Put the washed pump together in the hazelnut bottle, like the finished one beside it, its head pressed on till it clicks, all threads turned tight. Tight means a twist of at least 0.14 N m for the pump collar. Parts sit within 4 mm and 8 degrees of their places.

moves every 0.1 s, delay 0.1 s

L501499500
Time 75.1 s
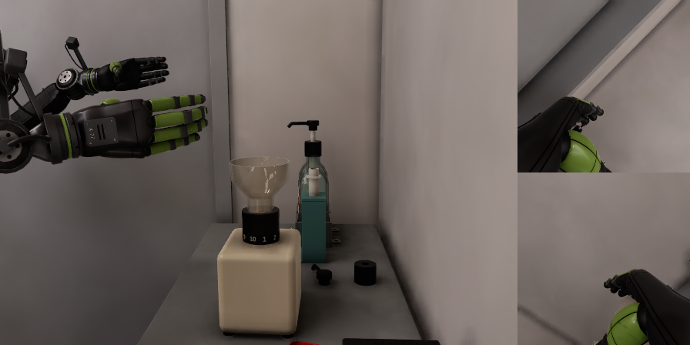C511 R466515448546490588589495454096t515488623i521606624m504606625r487607622l472604602e365562389 L431500585561499421423521440096t515512623i521394624m504394625r487393622l472396602e324552594

Lm500502500
Li498500500m500519499r500511501l500502501
L500500499i496500500m500544485r500542494l502524507
Li495500500m502556462r502564467l506554496
Li496500500m502543456r503553448l507562468
Lm502520467r502526452l504540454
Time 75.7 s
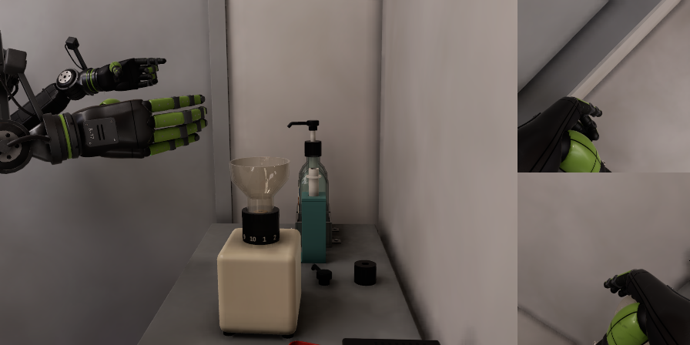C511 R466515448546490588589495454096t515488623i521606624m504606625r487607622l472604602e365562389 L431500585561499421423521440077t515512623i517395624m505446601r488448605l476435607e324552594

Ll502514464
Lm500502493r500500492
Lt500499501i500502501m500500495r500499497l501499493
L506503499t500488501i500517501
L513508499i500516501
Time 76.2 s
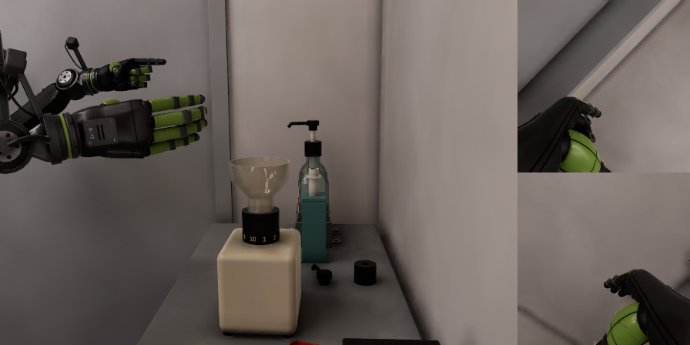C511 R466515448546490588589495454096t515488623i521606624m504606625r487607622l472604602e365562389 L432501585561499421423521440070t515512623i515396624m506457575r490460566l479461561e324552594

L521515498501500502500t500486501i500513500
L528520497503499504500i500511500
L534523494504499506500t500495498i500513500
L538525490504498508500t500491499i500512500
L539525484505498510500t500489500i500505500
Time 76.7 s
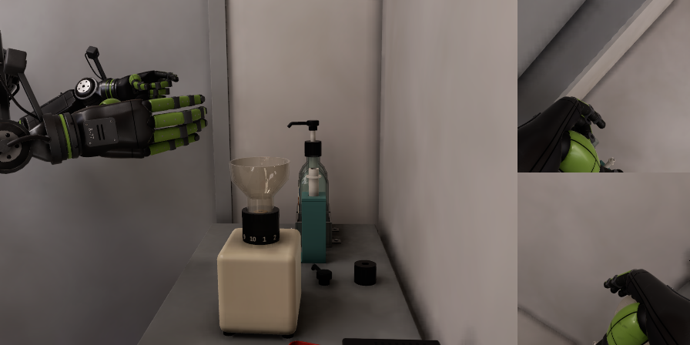C511 R466515448546490588589495454096t515488623i521606624m504606625r487607622l472604602e365562389 L448512582561508422422518440039t515494624i515422625m506457574r490459566l479461559e331547603

R501499499 L538522478506498510500t500488500i500502500e532491521
L537519473506496510500t501480498i502520496m500500499r500500499l500500499e544514505
R501500499 L536517469506494511500t500497500i500501500m500500501r500501500l500501500e552526494
L536516466506493511500t500495500i500505500m501500500e558529486
L535515465505491511500t499505501i498490502m500500501r500500501
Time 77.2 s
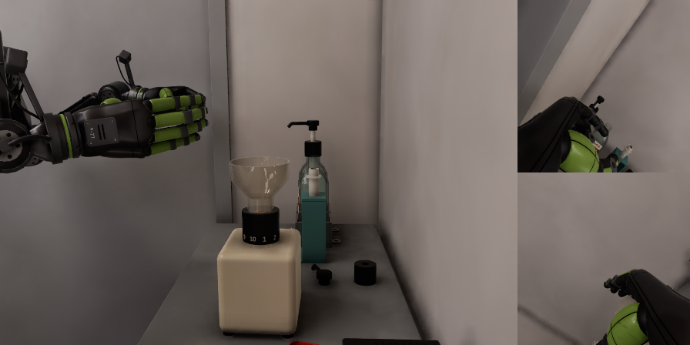C511 R466515448546490588589495454096t515488623i521606624m504606625r487607622l472604602e365562389 L466523569564526427423511437018t516478624i516432624m506457574r490460565l478461559e349550607

L535514465505490510500
L536514466506489510500
L537515468505488510500i500498500
L538515470504487509500t500501500
L539515472504487509500
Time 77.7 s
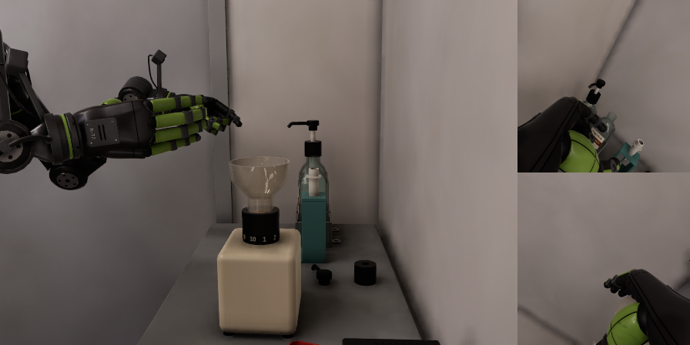C511 R466515448546490588589495454096t515488623i521606624m504606625r487607622l472604602e365562389 L486533551570544445437504423025t515481624i515425626m506457574r490460566l478461560e382562590

L541515475503488508500
L541515478503489507500e540493464
L540515479502490506500e536488470
L536514483501493504500e530484482
L530514487501496502500e522485491
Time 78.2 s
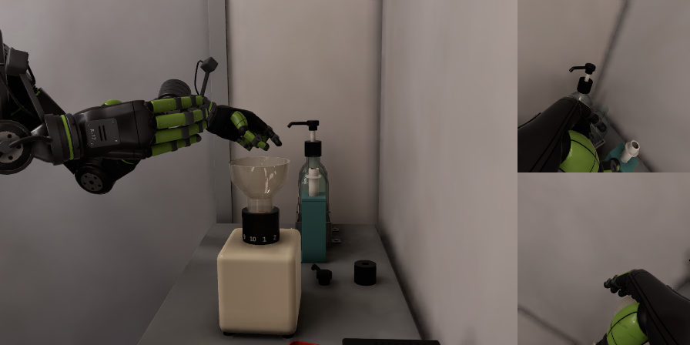C511 R467515448546490588589495454096t515488623i521606624m504606625r487607622l472604602e365562389 L509542538573556462454500411026t515482624i515425626m506457574r490460566l478461560e406560568

L522513492500497501500e515487499
L514510495e510490502
L508506498
hold
hold
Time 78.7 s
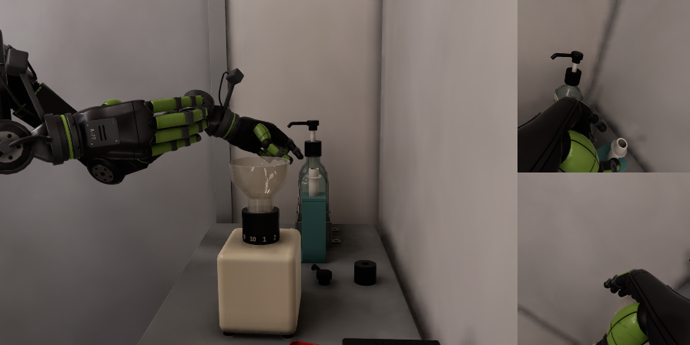C511 R466515448546490588589495454096t515488623i521606624m504606625r487607622l472604602e365562389 L519548534574558465457500410026t515482624i515425626m506457574r490460566l478461560e414554565

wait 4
L498498502
hold
hold
hold
L506503500t500495500i500506500
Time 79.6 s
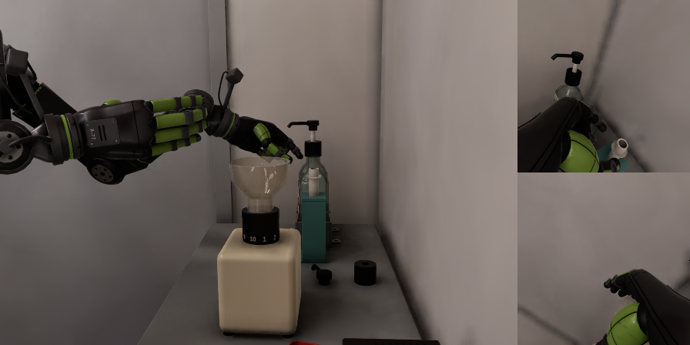C511 R466515448546490588589495454096t515488623i521606624m504606625r487607622l472604602e365562389 L518547534574558465457500410026t515482624i515425626m506457574r490460566l478461560e414554566

L513507498500500499500e507494499
L517510496t500495500i500506500e509490501
L516511497499499499500t500496500i500506500e508492497
L513509496t500496500i500506500e506495493
L508506496t500496500i500506500
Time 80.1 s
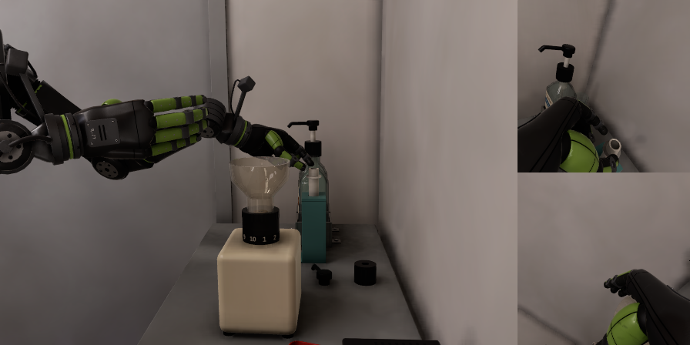C511 R467515448546490588589495454096t515488623i521606624m504606625r487607622l472604602e365562389 L525552533575557465457500410017t515476624i515431626m506457574r490460566l478461560e417551564

L504502498t500496500i500506500
Lt500495500i500507500
Lt500495500i501507500
Lt500499500i500503499
Lt500493498i501508497m500500499r500500499l501499499
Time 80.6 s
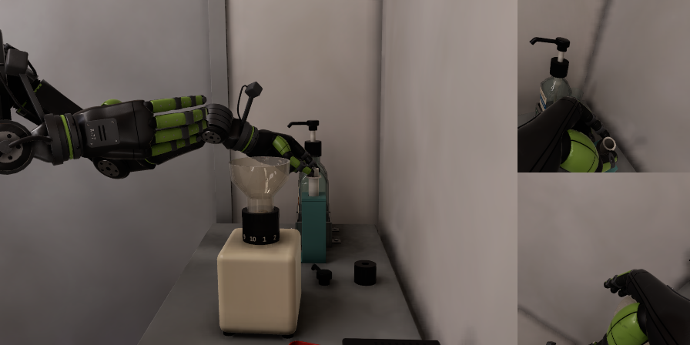C511 R466515448546490588589495454096t515488623i521606624m504606625r487607622l472604602e365562389 L528554531575556465458500409009t515472625i515439626m506457574r490460566l478461560e418550562

Lt501486496i502514495m500500497r500500497l501499498
Lt502481494i503517493l501500497
Lm500500497r500500497l501500497
L499497501t502481494i503518493m500500497r500500497
L499489501i503517494m500500497r500500497l501500498
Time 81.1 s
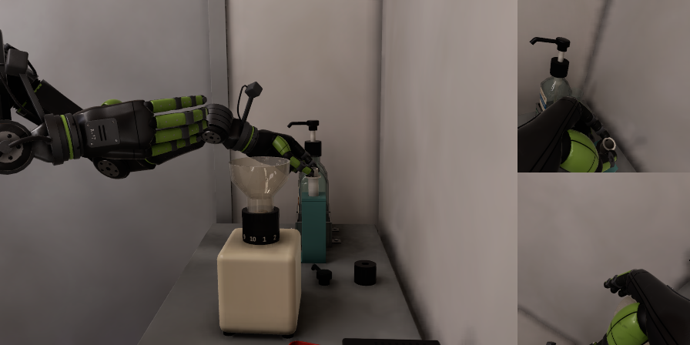C511 R467515448546490588589495454096t515488623i521606624m504606625r487607622l472604602e365562389 L528554532575556465458500409007t515471624i516441625m506456571r490460563l479461556e418550563

L499479501t502482495m500500497r500500497l500500498
L499468500
L499459500500499500500i503518493m500500497r500499497l500500498
L499453500e515480499
L499449500500499500500m500500497r500499497l500499498e517476499
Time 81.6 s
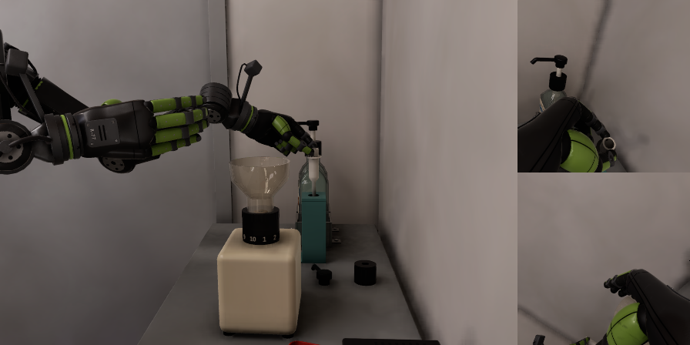C511 R467515448546490588589495454096t515488623i521606624m504606625r487607622l472604602e365562389 L528541532575556465458500409007t515470624i516441626m506456568r490460560l479461554e422546562

L499447501499498500500e517474497
L499447502m500500497r500499498e516473495
L502449508e515471498
L505453516m500499498r500499499l500499499e512471503
L507460528e508474509
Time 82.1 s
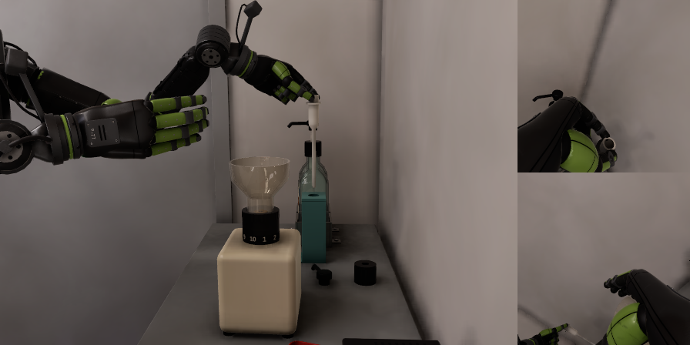C511 R466515448546490588589495454096t515488623i521606624m504606625r487607622l472604602e365562389 L528513533576556466460499408007t515470624i516441626m506456564r490459556l478460552e431532561

L508468537500501500500e504478515
L505480543499502500500r499499500l500499500e499487520
L500488543499502500500e495494523
L496495538
L494500530500501499500
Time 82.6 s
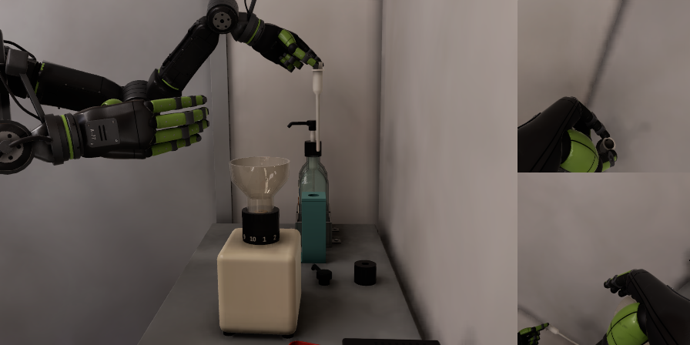C511 R467515448546490588589495454096t515488623i521606624m504606625r487607622l472604602e365562389 L532499552574557464458498409007t515470624i516441626m506455563r490458556l478458551e432522569

L495506518
L497509508
L498507502
hold
L499499501
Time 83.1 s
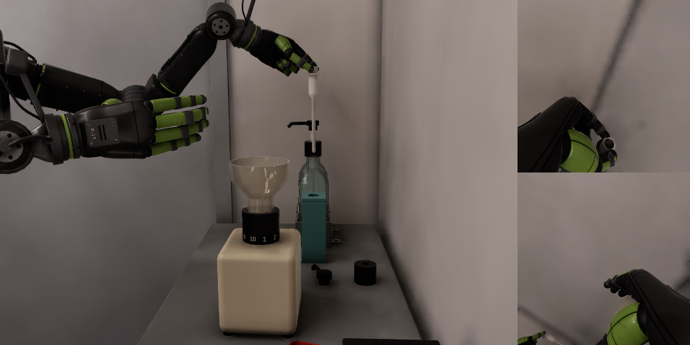C511 R467515448546490588589495454096t515488623i521606624m504606625r487607622l472604602e365562389 L531502560574556464457498410007t515470624i516441626m506455563r490457556l478458551e429525575

hold
L499500501
L499507500500500501500
L499515500
L498525501
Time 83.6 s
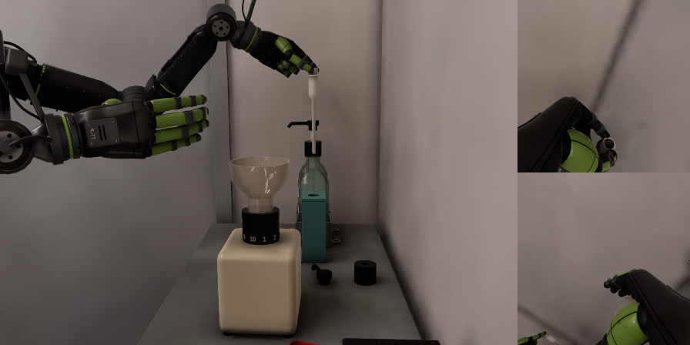C511 R466515448546490588589495454096t515488623i521606624m504606625r487607622l472604602e365562389 L531503561574557464457498410007t515470624i516441626m506455563r490457556l478458551e429526575

L497534502499500499500
L495543503498500495500e479533507
L493547503496500491500e473538508
L494543502496500491500t503482494i503517494e474534505
L497536501497500493500
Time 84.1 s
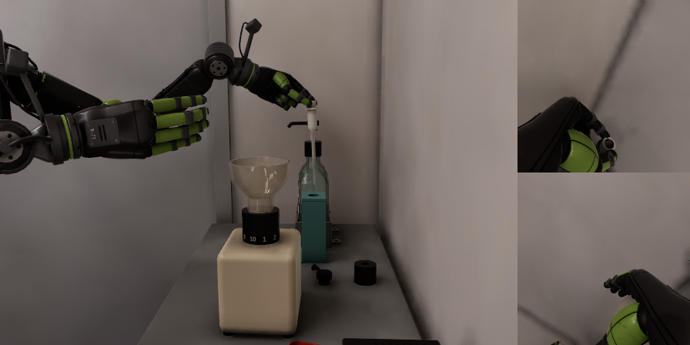C511 R467515448546490588589495454096t515488623i521606624m504606625r487607622l472604602e365562389 L530523561577551462457498410007t515470624i516441626m506455563r490457556l478458551e420540578

L499525500498500496500
L500517500499500498500
L500508500
hold
hold
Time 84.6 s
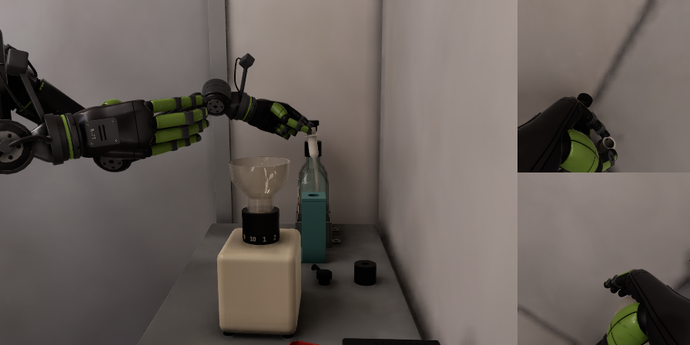C511 R467515448546490588589495454096t515488623i521606624m504606625r487607622l472604602e365562389 L530536561581544460457498410007t516470624i516440626m506455563r490457556l478458551e413549577

hold
L498499499501499498500
L497499498502499497500
L498502499502500497500
L498503500
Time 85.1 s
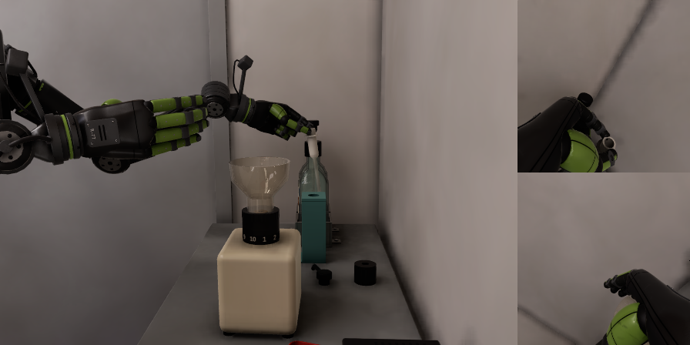C511 R467515448546490588589495454096t515488623i521606624m504606625r487607622l472604602e365562389 L529536561582543462458500409007t516470624i516440626m506455563r490457556l478458551e413550577

L498503501
L498501501
L498501502500499501500
L498500501500500502500
L499500500501500503500
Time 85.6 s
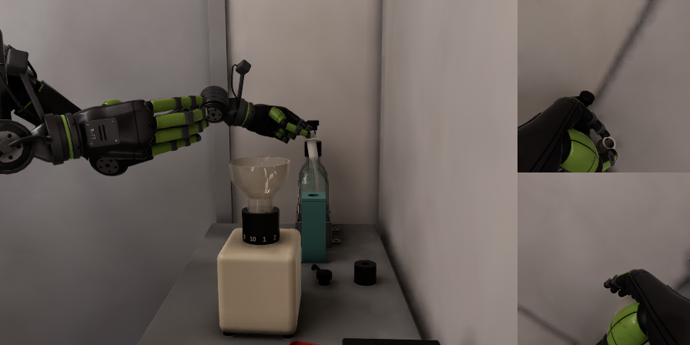C511 R466515448546490588589495454096t515488623i521606624m504606625r487607622l472604602e365562389 L529538561582543462458502409007t516470624i516440626m506455563r490457556l478458551e412551577

L501501499502500504500
L502501498503500506500
L503501498503500506500
L503502499503500506500
L502502499503500505500i503519493
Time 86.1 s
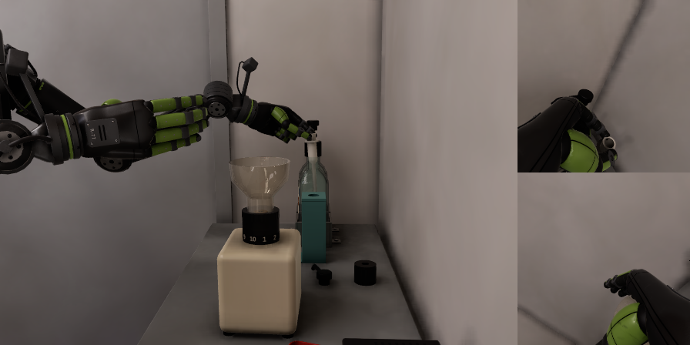C511 R467515448546490588589495454096t515488623i521606624m504606625r487607622l472604602e365562389 L530540561578551464458502409007t516470624i516440626m506455563r490457556l478458551e415548576

L501503500502500503500
L500504500
L499505500
L498505500
L498505500
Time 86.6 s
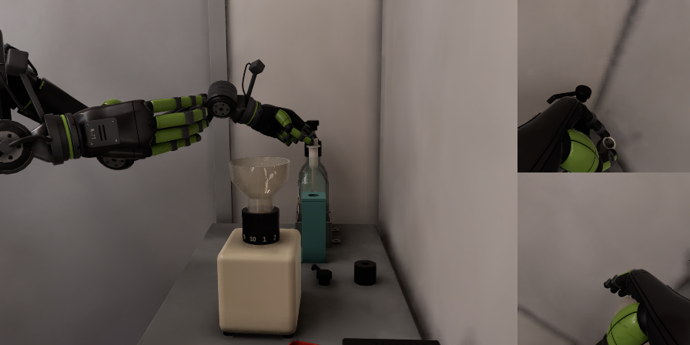C511 R466515448546490588589495454096t515488623i521606624m504606625r487607622l472604602e365562389 L531542560576556466458502409007t516470624i516440626m506455563r490457556l478458551e416547575

L499504501
L499505501
L499505500
L499504500e499499502
L499503500
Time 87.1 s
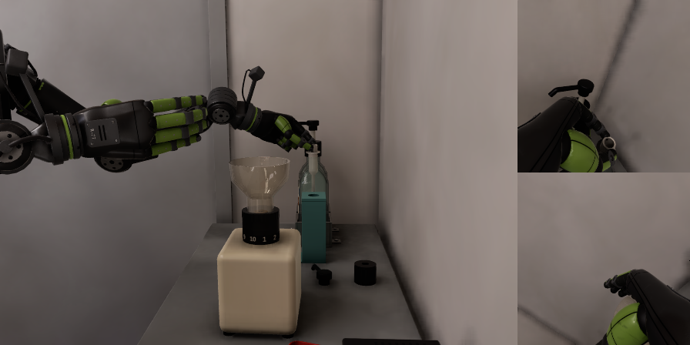C511 R467515448546490588589495454096t515488623i521606624m504606625r487607622l472604602e365562389 L531546560576556466458502409007t516470624i516440626m506455563r490457556l478458551e415549575

L499503501
L499503501
L499501501
hold
hold
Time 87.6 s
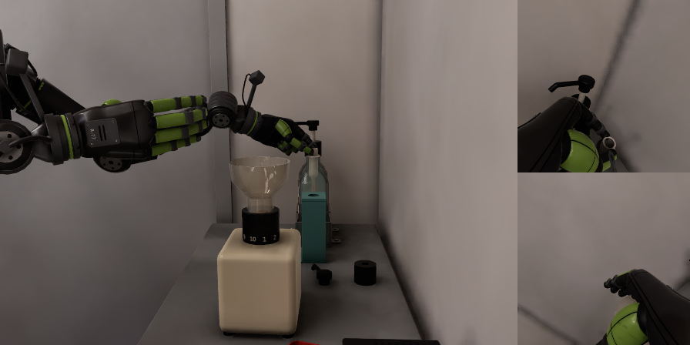C511 R466515448546490588589495454096t515488623i521606624m504606625r487607622l472604602e364562389 L531548560576555466457502410007t516470624i516440626m506455563r490457556l478458551e414549575

hold
Lt501483495
L499500500
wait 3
Lt500491498i501510497
L498499501t499500500i500501500
Lt500502500i500498500
L497499501t500504500i500496500
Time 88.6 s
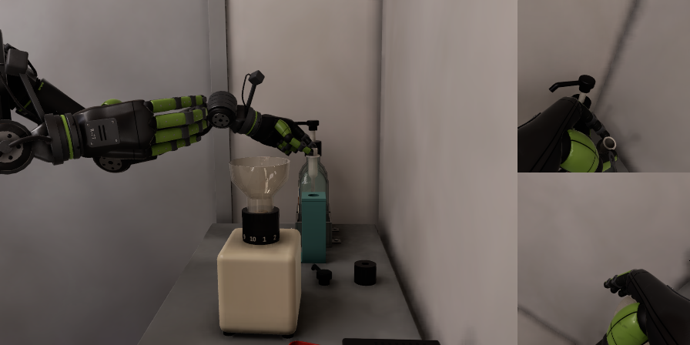C511 R467515448546490588589495454096t515488623i521606624m504606625r487607622l472604602e365562389 L530548560576555466458502409009t516471625i515439626m506455563r490457556l478458551e414549575

L493494503t500508500i500490499m500500502r500501502l500501501
L487488505i499490499m500499504r500501504l501502505
L481488505t499502500i499493499m500500505l500501503
L477493503499501500500i499499500m500500506r500501507l501501505
L475504498i500501500m500501504r500501505l501501504
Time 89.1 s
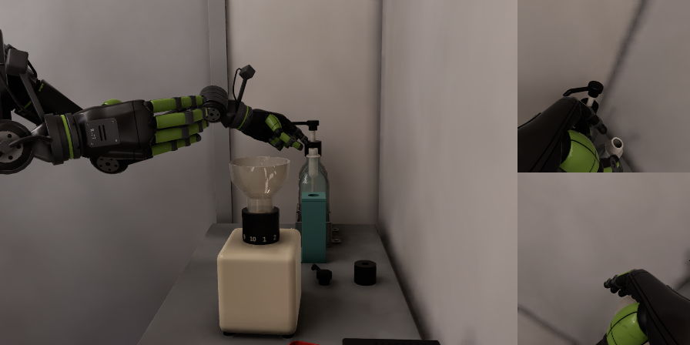C511 R466515448546490588589495454096t515488623i521606624m504606625r487607622l472604602e364562389 L523544562576555465457502410021t515477625i515429625m506455568r490459561l478460555e410551579

L474515493500502499500r500501505
L471524489500503499500m500500502l501501502e473518507
L469529486499503499500i500501500m500500502l500500501e470518506
L470533483m500500502l500500501e470519500
L472535482499501500500m500500502
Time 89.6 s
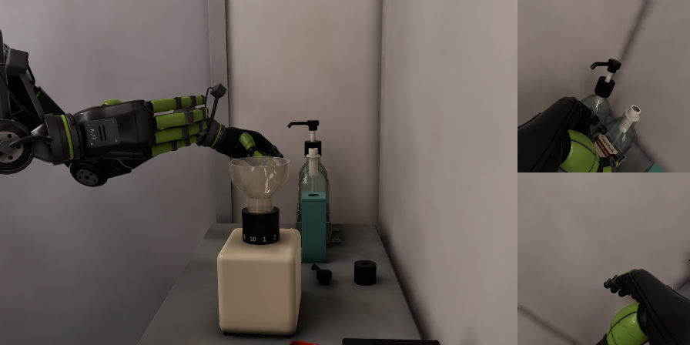C511 R466515448546490588589495454096t515488623i521606624m504606625r487607622l472604602e365562389 L507558556575554462454502411019t515477625i515430625m506456572r490460566l478461559e395561582

L475537481
L477538480m500500502
L478537478500498501500e479516485
L479536476500497502500m500501501
L483532476500497502500
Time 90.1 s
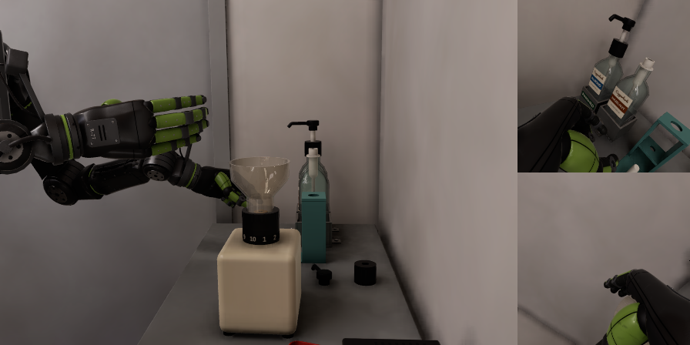C511 R466515448546490588589495454096t515488623i521606624m504606625r487607622l472604602e365562389 L496577546575555463455501411019t515477625i515430625m506456574r490460566l478461559e384569577

L488527477500498501500
L497522481
L505518485
L509513490
L509508495
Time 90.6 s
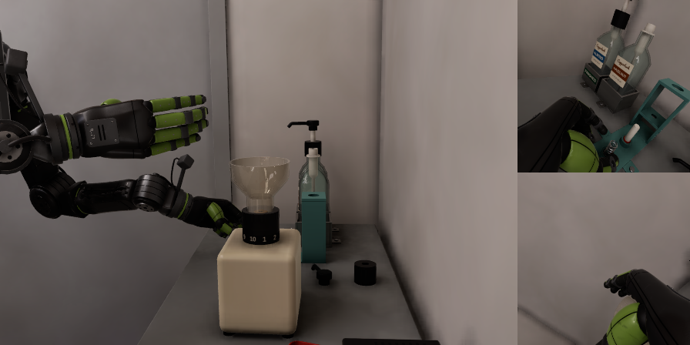C511 R466515448546490588589495454096t515488623i521606624m504606625r487607622l472604602e365562389 L493590535575556464457500410018t515477625i515430625m507457574r490460566l478461559e380574566

L505504498
Le504498501
L500499501
hold
Lt500495500i500505500
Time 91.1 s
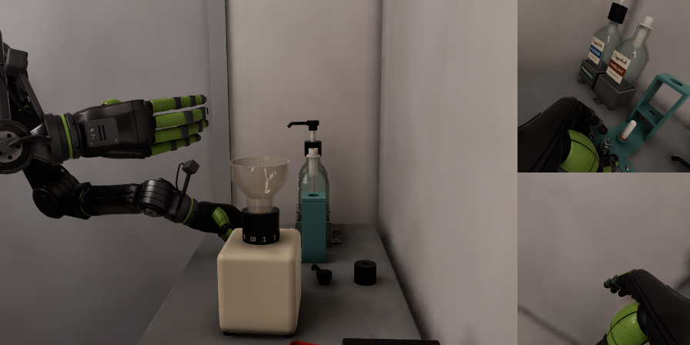C511 R466515448546490588589495454096t515488623i521606624m504606625r487607622l472604602e365562389 L496592534575556464457500410018t515477625i515430625m507457574r490460566l478461559e382573564

L500499502500499500500
L500498502t500495500i500505500
Lt500495500i500505500
L500499501t500495500i500505500
Li500505500
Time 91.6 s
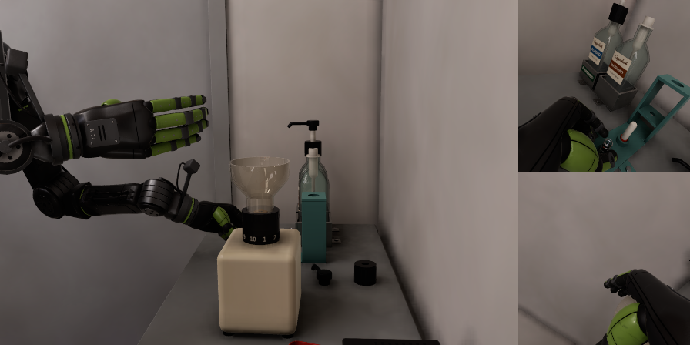C511 R466515448546490588589495454096t515488623i521606624m504606625r487607622l472604602e365562389 L496592534575556465458500409009t515470625i515436625m507457574r490460566l478461559e382573564

Lt500495500i501505500
Lt500495500i501505500
Lt500497500
Lt500496498i500505498
Lt501492497i501509497m500500497r500500498l501500498
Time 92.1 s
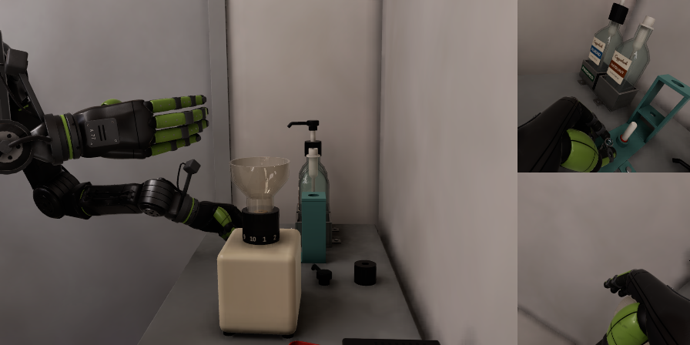C511 R466515448546490588589495454096t515488623i521606624m504606625r487607622l472604602e365562389 L496592535575556465458500409003t515466625i516441626m506457574r490460566l478461559e382573564

Lt501488495i502512495r500500497
Lm500500497l501499497
Lt501488496i502512496m500500497r500500497
Lm500500497r500500497l501500498
L499497501m500500497l500500498
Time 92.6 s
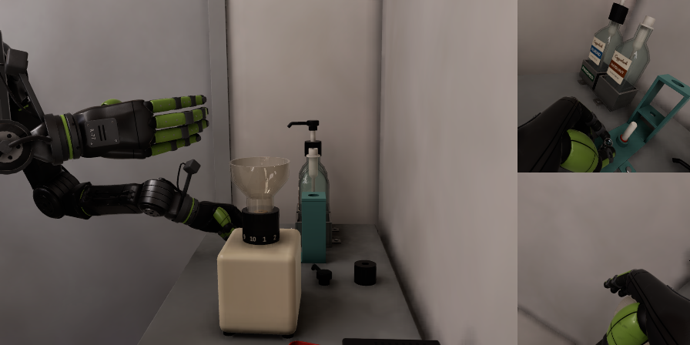C511 R466515448546490588589495454096t515488623i521606624m504606625r487607622l472604602e365562389 L496592535575556465458500409001t515465624i516442625m507457569r490460562l479460556e382573564

L499490501t502488497m500500497r500500497l500500498
L500481501
L504471504499500499500m500500497r500499497l500499498
L508463508498500497500e511494508
L512458512498500496500m500500497r500499498l500499498e515492511
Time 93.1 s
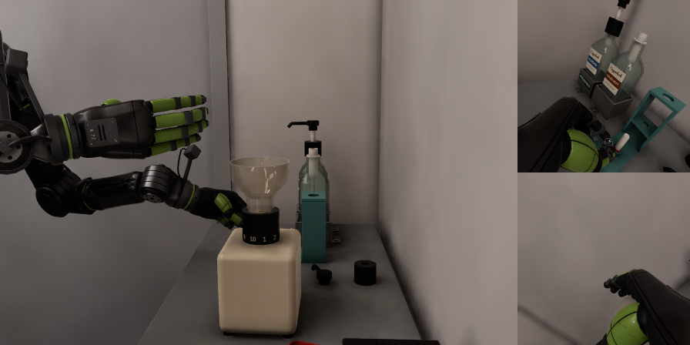C511 R466515448546490588589495454096t515488623i521606624m504606625r487607622l472604602e365562389 L497582535576555465458500409001t515465624i516442625m507456566r490459559l478460553e384573565

L515456515498500495500e517491510
L518455516497500494500e518489510
L519456518497500493500m500499499r500499499l500499499e519488510
L521457520497500493500e519487510
L522459520497500493500e520486509
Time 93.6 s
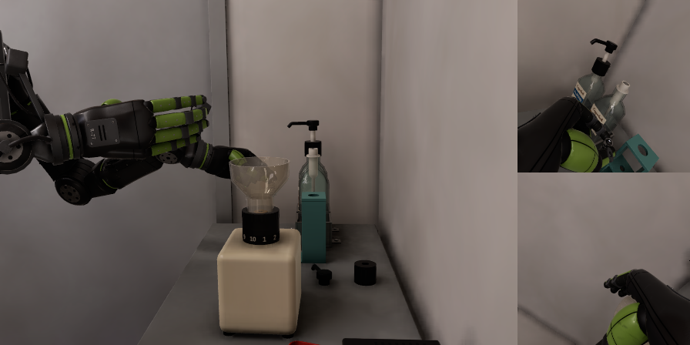C511 R466515448546490588589495454096t515488623i521606624m504606625r487607622l472604602e365562389 L507558543581545462458500409002t515465624i516442625m507456563r490458557l478458552e393567570

L523459521497500493500r500499499
L524462522497500494500
L525466523498500495500
L525472523499500496500
L523481520499500497500e516483507
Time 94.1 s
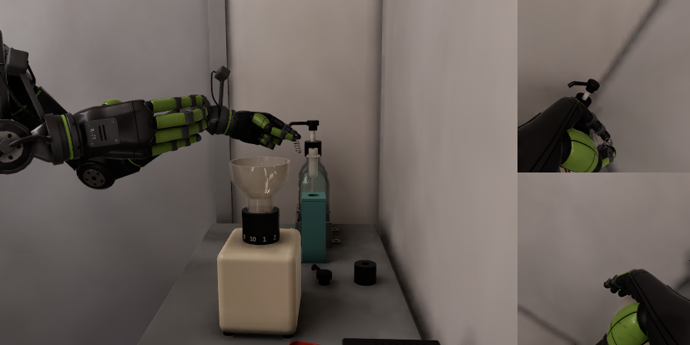C511 R467515448546490588589495454096t515488623i521606624m504606625r487607622l472604602e365562389 L523536556585533460457500410002t515465624i516442625m507455563r490457556l478458551e407557575

L518490517
L511500512
L504507506
L500506502
hold
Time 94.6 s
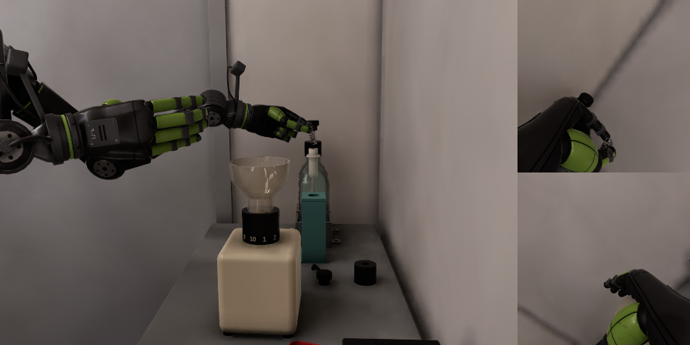C511 R467515448546490588589495454096t515488623i521606624m504606625r487607622l472604602e365562389 L529536561586532460457500410002t515465624i516442625m507455563r490457556l478458551e410553576

L499499500
hold
hold
hold
L499498500
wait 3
L499500501
L498502501
L498503501
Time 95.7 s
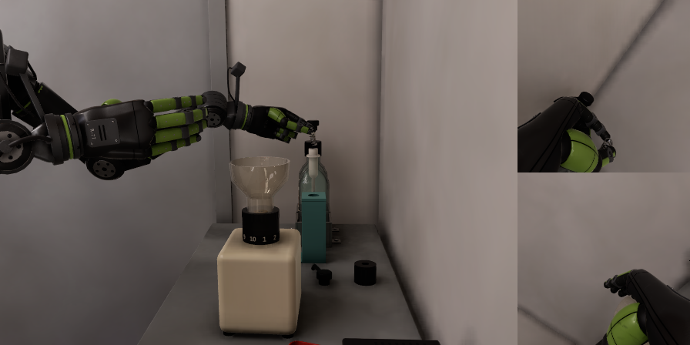C511 R466515448546490588589495454096t515488623i521606624m504606625r487607622l472604602e365562389 L529536561586532460457500409002t515465624i516442625m507455563r490457556l478458551e410553576

L497502501
L497501501
L498500501501500501500
L499500500502500504500
L501500499503500507500
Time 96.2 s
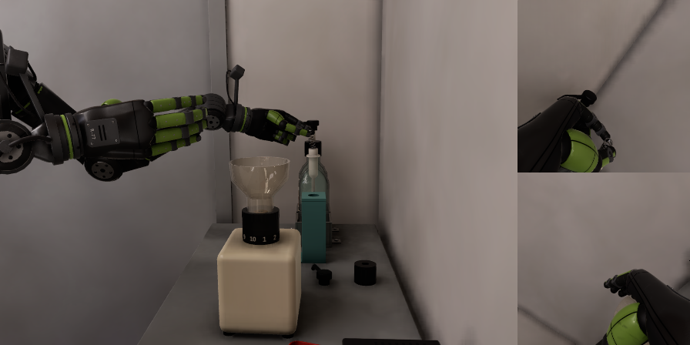C511 R466515448546490588589495454096t515488623i521606624m504606625r487607622l472604602e365562389 L528538561585534460458500409002t515465624i516442625m507455563r490457556l478458551e410554576

L503500499504500508500
L503500498504500510500
L503500497504500510500
L503501498504500509500
L502503499503500507500
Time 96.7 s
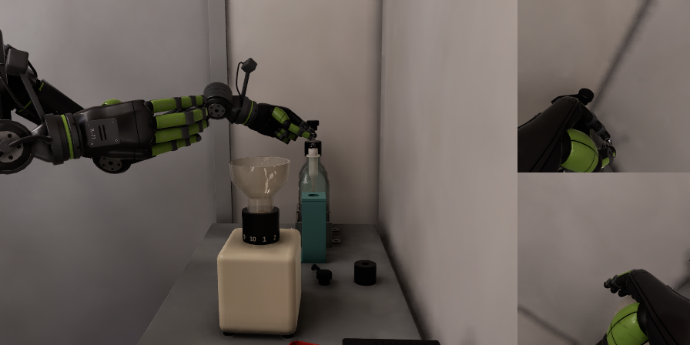C511 R467515448546490588589495454096t515488623i521606624m504606625r487607622l472604602e365562389 L530539561579549463458500409002t515465624i516442625m507455563r490457556l478458551e414549575

L501503500502500504500
L499504500
L499504500
L499505501
L499504501
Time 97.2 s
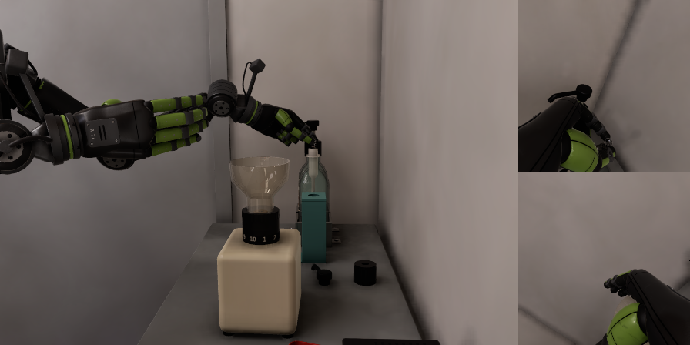C511 R466515448546490588589495454096t515488623i521606624m504606625r487607622l472604602e365562389 L531542560576555465458500409002t515465624i516442625m507455563r490457556l478458551e416548574

hold
hold
Lt503489497i502511497
L498499500t501495499i501505499
L498498501t500501500i500499500
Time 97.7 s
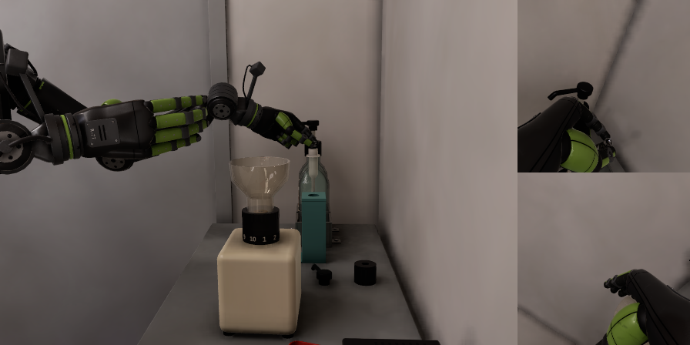C511 R466515448546490588589495454096t515488623i521606624m504606625r487607622l472604602e365562389 L531543560576555465458500409002t515465624i516442626m507455563r490457556l478458551e416548574

L497497502t499503500i499498500e499498505
L492492504t499505500i499496500
L486489506t499509499i499491499m500501503r500502502l500501501
L480491505500501500500t500507500m500503504r500502506l501502505
L477496502t500504500m500501507r500500505l500501503
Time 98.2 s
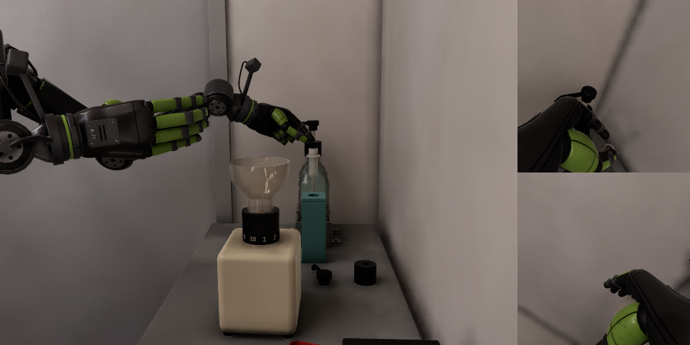C511 R467515448546490588589495454096t515488623i521606624m504606625r487607622l472604602e365562389 L526541562576555465458500409012t515472624i515435625m507456564r490458557l478459552e413549579

L476508496499502499500i500498500m500500504r500501503l501502506
L476520490m499499506r500500502
L475530485500502499500m499500502e475519502
L475537481500503499500m500500502r500500502l500500502
L479541479m500500502r500500502
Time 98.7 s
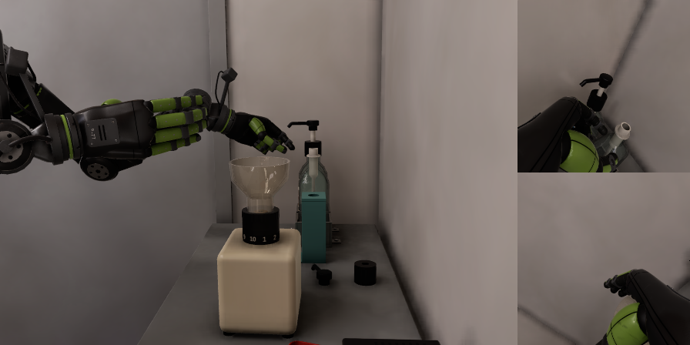C511 R466515448546490588589495454096t515488623i521606624m504606625r487607622l472604602e365562389 L515548558575554462455500411016t515475624i515431625m506457572r490459562l479461558e403556581

L484543478500501500500
L487544476500500501500r500500502e483518484
L489543475500498501500m500499501e487516481
L491539472501497501500m500499501r500500502e491514475
L494534471501497501500e495512472
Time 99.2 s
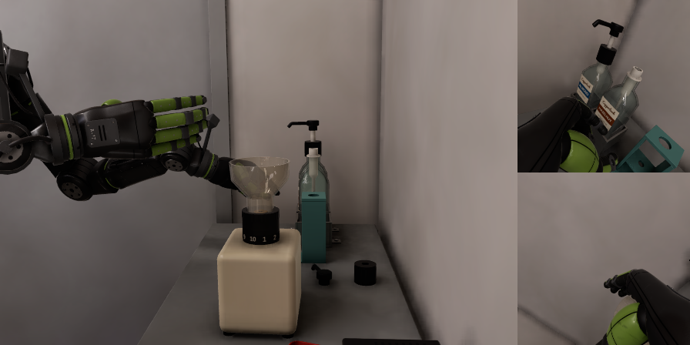C511 R467515448546490588589495454096t515488623i521606624m504606625r487607622l472604602e365562389 L506575544575555462455500411016t515475624i515431625m506457573r490459565l478461559e391568571

L501529475e501507475
L508523481500499501500e509500485
L511515488e514495495
L510509494e512495498
L505504498e506497498
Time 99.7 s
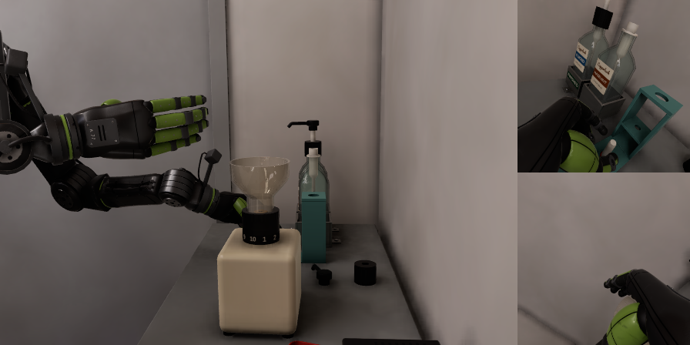C511 R467515448546490588589495454096t515488623i521606624m504606625r487607622l472604602e365562389 L508588533575556465457500410016t515475624i515431625m506456574r490459566l478461559e395568563

L501500500e502499499
hold
hold
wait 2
L499499502
hold
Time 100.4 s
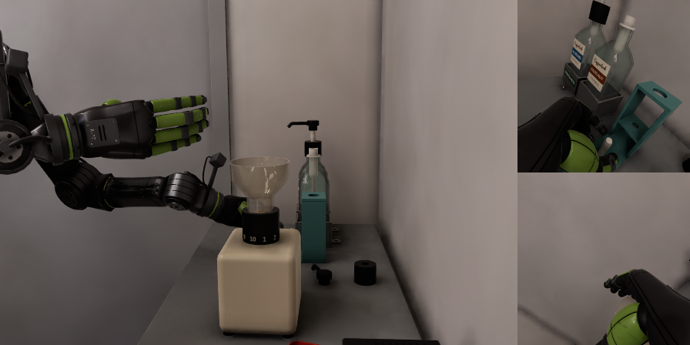C511 R467515448546490588589495454096t515488623i521606624m504606625r487607622l472604602e365562389 L510589533575556465457500410016t515475624i515431625m506456574r490459566l478461559e396568563

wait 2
Lt500495500i500504500
hold
Lt500495500i500504500
Lt500496500i500504500
Lt500496500i500504500
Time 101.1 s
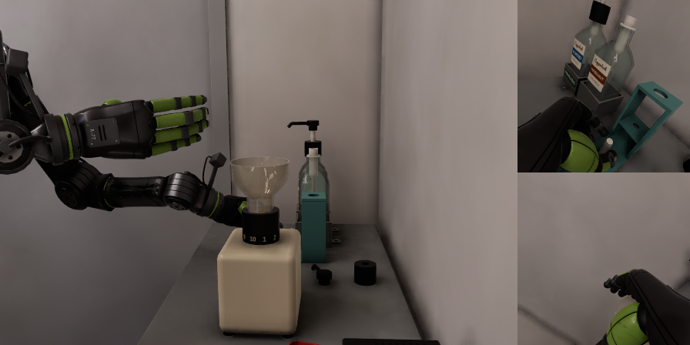C511 R467515448546490588589495454096t515488623i521606624m504606625r487607622l472604602e365562389 L509589533575556465457500410010t515470624i515434625m506456574r490459566l478461559e396568563

Lt500496500i500504500
Lt500496500i500505500
Lt500496500i500505500
Lt500496500i501505500
Lt500498499i500502499
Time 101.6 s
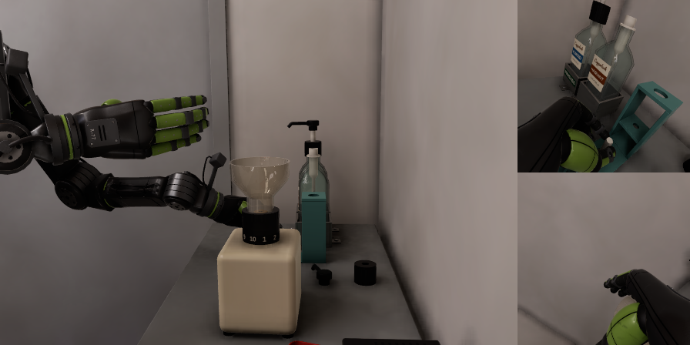C511 R467515448546490588589495454096t515488623i521606624m504606625r487607622l472604602e365562389 L509589533575556465457500410002t515465625i516440626m506456574r490459566l478461559e396568563

Lt500493498i501506498m500500499r500500499l501500499
Lt501489496i502511496m500500497r500500497l501500497
Lt501487496i502512496
Lt501487496i502513496m500500497r500500497
Lm500500497r500500497l501500498
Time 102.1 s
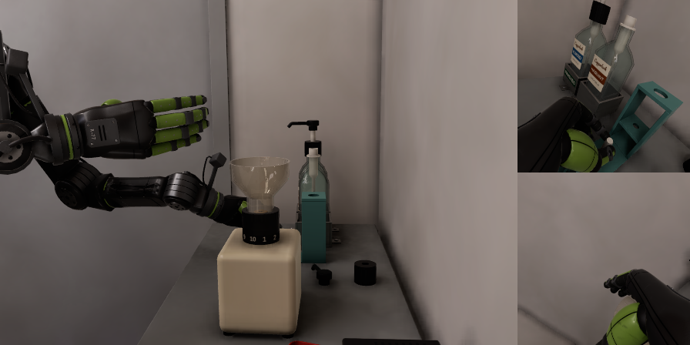C511 R467515448546490588589495454096t515488623i521606624m504606625r487607622l472604602e365562389 L509589533575556465457500410000t515464624i516442625m506456572r490459563l479461557e396568563

Lm500500497l501500498
Lm500500497r500500497l500500498
L499494501m500500497r499500497l500500498
L499486501
L501476503500500499500t502487496m500500497r500499497l500499498
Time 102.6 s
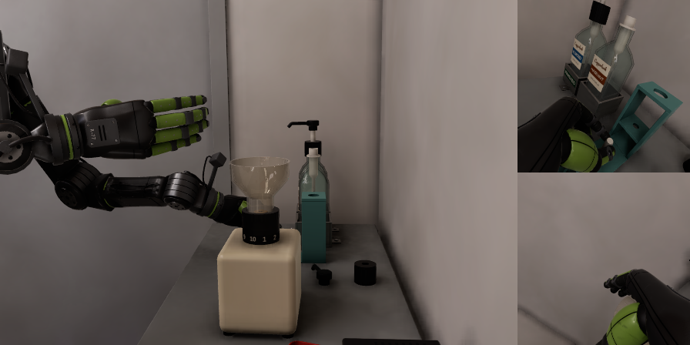C511 R467515448546490588589495454096t515488623i521606624m504606625r487607622l472604602e365562389 L509587533575556465457500410000t515464624i516442626m506456567r490460559l479461554e396568563

L502469506499500498500
L504462509498500496500e507493510
L506457512498500495500m500499497r499499499l500499499e509491513
L508455516498500494500e510490513
L509455518497500494500e510489512
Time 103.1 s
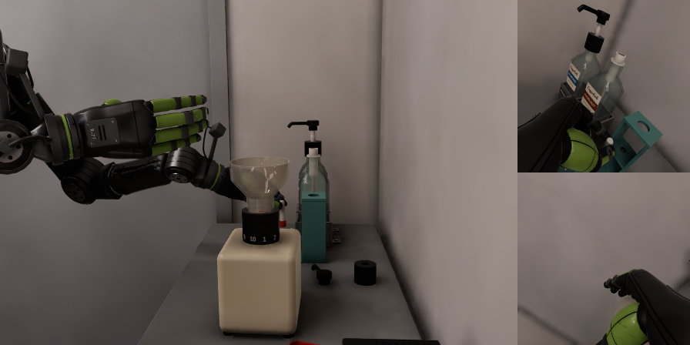C511 R467515448546490588589495454096t515488623i521606624m504606625r487607622l472604602e365562389 L512570537577552464457500410000t515464624i516442626m507456565r490459557l479460552e399565567

L510456519497500494500r500499499l500499499e510489511
L512458521497500493500e511488512
L513459522497500493500e511487512
L512459523497500494500e512485512
L512462523497500494500e512485511
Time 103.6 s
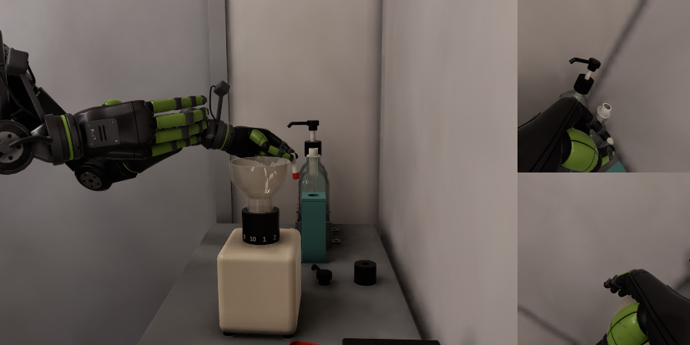C511 R467515448546490588589495454096t515488623i521606624m504606625r487607622l472604602e365562389 L518547547583540461457500410000t515464624i516442626m507455563r490458556l478458551e405559574

L513467524498500495500
L513475523499500497500
L512485521
L509495517
L505504509
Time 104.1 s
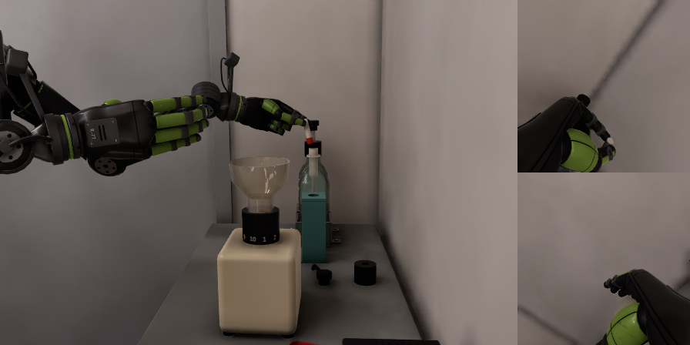C511 R466515448546490588589495454096t515488623i521606624m504606625r487607622l472604602e365562389 L526531559585533460457500410000t515464624i516442626m507455563r490458556l478458551e411551579

L501507503
hold
hold
hold
hold
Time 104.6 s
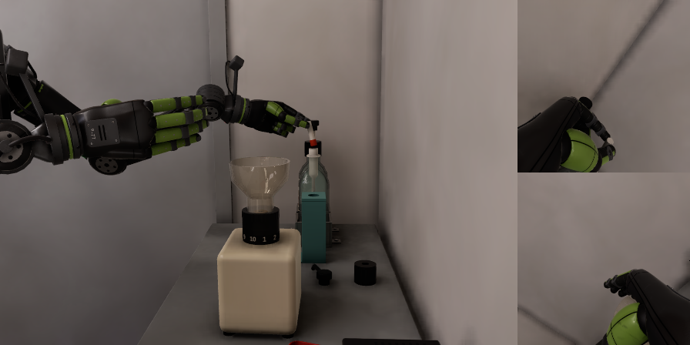C511 R466515448546490588589495454096t515488623i521606624m504606625r487607622l472604602e365562389 L528533561585533460457500410000t515464624i516442626m507455563r490458556l478458551e410551579

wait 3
L499500500500500499500
L498502500
L498504501500499499500
L497503501
hold
L498500501501500501500
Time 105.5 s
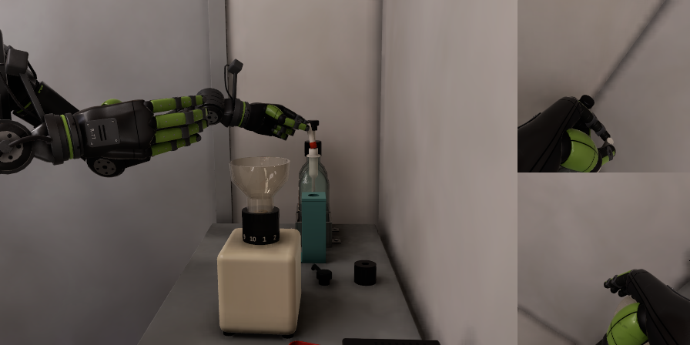C511 R467515448546490588589495454096t515488623i521606624m504606625r487607622l472604602e365562389 L527535561586532460458501409000t515464624i516442626m507455563r490458556l478458551e409553579

L499500501502500502500
L501499500503500505500
L503500498504500508500
L504500497504500510500e512486502
L504500498504501510500
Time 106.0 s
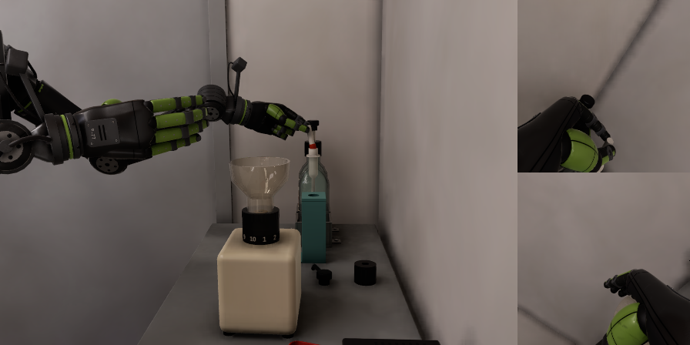C511 R466515448546490588589495454096t515488623i521606624m504606625r487607622l472604602e365562389 L528536561584540462458502409000t515464624i516442626m507455563r490458556l478458551e412550579

L503500499504500508500
L503501498503500507500
L502501498502500506500
L501502500
L499502501
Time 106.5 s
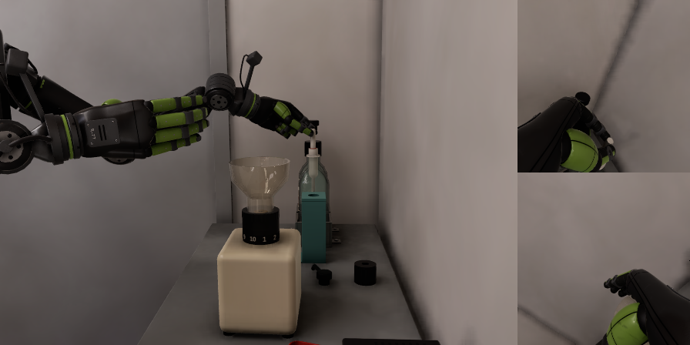C511 R467515448546490588589495454096t515488623i521606624m504606625r487607622l472604602e365562389 L530537560576555465458501409000t515464624i516442626m507455563r490458556l478458551e417544578

hold
hold
hold
Lt502490497i502510497
Lt501496499i501504499
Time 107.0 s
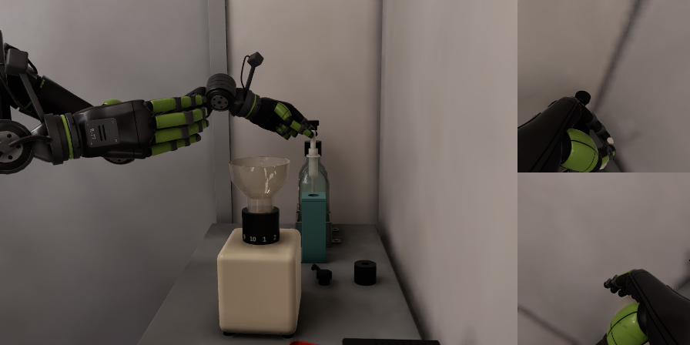C511 R466515448546490588589495454096t515488623i521606624m504606625r487607622l472604602e365562389 L530538560576555465458501409000t516464624i516442626m507455563r490458556l478458551e417544578

Lt500501500i500499500
L497497501t499503500i499497500
L492492503t500505500i499495500
L485487506t500516499i499485499m500500502r500502503l500501501
L476484510501500502500t500524499i500476499m500502507r500502506l501502505
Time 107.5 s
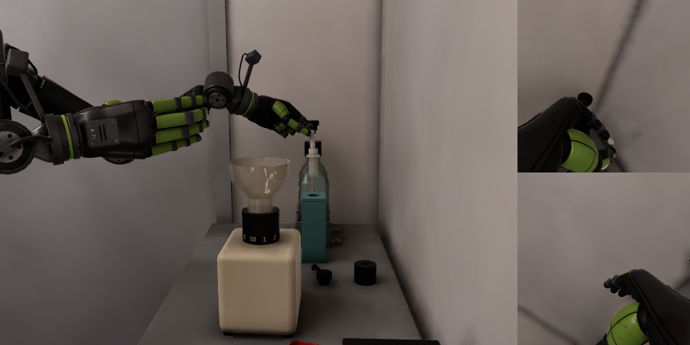C511 R467515448546490588589495454096t515488623i521606624m504606625r487607622l472604602e365562389 L528536561576555465458501409006t515468625i515438626m507455563r490458556l478458551e417545579

L468484514502500504500t500520500i500480500m500501505r500502506l500502504
L460488517502500506500i500489500m500502508r500500503l501502504e482498525
L455492519503500507500m500500506r500500502l500501504e478498527
L454495520503499508500r500500502e477498526
L455496519503499508500l500499503e478497524
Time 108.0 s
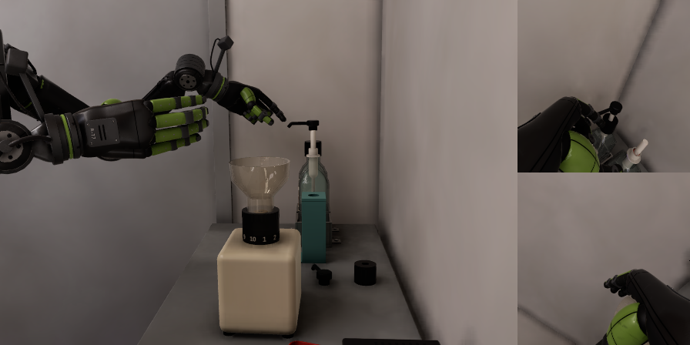C511 R466515448546490588589495454096t515488623i521606624m504606625r487607622l472604602e364562389 L508531570571563469459501409038t515490625i515416625m507457573r490460562l478461557e408544590

L460496516503500506500r500500502l501500502e479497521
L467496513502500505500r500500502e481497518
L476497510t499500500m500500501r500500502
L483498507500500502500
hold
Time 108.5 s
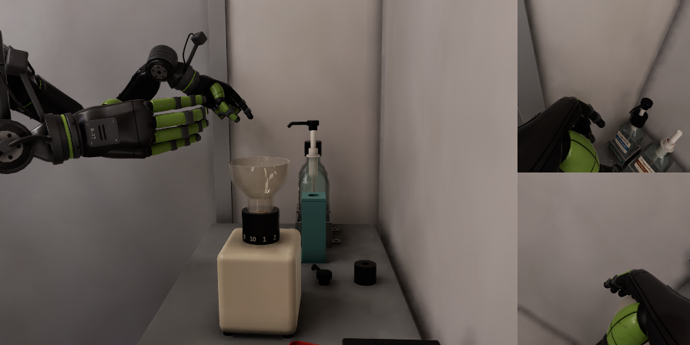C511 R466515448546490588589495454096t515488623i521606624m504606625r487607622l472604602e365562389 L490529578565570472459501409039t515490625i515416625m507456574r490460566l479461560e397543602

L497499501
hold
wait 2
B503494497
B508485493
B514474488
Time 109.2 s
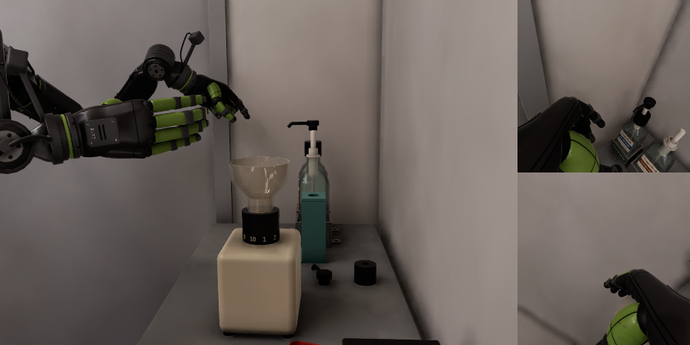C511 R466515448546490588588495454096t515488623i521606624m504606625r487607622l472604602e365562388 L489529578565570471459500409039t515490625i515416625m507456574r490460566l479461560e397543601

B519464483
B523455479
B526449477
B528445475
B529444474
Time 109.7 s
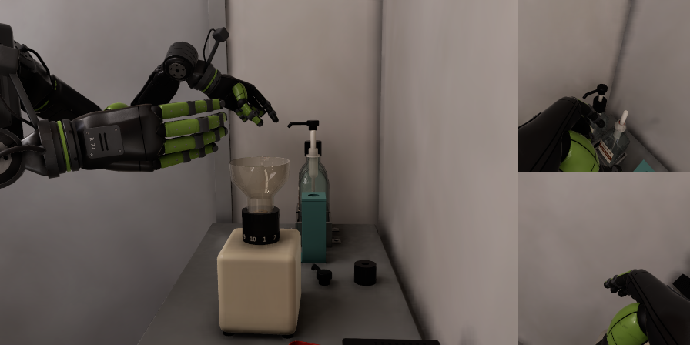C511 R477515415553490584585495447096t515488623i521606624m504606625r487607622l472604602e371562361 L510529544562571467452501412039t515490625i515416625m507456574r490460566l479461560e422543571

B528444474
B527446475
B525451477
B522458480
L498499502500500500500 B517466484
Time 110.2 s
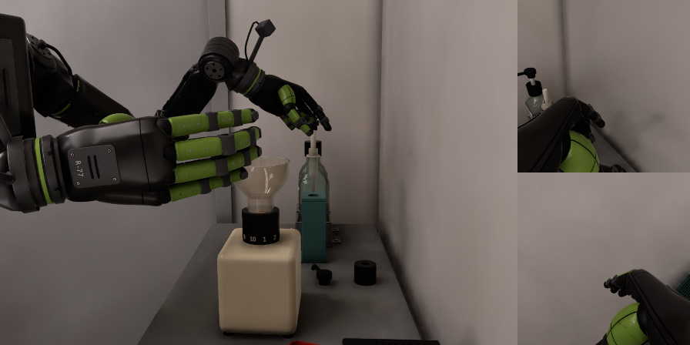C511 R486515375560490579579495439096t515488623i521606624m504606625r487607622l472604602e376562333 L531529500559571461444501417039t515490625i515416625m507456574r490460566l479461560e445543537

B513475489
B508486494
hold
hold
hold
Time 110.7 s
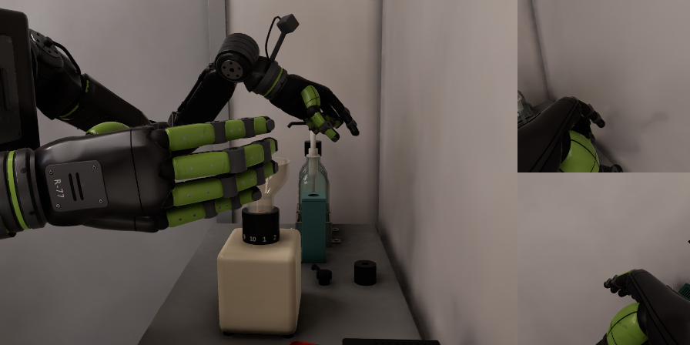C511 R488515363562490577577495437096t515488623i521606624m504606625r487607622l472604602e377562327 L537529486558571460442501419039t515490625i515416625m507456574r490460566l479461560e451543529

hold
hold
hold
hold
hold
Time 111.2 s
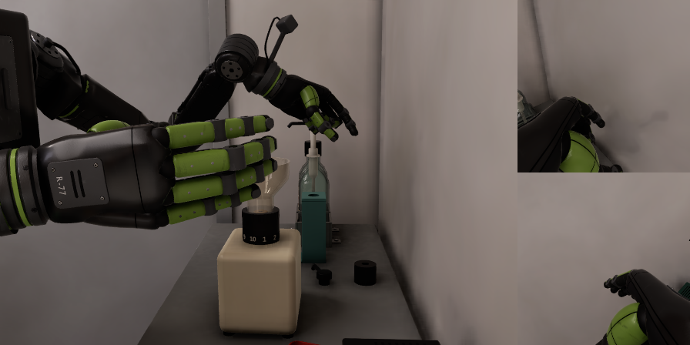C511 R489515364563490577577495437096t515488623i521606624m504606625r487607622l472604602e377562326 L537529487558571459442501419039t515490625i515416625m507456574r490460566l479461560e451543529

hold
L499508504
L501519506501500501500
L502530508502499502500
L502539508502498503500
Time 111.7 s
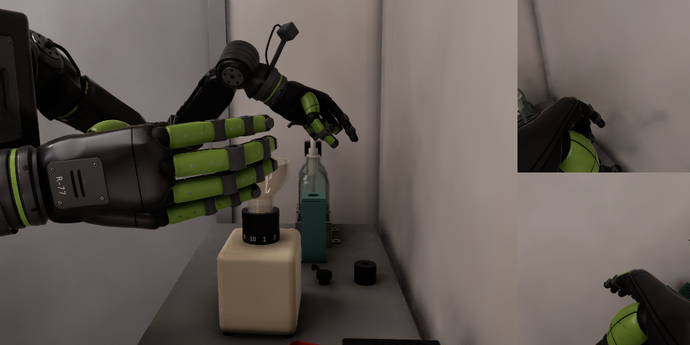C511 R488515364562490577577495437096t515488623i521606624m504606625r487607622l472604602e377562326 L537534488557571460442501419039t515490625i515416625m507456574r490460566l479461560e449544529

L502546505502498504500
L503550502503498505500e489512497
L504550507503498505500e490508499
L504548515504499505500e490506501
L503544522504500506500e489503505
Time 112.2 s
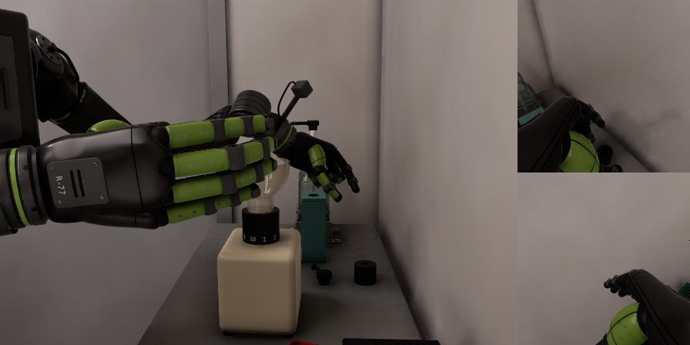C511 R488515364563490577577495437096t515488623i521606624m504606625r487607622l472604602e377562326 L540559492553578465444500417039t515490625i515416625m507456574r490460566l479461560e442550529

L503540525503501506500
L505534519503502504500
L507529509
L507521500
L506514497500500500500
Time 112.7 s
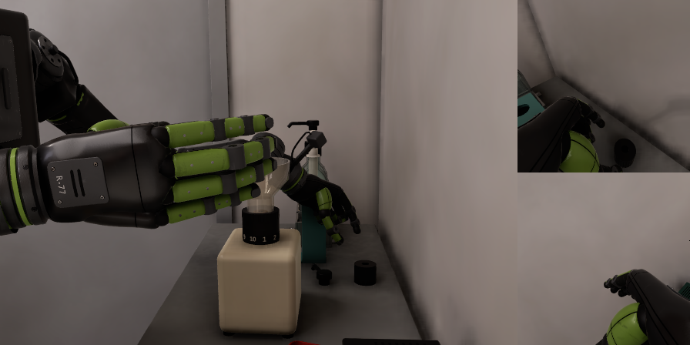C511 R488515364563490577577495437096t515488623i521606624m504606625r487607622l472604602e377562326 L543581502545584469443501418039t515490625i515416625m507456574r490460566l479461560e438552530

L503506497
hold
hold
hold
L503505497t500496500i500505500
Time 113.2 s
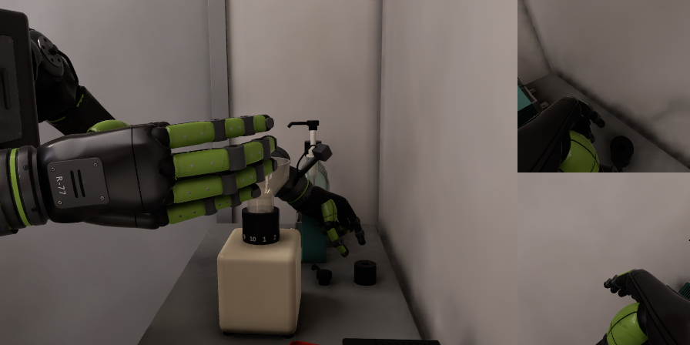C511 R488515364562490577577495437096t515488623i521606624m504606625r487607622l472604602e377562326 L545585501545584469443501418039t515490625i515416625m507456574r490460566l479461560e439554528

L507512495
L509516494501500501500t500496500i500505500
L509516494t500496500i500505500
L507513494i500505500
L505509496t500497500i500505500
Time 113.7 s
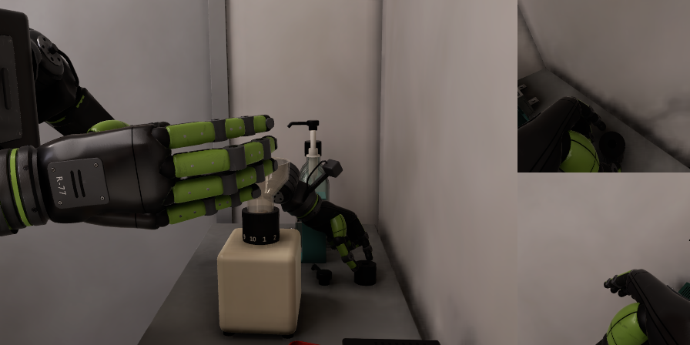C511 R489515364563490577577495437096t515488623i521606624m504606625r487607622l472604602e377562326 L549593498544584470443501418031t515485625i515423625m507456574r490460566l479461560e442556523

L502504498t500496500i500505500
Lt500496500i500505500
Lt500495500i500505500
Lt500499500i500501500
Lt501494499i501506499m500500499r500500499l500500499
Lt501488498i501512497m500500497r500500497l500500497
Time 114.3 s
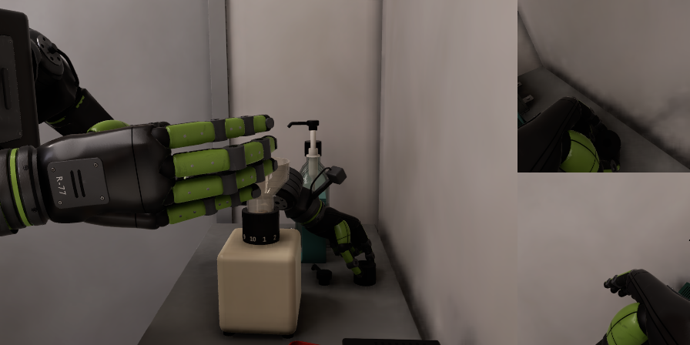C511 R488515364563490577577495437096t515488623i521606624m504606625r487607622l472604602e377562326 L550594497544584470443501418024t515482625i515429626m507456574r490460566l479461560e443557520

Lt502484497i502516496l501500497
Lt501485497m500500497r500500497
Lt501483496i502516496m500500497r500500497l501499497
Li502517496m500500497
Lm500500497r500500497
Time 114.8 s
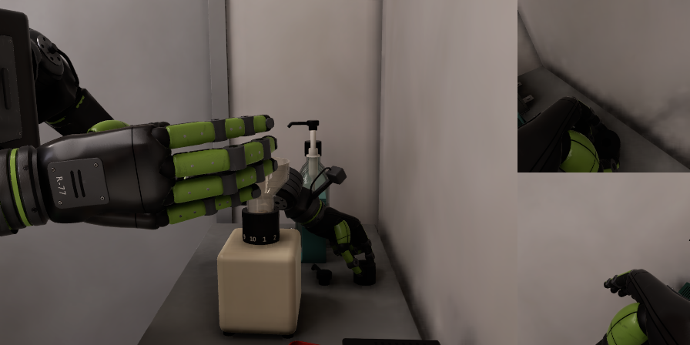C511 R488515364563490577577495437096t515488623i521606624m504606625r487607622l472604602e377562326 L550594497544584470443501418021t515479624i515430625m507456569r490460561l479460555e443557520

Lt501483497m500500497r500499497l500500498
Li502518495m500500497l500500498
Lm500500497r500499497l500500498
hold
L499497500t501482496m500500497r499499498l500499499
L499489501e502495505
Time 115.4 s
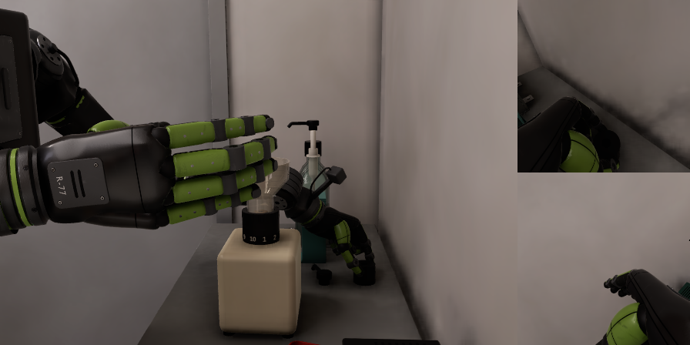C511 R488515364563490577577495437096t515488623i521606624m504606625r487607622l472604602e377562326 L550594497544584470443501418022t515480624i515430625m507456565r490459557l479460552e443557520

L500479501500499500500e504493507
L502469502499496499500m500499499r500498499l500499499e507493504
L504461503499493498500
L505454505498490497500
L505450507498488497500
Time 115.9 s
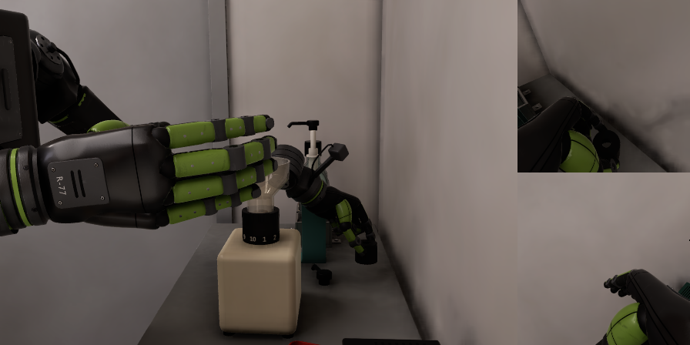C511 R488515364563490577577495437096t515488623i521606624m504606625r487607622l472604602e377562326 L551579498548583472449501414022t515480624i515430625m507455562r490457556l478458551e447553522

L502451515498486496500
L497454522498485496500e509488504
L491460530499484496500e504488510
L486465536499483495500
L484469539499483495500
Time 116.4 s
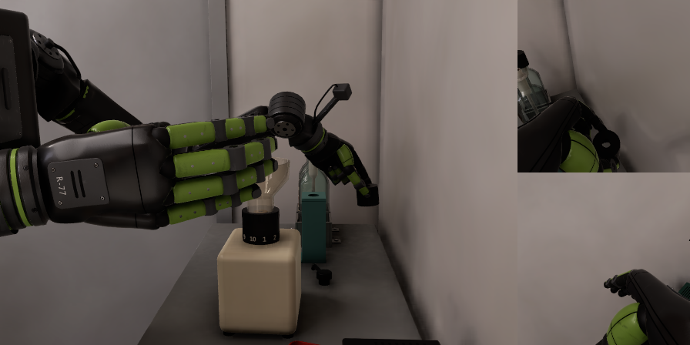C511 R489515364562490577577495437096t515488623i521606624m504606625r487607622l472604602e377562326 L551557508560578483472500404022t515480624i515430625m507455562r490457556l478458551e451548523

L484470539499484495500
L484470539500485496500
L483471539500486496500
L484470540500487496500e496487515
L484470539500488497500e496485516
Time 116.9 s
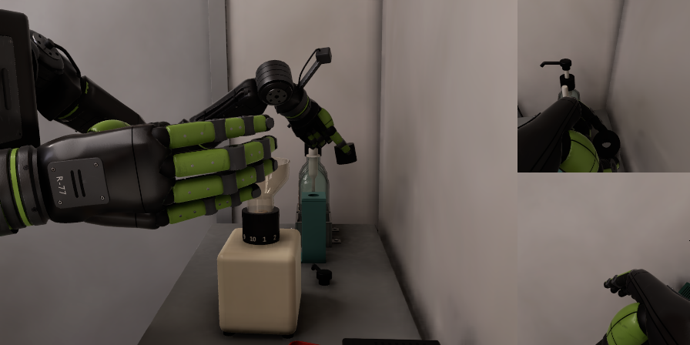C511 R489515364562490577577495437096t515488623i521606624m504606625r487607622l472604602e377562326 L543539533570572502504499400022t515480624i515430625m507455562r490457556l478458551e448543531

L484470539501490497500
L484471539501492498500
L485473535500494499500
L487476531500495499500
L489482525501496499500
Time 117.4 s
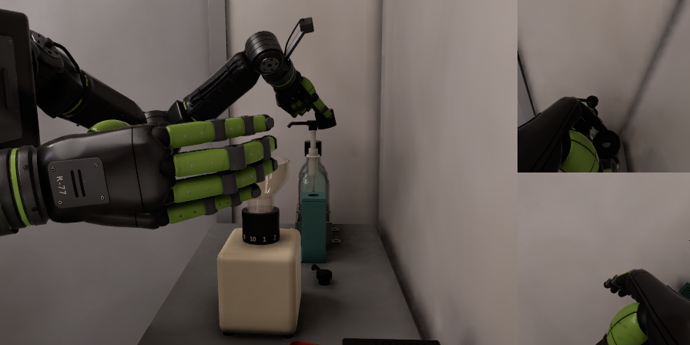C511 R488515364562490577577495437096t515488623i521606624m504606625r487607622l472604602e377562326 L536525553571569513519499402022t515480624i515430625m507455562r490457556l478458551e446537538

L490490517501497499500
L491505507500497499500
L493518499500498499500e488508503
L495526496500498499500
L497529496
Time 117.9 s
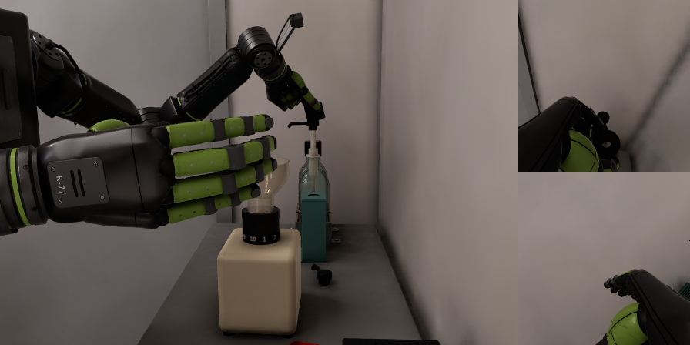C511 R488515364562490577577495437096t515488623i521606624m504606625r487607622l472604602e377562326 L531526560571568518525499403022t515480624i515430625m507455562r490457556l478458551e441537541

L499524497
L499516499
L499507500
hold
L499499499
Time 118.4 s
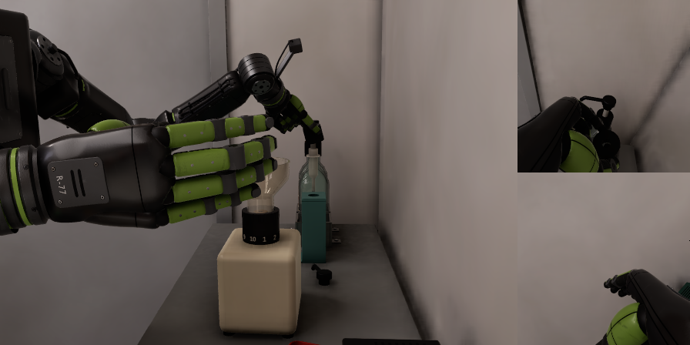C511 R488515364562490577577495437096t515488623i521606624m504606625r487607622l472604602e377562326 L531535560572567518525499403022t515480624i515430625m507455562r490457556l478458551e438541540

hold
hold
hold
L499498499
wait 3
L500500499
L500502499499501499500
L501502499498501499500
L501501500
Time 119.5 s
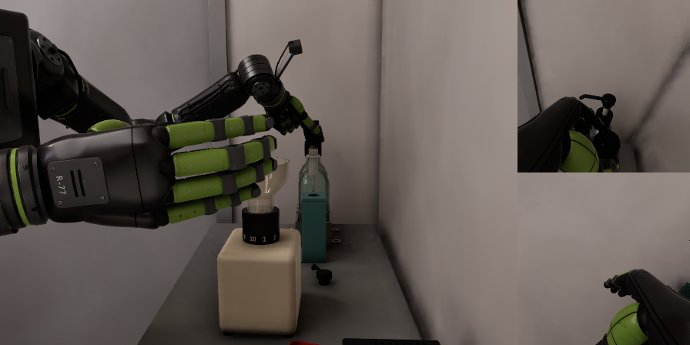C511 R488515364562490577577495437096t515488623i521606624m504606625r487607622l472604602e377562326 L531536559572567517525498403022t515480624i515430625m507455562r490457556l478458551e438542540

L501501500
L501501499500500501500
L500501499499500504500
L500500500498500507500
L500501500498500508500
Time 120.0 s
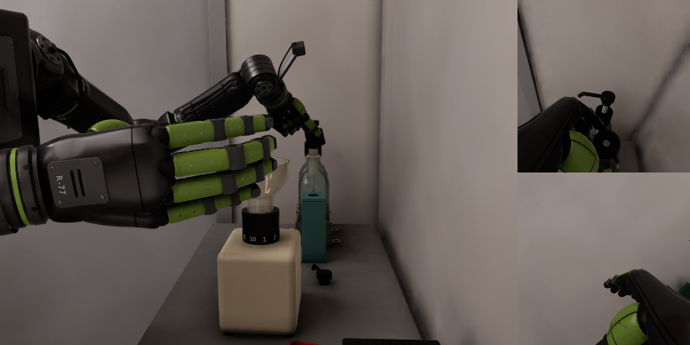C511 R488515364563490577577495437096t515488623i521606624m504606625r487607622l472604602e377562326 L532538560568572515525497403022t515480624i515430625m507455562r490457556l478458551e440541539

L500502499497500510500
L500502499497500510500
L500502500498500509500
L499503500498500507500
L499504499e501497501
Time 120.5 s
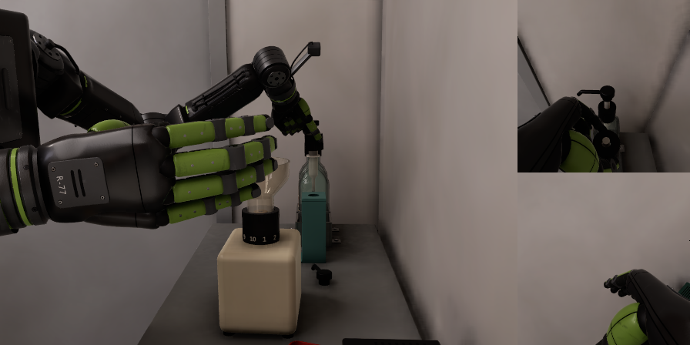C511 R488515364563490577577495437096t515488623i521606624m504606625r487607622l472604602e377562326 L532540560556582512526497403022t515480624i515430625m507455562r490457556l478458551e445538538

L499504499
L498504500
L499504500
L499504500
L499504499
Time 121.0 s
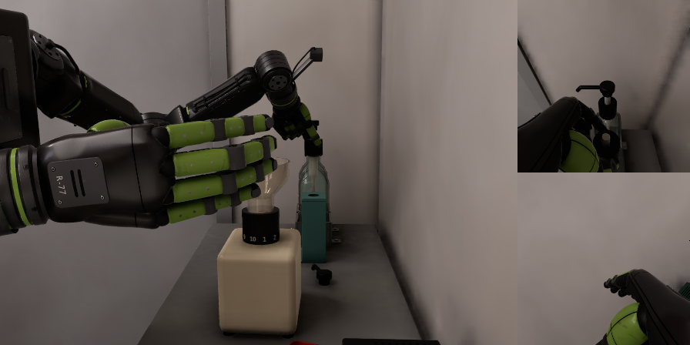C511 R488515364563490577577495437096t515488623i521606624m504606625r487607622l472604602e377562326 L532543560555583512526497403022t515480624i515431625m507455562r490457556l478458551e444538538

L499506499
L499498500
Li502515496
hold
hold
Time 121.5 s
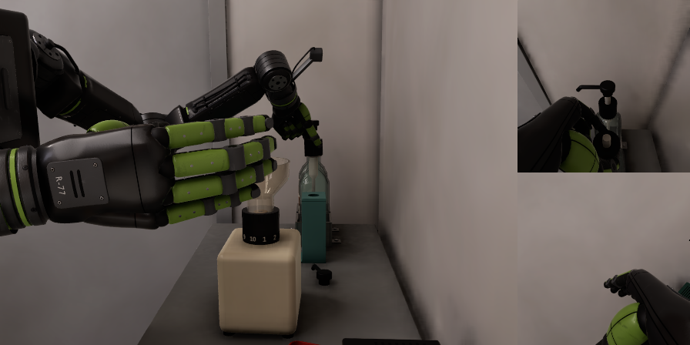C511 R488515364563490577577495437096t515488623i521606624m504606625r487607622l472604602e377562326 L531543560555583512526497403022t515481624i516431625m507455562r490457556l478458551e444538538

hold
L499498499
L499499499501499499500t501490498i501508498
L499499499501498498500t501500500i500501500
L498500498502494496500t500502500i500498500
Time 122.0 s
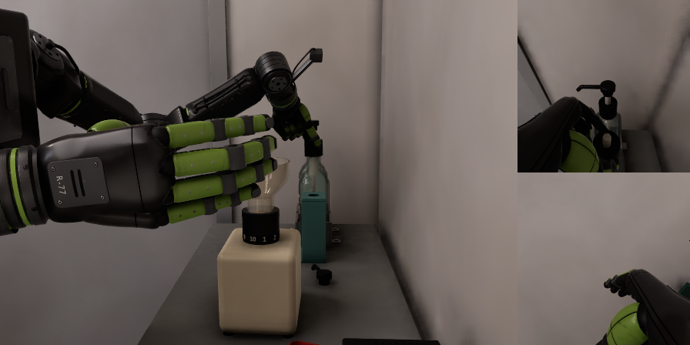C511 R488515364562490577577495437096t515488623i521606624m504606625r487607622l472604602e377562326 L531543559556582513527497404023t515481624i516430625m507455562r490457556l478458551e444539538

L497501497503488493500t500504500i500496500
L497504495506481488500t500505500i500493500m500501503r500501502l500501501
L497506493510475484500t500504500i500493500m500501507r500504504l501503503
L498506493512474484500t500501500m500502507r500501505l501502505
L500505494512477487500t500499500i499498500m500501507r500501503
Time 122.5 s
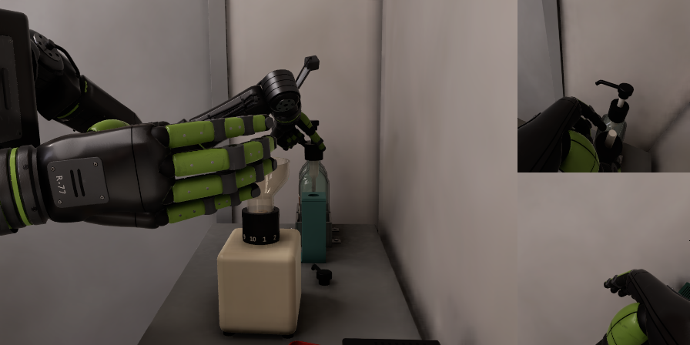C511 R488515364563490577577495437096t515488623i521606624m504606625r487607622l472604602e377562326 L531545558563567540556498417032t515486624i516423625m507456567r490459558l478460553e446544532

L500503496509484492500m500500505r500500506
L499501498504492496500l500499503
Lm499499502r500501505
Lr500500502l500500503
Lm500500501r500500501
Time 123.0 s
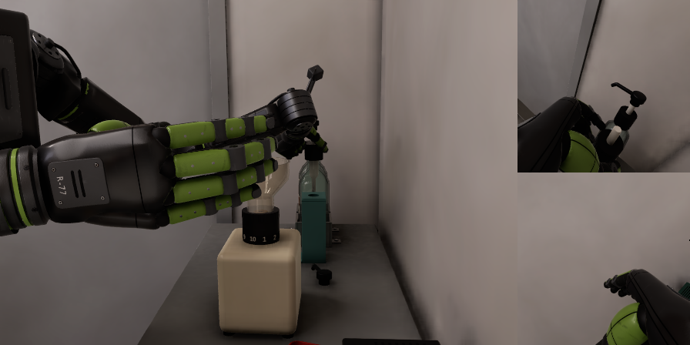C511 R488515364563490577577495437096t515488623i521606624m504606625r487607622l472604602e377562326 L531546558559555559571499430031t515485624i515422625m506457573r490460565l478460558e451547524

hold
Lt500495500i500505500
L500498499e501502496
L500498498500501501500t500495500e502504493
L500499498t500496500i500504500e501505494
L499499499500501500500t500496500i500504500e499505496
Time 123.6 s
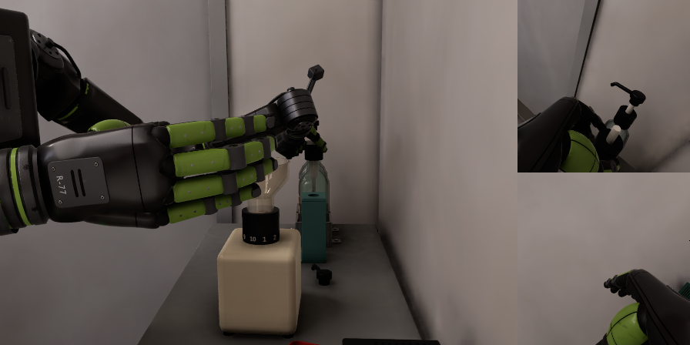C511 R489515364562490577577495437096t515488623i521606624m504606625r487607622l472604602e377562326 L531546558559556558570499429025t515481624i515426625m507457574r490460566l478461559e451548523

L499499500500503499500t500496500i500499500
L498499501500507499500t500498500i500502500
L497500504500518500500t501493499i501508499m500500499r500500499l501500499
L496499506500530500500t501489497i502514497m500500497r500500497l501500497
L495499507500537500500t501486497i502515497e444497541
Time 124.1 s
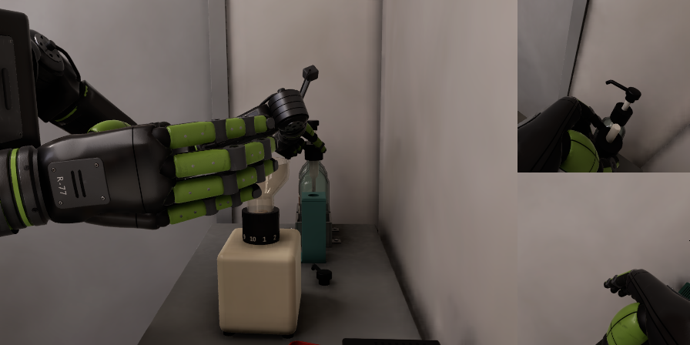C511 R489515364562490577577495437096t515488623i521606624m504606625r487607622l472604602e377562326 L531546558567556549559499420022t515478625i515427625m507457574r490460566l479461559e446550526

L496499507500540500500t500485497i502515497m500500497r500500497e440487543
L498498506500542500500m500500497r500500497l500500498e441478540
L499498506500542501500i501513497m500500497l500500498e447471535
L500498505500538500500m500500497r500500497l500499498e459466529
L501499504500535500500
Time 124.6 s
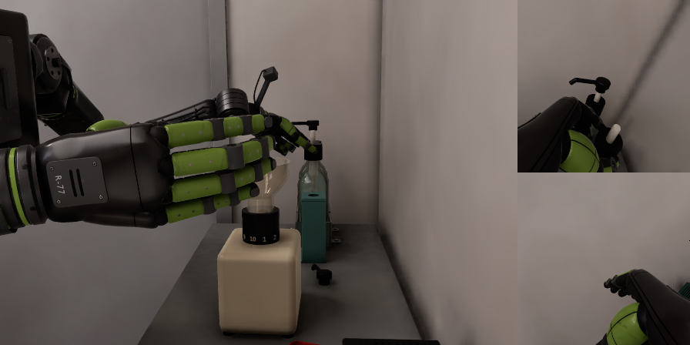C511 R488515364562490577577495437096t515488623i521606624m504606625r487607622l472604602e377562326 L531546558582557491488501401020t516478625i515428625m507457569r490460561l479460555e416542548

L501498504500530500500i502514497m500500497r500499497l500499498
L501498503499524500500
L501498503500518500500
L500497502500510499500i502515497m500499498r500499498l500499498
L500497501
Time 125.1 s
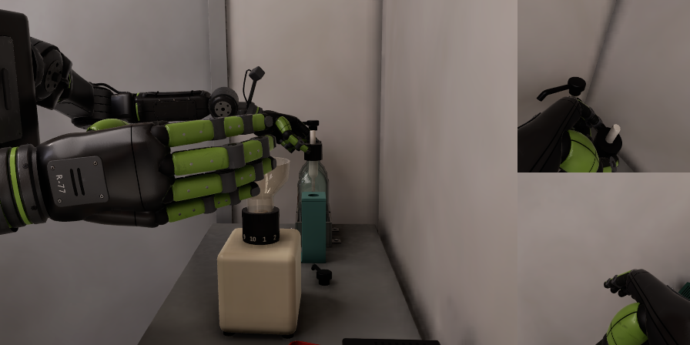C511 R488515364562490577577495437096t515488623i521606624m504606625r487607622l472604602e377562326 L531546558565558451440501420020t515477625i515428625m507457565r490459558l479459553e408521558

hold
L499498500500500500500m500499498r499499499
hold
hold
hold
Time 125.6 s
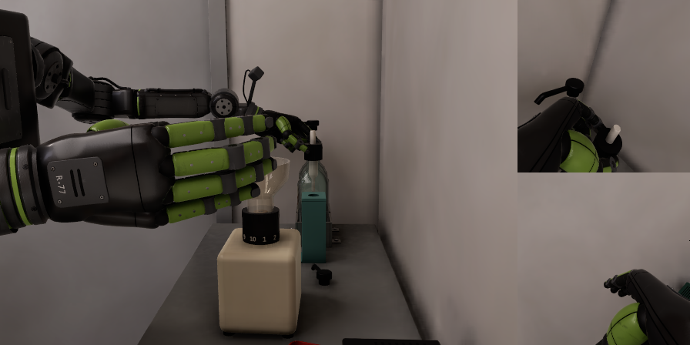C511 R488515364563490577577495437096t515488623i521606624m504606625r487607622l472604602e377562326 L531546558564557449437500422021t515478625i515428625m507455562r490458556l478458551e408520559

hold
hold
L499497500
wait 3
L499498499500498500500t500492499i501507499
L499498499500495500500t500501500i500501500
L498499497500489500500t500502500i500498500
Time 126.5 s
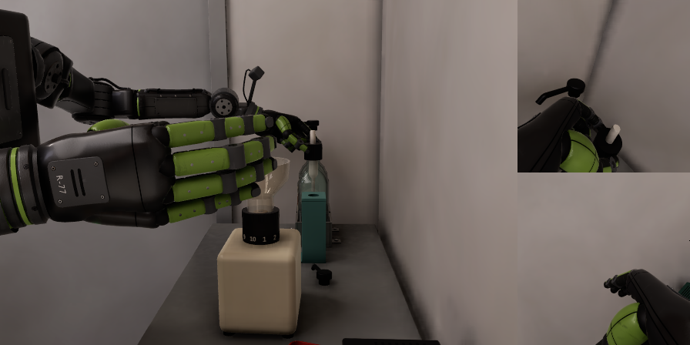C511 R488515364562490577577495437096t515488623i521606624m504606625r487607622l472604602e377562326 L531546559565557450439500421022t515478625i515428625m507455562r490458556l478458551e408520559

L497499496501483500500t500504500i500496500
L497500496501476500500t500507500i500493500m500501503r500501502l500501501
L498500495500469500500t500506500i500493500m500501506r501503503l500501503
L499499494500465500500t500503500i500498500r500501506l500501503
L500499493501460500500m500500506r500501504l501502506
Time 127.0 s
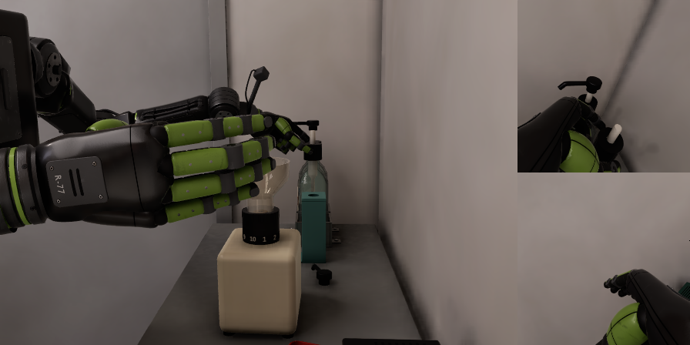C511 R488515364563490577577495437096t515488623i521606624m504606625r487607622l472604602e377562326 L530546559581557482479500402032t514485625i515420625m507456566r490460558l478459553e411537552

L501499493501455500500m500500506r500500503
L502499491500452500500r500500502l500500503
L503499491500452500500m500500503r500500502l500500502e571508452
L504499492501459500500m500500502r500500502e562499453
L503499494501468500500r500500502e550498453
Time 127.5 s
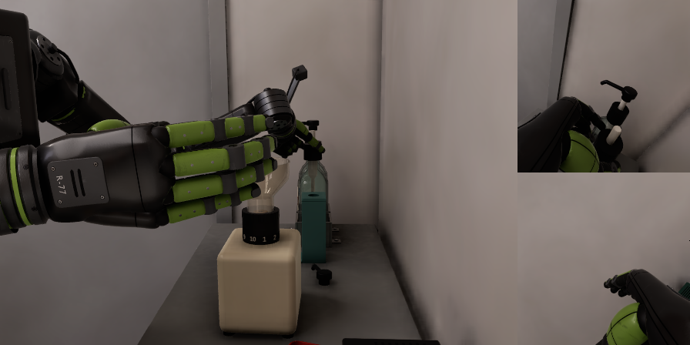C511 R489515364563490577577495437096t515488623i521606624m504606625r487607622l472604602e377562326 L530546559568555549559499420031t514485625i515422625m507456573r490460563l478461558e441550530

L501500496500481501500r500500502l501500501e529499468
L499499498
hold
Lr500500501
hold
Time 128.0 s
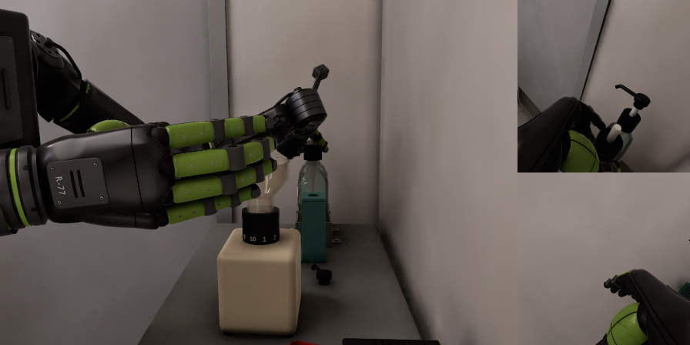C511 R488515364563490577577495437096t515488623i521606624m504606625r487607622l472604602e377562326 L530546558554555563577499436031t514485625i515422625m507456574r490460566l479461559e455549517

hold
L500500500
hold
hold
L499499500
hold
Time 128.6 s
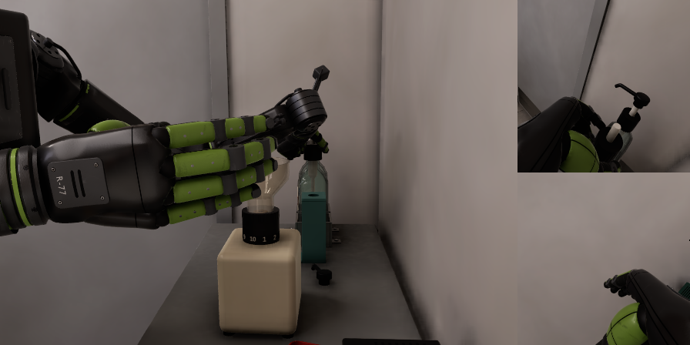C511 R488515364563490577577495437096t515488623i521606624m504606625r487607622l472604602e377562326 L531546558554556563576499436031t514485625i515422625m507456574r490460566l479461559e455549517

hold
Lt500494500i500505500
Le499503496
L498499501500501500500i500505500
L498499501500502500500t500495500e498505495
L499498500500503500500t500495500i501500500e496507495
L499499500500507499500t501497499i501504499e492509498
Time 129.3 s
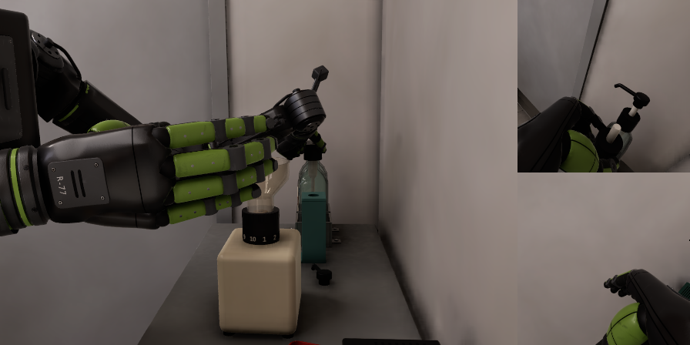C511 R488515364562490577577495437096t515488623i521606624m504606625r487607622l472604602e377562326 L531546558555556562575499434023t514480625i515426626m507456574r490460566l479461559e454550515

L497499502500518499500t501493498i501510498m500500498r500499498l500500499
L496499504500529500500t501489497i501516497m500500497r500500497l500500497
L496499506500535500500t501486497i502515497
L497499506500539500500t501485497m500500497r500500497
L498499506500540500500m500500497r500500497l501499498
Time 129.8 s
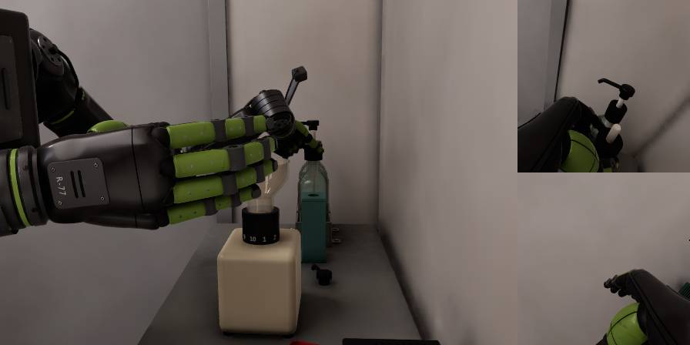C511 R488515364562490577577495437096t515488623i521606624m504606625r487607622l472604602e377562326 L531546559575556536544499410021t515479624i515428625m507456572r490460564l479461557e439557524

L499499505500540500500m500500497l501499498
L500499505500539500500m500500497r500500497l501499498
L501499505500538500500m500500497l500500498e462468537
L501499505500535500500e472461535
L501499504500531500500m500500497r500499497l500500498e486468524
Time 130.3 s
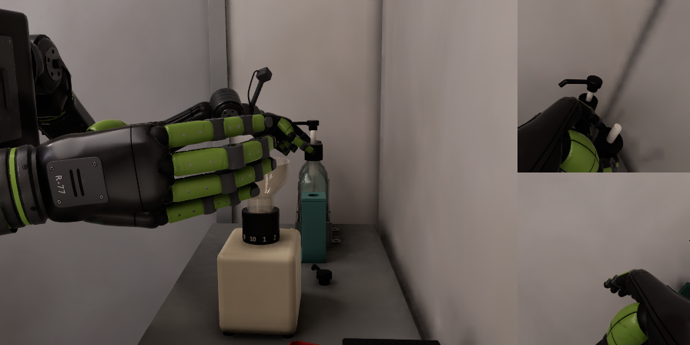C511 R488515364562490577577495437096t515488623i521606624m504606625r487607622l472604602e377562326 L531546558579557476471501404021t515478624i516428625m507456567r490460560l479460554e414549543

L502499504500528500500e501482511
L503499503500525500500i501514497m500500497l500499498e510490505
L503498501500522500500
L501498500500513499500m500499498r499499499
hold
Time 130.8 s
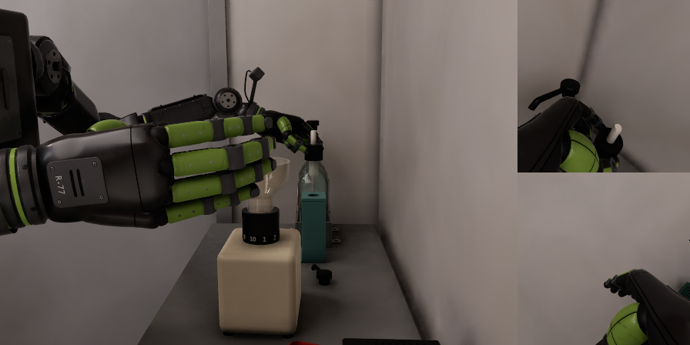C511 R488515364563490577577495437096t515488623i521606624m504606625r487607622l472604602e377562326 L531547559555558440426501433021t515478624i515428625m507456563r490459557l479459552e415538551

hold
Lr500498499l500499499
hold
hold
L500497498
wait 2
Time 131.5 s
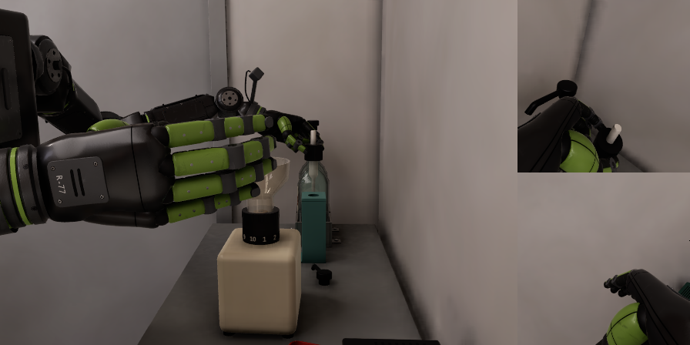C511 R488515364562490577577495437096t515488623i521606624m504606625r487607622l472604602e377562326 L531546559555557439425501434021t514478624i515428625m507455562r490457556l478458551e415538551

Li502513498
L499498498500498500500t501493499i501506499
L499498498500495500500t500501500i500500499
L498499498500488500500t500503500i500498500
L497499497500481500500t500505500i500496500
L496499496500476500500t501506500i500494501m500501503r500502502l500501502e494519489
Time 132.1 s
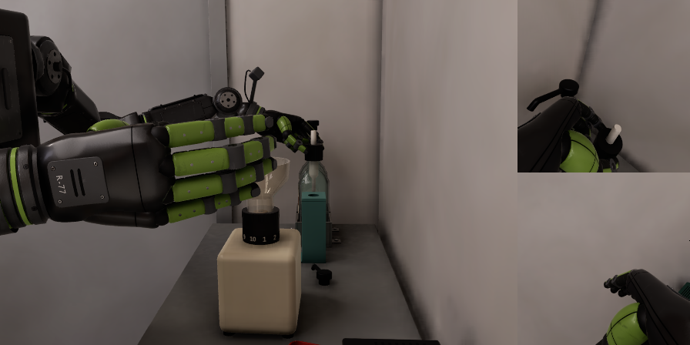C511 R488515364563490577577495437096t515488623i521606624m504606625r487607622l472604602e377562326 L531546559562557447435501424025t514480624i515426625m507455562r490457556l478458551e411539550

L497500496500473500500t501504500i500496500m500502507r500501504l500501503
L498499497500471500500m500502508r500502507l501502506
L499500495500465501500m500501507l500501503e523527474
L499500494500459500500m500500505r500501503l501503504e536525470
L500499493501457500500r500500502l501502503e548521464
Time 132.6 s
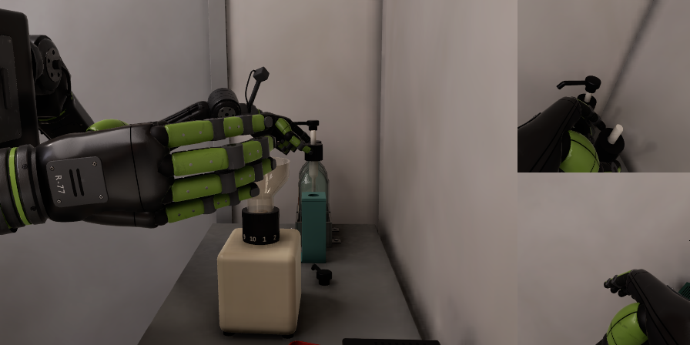C511 R488515364563490577577495437096t515488623i521606624m504606625r487607622l472604602e377562326 L530546559580557483479500402030t515485624i515422625m507457570r490459562l478460556e416551541

L501499492500456500500m499499502r500500502l501501503e557513460
L503498492500456500500r500500502e561502459
L504499493500456501500r500500502e563492459
L504499494500458501500l500499501e561484455
L504499494500459500500r500501501e559478448
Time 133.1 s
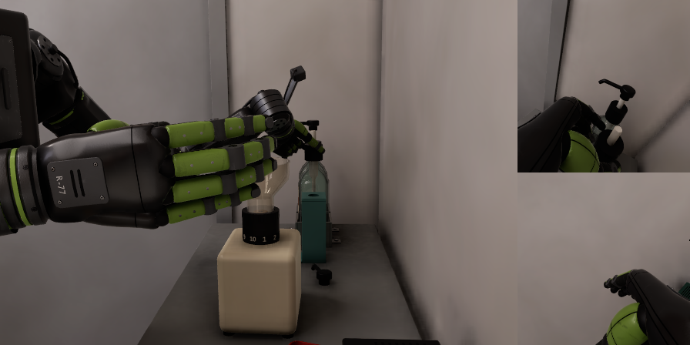C511 R488515364563490577577495437096t515488623i521606624m504606625r487607622l472604602e377562326 L530546559569555547557499418031t515485624i515422625m506456574r490459565l479461559e445556519

L504499494500464500500e553470451
L503499495500470501500e544463462
L501498497500481501500e528470479
L500499498
L499499500500499500500
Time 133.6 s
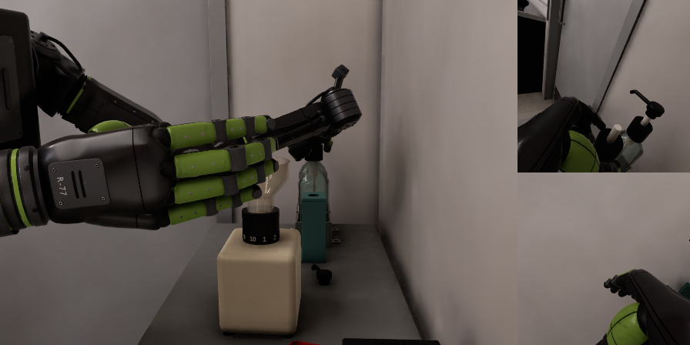C511 R489515364563490577577495437096t515488623i521606624m504606625r487607622l472604602e377562326 L531546557530556577594499465031t515485624i515422625m506456574r490460566l479461560e469541497

hold
L499499501t500497500i500502500
Lt500495500i500505500
Lt500495500
L499499500500501500500t500495500i500505500e500501494
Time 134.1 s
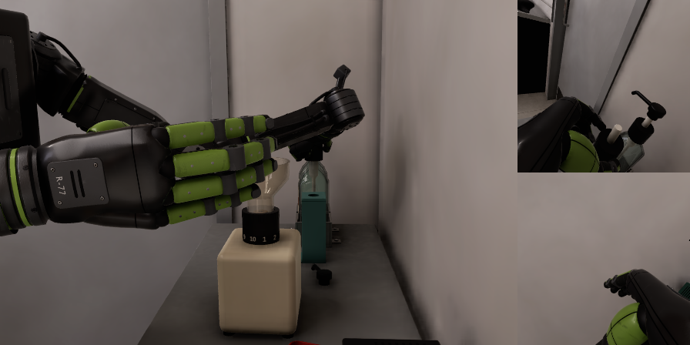C511 R488515364563490577577495437096t515488623i521606624m504606625r487607622l472604602e377562326 L531546557529556578594499466027t515482624i515424625m506456574r490460566l479461560e470540497

Lt500496500i500505500e500502492
L499499500500503500500t500501500
L499499501500506500500t500499500i500501500e494511496
L497499502500515500500t501493499i501506499m500500499r500500499l500500499e484525493
L495500503500525500500t501487498i501511498m501500497r500500497l500500497
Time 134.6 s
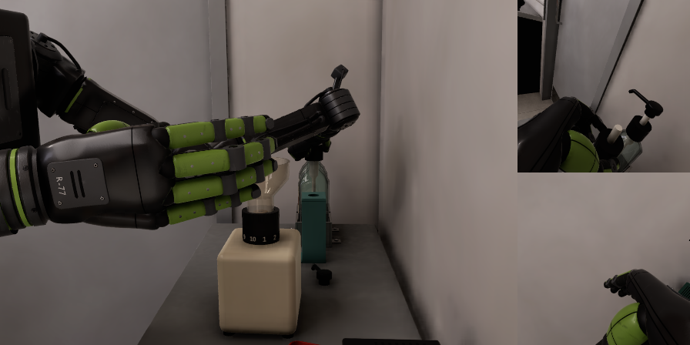C511 R488515364562490577577495437096t515488623i521606624m504606625r487607622l472604602e377562326 L531546558538556573589499454023t515480625i515427625m506456574r490460566l479461559e466547494

L494500504500532500500t501485497i502514497l501500497
L495500506500539500500m500500497r500500497
L495500508500545500500t501486497i502515497m500500497r500500497l501499498e447533526
L496500508500546500500t500486497m500500497l500500498e447524535
L498499507500546500500m500500497r500500497l500500498e456514531
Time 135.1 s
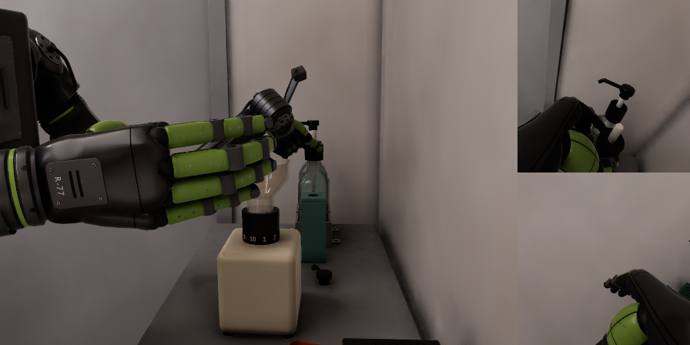C511 R488515364562490577577495437096t515488623i521606624m504606625r487607622l472604602e377562326 L530546559575556535542500409020t516478624i516428625m506456569r490460562l479460556e447563500

L500499506500545500500m500500497r500500497l500500498e472507519
L502499506500544500500e487500513
L503499505500544500500m500500497r500499498l500499498e501493515
L503499504500544500500e507485525
L503499503500539499500e505480533
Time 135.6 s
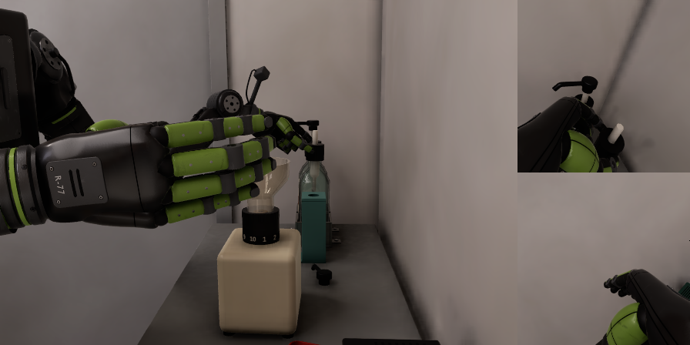C511 R488515364562490577577495437096t515488623i521606624m504606625r487607622l472604602e377562326 L531546559575557468461500408020t515478624i515428625m506456565r490460558l479460553e435566513

L502499502500532499500m500499498r499499499l500499498
L501499500500520500500
L500498498500508500500
Lr500499499
hold
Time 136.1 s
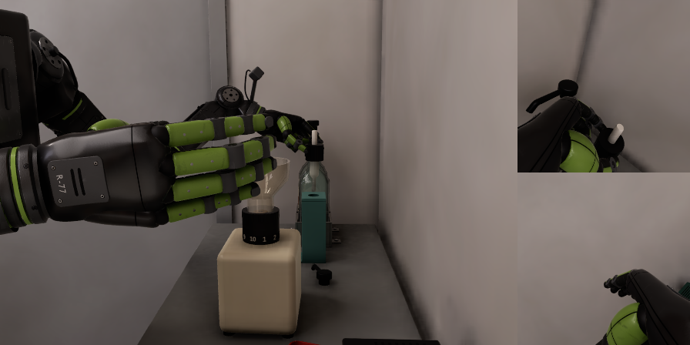C511 R488515364562490577577495437096t515488623i521606624m504606625r487607622l472604602e377562326 L531546560557557441428500431021t515478624i515428625m506455563r490459557l478458551e437557526

L500499499
L500499499t501487497i501513497r500499499
L499499499500499500500t500494499i500506499
L499499499500497500500t500501500i500499500r500501500
L499499498500490500500t500503500i501497500r500501501
L498499497500483500500t500505500i500496500
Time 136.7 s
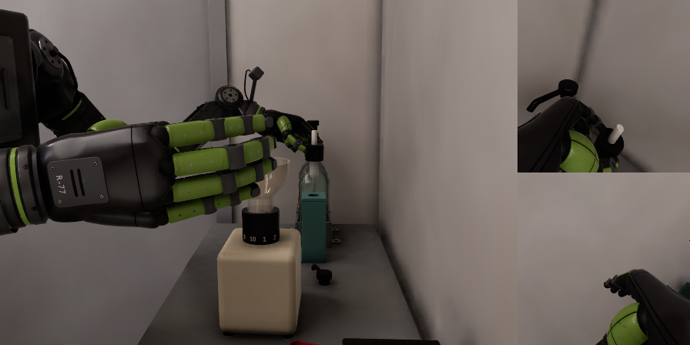C511 R488515364562490577577495437096t515488623i521606624m504606625r487607622l472604602e377562326 L531546560558557442429500429022t515478624i515427625m506455563r490458556l478458551e437557525

L497500495500473500500t500506500i500495500m500501504r500500503l500500502
L497500494500464500500t501506500m500502507r500501504l500501503
L497499494500460500500t500503500i500498500m500501509r500501507l501502506e503516461
L498499494501458500500t500501500l500501504e503509474
L499499494501457500500t500499500m500499505r500500504e508502483
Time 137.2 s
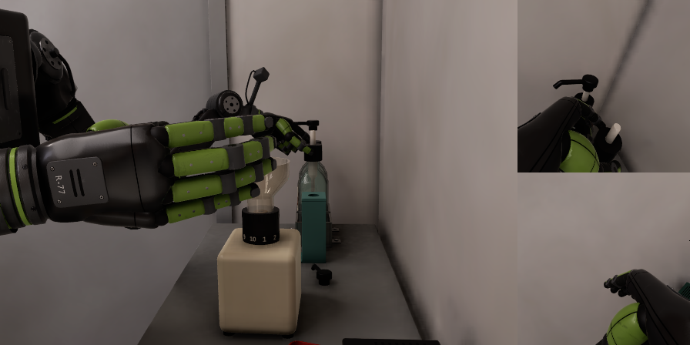C511 R488515364563490577577495437096t515488623i521606624m504606625r487607622l472604602e377562326 L530547559580557480476500403031t515486624i515421625m506457569r490459561l478460554e436567509

L500499494500456500500r500500502l500500502e523496478
L501499495500456500500r500500502e537488471
L503499493500457500500e541480480
L504498494501458500500l500500501e543471487
L503498496501459500500l500500501e546463488
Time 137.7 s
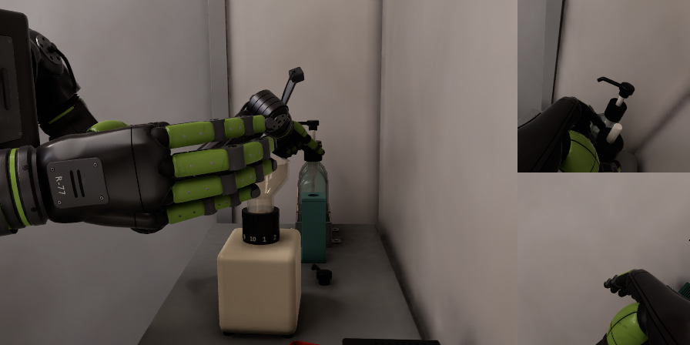C511 R488515364563490577577495437096t515488623i521606624m504606625r487607622l472604602e377562326 L530547558566556550561499420031t515485624i515421625m506456574r490460566l478460558e454559495

L504498496500463500500
L503498497500468500500
L501498498500478500500
L500499499500490500500l501501501
L499499501
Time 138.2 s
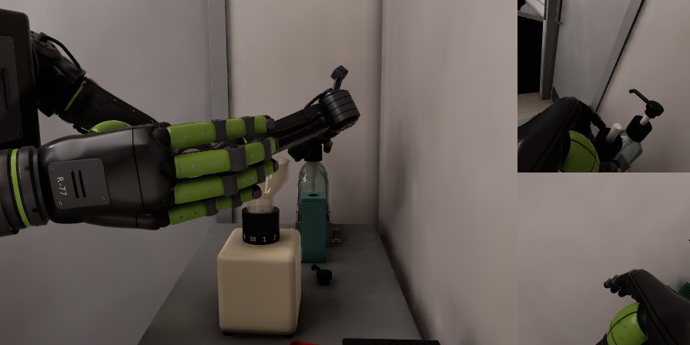C511 R489515364563490577577495437096t515488623i521606624m504606625r487607622l472604602e377562326 L531546558529555578594499465031t515485624i515421625m506456574r490460566l478460559e471540492

hold
hold
L499500500500500500500
Lt500495500i500505500
hold
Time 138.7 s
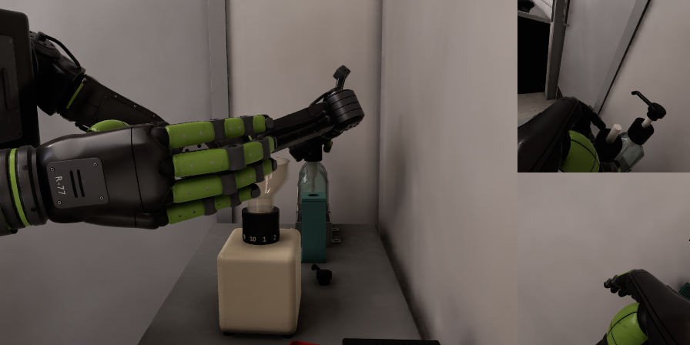C511 R488515364563490577577495437096t515488623i521606624m504606625r487607622l472604602e377562326 L531547558529555578594499466031t515485624i515421625m506456574r490460566l479461560e471540492

L499500499500501500500t500495500i500505500
Lt500496500i500505500e500501495
L499499500499501500500t500496500i500505500
L499499500499504500500t500501500i500501500
L498499500500507500500t501496499i501505499l500500499
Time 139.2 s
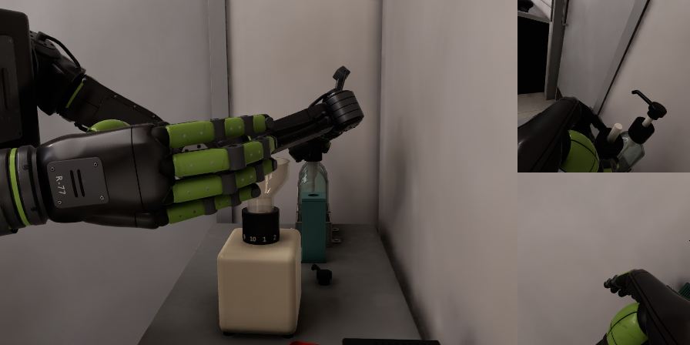C511 R488515364562490577577495437096t515488623i521606624m504606625r487607622l472604602e377562326 L531547558530556577593499464023t515479625i515427626m506456574r490460566l479461560e470542491

L497500502500516500500t501490498i502511498m500500497r500500497l500500498
L496500503500527500500t501486497i502515497l501500497
L494500505500534500500i501514497m500500497r500500497e458543511
L495500506500541500500t500486497i501515497m500500497r500500497l501499497e451540522
L496500507500545500500m500500497r500500497e448533528
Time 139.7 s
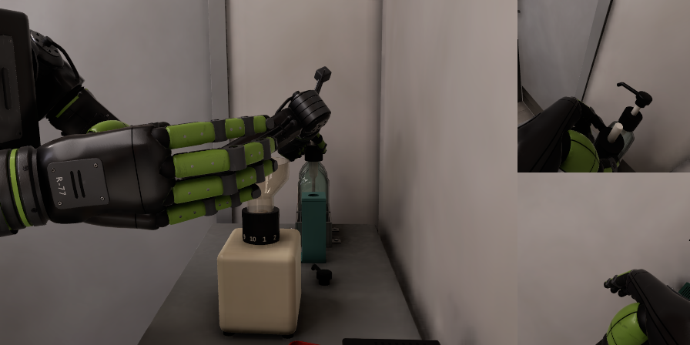C511 R488515364562490577577495437096t515488623i521606624m504606625r487607622l472604602e377562326 L530547558556556561574499433021t516478624i516429625m506456571r490460563l479461557e457557493

L497500507500546500500m500500497l500500498e452522530
L499500506500546500500m500500497r500500497l500500498e465513521
L501499506499545500500e481506513
L502499505499544500500m500500497r500499497l500499498e494498514
L503500505500544500500e506489519
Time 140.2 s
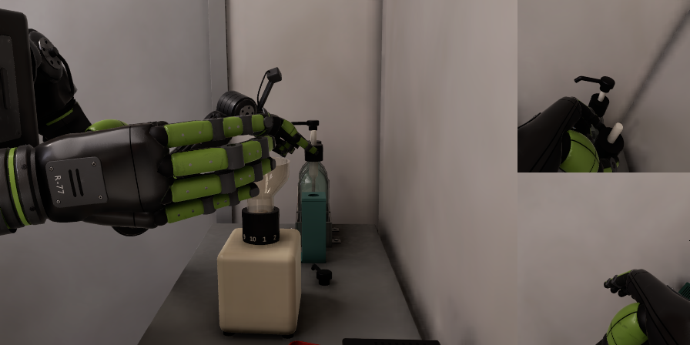C511 R488515364562490577577495437096t515488623i521606624m504606625r487607622l472604602e377562326 L530547559582557491489500401021t515478624i515429625m506456566r490460559l479460553e437567507

L504499504500544499500m500500497l500499498e508482531
L503499502500539499500m500499498r499499499e504478538
L502499501500530499500
L501498500500517499500
Lr500499499l500499500
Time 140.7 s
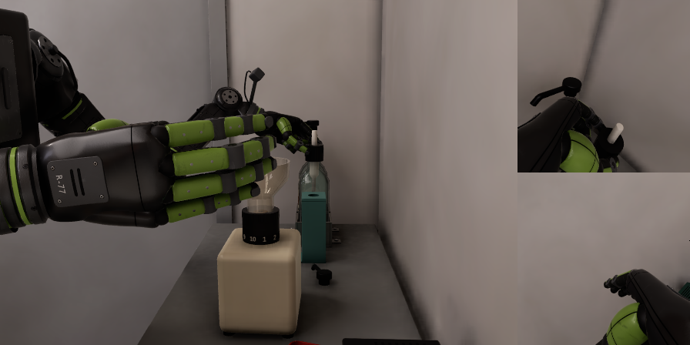C511 R488515364562490577577495437096t515488623i521606624m504606625r487607622l472604602e377562326 L531547560560557444431500427021t515478624i515429625m506455563r490459557l478459551e439558521

hold
hold
hold
hold
L499499499500498500500t501490498i502511498
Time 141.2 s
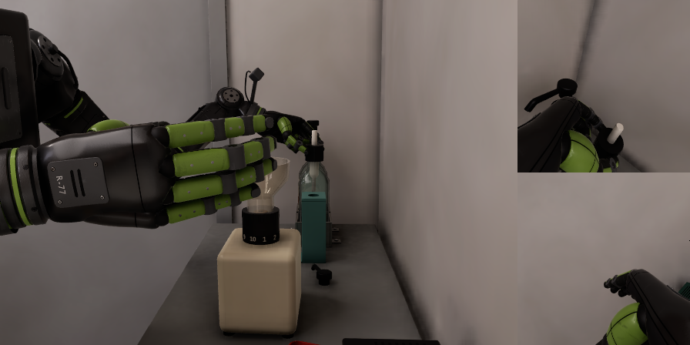C511 R488515364562490577577495437096t515488623i521606624m504606625r487607622l472604602e377562326 L531547559557557441428501431021t515478624i515429625m506455563r490458556l478458551e440557523

L499499499500495500500t500496499i500504499
L498499498500488500500t500501500i500499500
L498499497500480500500t500503500i500497500
L498500495500471501500t500505500i500495500
L497500494500463501500t501506500i500494500m500501505r500500503l501502502
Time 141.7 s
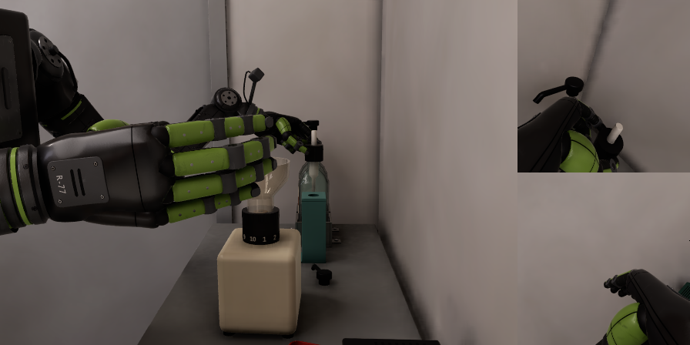C511 R488515364563490577577495437096t515488623i521606624m504606625r487607622l472604602e377562326 L531547560567557452441500419024t514480624i515427625m506455563r490458556l478458551e438561517

L497499494501458500500t501506500i500496500m500500506r500501504l501503503e507515454
L498499493501457500500t500502500m500500506r500500505l501502506e505509466
L499499493500457500500m500500506r500500504l500501505e508501480
L500499494500456500500m500501505r500500504e516493490
L501499494501456500500m500501504r500500502l500500503e526486496
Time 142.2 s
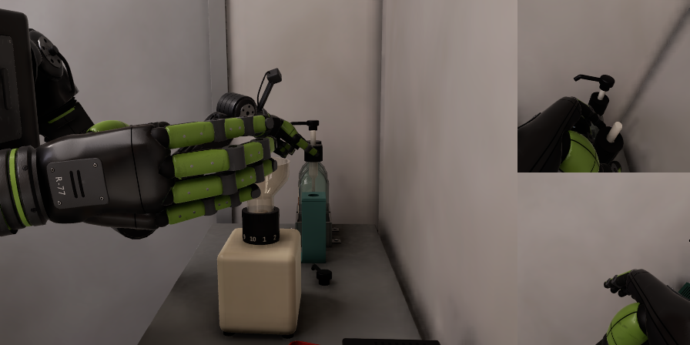C511 R488515364563490577577495437096t515488623i521606624m504606625r487607622l472604602e377562326 L530547559582557510513499401032t515486624i515422625m506456570r490458561l479461556e441568498

L502498495501457500500r500500502e536477493
L503498496501458500500e544469487
L504498495501460500500r500501501e547460487
L504498495501465500500r500501501
L503497497500470500500
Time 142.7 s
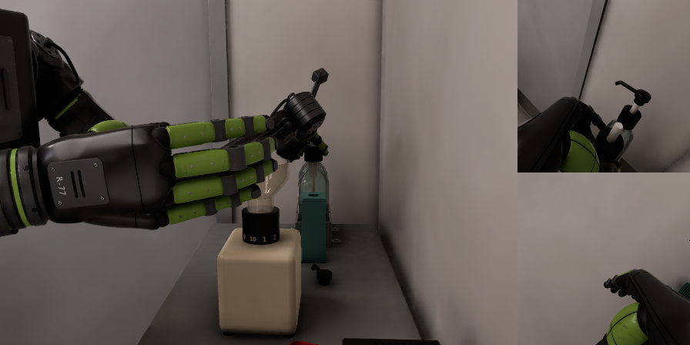C511 R489515364563490577577495437096t515488623i521606624m504606625r487607622l472604602e377562326 L530548558550556566580499440031t515485624i515422625m506457574r490458565l478461559e460554492

L501498499500481500500r500501501
L499498500500493500500
hold
hold
hold
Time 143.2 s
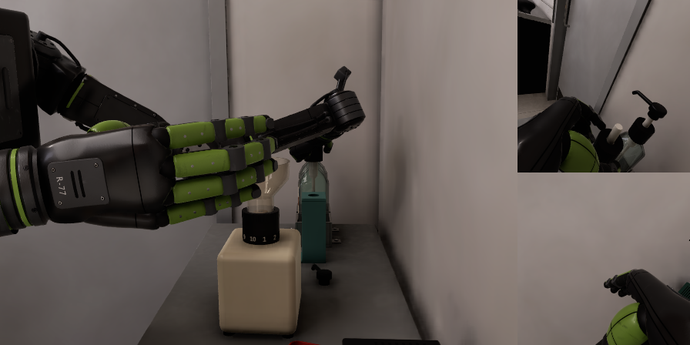C511 R488515364563490577577495437096t515488623i521606624m504606625r487607622l472604602e376562326 L531547558528555578594499466031t515485624i515422625m506457574r490460566l479461559e471540491

hold
L499500501
L499501502
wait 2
L499498499t500498500i500502500
Lt500495500i500505500
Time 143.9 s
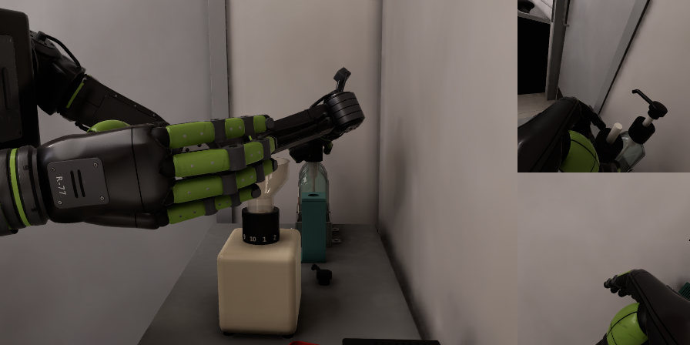C511 R488515364563490577577495437096t515488623i521606624m504606625r487607622l472604602e377562326 L531547558529556578594499466031t515485624i515422625m506457574r490460566l479461559e471540492

L500498499500501499500i500505500
L499499500500502499500t500496500i500505500
L498499500500504500500t500496500i500505500e497507495
L498499501500508500500i500505500
L497500502500517500500t500499500i500503499
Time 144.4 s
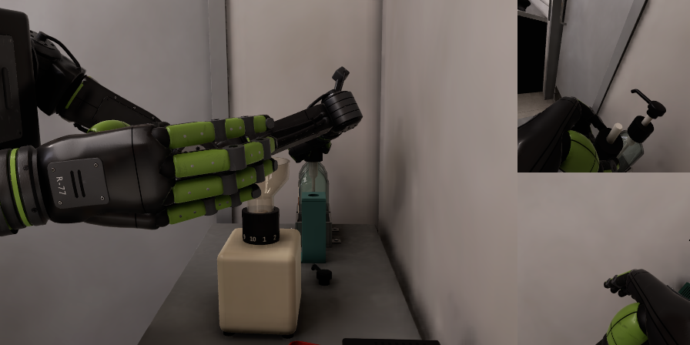C511 R488515364562490577577495437096t515488623i521606624m504606625r487607622l472604602e377562326 L531547558533556576592499462023t515480624i515427626m507457574r490460566l479461559e469544490

L495500503500526500500t500494499i501508498m500500499r500500499l500500499
L494500505500535500500t501488498i502513497m500500497r500500497l501500497e456543517
L495500507499542500500t501486497i502514497e448540529
L496500507500546500500t500485497m500500497r500500497e447532532
L497500507500548500500m500500497r500500497l501499497e451522531
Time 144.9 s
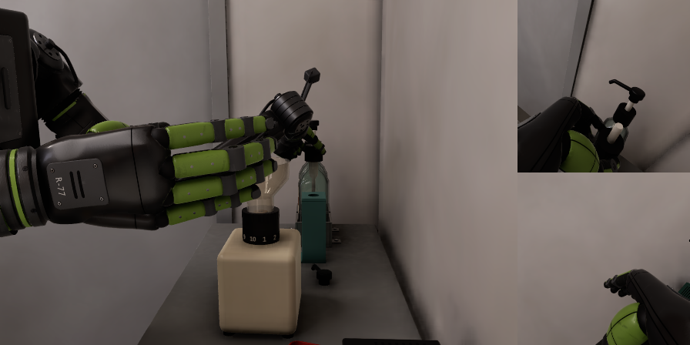C511 R488515364562490577577495437096t515488623i521606624m504606625r487607622l472604602e377562326 L530547559566556549560499420022t516480624i515429625m507457571r490460563l479461557e451561497

L499500506500547500500i501514497m500500497e465513520
L500499505500545500500m500500497r500500497e481505513
L501499505500544500500m500500497r500500497l500500498e495497514
L503500505500544500500e506488520
L504499504500542500500m500500497r500499497l500500498e506481533
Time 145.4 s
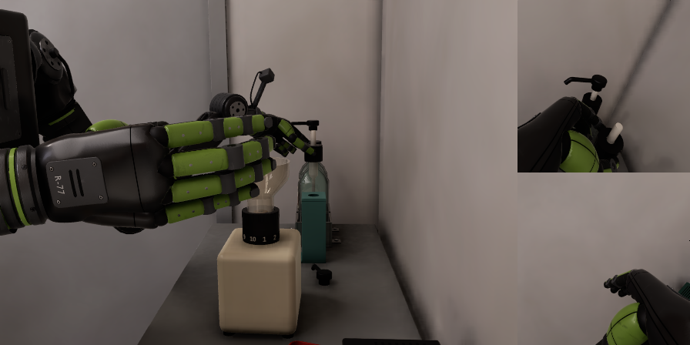C511 R488515364562490577577495437096t515488623i521606624m504606625r487607622l472604602e377562326 L530547560580557482478500402022t515479624i515429625m507456567r490460560l479460554e436567509

L503499502500537499500e499478542
L502499502500528499500
L500498500500515500500m500499498r499499499l500499499
L500498498500505500500
hold
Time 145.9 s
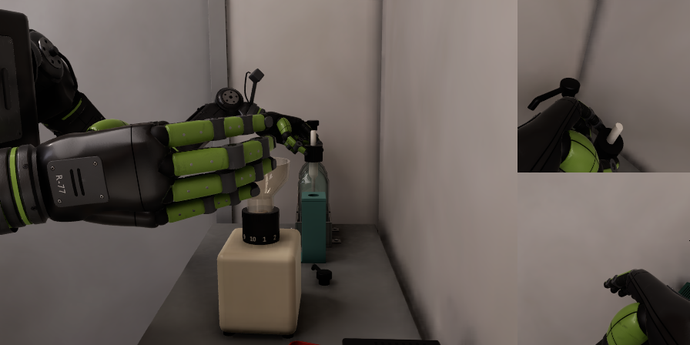C511 R488515364562490577577495437096t515488623i521606624m504606625r487607622l472604602e377562326 L531547560557557442429501430022t515479624i514429625m507456564r490459557l479460552e437557525

Lr500498499l500499499
hold
hold
L500498498
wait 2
Lt501487497i502513497
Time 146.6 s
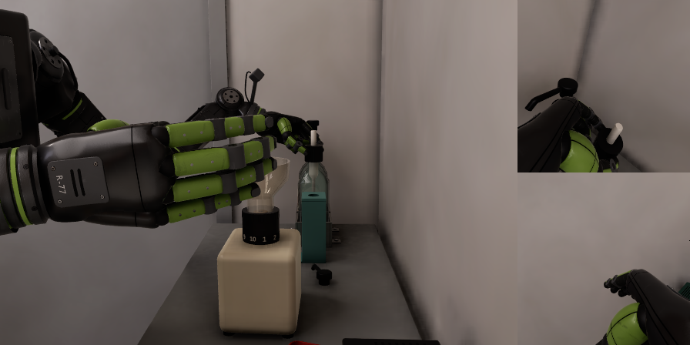C511 R488515364562490577577495437096t515488623i521606624m504606625r487607622l472604602e377562326 L531547560557557441428501430022t514479624i514429625m507455563r490457556l478458550e437557525

L499498498500498500500t500494499i501506499
L499498498500495500500t500501500i500499500
L498499498500488500500t500502500i500498500
L498499497500480500500t501504500i500496500
L497500495500470500500t501505500i500496500
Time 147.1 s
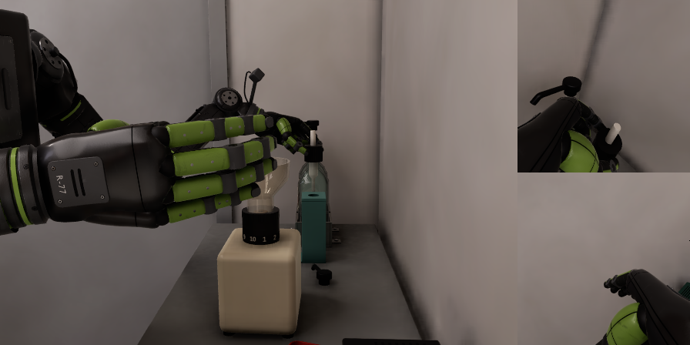C511 R488515364563490577577495437096t515488623i521606624m504606625r487607622l472604602e377562326 L531547560565557449438500421025t514481624i514427625m507455563r490457556l478458550e437560522

L497500494500463500500t500503500e503519458
L497499494500459500500t500502500i500497500m500501505r500502504l500501503e503514464
L498499494500458500500m500502507e504507476
L499499494501457500500i501499500m500502508r500502507l501502506e512500482
L500499494501456500500t501500500m500500506r500500504l500501503e528493475
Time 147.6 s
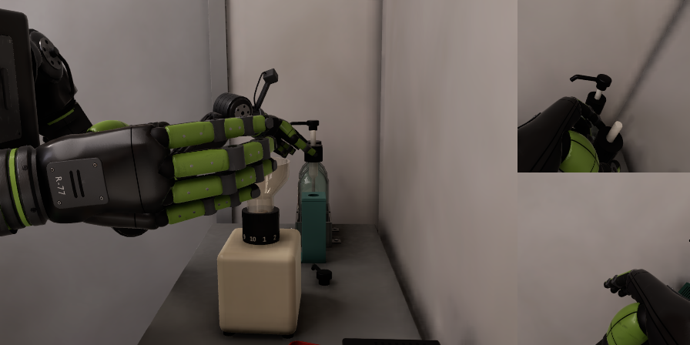C511 R488515364563490577577495437096t515488623i521606624m504606625r487607622l472604602e377562326 L530548559582556504505500400030t514485624i514422625m507457568r490459559l478459553e437568504

L502499494500457500500m500499505r500500503e537485477
L504499494500457500500r500500502l500500502e542476484
L503498495501458501500r500500502e545468486
L503498495500460501500r500500502e546460487
L503497496500465500500r500500502l500500502
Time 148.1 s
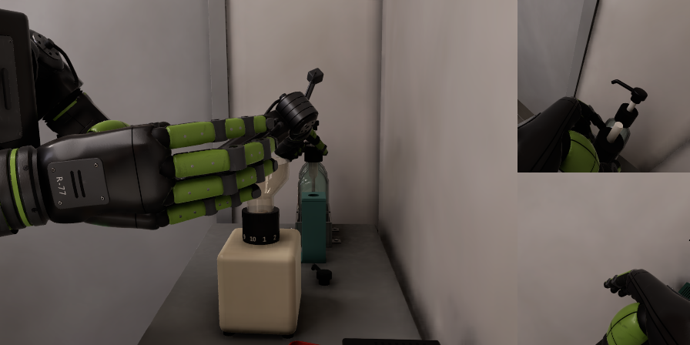C511 R489515364563490577577495437096t515488623i521606624m504606625r487607622l472604602e377562326 L530547558550556566580499440030t515485624i515422625m507456574r490459564l478460557e461554492

L503498498501471500500
L501499499500481500500r500501501l501500501
Ll501500501
L499499500
L499499500500500500500
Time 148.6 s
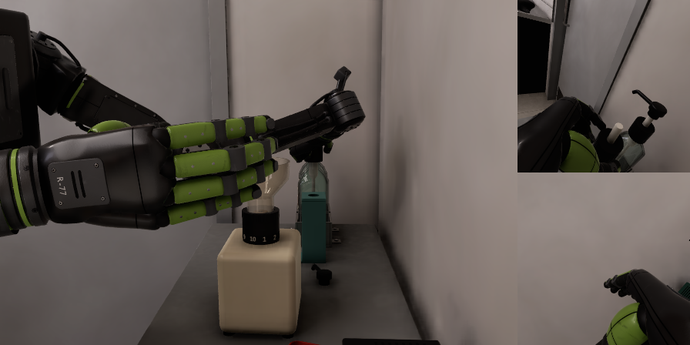C511 R489515364563490577577495437096t515488623i521606624m504606625r487607622l472604602e377562326 L531547558529556578594499466030t515485624i515422625m507456574r490460566l479460559e471540491

hold
Lt500498500i500502500
Lt500495500i500505500
hold
L499499501500501499500t500496500i500504500
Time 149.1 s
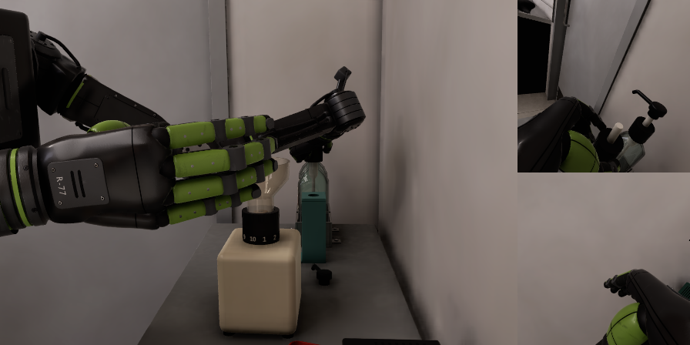C511 R489515364563490577577495437096t515488623i521606624m504606625r487607622l472604602e377562326 L531547557528556578594499466025t515481624i515426625m507456574r490460566l479460559e471540491

Lt500497500i500504500
L499500500500503500500t500497500i500499500e497505495
L498500500500506500500i500503500
L497500502499515500500t500493499i501509499m500500498r500500498l500500498
L496500504500525500500t501488498i502515497m500500497r500500497
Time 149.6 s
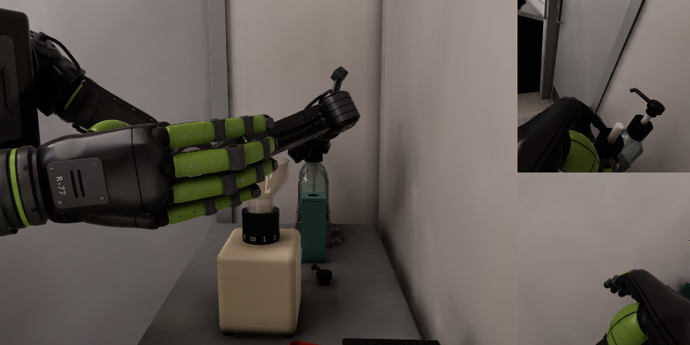C511 R489515364562490577577495437096t515488623i521606624m504606625r487607622l472604602e377562326 L531547558535556575591498459023t515479624i515426625m507456574r490460566l479460559e469543490

L494500505500532500500m500500497l501500497e459543513
L494500505500539500500t500486497i501515497m500500497r500500497e451541525
L496500507500545500500i501514497m500500497r500500497l501499498e447535529
L497500507500548500500m500500497l500500498
L498499506500548500500m500500497r500500497l500500498e460515524
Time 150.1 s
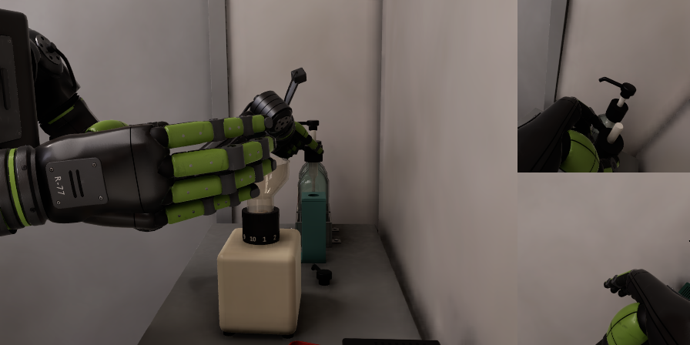C511 R488515364562490577577495437096t515488623i521606624m504606625r487607622l472604602e377562326 L530547559578556528534500406021t516478624i515429625m507456569r490460561l479460555e442566502

L500499506500546500500e477507514
L502499506500544500500m500500497r500499497l500499498e492499513
L503499505500543500500e504491518
L503499504500543500500i502513497m500500497l500499498e507483529
L503499503500539499500t500491498i502509498r499499498l500499498e500479541
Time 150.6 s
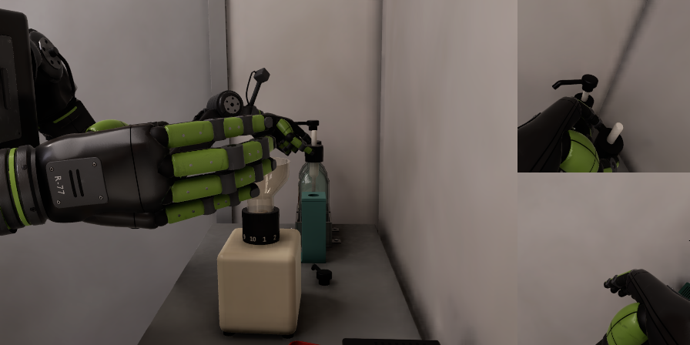C511 R488515364562490577577495437096t515488623i521606624m504606625r487607622l472604602e377562326 L531547560572557461453500412021t515478624i515429625m507456565r490459558l479459553e438564514

L502499502500532499500t499493499i501508499m500499498
L501498500500519499500t499494499i501507499r499498499
Li501506499m500499501r500499500
Li501506499r500499501l500500501
Lt500493499i501507499
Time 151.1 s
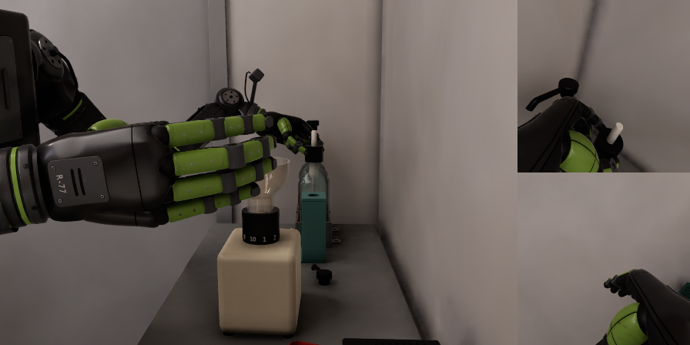C511 R488515364562490577577495437096t515488623i521606624m504606625r487607622l472604602e377562326 L531547560557557441428501430022t515479624i515428625m507455564r490458556l478458551e438557524

L499499499t500491499i501509499
Lt500492499i501508499m500500499
L499499499500499500500t500497500i500503500
L500499499500496500500t500501500i500499500m500501500
L499499498500489500500t500503500i500497500m500500501
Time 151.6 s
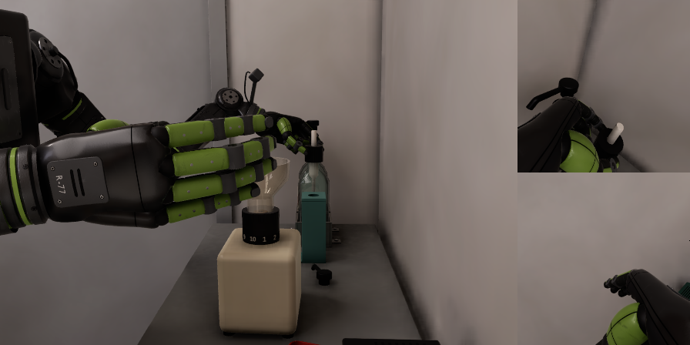C511 R488515364562490577577495437096t515488623i521606624m504606625r487607622l472604602e377562326 L531547560558557442429501429023t515479624i515428626m507455564r490458557l478458552e438558524

L498499497500482500500t500505500i500495500
L497499495501473500500
L497500494501464500500
L497500494500459500500m500501504r500502503l500500502e503515461
L498499494500458500500t500501500i500499500m500501506r500501504l501503503e502508475
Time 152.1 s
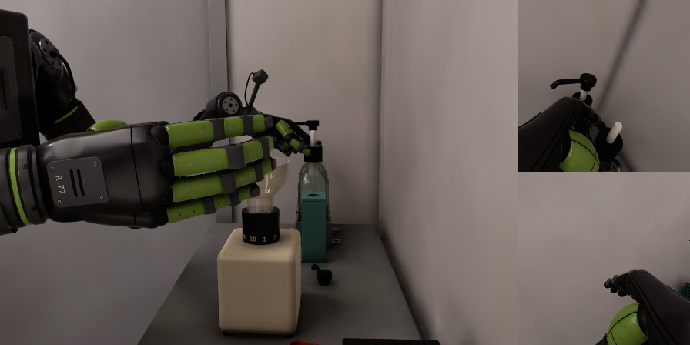C511 R488515364563490577577495437096t515488623i521606624m504606625r487607622l472604602e377562326 L531548559579557476471500404030t515484625i515423626m507455565r490458557l478458552e437566510

L499499494500457500500m500501507r500501504l500501503e509501483
L500499494500457500500m500500505l500501502e524494477
L502498494500457500500m500500504r500500502l500500502e534486479
L504498493501457500500r500500502e540478486
L503498495501458500500r500500502l501500502e544470489
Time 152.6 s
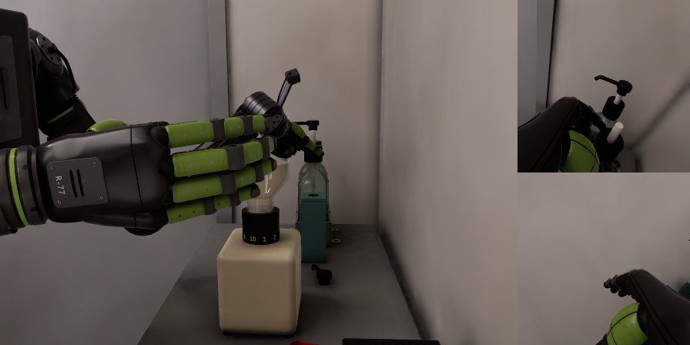C511 R488515364563490577577495437096t515488623i521606624m504606625r487607622l472604602e377562326 L530548558569556546556499417030t515485624i515422626m507456574r490459563l478460557e449563496

L503498496500460500500r500500502e547462489
L503498496500463500500r500500502l501500502
L503498497500469500500
L502498498500479500500
L499499499500490500500r500501501l500501501
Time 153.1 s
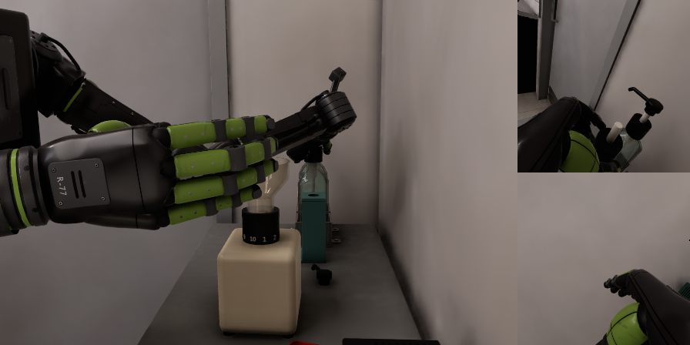C511 R489515364563490577577495437096t515488623i521606624m504606625r487607622l472604602e377562326 L531547558530555578593499464030t515485625i515422626m507456574r490459565l479460559e470541492

hold
hold
hold
hold
L500500501
L499500502
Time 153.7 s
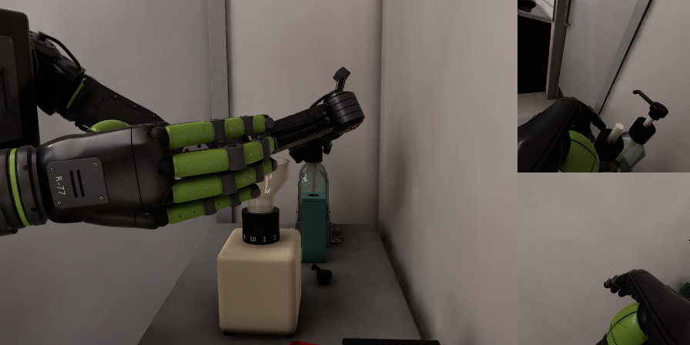C511 R488515364563490577577495437096t515488623i521606624m504606625r487607622l472604602e377562326 L531547558529555578594499467030t515485625i515422626m507456574r490460566l478461560e471540492

hold
hold
hold
Lt500495500i500506500
L500499499500501500500
Lt500495500i500506500
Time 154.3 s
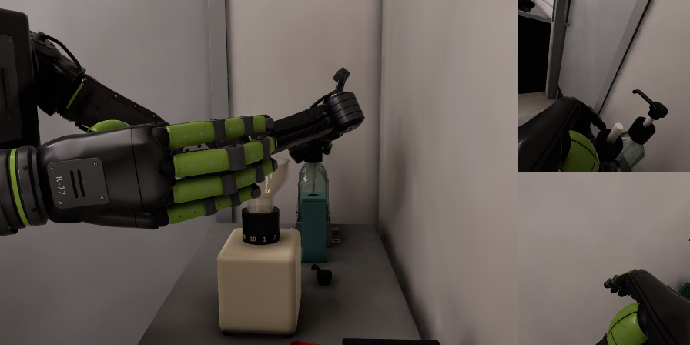C511 R488515364562490577577495437096t515488623i521606624m504606625r487607622l472604602e377562326 L531548558529555578594499466027t515483625i515425626m507456574r490460566l478461560e471541492

L499499500500501500500t500495500i500506500
L498499500500504500500t500496500i500502500
L498499501500508500500t500498499i500504499
L497499502499517500500t500493498i501509498m500500499r500500499l501500499
L495499503499527500500t501488497i502514496m500500497r500500497l501500497
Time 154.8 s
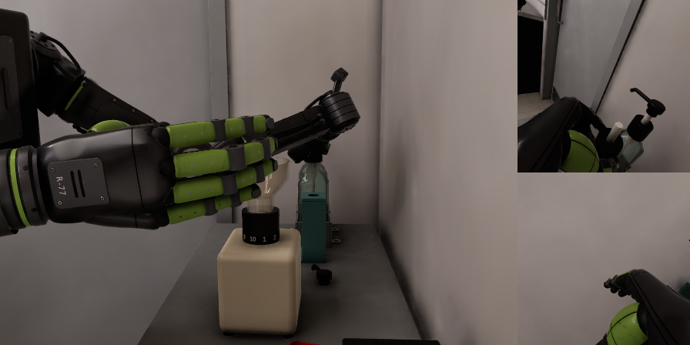C511 R489515364562490577577495437096t515488623i521606624m504606625r487607622l472604602e377562326 L531548558536556575590499457022t515480624i515428626m507456574r490460566l478461560e466548492

L494500504500535500500t501485497i502515496
L495500506500542500500i502515497m500500497r500500497e451540518
L495499507500546500500i502514497m500500497r500500497l501499497e448532528
L497499507500546500500m500500497e452522530
L499499506500545500500m500500497r500500497e465513520
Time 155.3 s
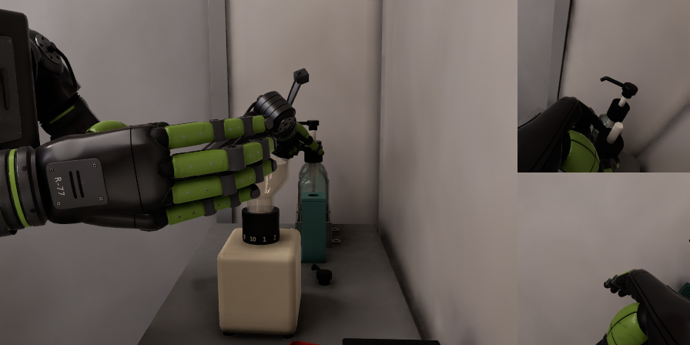C511 R488515364562490577577495437096t515488623i521606624m504606625r487607622l472604602e377562326 L530548559574557537545499411021t516479624i515430625m507456570r490460562l479461556e445565499

L500499506500543499500m500500497r500499497l500500498e480506512
L501499505500542499500e493498513
L502499505500542500500m500500497r500499497l500500498e503490521
L503499504500542500500e503482536
L503498503500538499500e500479541
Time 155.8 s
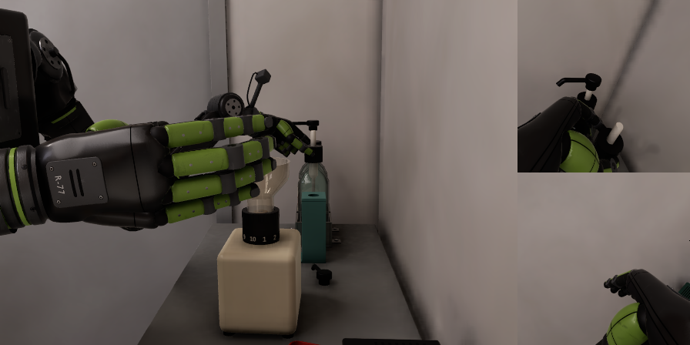C511 R488515364562490577577495437096t515488623i521606624m504606625r487607622l472604602e377562326 L531548560575557466459500409021t515479624i515430625m507456565r490459558l479460553e437564515

L502498502500531499500m500499498r500499499l500499499
L501498500500518500500
hold
Lr499499499l500499499
L499498498
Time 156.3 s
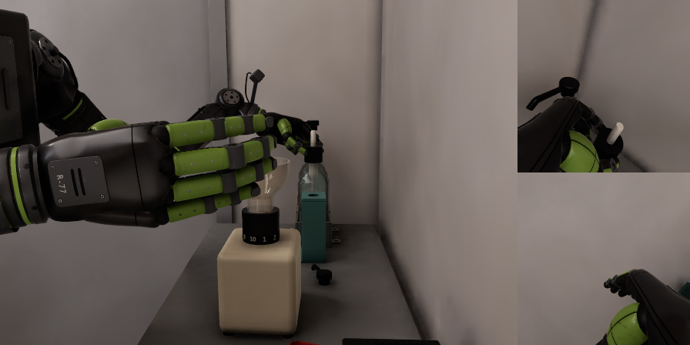C511 R488515364562490577577495437096t515488623i521606624m504606625r487607622l472604602e377562326 L531548560557558441428500430022t515479624i515430625m507455563r490458557l479459551e438557524

hold
hold
L499497498
hold
hold
L499497498500498499500t501488498i501511498r500499500
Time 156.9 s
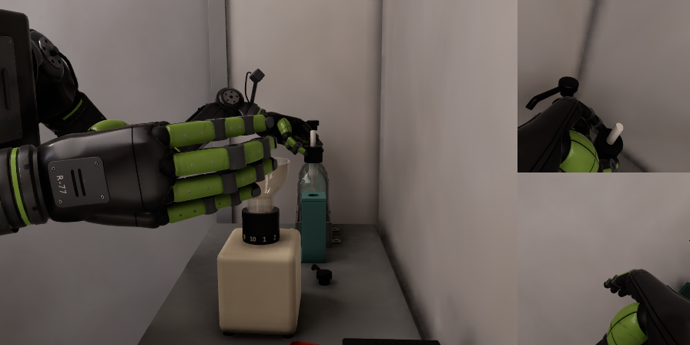C511 R488515364562490577577495437096t515488623i521606624m504606625r487607622l472604602e377562326 L531548560557558441428500430022t514479624i515430625m507455563r490458556l478458551e438557524

L499498498500495500500t500496499i500504499
L498498498500489500500t500501500i500499500r500501500
L497499497501481500500t500503500i500497500r500501500
L497499495500471500500t501505500i501496500
L497499494500463500500t501506500i500494500m500501504r500501502l500501501
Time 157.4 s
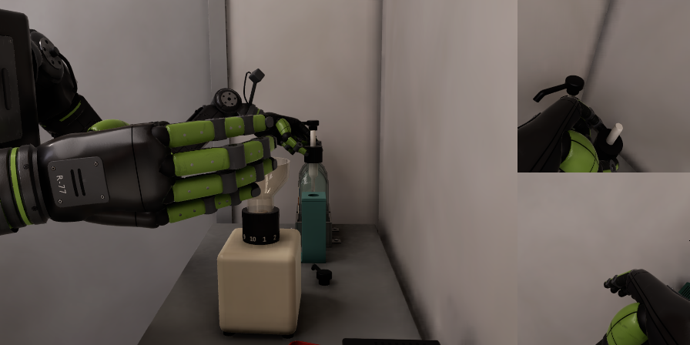C511 R488515364563490577577495437096t515488623i521606624m504606625r487607622l472604602e377562326 L531548560567557452441500419024t514481624i515428625m507455563r490458556l478459551e436562519

L498499493500461500500t501503500m500500506r500501506l501502505
L498499493500461500500i500497500m500500506r500500505l500501504e512507459
L499500494500460500500m499500506r500501504l501502504e508501478
L500500495500459500500m499501505r500500502l500501505e513496490
L502500495500459500500m500501504r500500502e523488495
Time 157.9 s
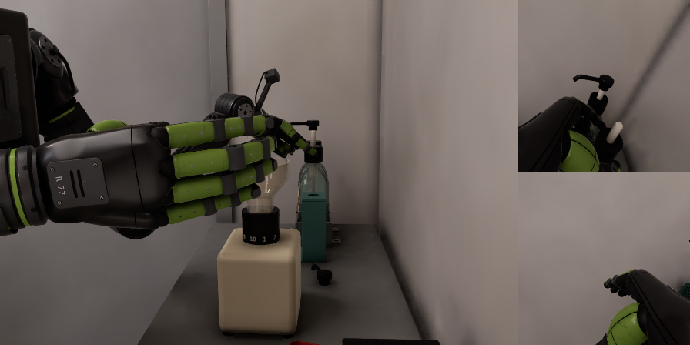C511 R488515364563490577577495437096t515488623i521606624m504606625r487607622l472604602e377562326 L530547559582556514517499401031t515485624i515422625m506456571r490459562l478461556e442567497

L502499495501459501500r500500502l500499503e533480494
L503498495501459501500m500500501r500500502l501499501e539472497
L504499495500459500500r500500502e544464495
L503498497501464500500r500500502
L502498497500473500500
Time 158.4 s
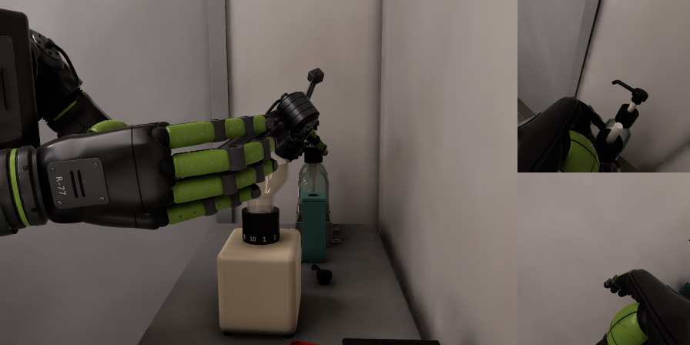C511 R489515364563490577577495437096t515488623i521606624m504606625r487607622l472604602e377562326 L531547558550556567581499441031t515485624i515422625m506457574r490459565l479461559e462551494

L500498498500484500500
hold
hold
hold
hold
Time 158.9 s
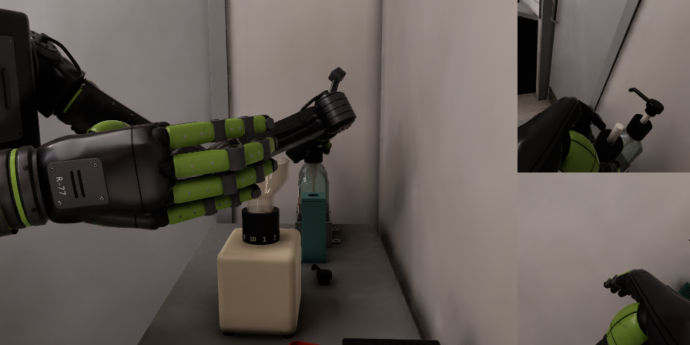C511 R488515364563490577577495437096t515488623i521606624m504606625r487607622l472604602e377562326 L530547558535555576591499458031t515485624i515422625m506457574r490459566l479460559e467545493

hold
L499499501
L499500502
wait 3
L500499499t500495500i500505500
L500499498500501499500
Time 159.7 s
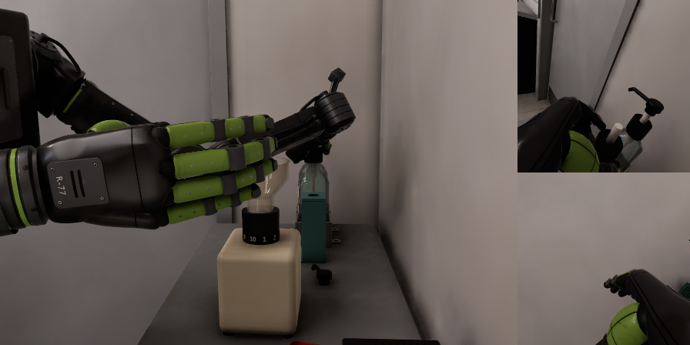C511 R488515364563490577577495437096t515488623i521606624m504606625r487607622l472604602e377562326 L530548558535555575591499458031t515485624i515422625m506457574r490459566l479460559e467545493

Li500505500
L499499499500502500500t500496500i500505500
L499499500500504500500i500505500
L498499501500507500500t500497500i500500499
L496500503499519500500i500504499
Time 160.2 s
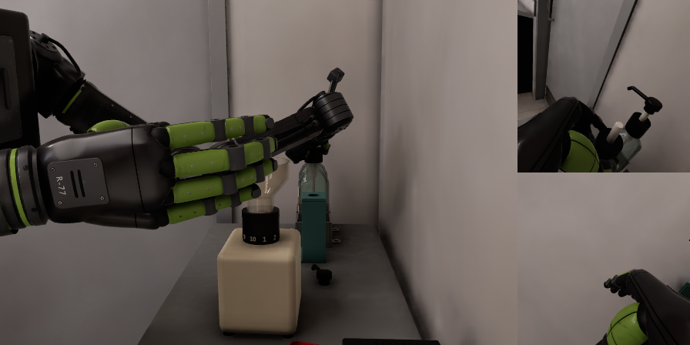C511 R488515364562490577577495437096t515488623i521606624m504606625r487607622l472604602e377562326 L531547557538555574589499455023t515480624i515427626m506457574r490459566l479460559e466547492

L495500505499531500500t501492499i501509499m500500498r500500498l500500499
L494500506500539500500t501488498i502515498m500500497r500500497l500500497e453538517
L495499507501543500500t501487497i502514497m500500497e449532526
L496499507501544500500t500485497i501515497m500500497r500500497e450522533
L498499507500545500500m500500497r500500497l501499498e455513534
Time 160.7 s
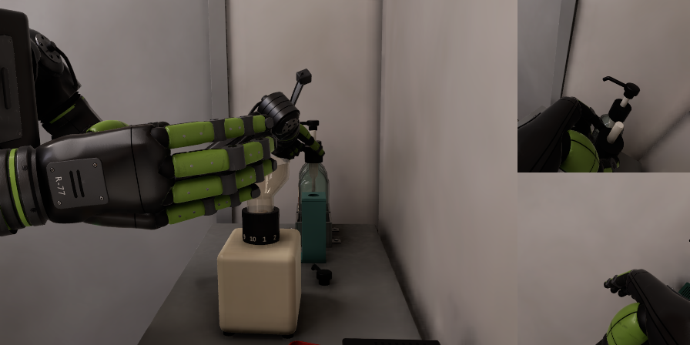C511 R488515364562490577577495437096t515488623i521606624m504606625r487607622l472604602e377562326 L530548559572556541549499413021t516479624i516429625m506457571r490459563l479460557e446564500

L500498506500544500500m500500497l501499498e468506525
L500499505500542500500i502514497m500500497r500500497l501499498e482500519
L501499505500542500500m500500497l500500498e494494520
L503499504500543500500m500500497r500499497l500500498e504486525
L503498503499539499500e506480530
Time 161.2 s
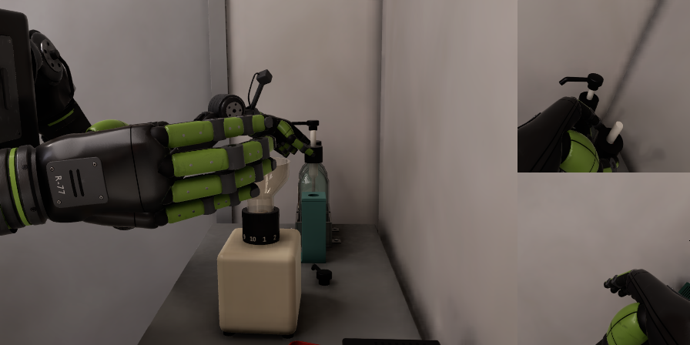C511 R488515364562490577577495437096t515488623i521606624m504606625r487607622l472604602e377562326 L531548559576557470463501407020t515478624i515429625m506457566r490459559l479460554e433564517

L503498502499532499500m500499498r500499498l500499498
L501498501500521499500
hold
Lm500499499r499499499l500499499
hold
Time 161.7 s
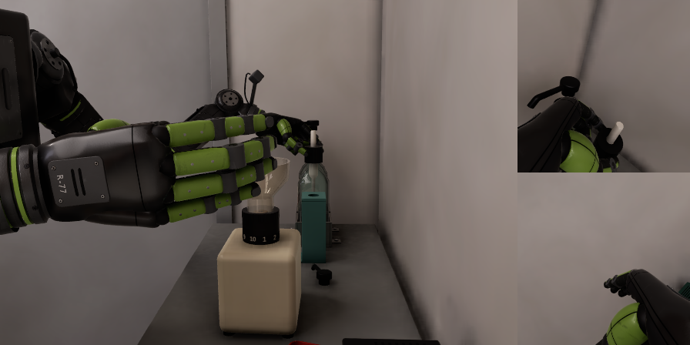C511 R488515364562490577577495437096t515488623i521606624m504606625r487607622l472604602e377562326 L531548560558557442429501430021t515478624i515429625m506456564r490459557l478459552e434557527

L500498499
hold
Lt501489498i501510498
L499498499500498500500t500497500i500503500
L499498498500495500500t500501500i500499500
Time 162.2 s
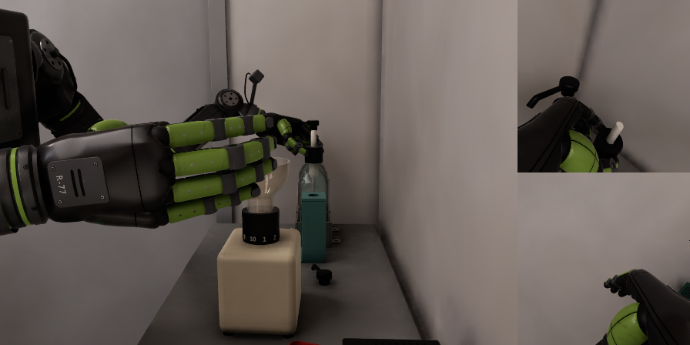C511 R488515364562490577577495437096t515488623i521606624m504606625r487607622l472604602e377562326 L531548560559557442430501429022t514478624i515429625m506455563r490458556l478458551e434557526

L498499497500487500500t500504500i500497500
L497500496500477500500t501505500i501495500m500500501r500500501
L497500495500468500500t501506500i501493500m500501505r501502503l500500503e497521468
L497500494500461501500t501503500i501495500m500502507r500502506l501502505e495517472
L497499494500458501500i500498500m500502508r500501504l501503506e497510482
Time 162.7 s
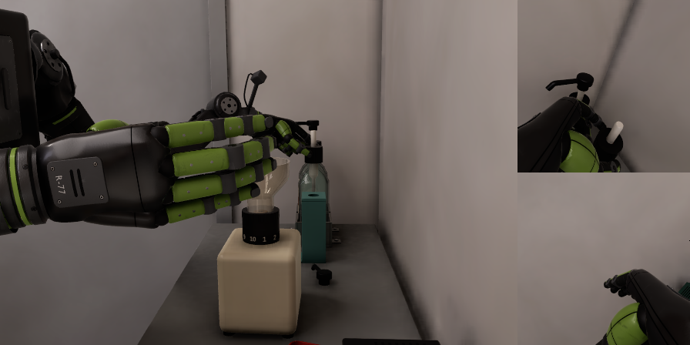C511 R488515364563490577577495437096t515488623i521606624m504606625r487607622l472604602e377562326 L531548559577557470463500407031t515485625i515422626m506456566r490459558l478458552e432565517

L498499494501458500500m500500506r500500503l500502503e506503489
L499500494501457500500m500500504r500500502l500500502e523498481
L501499495501456500500r500500502l500500502e540492469
L503499493500455500500r500500502l501501503e550484465
L504499492500454500500m500500501r500500502e554473469
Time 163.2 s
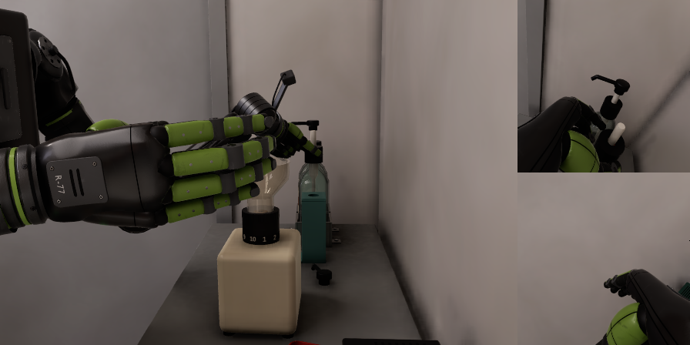C511 R488515364563490577577495437096t515488623i521606624m504606625r487607622l472604602e377562326 L530548559575556535542500409031t515485624i515421626m506457574r490460563l478460558e440566505

L504497494500458500500r500500502
L503497496500466500500r500500502
L501498497500478500500
L500498499500490500500
hold
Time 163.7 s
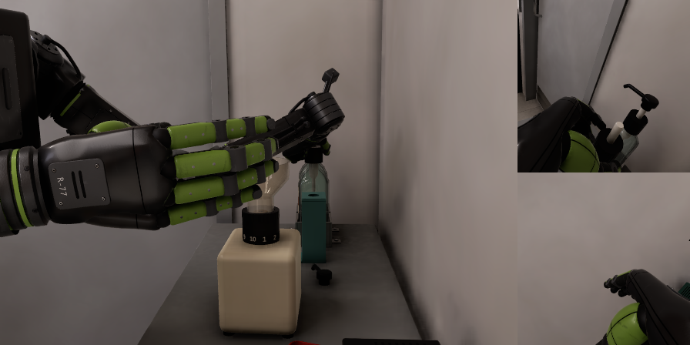C511 R489515364563490577577495437096t515488623i521606624m504606625r487607622l472604602e377562326 L531548558542555572587499450031t515485624i515421626m506457574r490460566l479461560e464549493

hold
Lt500499500i500502500
Lt500495500i500506500
L500499500500501500500
Lt500495500i500506500
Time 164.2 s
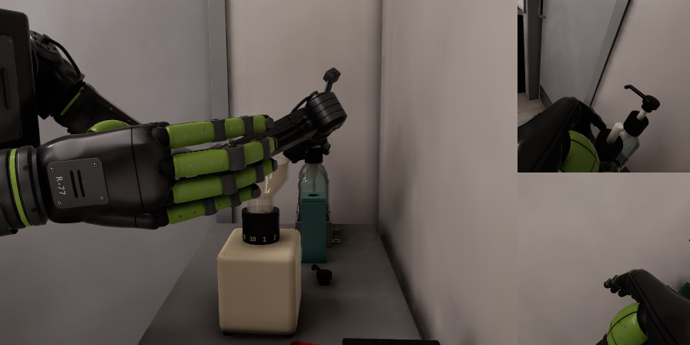C511 R488515364563490577577495437096t515488623i521606624m504606625r487607622l472604602e377562326 L531548558542555572587499450025t515482624i515426626m506457574r490460566l479461560e464549493

L499499500500501500500t500496500i500506500
L498499500500504500500t500496500i500501500
L498499501500508500500t500496499i500506498m500500499
L496500503500519500500t500491498i501512497m500500497r500500497l500500498
L495500505500531500500t501486497i502516496l501500497
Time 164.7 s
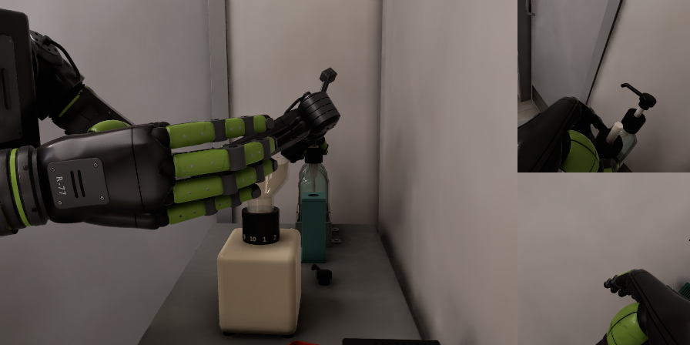C511 R489515364562490577577495437096t515488623i521606624m504606625r487607622l472604602e377562326 L531548558549556567581499442022t515479624i515428625m506457574r490460566l479461560e462552494

L494500506500539500500m500500497r500500497e453533520
L496500506500542500500t500486497m500500497r500500497l501499497e451526529
L497499507500543500500m500500497r500500497e452517535
L498499507500543500500m500500497l500500498
L499499506500542500500m500500497r500500497l500500498e467501532
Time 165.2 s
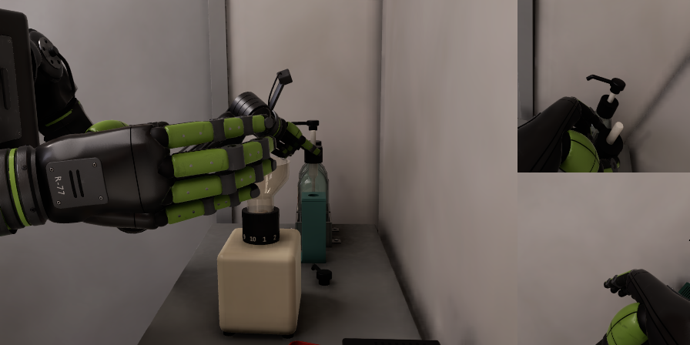C511 R488515364562490577577495437096t515488623i521606624m504606625r487607622l472604602e377562326 L530548559581556516519500402021t516479624i515429625m506457569r490460561l479460555e439566506

L501499505500542500500e482496523
L502499505500542500500m500500497r500499497l500499498e496491520
L503499504500542500500e503483527
L503499503500537500500e504478532
L502499502500530499500t500486497m500499498r499499499l500499498
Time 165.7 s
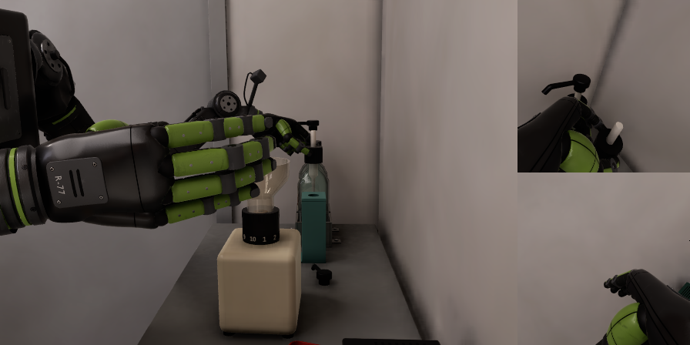C511 R488515364562490577577495437096t515488623i521606624m504606625r487607622l472604602e377562326 L531548560565558451440501420021t516479624i515430625m506457565r490459557l479460553e431560525

L501498500500519499500
L500498499500508500500
Lt499486497m500499499r500499499l500499499
hold
Lt499487498i502512498
L499498498500499500500t500494499i501506499
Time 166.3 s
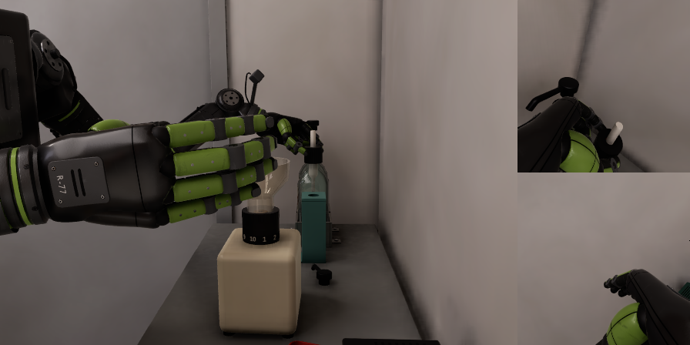C511 R488515364563490577577495437096t515488623i521606624m504606625r487607622l472604602e377562326 L531548560556558441427501432022t516479624i515430625m506455563r490458556l478458551e432556530

L499498499500497500500t500501500i500499500m500501500r500501501l500501500
L498499498500491500500t500503500i500498500
L497499497500482500500t500504500i500496500
L497500496500472500500t500504500i500496500e493520476
L496500495500464501500e491519477
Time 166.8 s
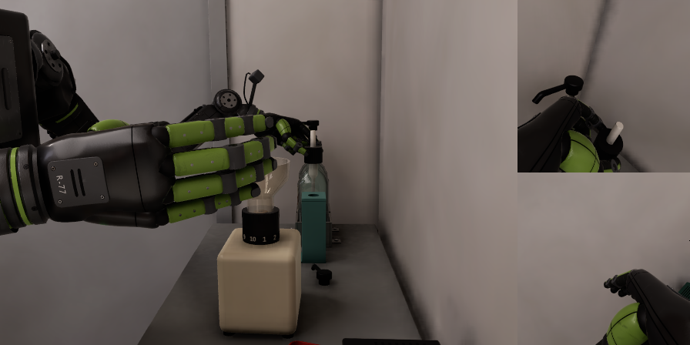C511 R488515364563490577577495437096t515488623i521606624m504606625r487607622l472604602e377562326 L531548560565557450438501421026t516482624i515427625m506456563r490459557l478459551e430560526

L496499494500460500500i500497500m500501505r500500503l501501503e495514481
L498499493500459499500t499501500m500502507r500501504e507509479
L499499493500459500500m500500509l501501506e525506468
L501498493500458500500t499500500i500499500m500500506r500501506e539501458
L502499493500457500500m500499504e547493458
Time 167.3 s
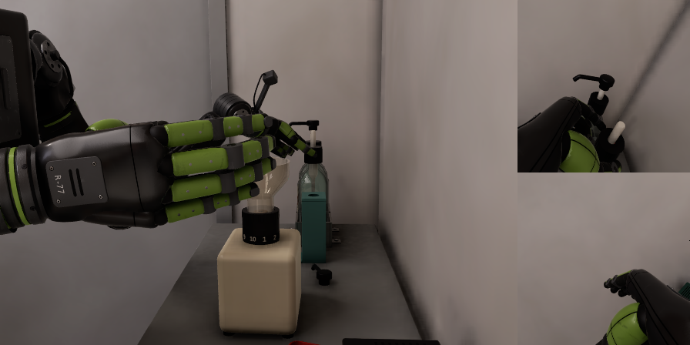C511 R488515364563490577577495437096t515488623i521606624m504606625r487607622l472604602e377562326 L530548559582556512515499401030t515485624i515423625m506457571r490460561l478460555e437567507

L503499492501456500500m500500502r500500504l500500502e550482463
L504498493501456501500m500500502l500500502e552472471
L505497494500459501500m500500501e551463480
L505498495500463500500r500500501
L504498497500468500500l501500501
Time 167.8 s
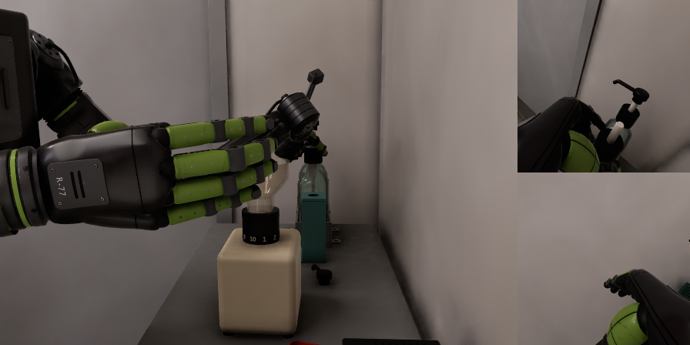C511 R489515364563490577577495437096t515488623i521606624m504606625r487607622l472604602e377562326 L530548558549556567581499441030t515485624i515422625m506457574r490460566l478460559e463551493

L502498498500473500500
L501498499500480500500
L500499500500490500500
hold
hold
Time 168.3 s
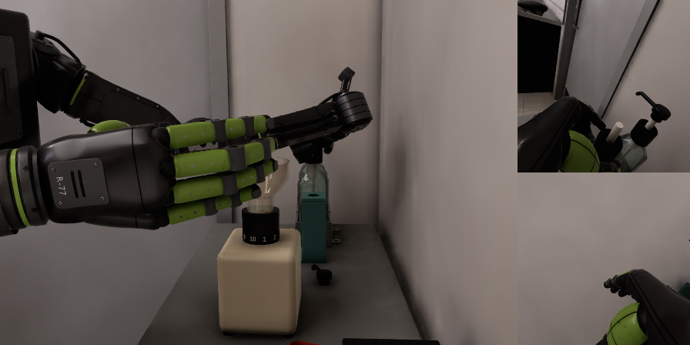C511 R489515364563490577577495437096t515488623i521606624m504606625r487607622l472604602e377562326 L531548558522555580597499474030t515485624i515422625m506457574r490460566l479461559e474535493

hold
Lt500495500i500505500
hold
L499500500500501500500t500495500
L499500500500502500500t500495500i500504500
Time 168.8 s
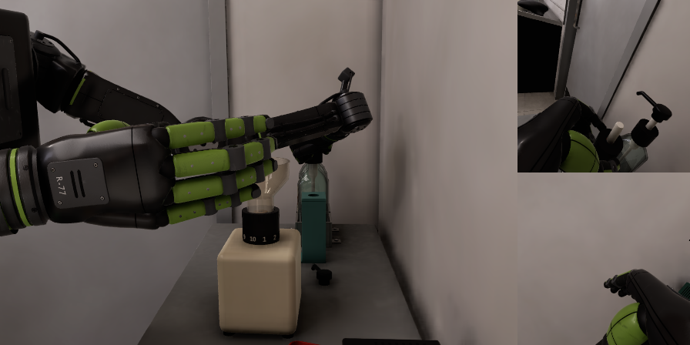C511 R489515364563490577577495437096t515488623i521606624m504606625r487607622l472604602e377562326 L531548558523556580596499474024t515481624i515426625m506457574r490460566l479461559e473535493

L499499500500503500500i500504500
L498499500500506500500t499500500i500499500
L497499501500513500500t500492499i501508499m500500499r500500499l500500499
L496499502500520500500t501484496i502516496m500500497r500500497l500500497
L495499503500525500500t502477494i503522494
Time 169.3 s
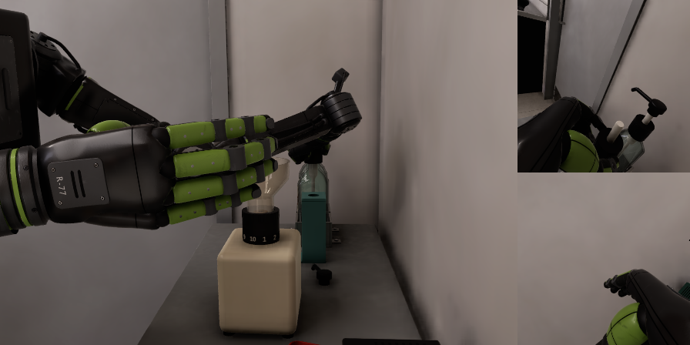C511 R489515364562490577577495437096t515488623i521606624m504606625r487607622l472604602e377562326 L531548558538556574589499455021t516478625i515428625m506457573r490460565l479460558e466547492

L496499503500526500500m500500497r500500497
L497499502500522499500t500476493i503521494m500500497r500500497l501500498
L497498502500518499500i503521495m500500497r500500497l501499498
L498498502500517500500m500500497r500500497l501499498
L498499503500516500500m500500497r500500497l500500498
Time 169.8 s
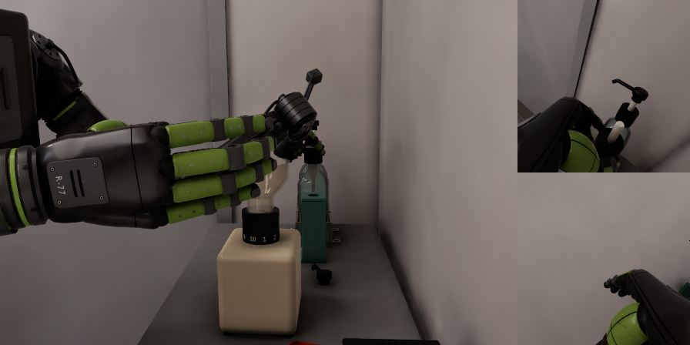C511 R488515364562490577577495437096t515488623i521606624m504606625r487607622l472604602e377562326 L530548558563556554565499424019t516477624i515429625m506457568r490460561l479460555e453560495

L499499503500512499500
L501499503500508499500i504522494m500500497r500499497l500500498
L502499503500506500500
L501499503500506500500
L500500500500498500500t499477493m500499498r499499499l500499499
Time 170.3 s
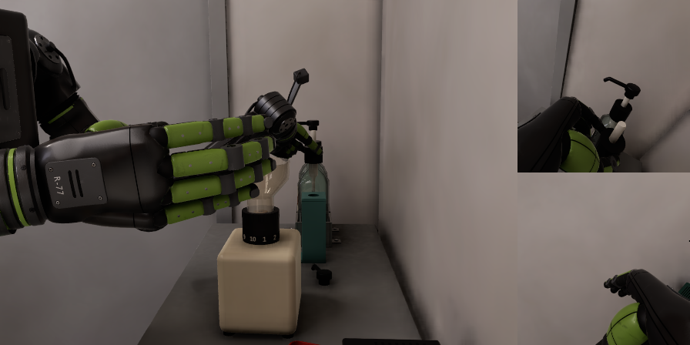C511 R488515364562490577577495437096t515488623i521606624m504606625r487607622l472604602e377562326 L529548558570556544553500415019t517477624i514430624m506457564r490459557l479460552e448564497

L501500500
hold
Lt497477493m500499499r500499499l500499499
hold
Lt499488497i502511498
L500499501t501500500i500501500m500501501r500501501l500501501
Lt500502500i500498500
L500499500t500504500i500496500
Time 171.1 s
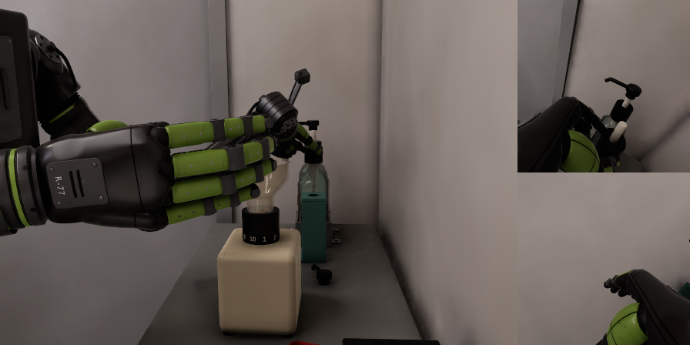C511 R488515364563490577577495437096t515488623i521606624m504606625r487607622l472604602e377562326 L529548558568556547557500418022t517479625i514429625m506455563r490459557l478458551e449563496

L497496498t499507500i500493500m500500503r500500502l500500501
L491491494500501500500t499507500i501492501m500500506r500500502l501501504
L483486488499505501500t499504500i501496501m500500506r500499505l501501503
L476483481498509502500t499501500m500500506r500501504
L472485476498513503500t499499500i500502500m500500505r500500503l500500502e479512504
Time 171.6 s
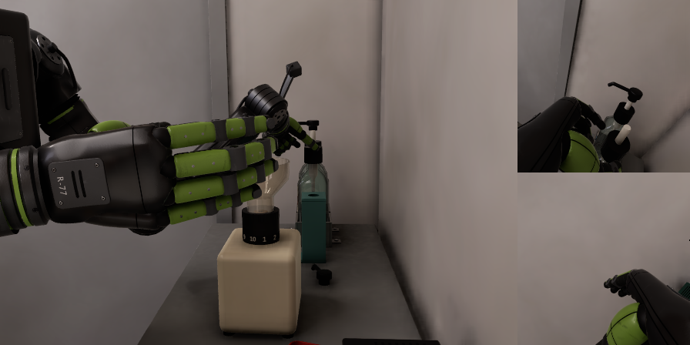C511 R489515364563490577577495437096t515488623i521606624m504606625r487607622l472604602e377562326 L524543554570557542552499414033t516486625i515420626m506456569r490459561l478460555e447564495

L472492472498516503500m500500504r500500502e474513507
L477500471499517504500r500500502e472513508
L484507470499518504500r500500502l500500502e473511506
L492513471498518504500m500500501r500500502e475510502
L497518473498518505500r500500502
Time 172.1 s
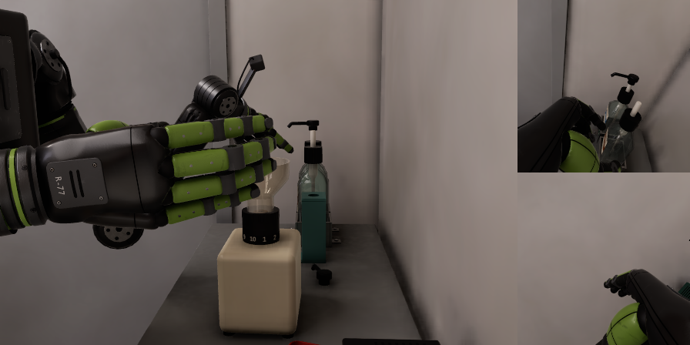C511 R488515364562490577577495437096t515488623i521606624m504606625r487607622l472604602e377562326 L512544535575564515520500402031t515485625i515422625m506456574r490459565l478460558e431572498

L500519475499518505500l501500501
L501519476500518505500
L501519476500518505500
L501519477500518505500l500501501
L501519477500517504500e481502507
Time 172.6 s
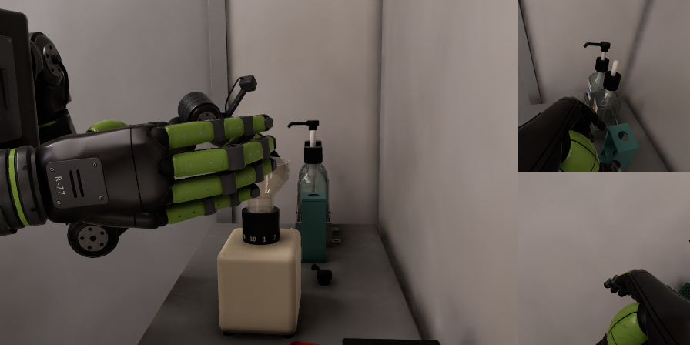C511 R488515364562490577577495437096t515488623i521606624m504606625r487607622l472604602e377562326 L513555521569571490486500401031t515485625i515422625m506456574r490460566l479460559e420575498

L501518477501517504500
L501518477502518505500
L502518478502518505500
L505520479502518505500
L509523481502517505500
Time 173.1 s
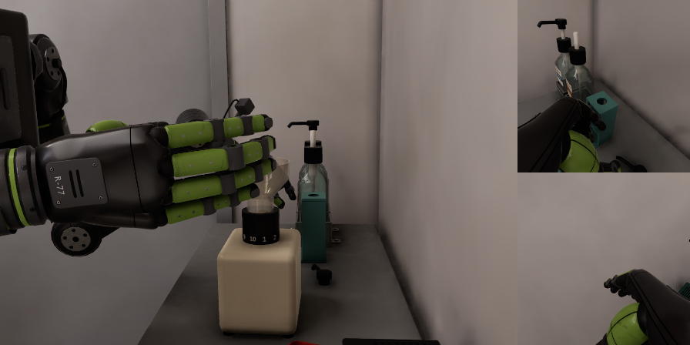C511 R488515364562490577577495437096t515488623i521606624m504606625r487607622l472604602e377562326 L513566507556578472454501411031t515485625i515422625m506456574r490460566l479461560e413575503

L515525487502517505500
L521527494503517505500
L523527497503515503500
L521527496502511502500
L516523495501506501500e507498503
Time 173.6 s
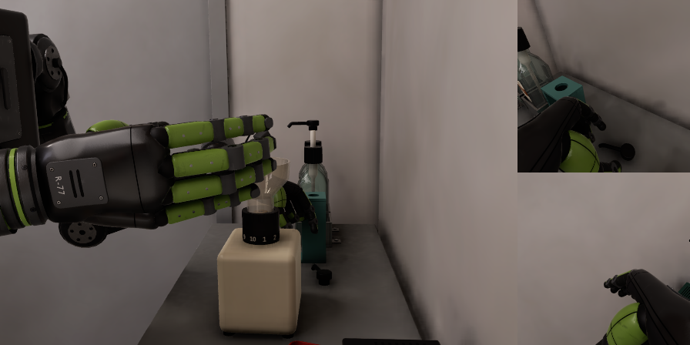C511 R488515364563490577577495437096t515488623i521606624m504606625r487607622l472604602e377562326 L522580502541583463432501427031t515485625i515422625m506456574r490460566l479461560e415573509

L510517494e504500499
L505510495
hold
L500500500500500500500
hold
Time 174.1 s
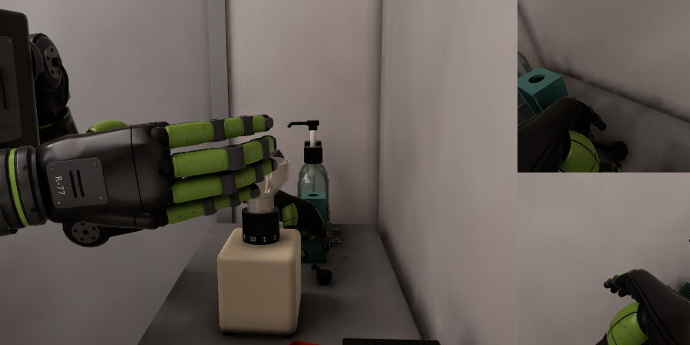C511 R488515364562490577577495437096t515488623i521606624m504606625r487607622l472604602e377562326 L526587500539584462429501430031t515485625i515422625m506456574r490460566l479461560e417573508

hold
L503505497t500495500i500505500
L506512494
L507517493t500495500i500505500
L507517493t500495500i500505500
L505514494i500505500
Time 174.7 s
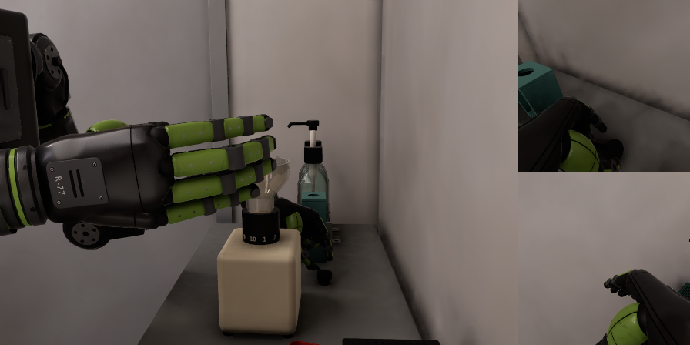C511 R488515364563490577577495437096t515488623i521606624m504606625r487607622l472604602e377562326 L529592498539584462429501430024t515481625i515427625m506456574r490460566l479461560e418574506

L503510496t500496500i500505500
L502505498t500495500i500505500
Lt500495500i500505500
Lt500495500i500505500
Lt500499499i500502499
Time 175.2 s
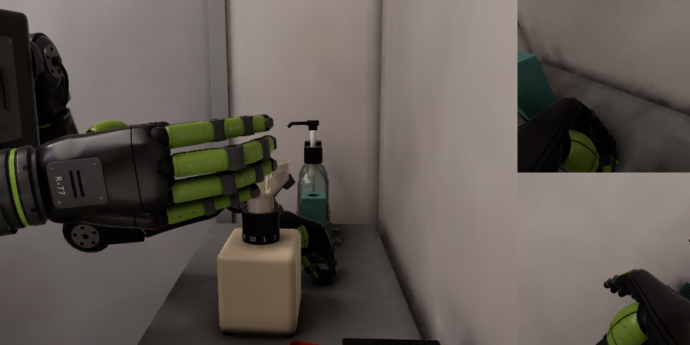C511 R488515364562490577577495437096t515488623i521606624m504606625r487607622l472604602e377562326 L531597496539584462429501430015t515474625i515433626m506456574r490460566l479461560e419574504

Lt500493498i501507498m500500499r500500499l500500499
Lt501488496i502512496m500500497r500500497l501500497
Lt501485496i502514496
Lm500500497r500500497
L499498500m500500497r500500497l501499497
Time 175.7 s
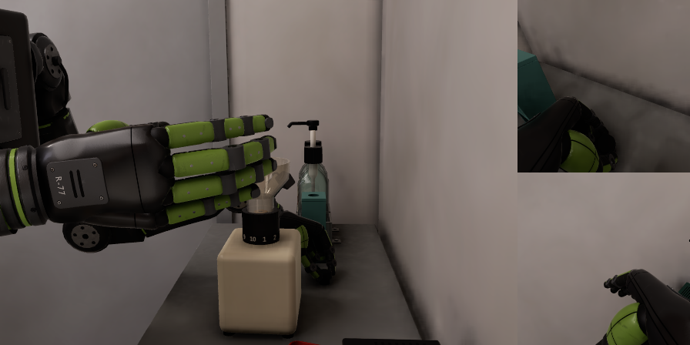C511 R488515364562490577577495437096t515488623i521606624m504606625r487607622l472604602e377562326 L531597496539584462429501430012t515473624i516435625m507456572r490460563l479461557e419574504

L500489500m500500497
L500479501500498499500m500500497r500500497
L498468503499495498500m500500497r500500497l500500498
L495460505497491497500
L494453507496487496500m500500497r500499497l500500498
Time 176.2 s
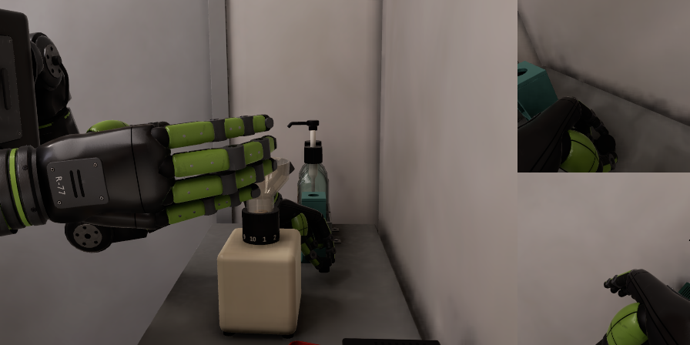C511 R488515364562490577577495437096t515488623i521606624m504606625r487607622l472604602e377562326 L530586497542583463433501426012t515473624i516435625m507456567r490460559l479460554e421574502

L493451507496485495500e510500490
L493451509496484494500m500500497l500499499e513499490
L494452511496484493500e516498489
L495454515497484493500m500499498r499499499l500499499e518495496
L497458520497483493500e520493501
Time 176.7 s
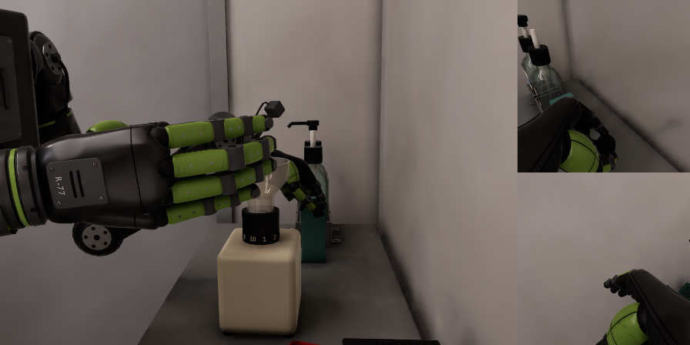C511 R488515364562490577577495437096t515488623i521606624m504606625r487607622l472604602e377562326 L527562501559575471455501411012t515473624i516435625m507456564r491459557l479459552e426574497

L499461525498483494500e523492501
L499463529498483495500e525490500
L501467532499483495500t502487497r500499499l500499500e525488501
L503470535500482496500e525486504
L503472537500482498500e527483506
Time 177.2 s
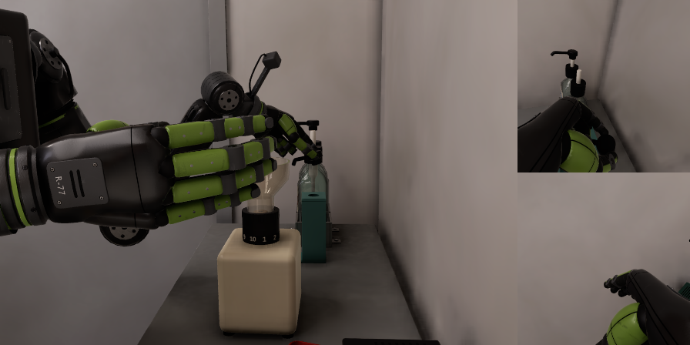C511 R488515364563490577577495437096t515488623i521606624m504606625r487607622l472604602e377562326 L527541516574566489486500401013t515473624i516435625m507455563r490458556l478459551e439569497

L503473538500482499500e528480508
L504475540500481500500e527478510
L503477542500482501500e526476512
L500484544500484502500e519479514
L498493545500485502500e511484515
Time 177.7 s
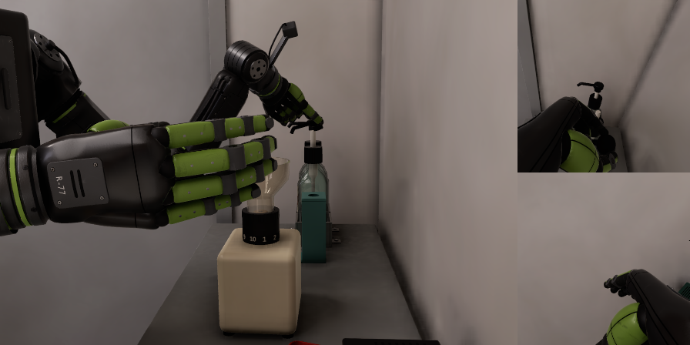C511 R488515364563490577577495437096t515488623i521606624m504606625r487607622l472604602e377562326 L530527539574565515520499402013t516473624i516435625m507455563r490457556l478458551e453558502

L497499540500490501500e504490514
L496504531500495501500e498496512
L497508519500498500500
L498509508500499500500
L498506501
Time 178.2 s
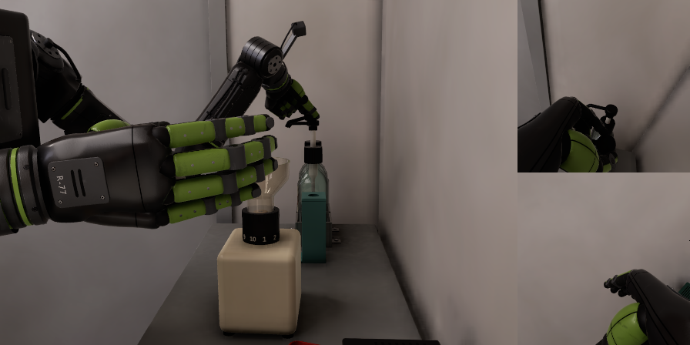C511 R488515364562490577577495437096t515488623i521606624m504606625r487607622l472604602e377562326 L529528558569567526536499407013t516473624i516435625m507455563r490457556l478458551e455553508

hold
L499499500
hold
L499499500500500499500
L500501500501501498500
L500503500502502497500
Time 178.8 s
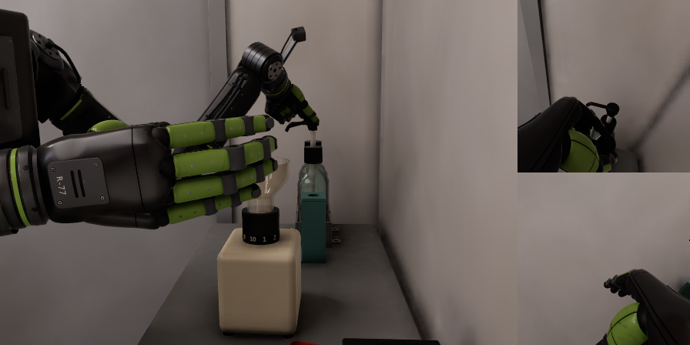C511 R488515364563490577577495437096t515488623i521606624m504606625r487607622l472604602e377562326 L529530559570567526536499407013t516473624i516435625m507455563r490457556l478458551e454555508

L500502500502501498500
L500501500501500500500
L501500501500500502500
L502500501498500504500
L502500501496499507500
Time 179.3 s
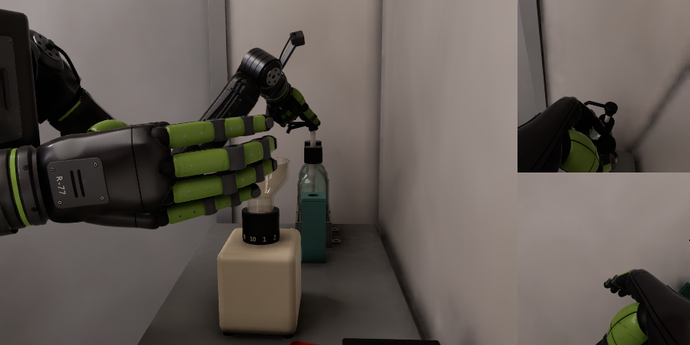C511 R488515364562490577577495437096t515488623i521606624m504606625r487607622l472604602e377562326 L530531559571565527535501406013t516473624i516435625m507455563r490457556l478458551e453556508

L502500501496499511500
L503499501495500513500
L503499501495500512500
L501500501497500507500
L499500500499500503500
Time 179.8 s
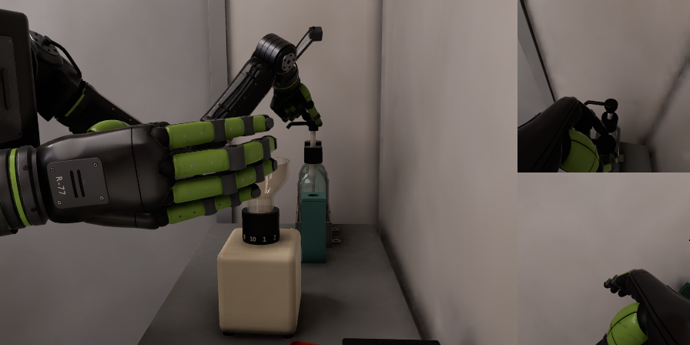C511 R488515364563490577577495437096t515488623i521606624m504606625r487607622l472604602e377562326 L531531559555580521536500407013t516473624i516435625m507455563r490457556l478458551e461547510

hold
L499500500
L499500500500500499500
L499499500501500497500
L497497499502500495500
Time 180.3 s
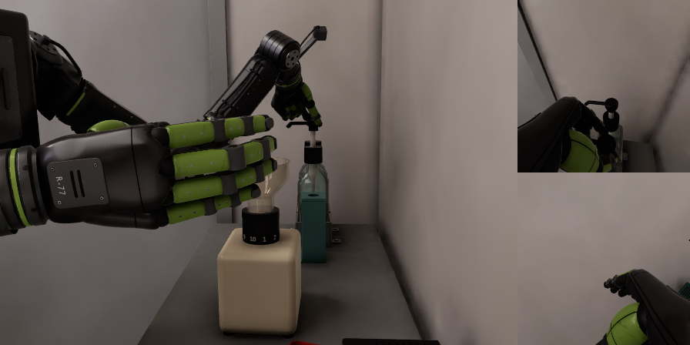C511 R488515364563490577577495437096t515488623i521606624m504606625r487607622l472604602e377562326 L531531559554581521536501407013t516473624i516435625m507455563r490457556l478458551e461547510

L495497499503500490500
L493498499504500486500
L492499498504500485500
L493499498504500487500e482517498
L496499499503499492500t500487497
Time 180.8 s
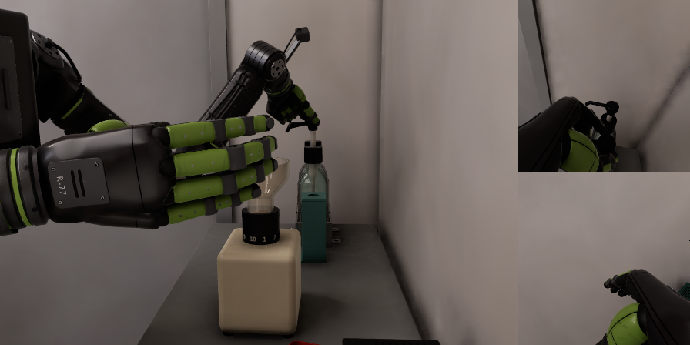C511 R488515364562490577577495437096t515488623i521606624m504606625r487607622l472604602e377562326 L529530559569568525535499406013t516473624i516435625m507455563r490457556l478458551e455554508

L498499500
hold
hold
L499499500500501500500
L500500500501503501500
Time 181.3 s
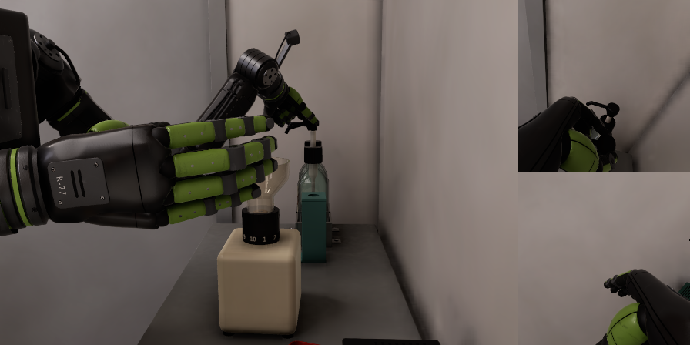C511 R489515364563490577577495437096t515488623i521606624m504606625r487607622l472604602e377562326 L529530559573563527536499407013t515473624i516435625m507455563r490457556l478458551e452557508

L500501500501503501500
L499501500
L499501500
L500500500
L501500500
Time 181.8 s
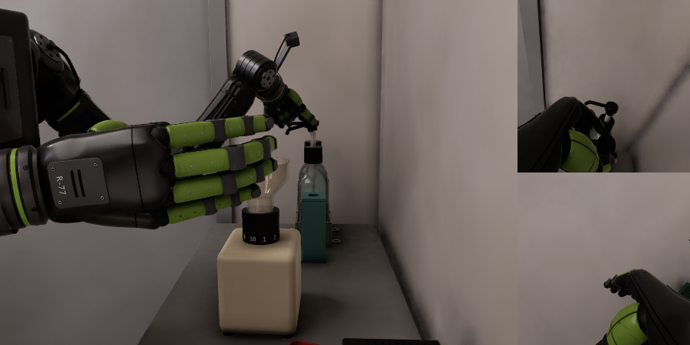C511 R488515364562490577577495437096t515488623i521606624m504606625r487607622l472604602e377562326 L529531559573563525533500406013t515473624i516435625m507455563r490457556l478458551e451557508

L501499501
L501499501500500501500
L501499501499500503500
L502499501498500505500
L502499501496499509500
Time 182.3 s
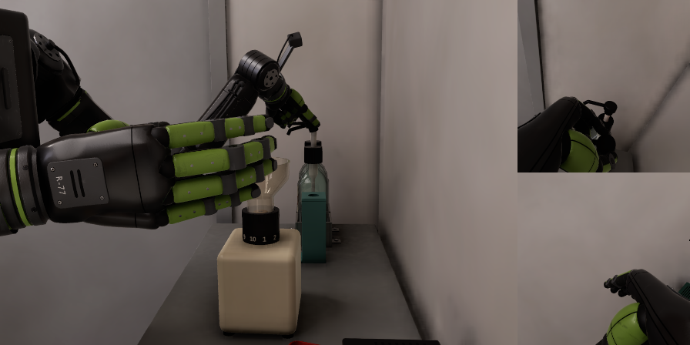C511 R488515364562490577577495437096t515488623i521606624m504606625r487607622l472604602e377562326 L530531559572565525533500406013t515473624i516435625m507455563r490457556l478458551e452556508

L502499501495499512500
L502499501495500513500
L501500500496500510500
L500500500498500505500
hold
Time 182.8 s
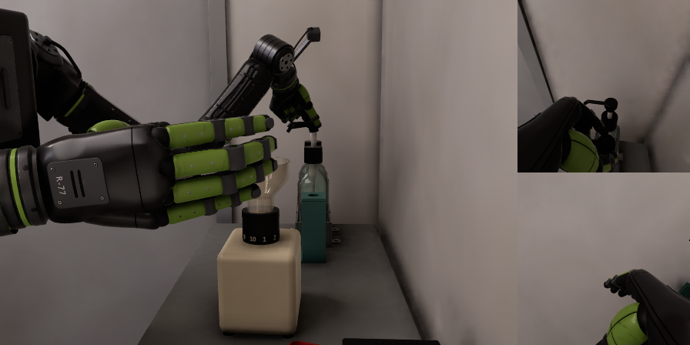C511 R488515364563490577577495437096t515488623i521606624m504606625r487607622l472604602e377562326 L531532559558579520534499406013t515473624i516435625m507455563r490457556l478458551e459548510

hold
L500500501499500504500
L501500501498500507500
L501500500499500505500
L500501500500500502500
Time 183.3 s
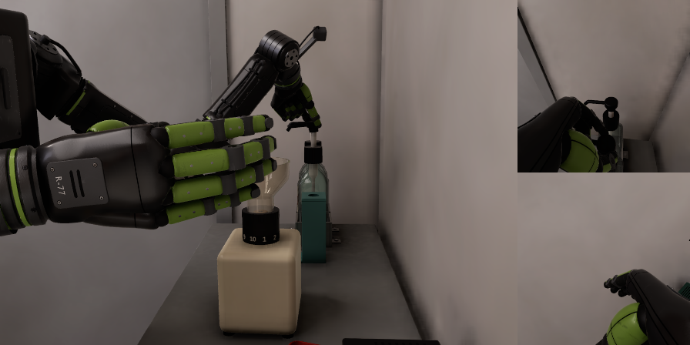C511 R488515364563490577577495437096t515488623i521606624m504606625r487607622l472604602e377562326 L531532559552584519534500406013t516473624i516435625m507455563r490457556l478458551e462545510

hold
hold
hold
L500502500t502480494i503520493
L500505500500500501500t503471489i505528488
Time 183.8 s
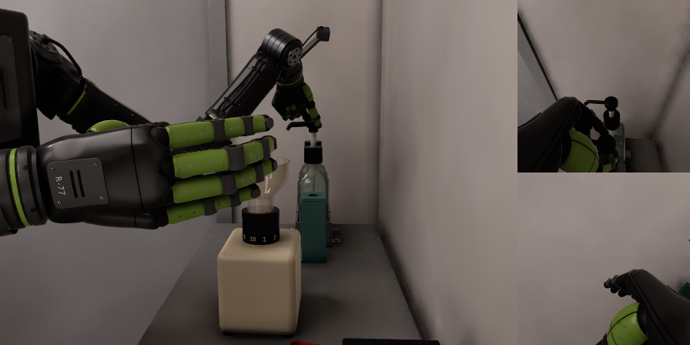C511 R488515364563490577577495437096t515488623i521606624m504606625r487607622l472604602e377562326 L531532559551584519534500406013t516473624i516435625m507455563r490457556l478458551e462545510

L500508500500500502500t503470489i505529488
L500509500501500503500
L501510500501500503500
L501511500500500503500t501471489
L501512500499500503500
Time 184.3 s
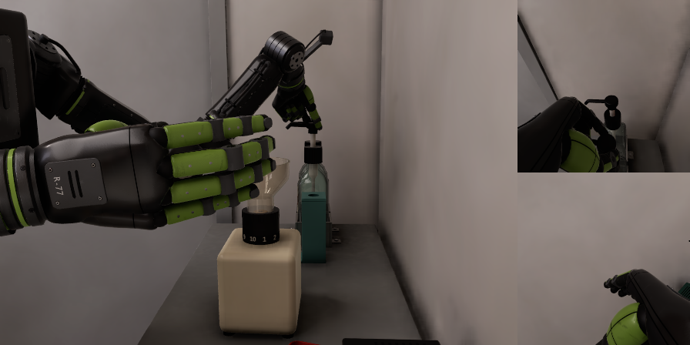C511 R488515363562490577577495437096t515488623i521606624m504606625r487607622l472604602e377562326 L531533559548585521534504406012t519472624i515436625m507455563r490457556l478458551e462545510

L502513500499500503500
L502513501500500503500
hold
L502513500
L502513500
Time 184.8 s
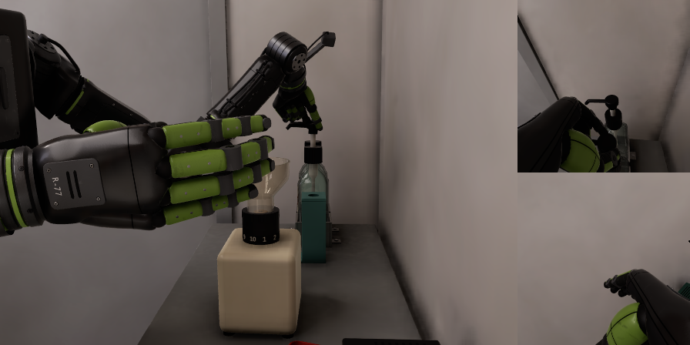C511 R488515363562490577577495437096t515488623i521606624m504606625r487607622l472604602e377562326 L531534559546586522534505406011t520472624i515436625m507455563r490457556l478458551e462545510

hold
hold
L502513501499501503500t499469488i506531487
L503514500499501505500i506531486
L503514500499500506500t498469487
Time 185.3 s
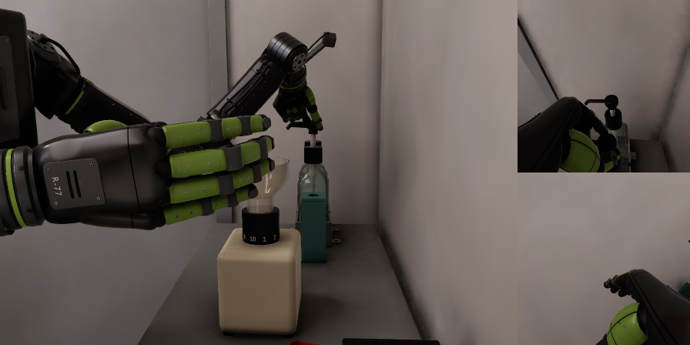C511 R488515363562490577577495437096t515488623i521606624m504606625r487607622l472604602e377562326 L531534559545587522534506406011t521471624i515436625m507455563r490457556l478458551e462545510

L503514501497500505500
L502514501496500503500
L501514501496500500500
L500515500497500497500
L499515499499500496500
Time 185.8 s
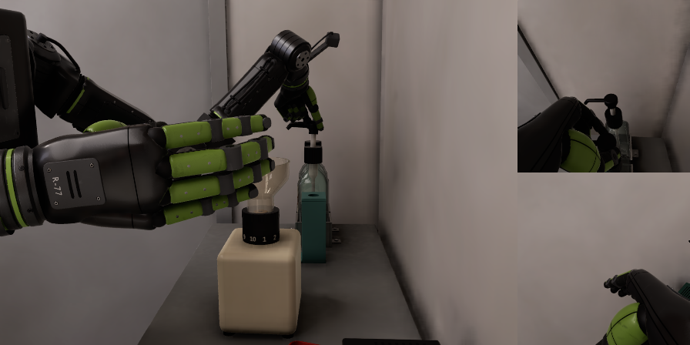C511 R488515363562490577577495437096t515488623i521606624m504606625r487607622l472604602e377562326 L531534560543588519534504406010t522471623i515435625m507455563r490457556l478458551e463543511

L500515499502500498500
L501513499503500500500
L502513499502500503500
L502513500499501504500
L502514501497501504500
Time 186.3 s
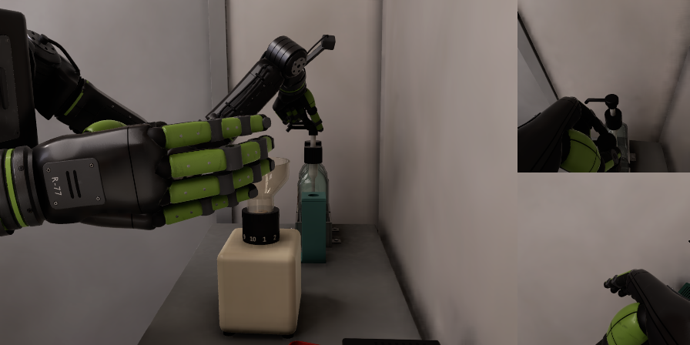C511 R488515363562490577577495437096t515488623i521606624m504606625r487607622l472604602e377562326 L531535559546586524534507406010t523470623i515435625m507455563r490457556l478458551e461546510

L502515501497500503500
hold
hold
L502513500498500500500t496475491i505526490
L501509500497500498500t495480494i504522493
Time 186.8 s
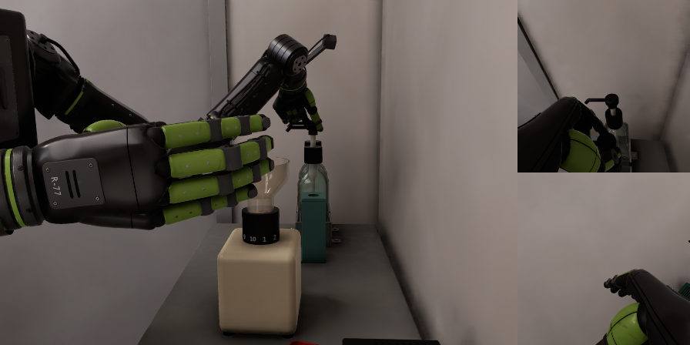C511 R488515363562490577577495437096t515488623i521606624m504606625r487607622l472604602e377562326 L531535559545587522534506406010t523470623i516435625m507455563r490457556l478458551e462545510

L501504501497500497500t494483495i500519493
L499499502498500496500t496485496i492517494
L499498501499500497500t500487497i497516495
L499496501t502487497i501514496
L499495500t502487497i501512497
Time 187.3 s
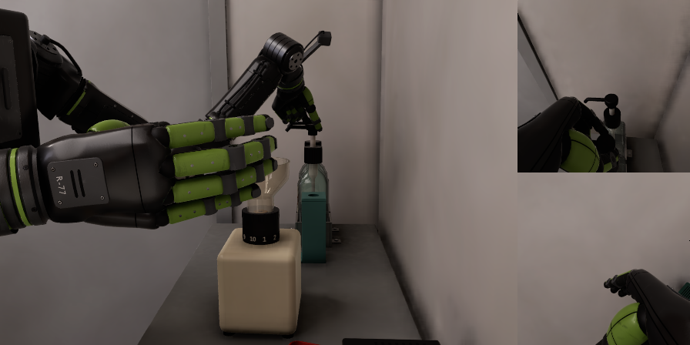C511 R488515364562490577577495437096t515488623i521606624m504606625r487607622l472604602e377562326 L531534559549585519534501406012t518472624i515435625m507455563r490457556l478458551e462546510

L499494500t501492498i501508498r500499500
L498495500t500495499i500504499m500500501
Li501505499m500501502r500500502l501501501
L498496500t500493499i501506499
Lt500495499i501504499m500500502r500501502l501501502
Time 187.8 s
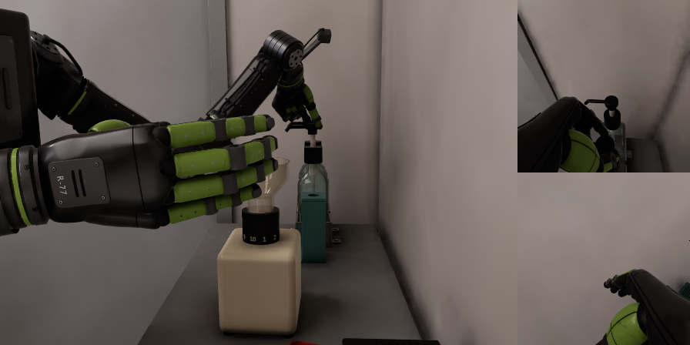C511 R489515364563490577577495437096t515488623i521606624m504606625r487607622l472604602e377562326 L531533560550585519534501406012t518472624i515435625m507456564r490457557l479459552e462545510

Lt500496499i500504499m500500502
Lr500501501
Lt500495499i500505499m500500502r500501501l500500501
Lt500497500i500503500m500500501
L499500500t500499500i501500500m500500499r500499500l500500499
L499500499t500502500i500498500r500499499l500500499
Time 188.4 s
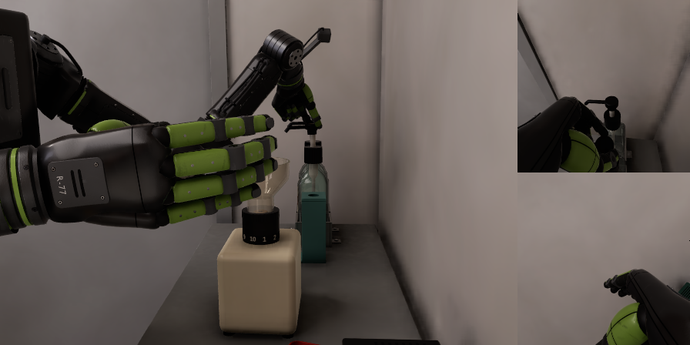C511 R488515364563490577577495437096t515488623i521606624m504606625r487607622l472604602e377562326 L531533560550585519535501406012t518472625i515434626m507456566r490458559l478459553e462545510

L498500499500499499500t500504500i500496500
L497500498500496499500t500507500i500493500m500500502r500501501l500500501
L497500498499494499500t499506500r500500503l501502503
L497500498499495499500t498504500m499500506r499499504
Li500499500m499500506r500500504l501502503
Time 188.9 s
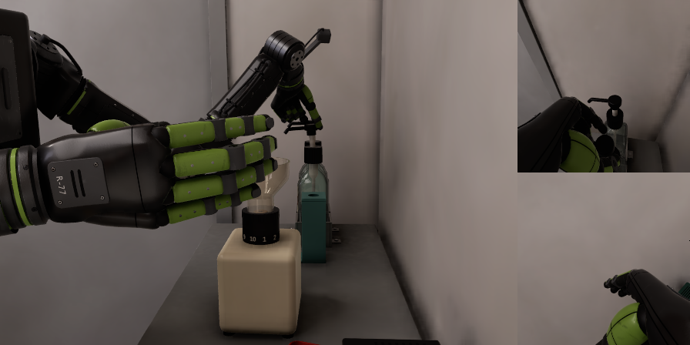C511 R489515364563490577577495437096t515488623i521606624m504606625r487607622l472604602e377562326 L530533559550584522541499409022t517479625i515427626m507456568r490458561l479461555e462545509

Lm500500505l500501502
Lt499500500m500500502r500500502l500500502
Lm500500502r500500502l500500502
L498499499500500498500
L497499499500500494500r500501501l500500502
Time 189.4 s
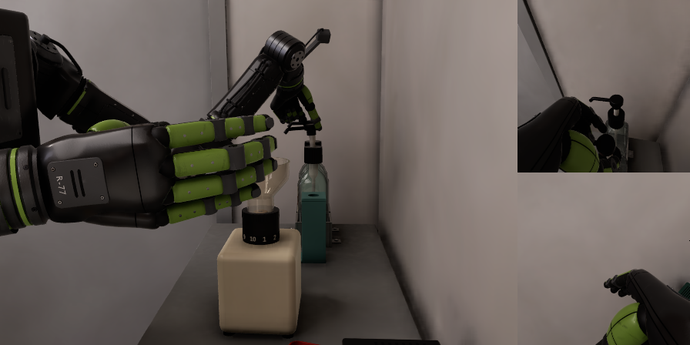C511 R488515364563490577577495437096t515488623i521606624m504606625r487607622l472604602e377562326 L530533559550584522541499409023t515479625i515427626m506456573r490458564l479461558e462545508

L497499499500500494500r500501501
L497500500500500497500
Lr500501501
hold
hold
L499498499
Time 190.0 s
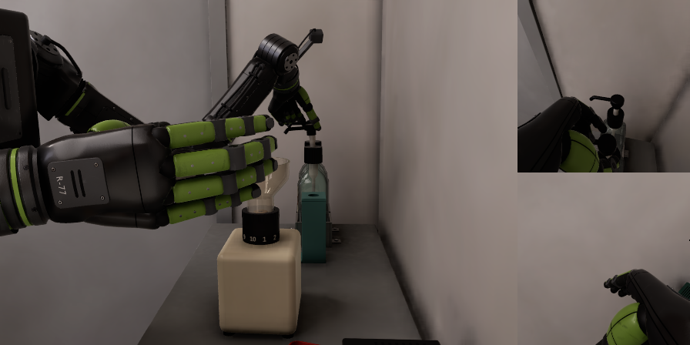C511 R489515364563490577577495437096t515488623i521606624m504606625r487607622l472604602e377562326 L529533559555580522541497409023t515479625i515427626m506456574r490460566l478461560e461548508

Lt500495500i500506500
Lt500494500
Li500506500
Lt500495500i500506500
Lt500495500i500506500
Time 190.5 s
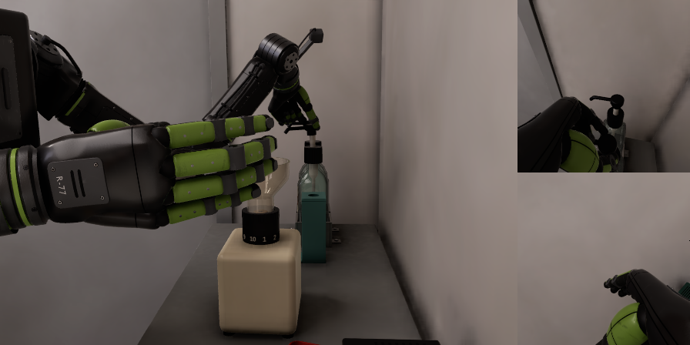C511 R488515364563490577577495437096t515488623i521606624m504606625r487607622l472604602e377562326 L529533559555580522541497409015t515474625i515432626m506456574r490460566l478461560e461548508

Lt500498499i500503499
Lt500494498i501507498m500500499r500500499l501499499
Lt500489497i501511497m500500497r500500497l501500497
Lt501487497i502512497
Lt501487497i501513497m500500497r500500497l501500497
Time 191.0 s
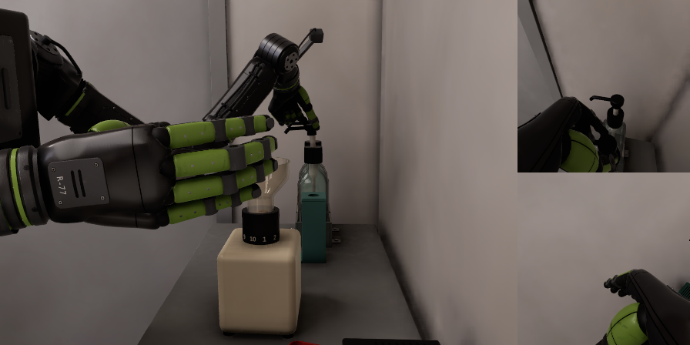C511 R489515364563490577577495437096t515488623i521606624m504606625r487607622l472604602e377562326 L529533559555580522541497409013t515473624i515435626m506456572r490460564l479461557e461548508

Lt501487497m500500497r500500497l501499497
Li501513496m500500497
L499499500m500500497r500500497l500500498
Lm500500497r500500497l500500498
L501498501499503504500
L502496502498506510500m500500497r500499497l500499498
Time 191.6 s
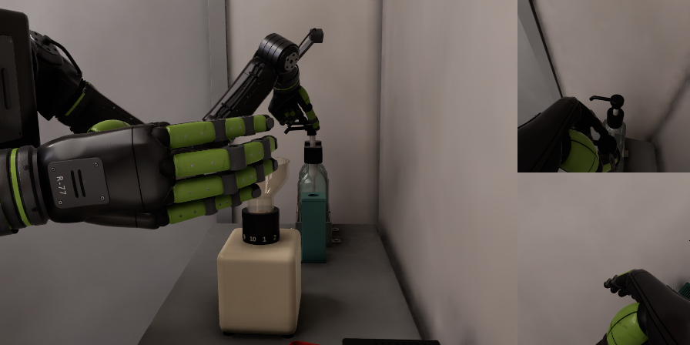C511 R489515364563490577577495437096t515488623i521606624m504606625r487607622l472604602e377562326 L529533559555580522541497409012t515473624i515435625m506456567r490460560l479461554e461548508

L503496502497507513500
L503498501497506512500m500500497
L501499501498504507500
Lm500499498r499499499l500499499
L499500500
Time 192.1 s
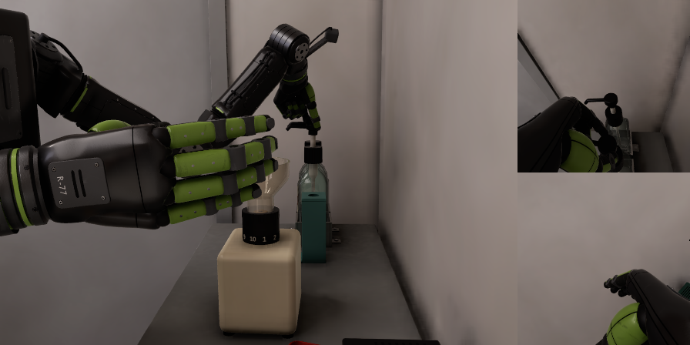C511 R489515364563490577577495437096t515488623i521606624m504606625r487607622l472604602e377562326 L531533559541590513532500405012t515473624i515435625m506456563r490459557l479460552e465541511

L499501500500500500500
L499501499
hold
hold
hold
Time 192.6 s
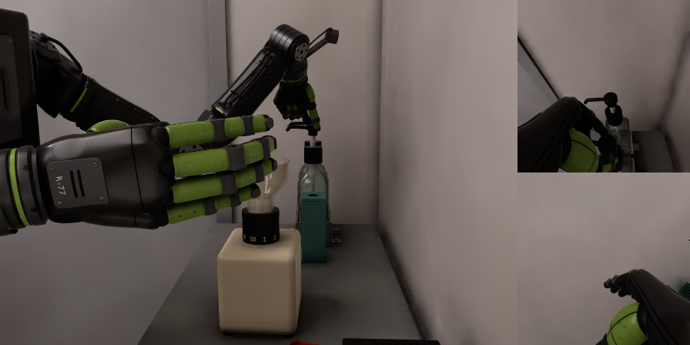C511 R488515364563490577577495437096t515488623i521606624m504606625r487607622l472604602e377562326 L531533559541590513531500405013t515473624i515435625m506455562r490458556l478459551e464541511

Lt500493498i501507498r500499500
Lt500499500i500501500r500500499
Lt500502500i500498500r500501500
Lt500504500i500496500r500501500
Lt500509500i500490500m500500502r500501502l500501501
Lt499512500i500487500m500501507r500501505l500501503
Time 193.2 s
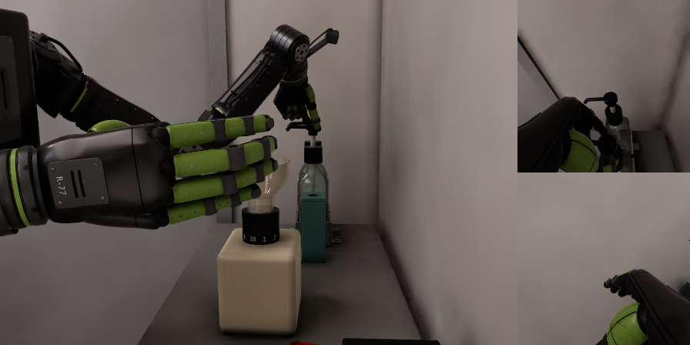C511 R489515364563490577577495437096t515488623i521606624m504606625r487607622l472604602e377562326 L531534559541590513531500405018t515476625i515432625m506455562r490459556l478459551e464541510

Lt500508500i500491500m500501508l501503504
Lm500502508l501501505
Lm500500505r500500502
Lm500500504r500500502l500500503
L498496500t500499500r500500502
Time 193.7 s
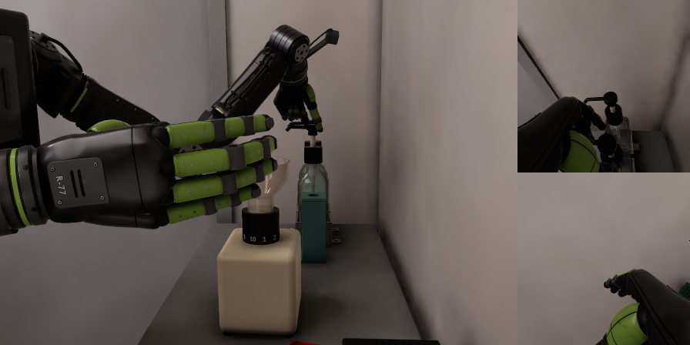C511 R488515364563490577577495437096t515488623i521606624m504606625r487607622l472604602e377562326 L531534559541590513531500405031t515485624i515421626m506457572r490460562l479461556e464541510

L496490499r500500502l500500502
L493485498r500500502e505496496
L492482497r500500502l500500502e508495491
L492483497r500500502e508494490
L494486498e507495492
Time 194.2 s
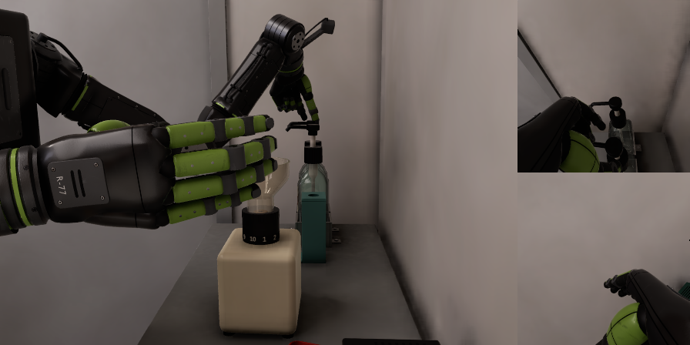C511 R488515364563490577577495437096t515488623i521606624m504606625r487607622l472604602e377562326 L528528558541590513531500405031t515485625i515421626m506456574r490460565l478461559e466540509

L496491498e505497494
L497495499l501500500
hold
hold
L492497497501500498500e499505493
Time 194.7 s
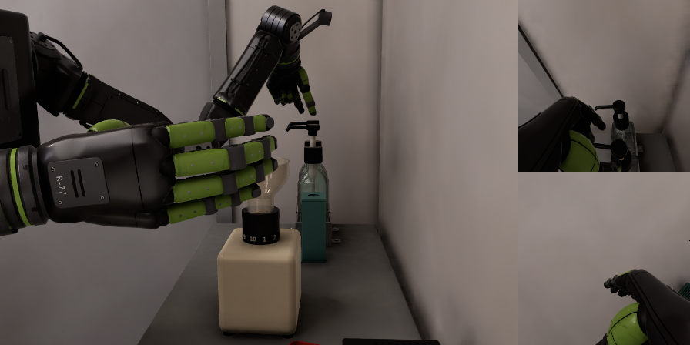C511 R488515364562490577577495437096t515488623i521606624m504606625r487607622l472604602e377562326 L527525558541590513531500405031t515485625i515421626m506456574r490460566l479461560e468538506

L485494494502499496500e499509486
L480491491503499493500e498513482
L476490490503499491500e497515479
L474489490504498489500e497515474
L474489491504498488500e495514477
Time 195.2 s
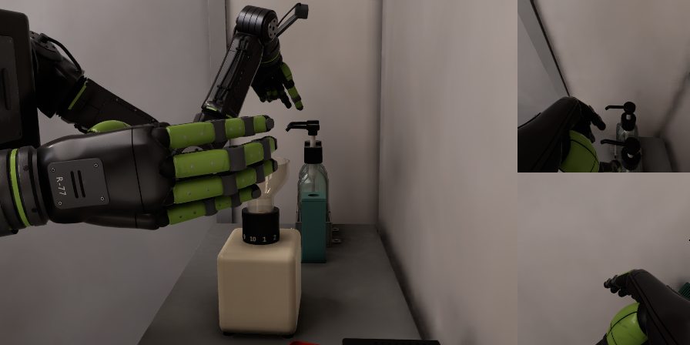C511 R488515364562490577577495437096t515488623i521606624m504606625r487607622l472604602e377562326 L516520554553583518533500406031t515485625i515421626m506456574r490460566l479461560e467545496

L475490491504498490500
L478492492503499492500
L483494494502499494500
L488495496501499497500
L494496498
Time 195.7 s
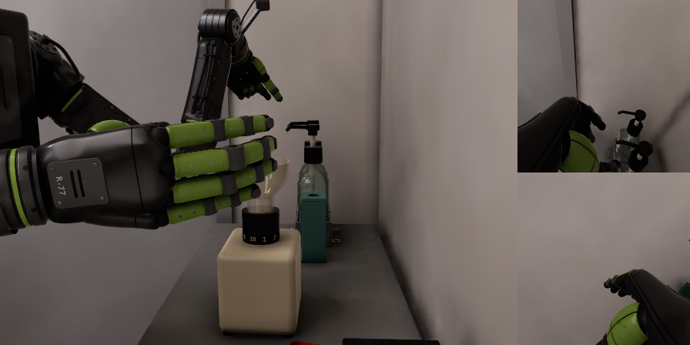C511 R488515364562490577577495437096t515488623i521606624m504606625r487607622l472604602e377562326 L507516550564574524535499406031t515485625i515421626m506456574r490460566l479461560e464550491

L498498499500500500500
L499499500
hold
hold
hold
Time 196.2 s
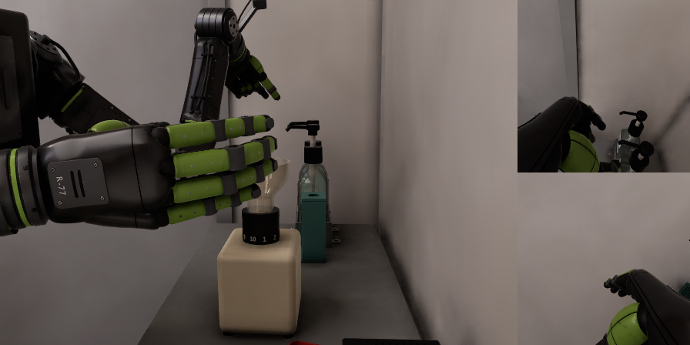C511 R488515364562490577577495437096t515488623i521606624m504606625r487607622l472604602e377562326 L506516550564573524535500406031t515485625i515421626m506456574r490460566l479461560e464551491

hold
hold
hold
hold
hold
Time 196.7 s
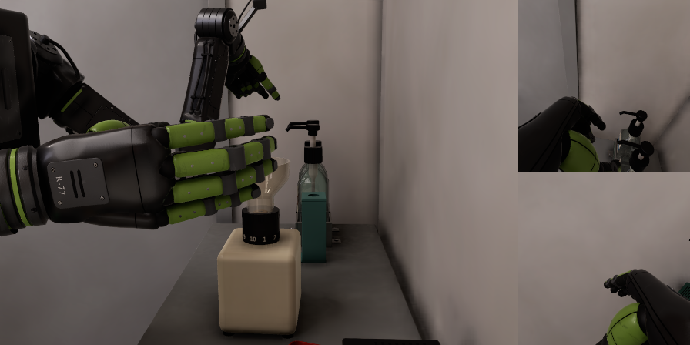C511 R488515364562490577577495437096t515488623i521606624m504606625r487607622l472604602e377562326 L506516550564573524535500406031t515485625i515421626m506456574r490460566l479461560e464551491

done
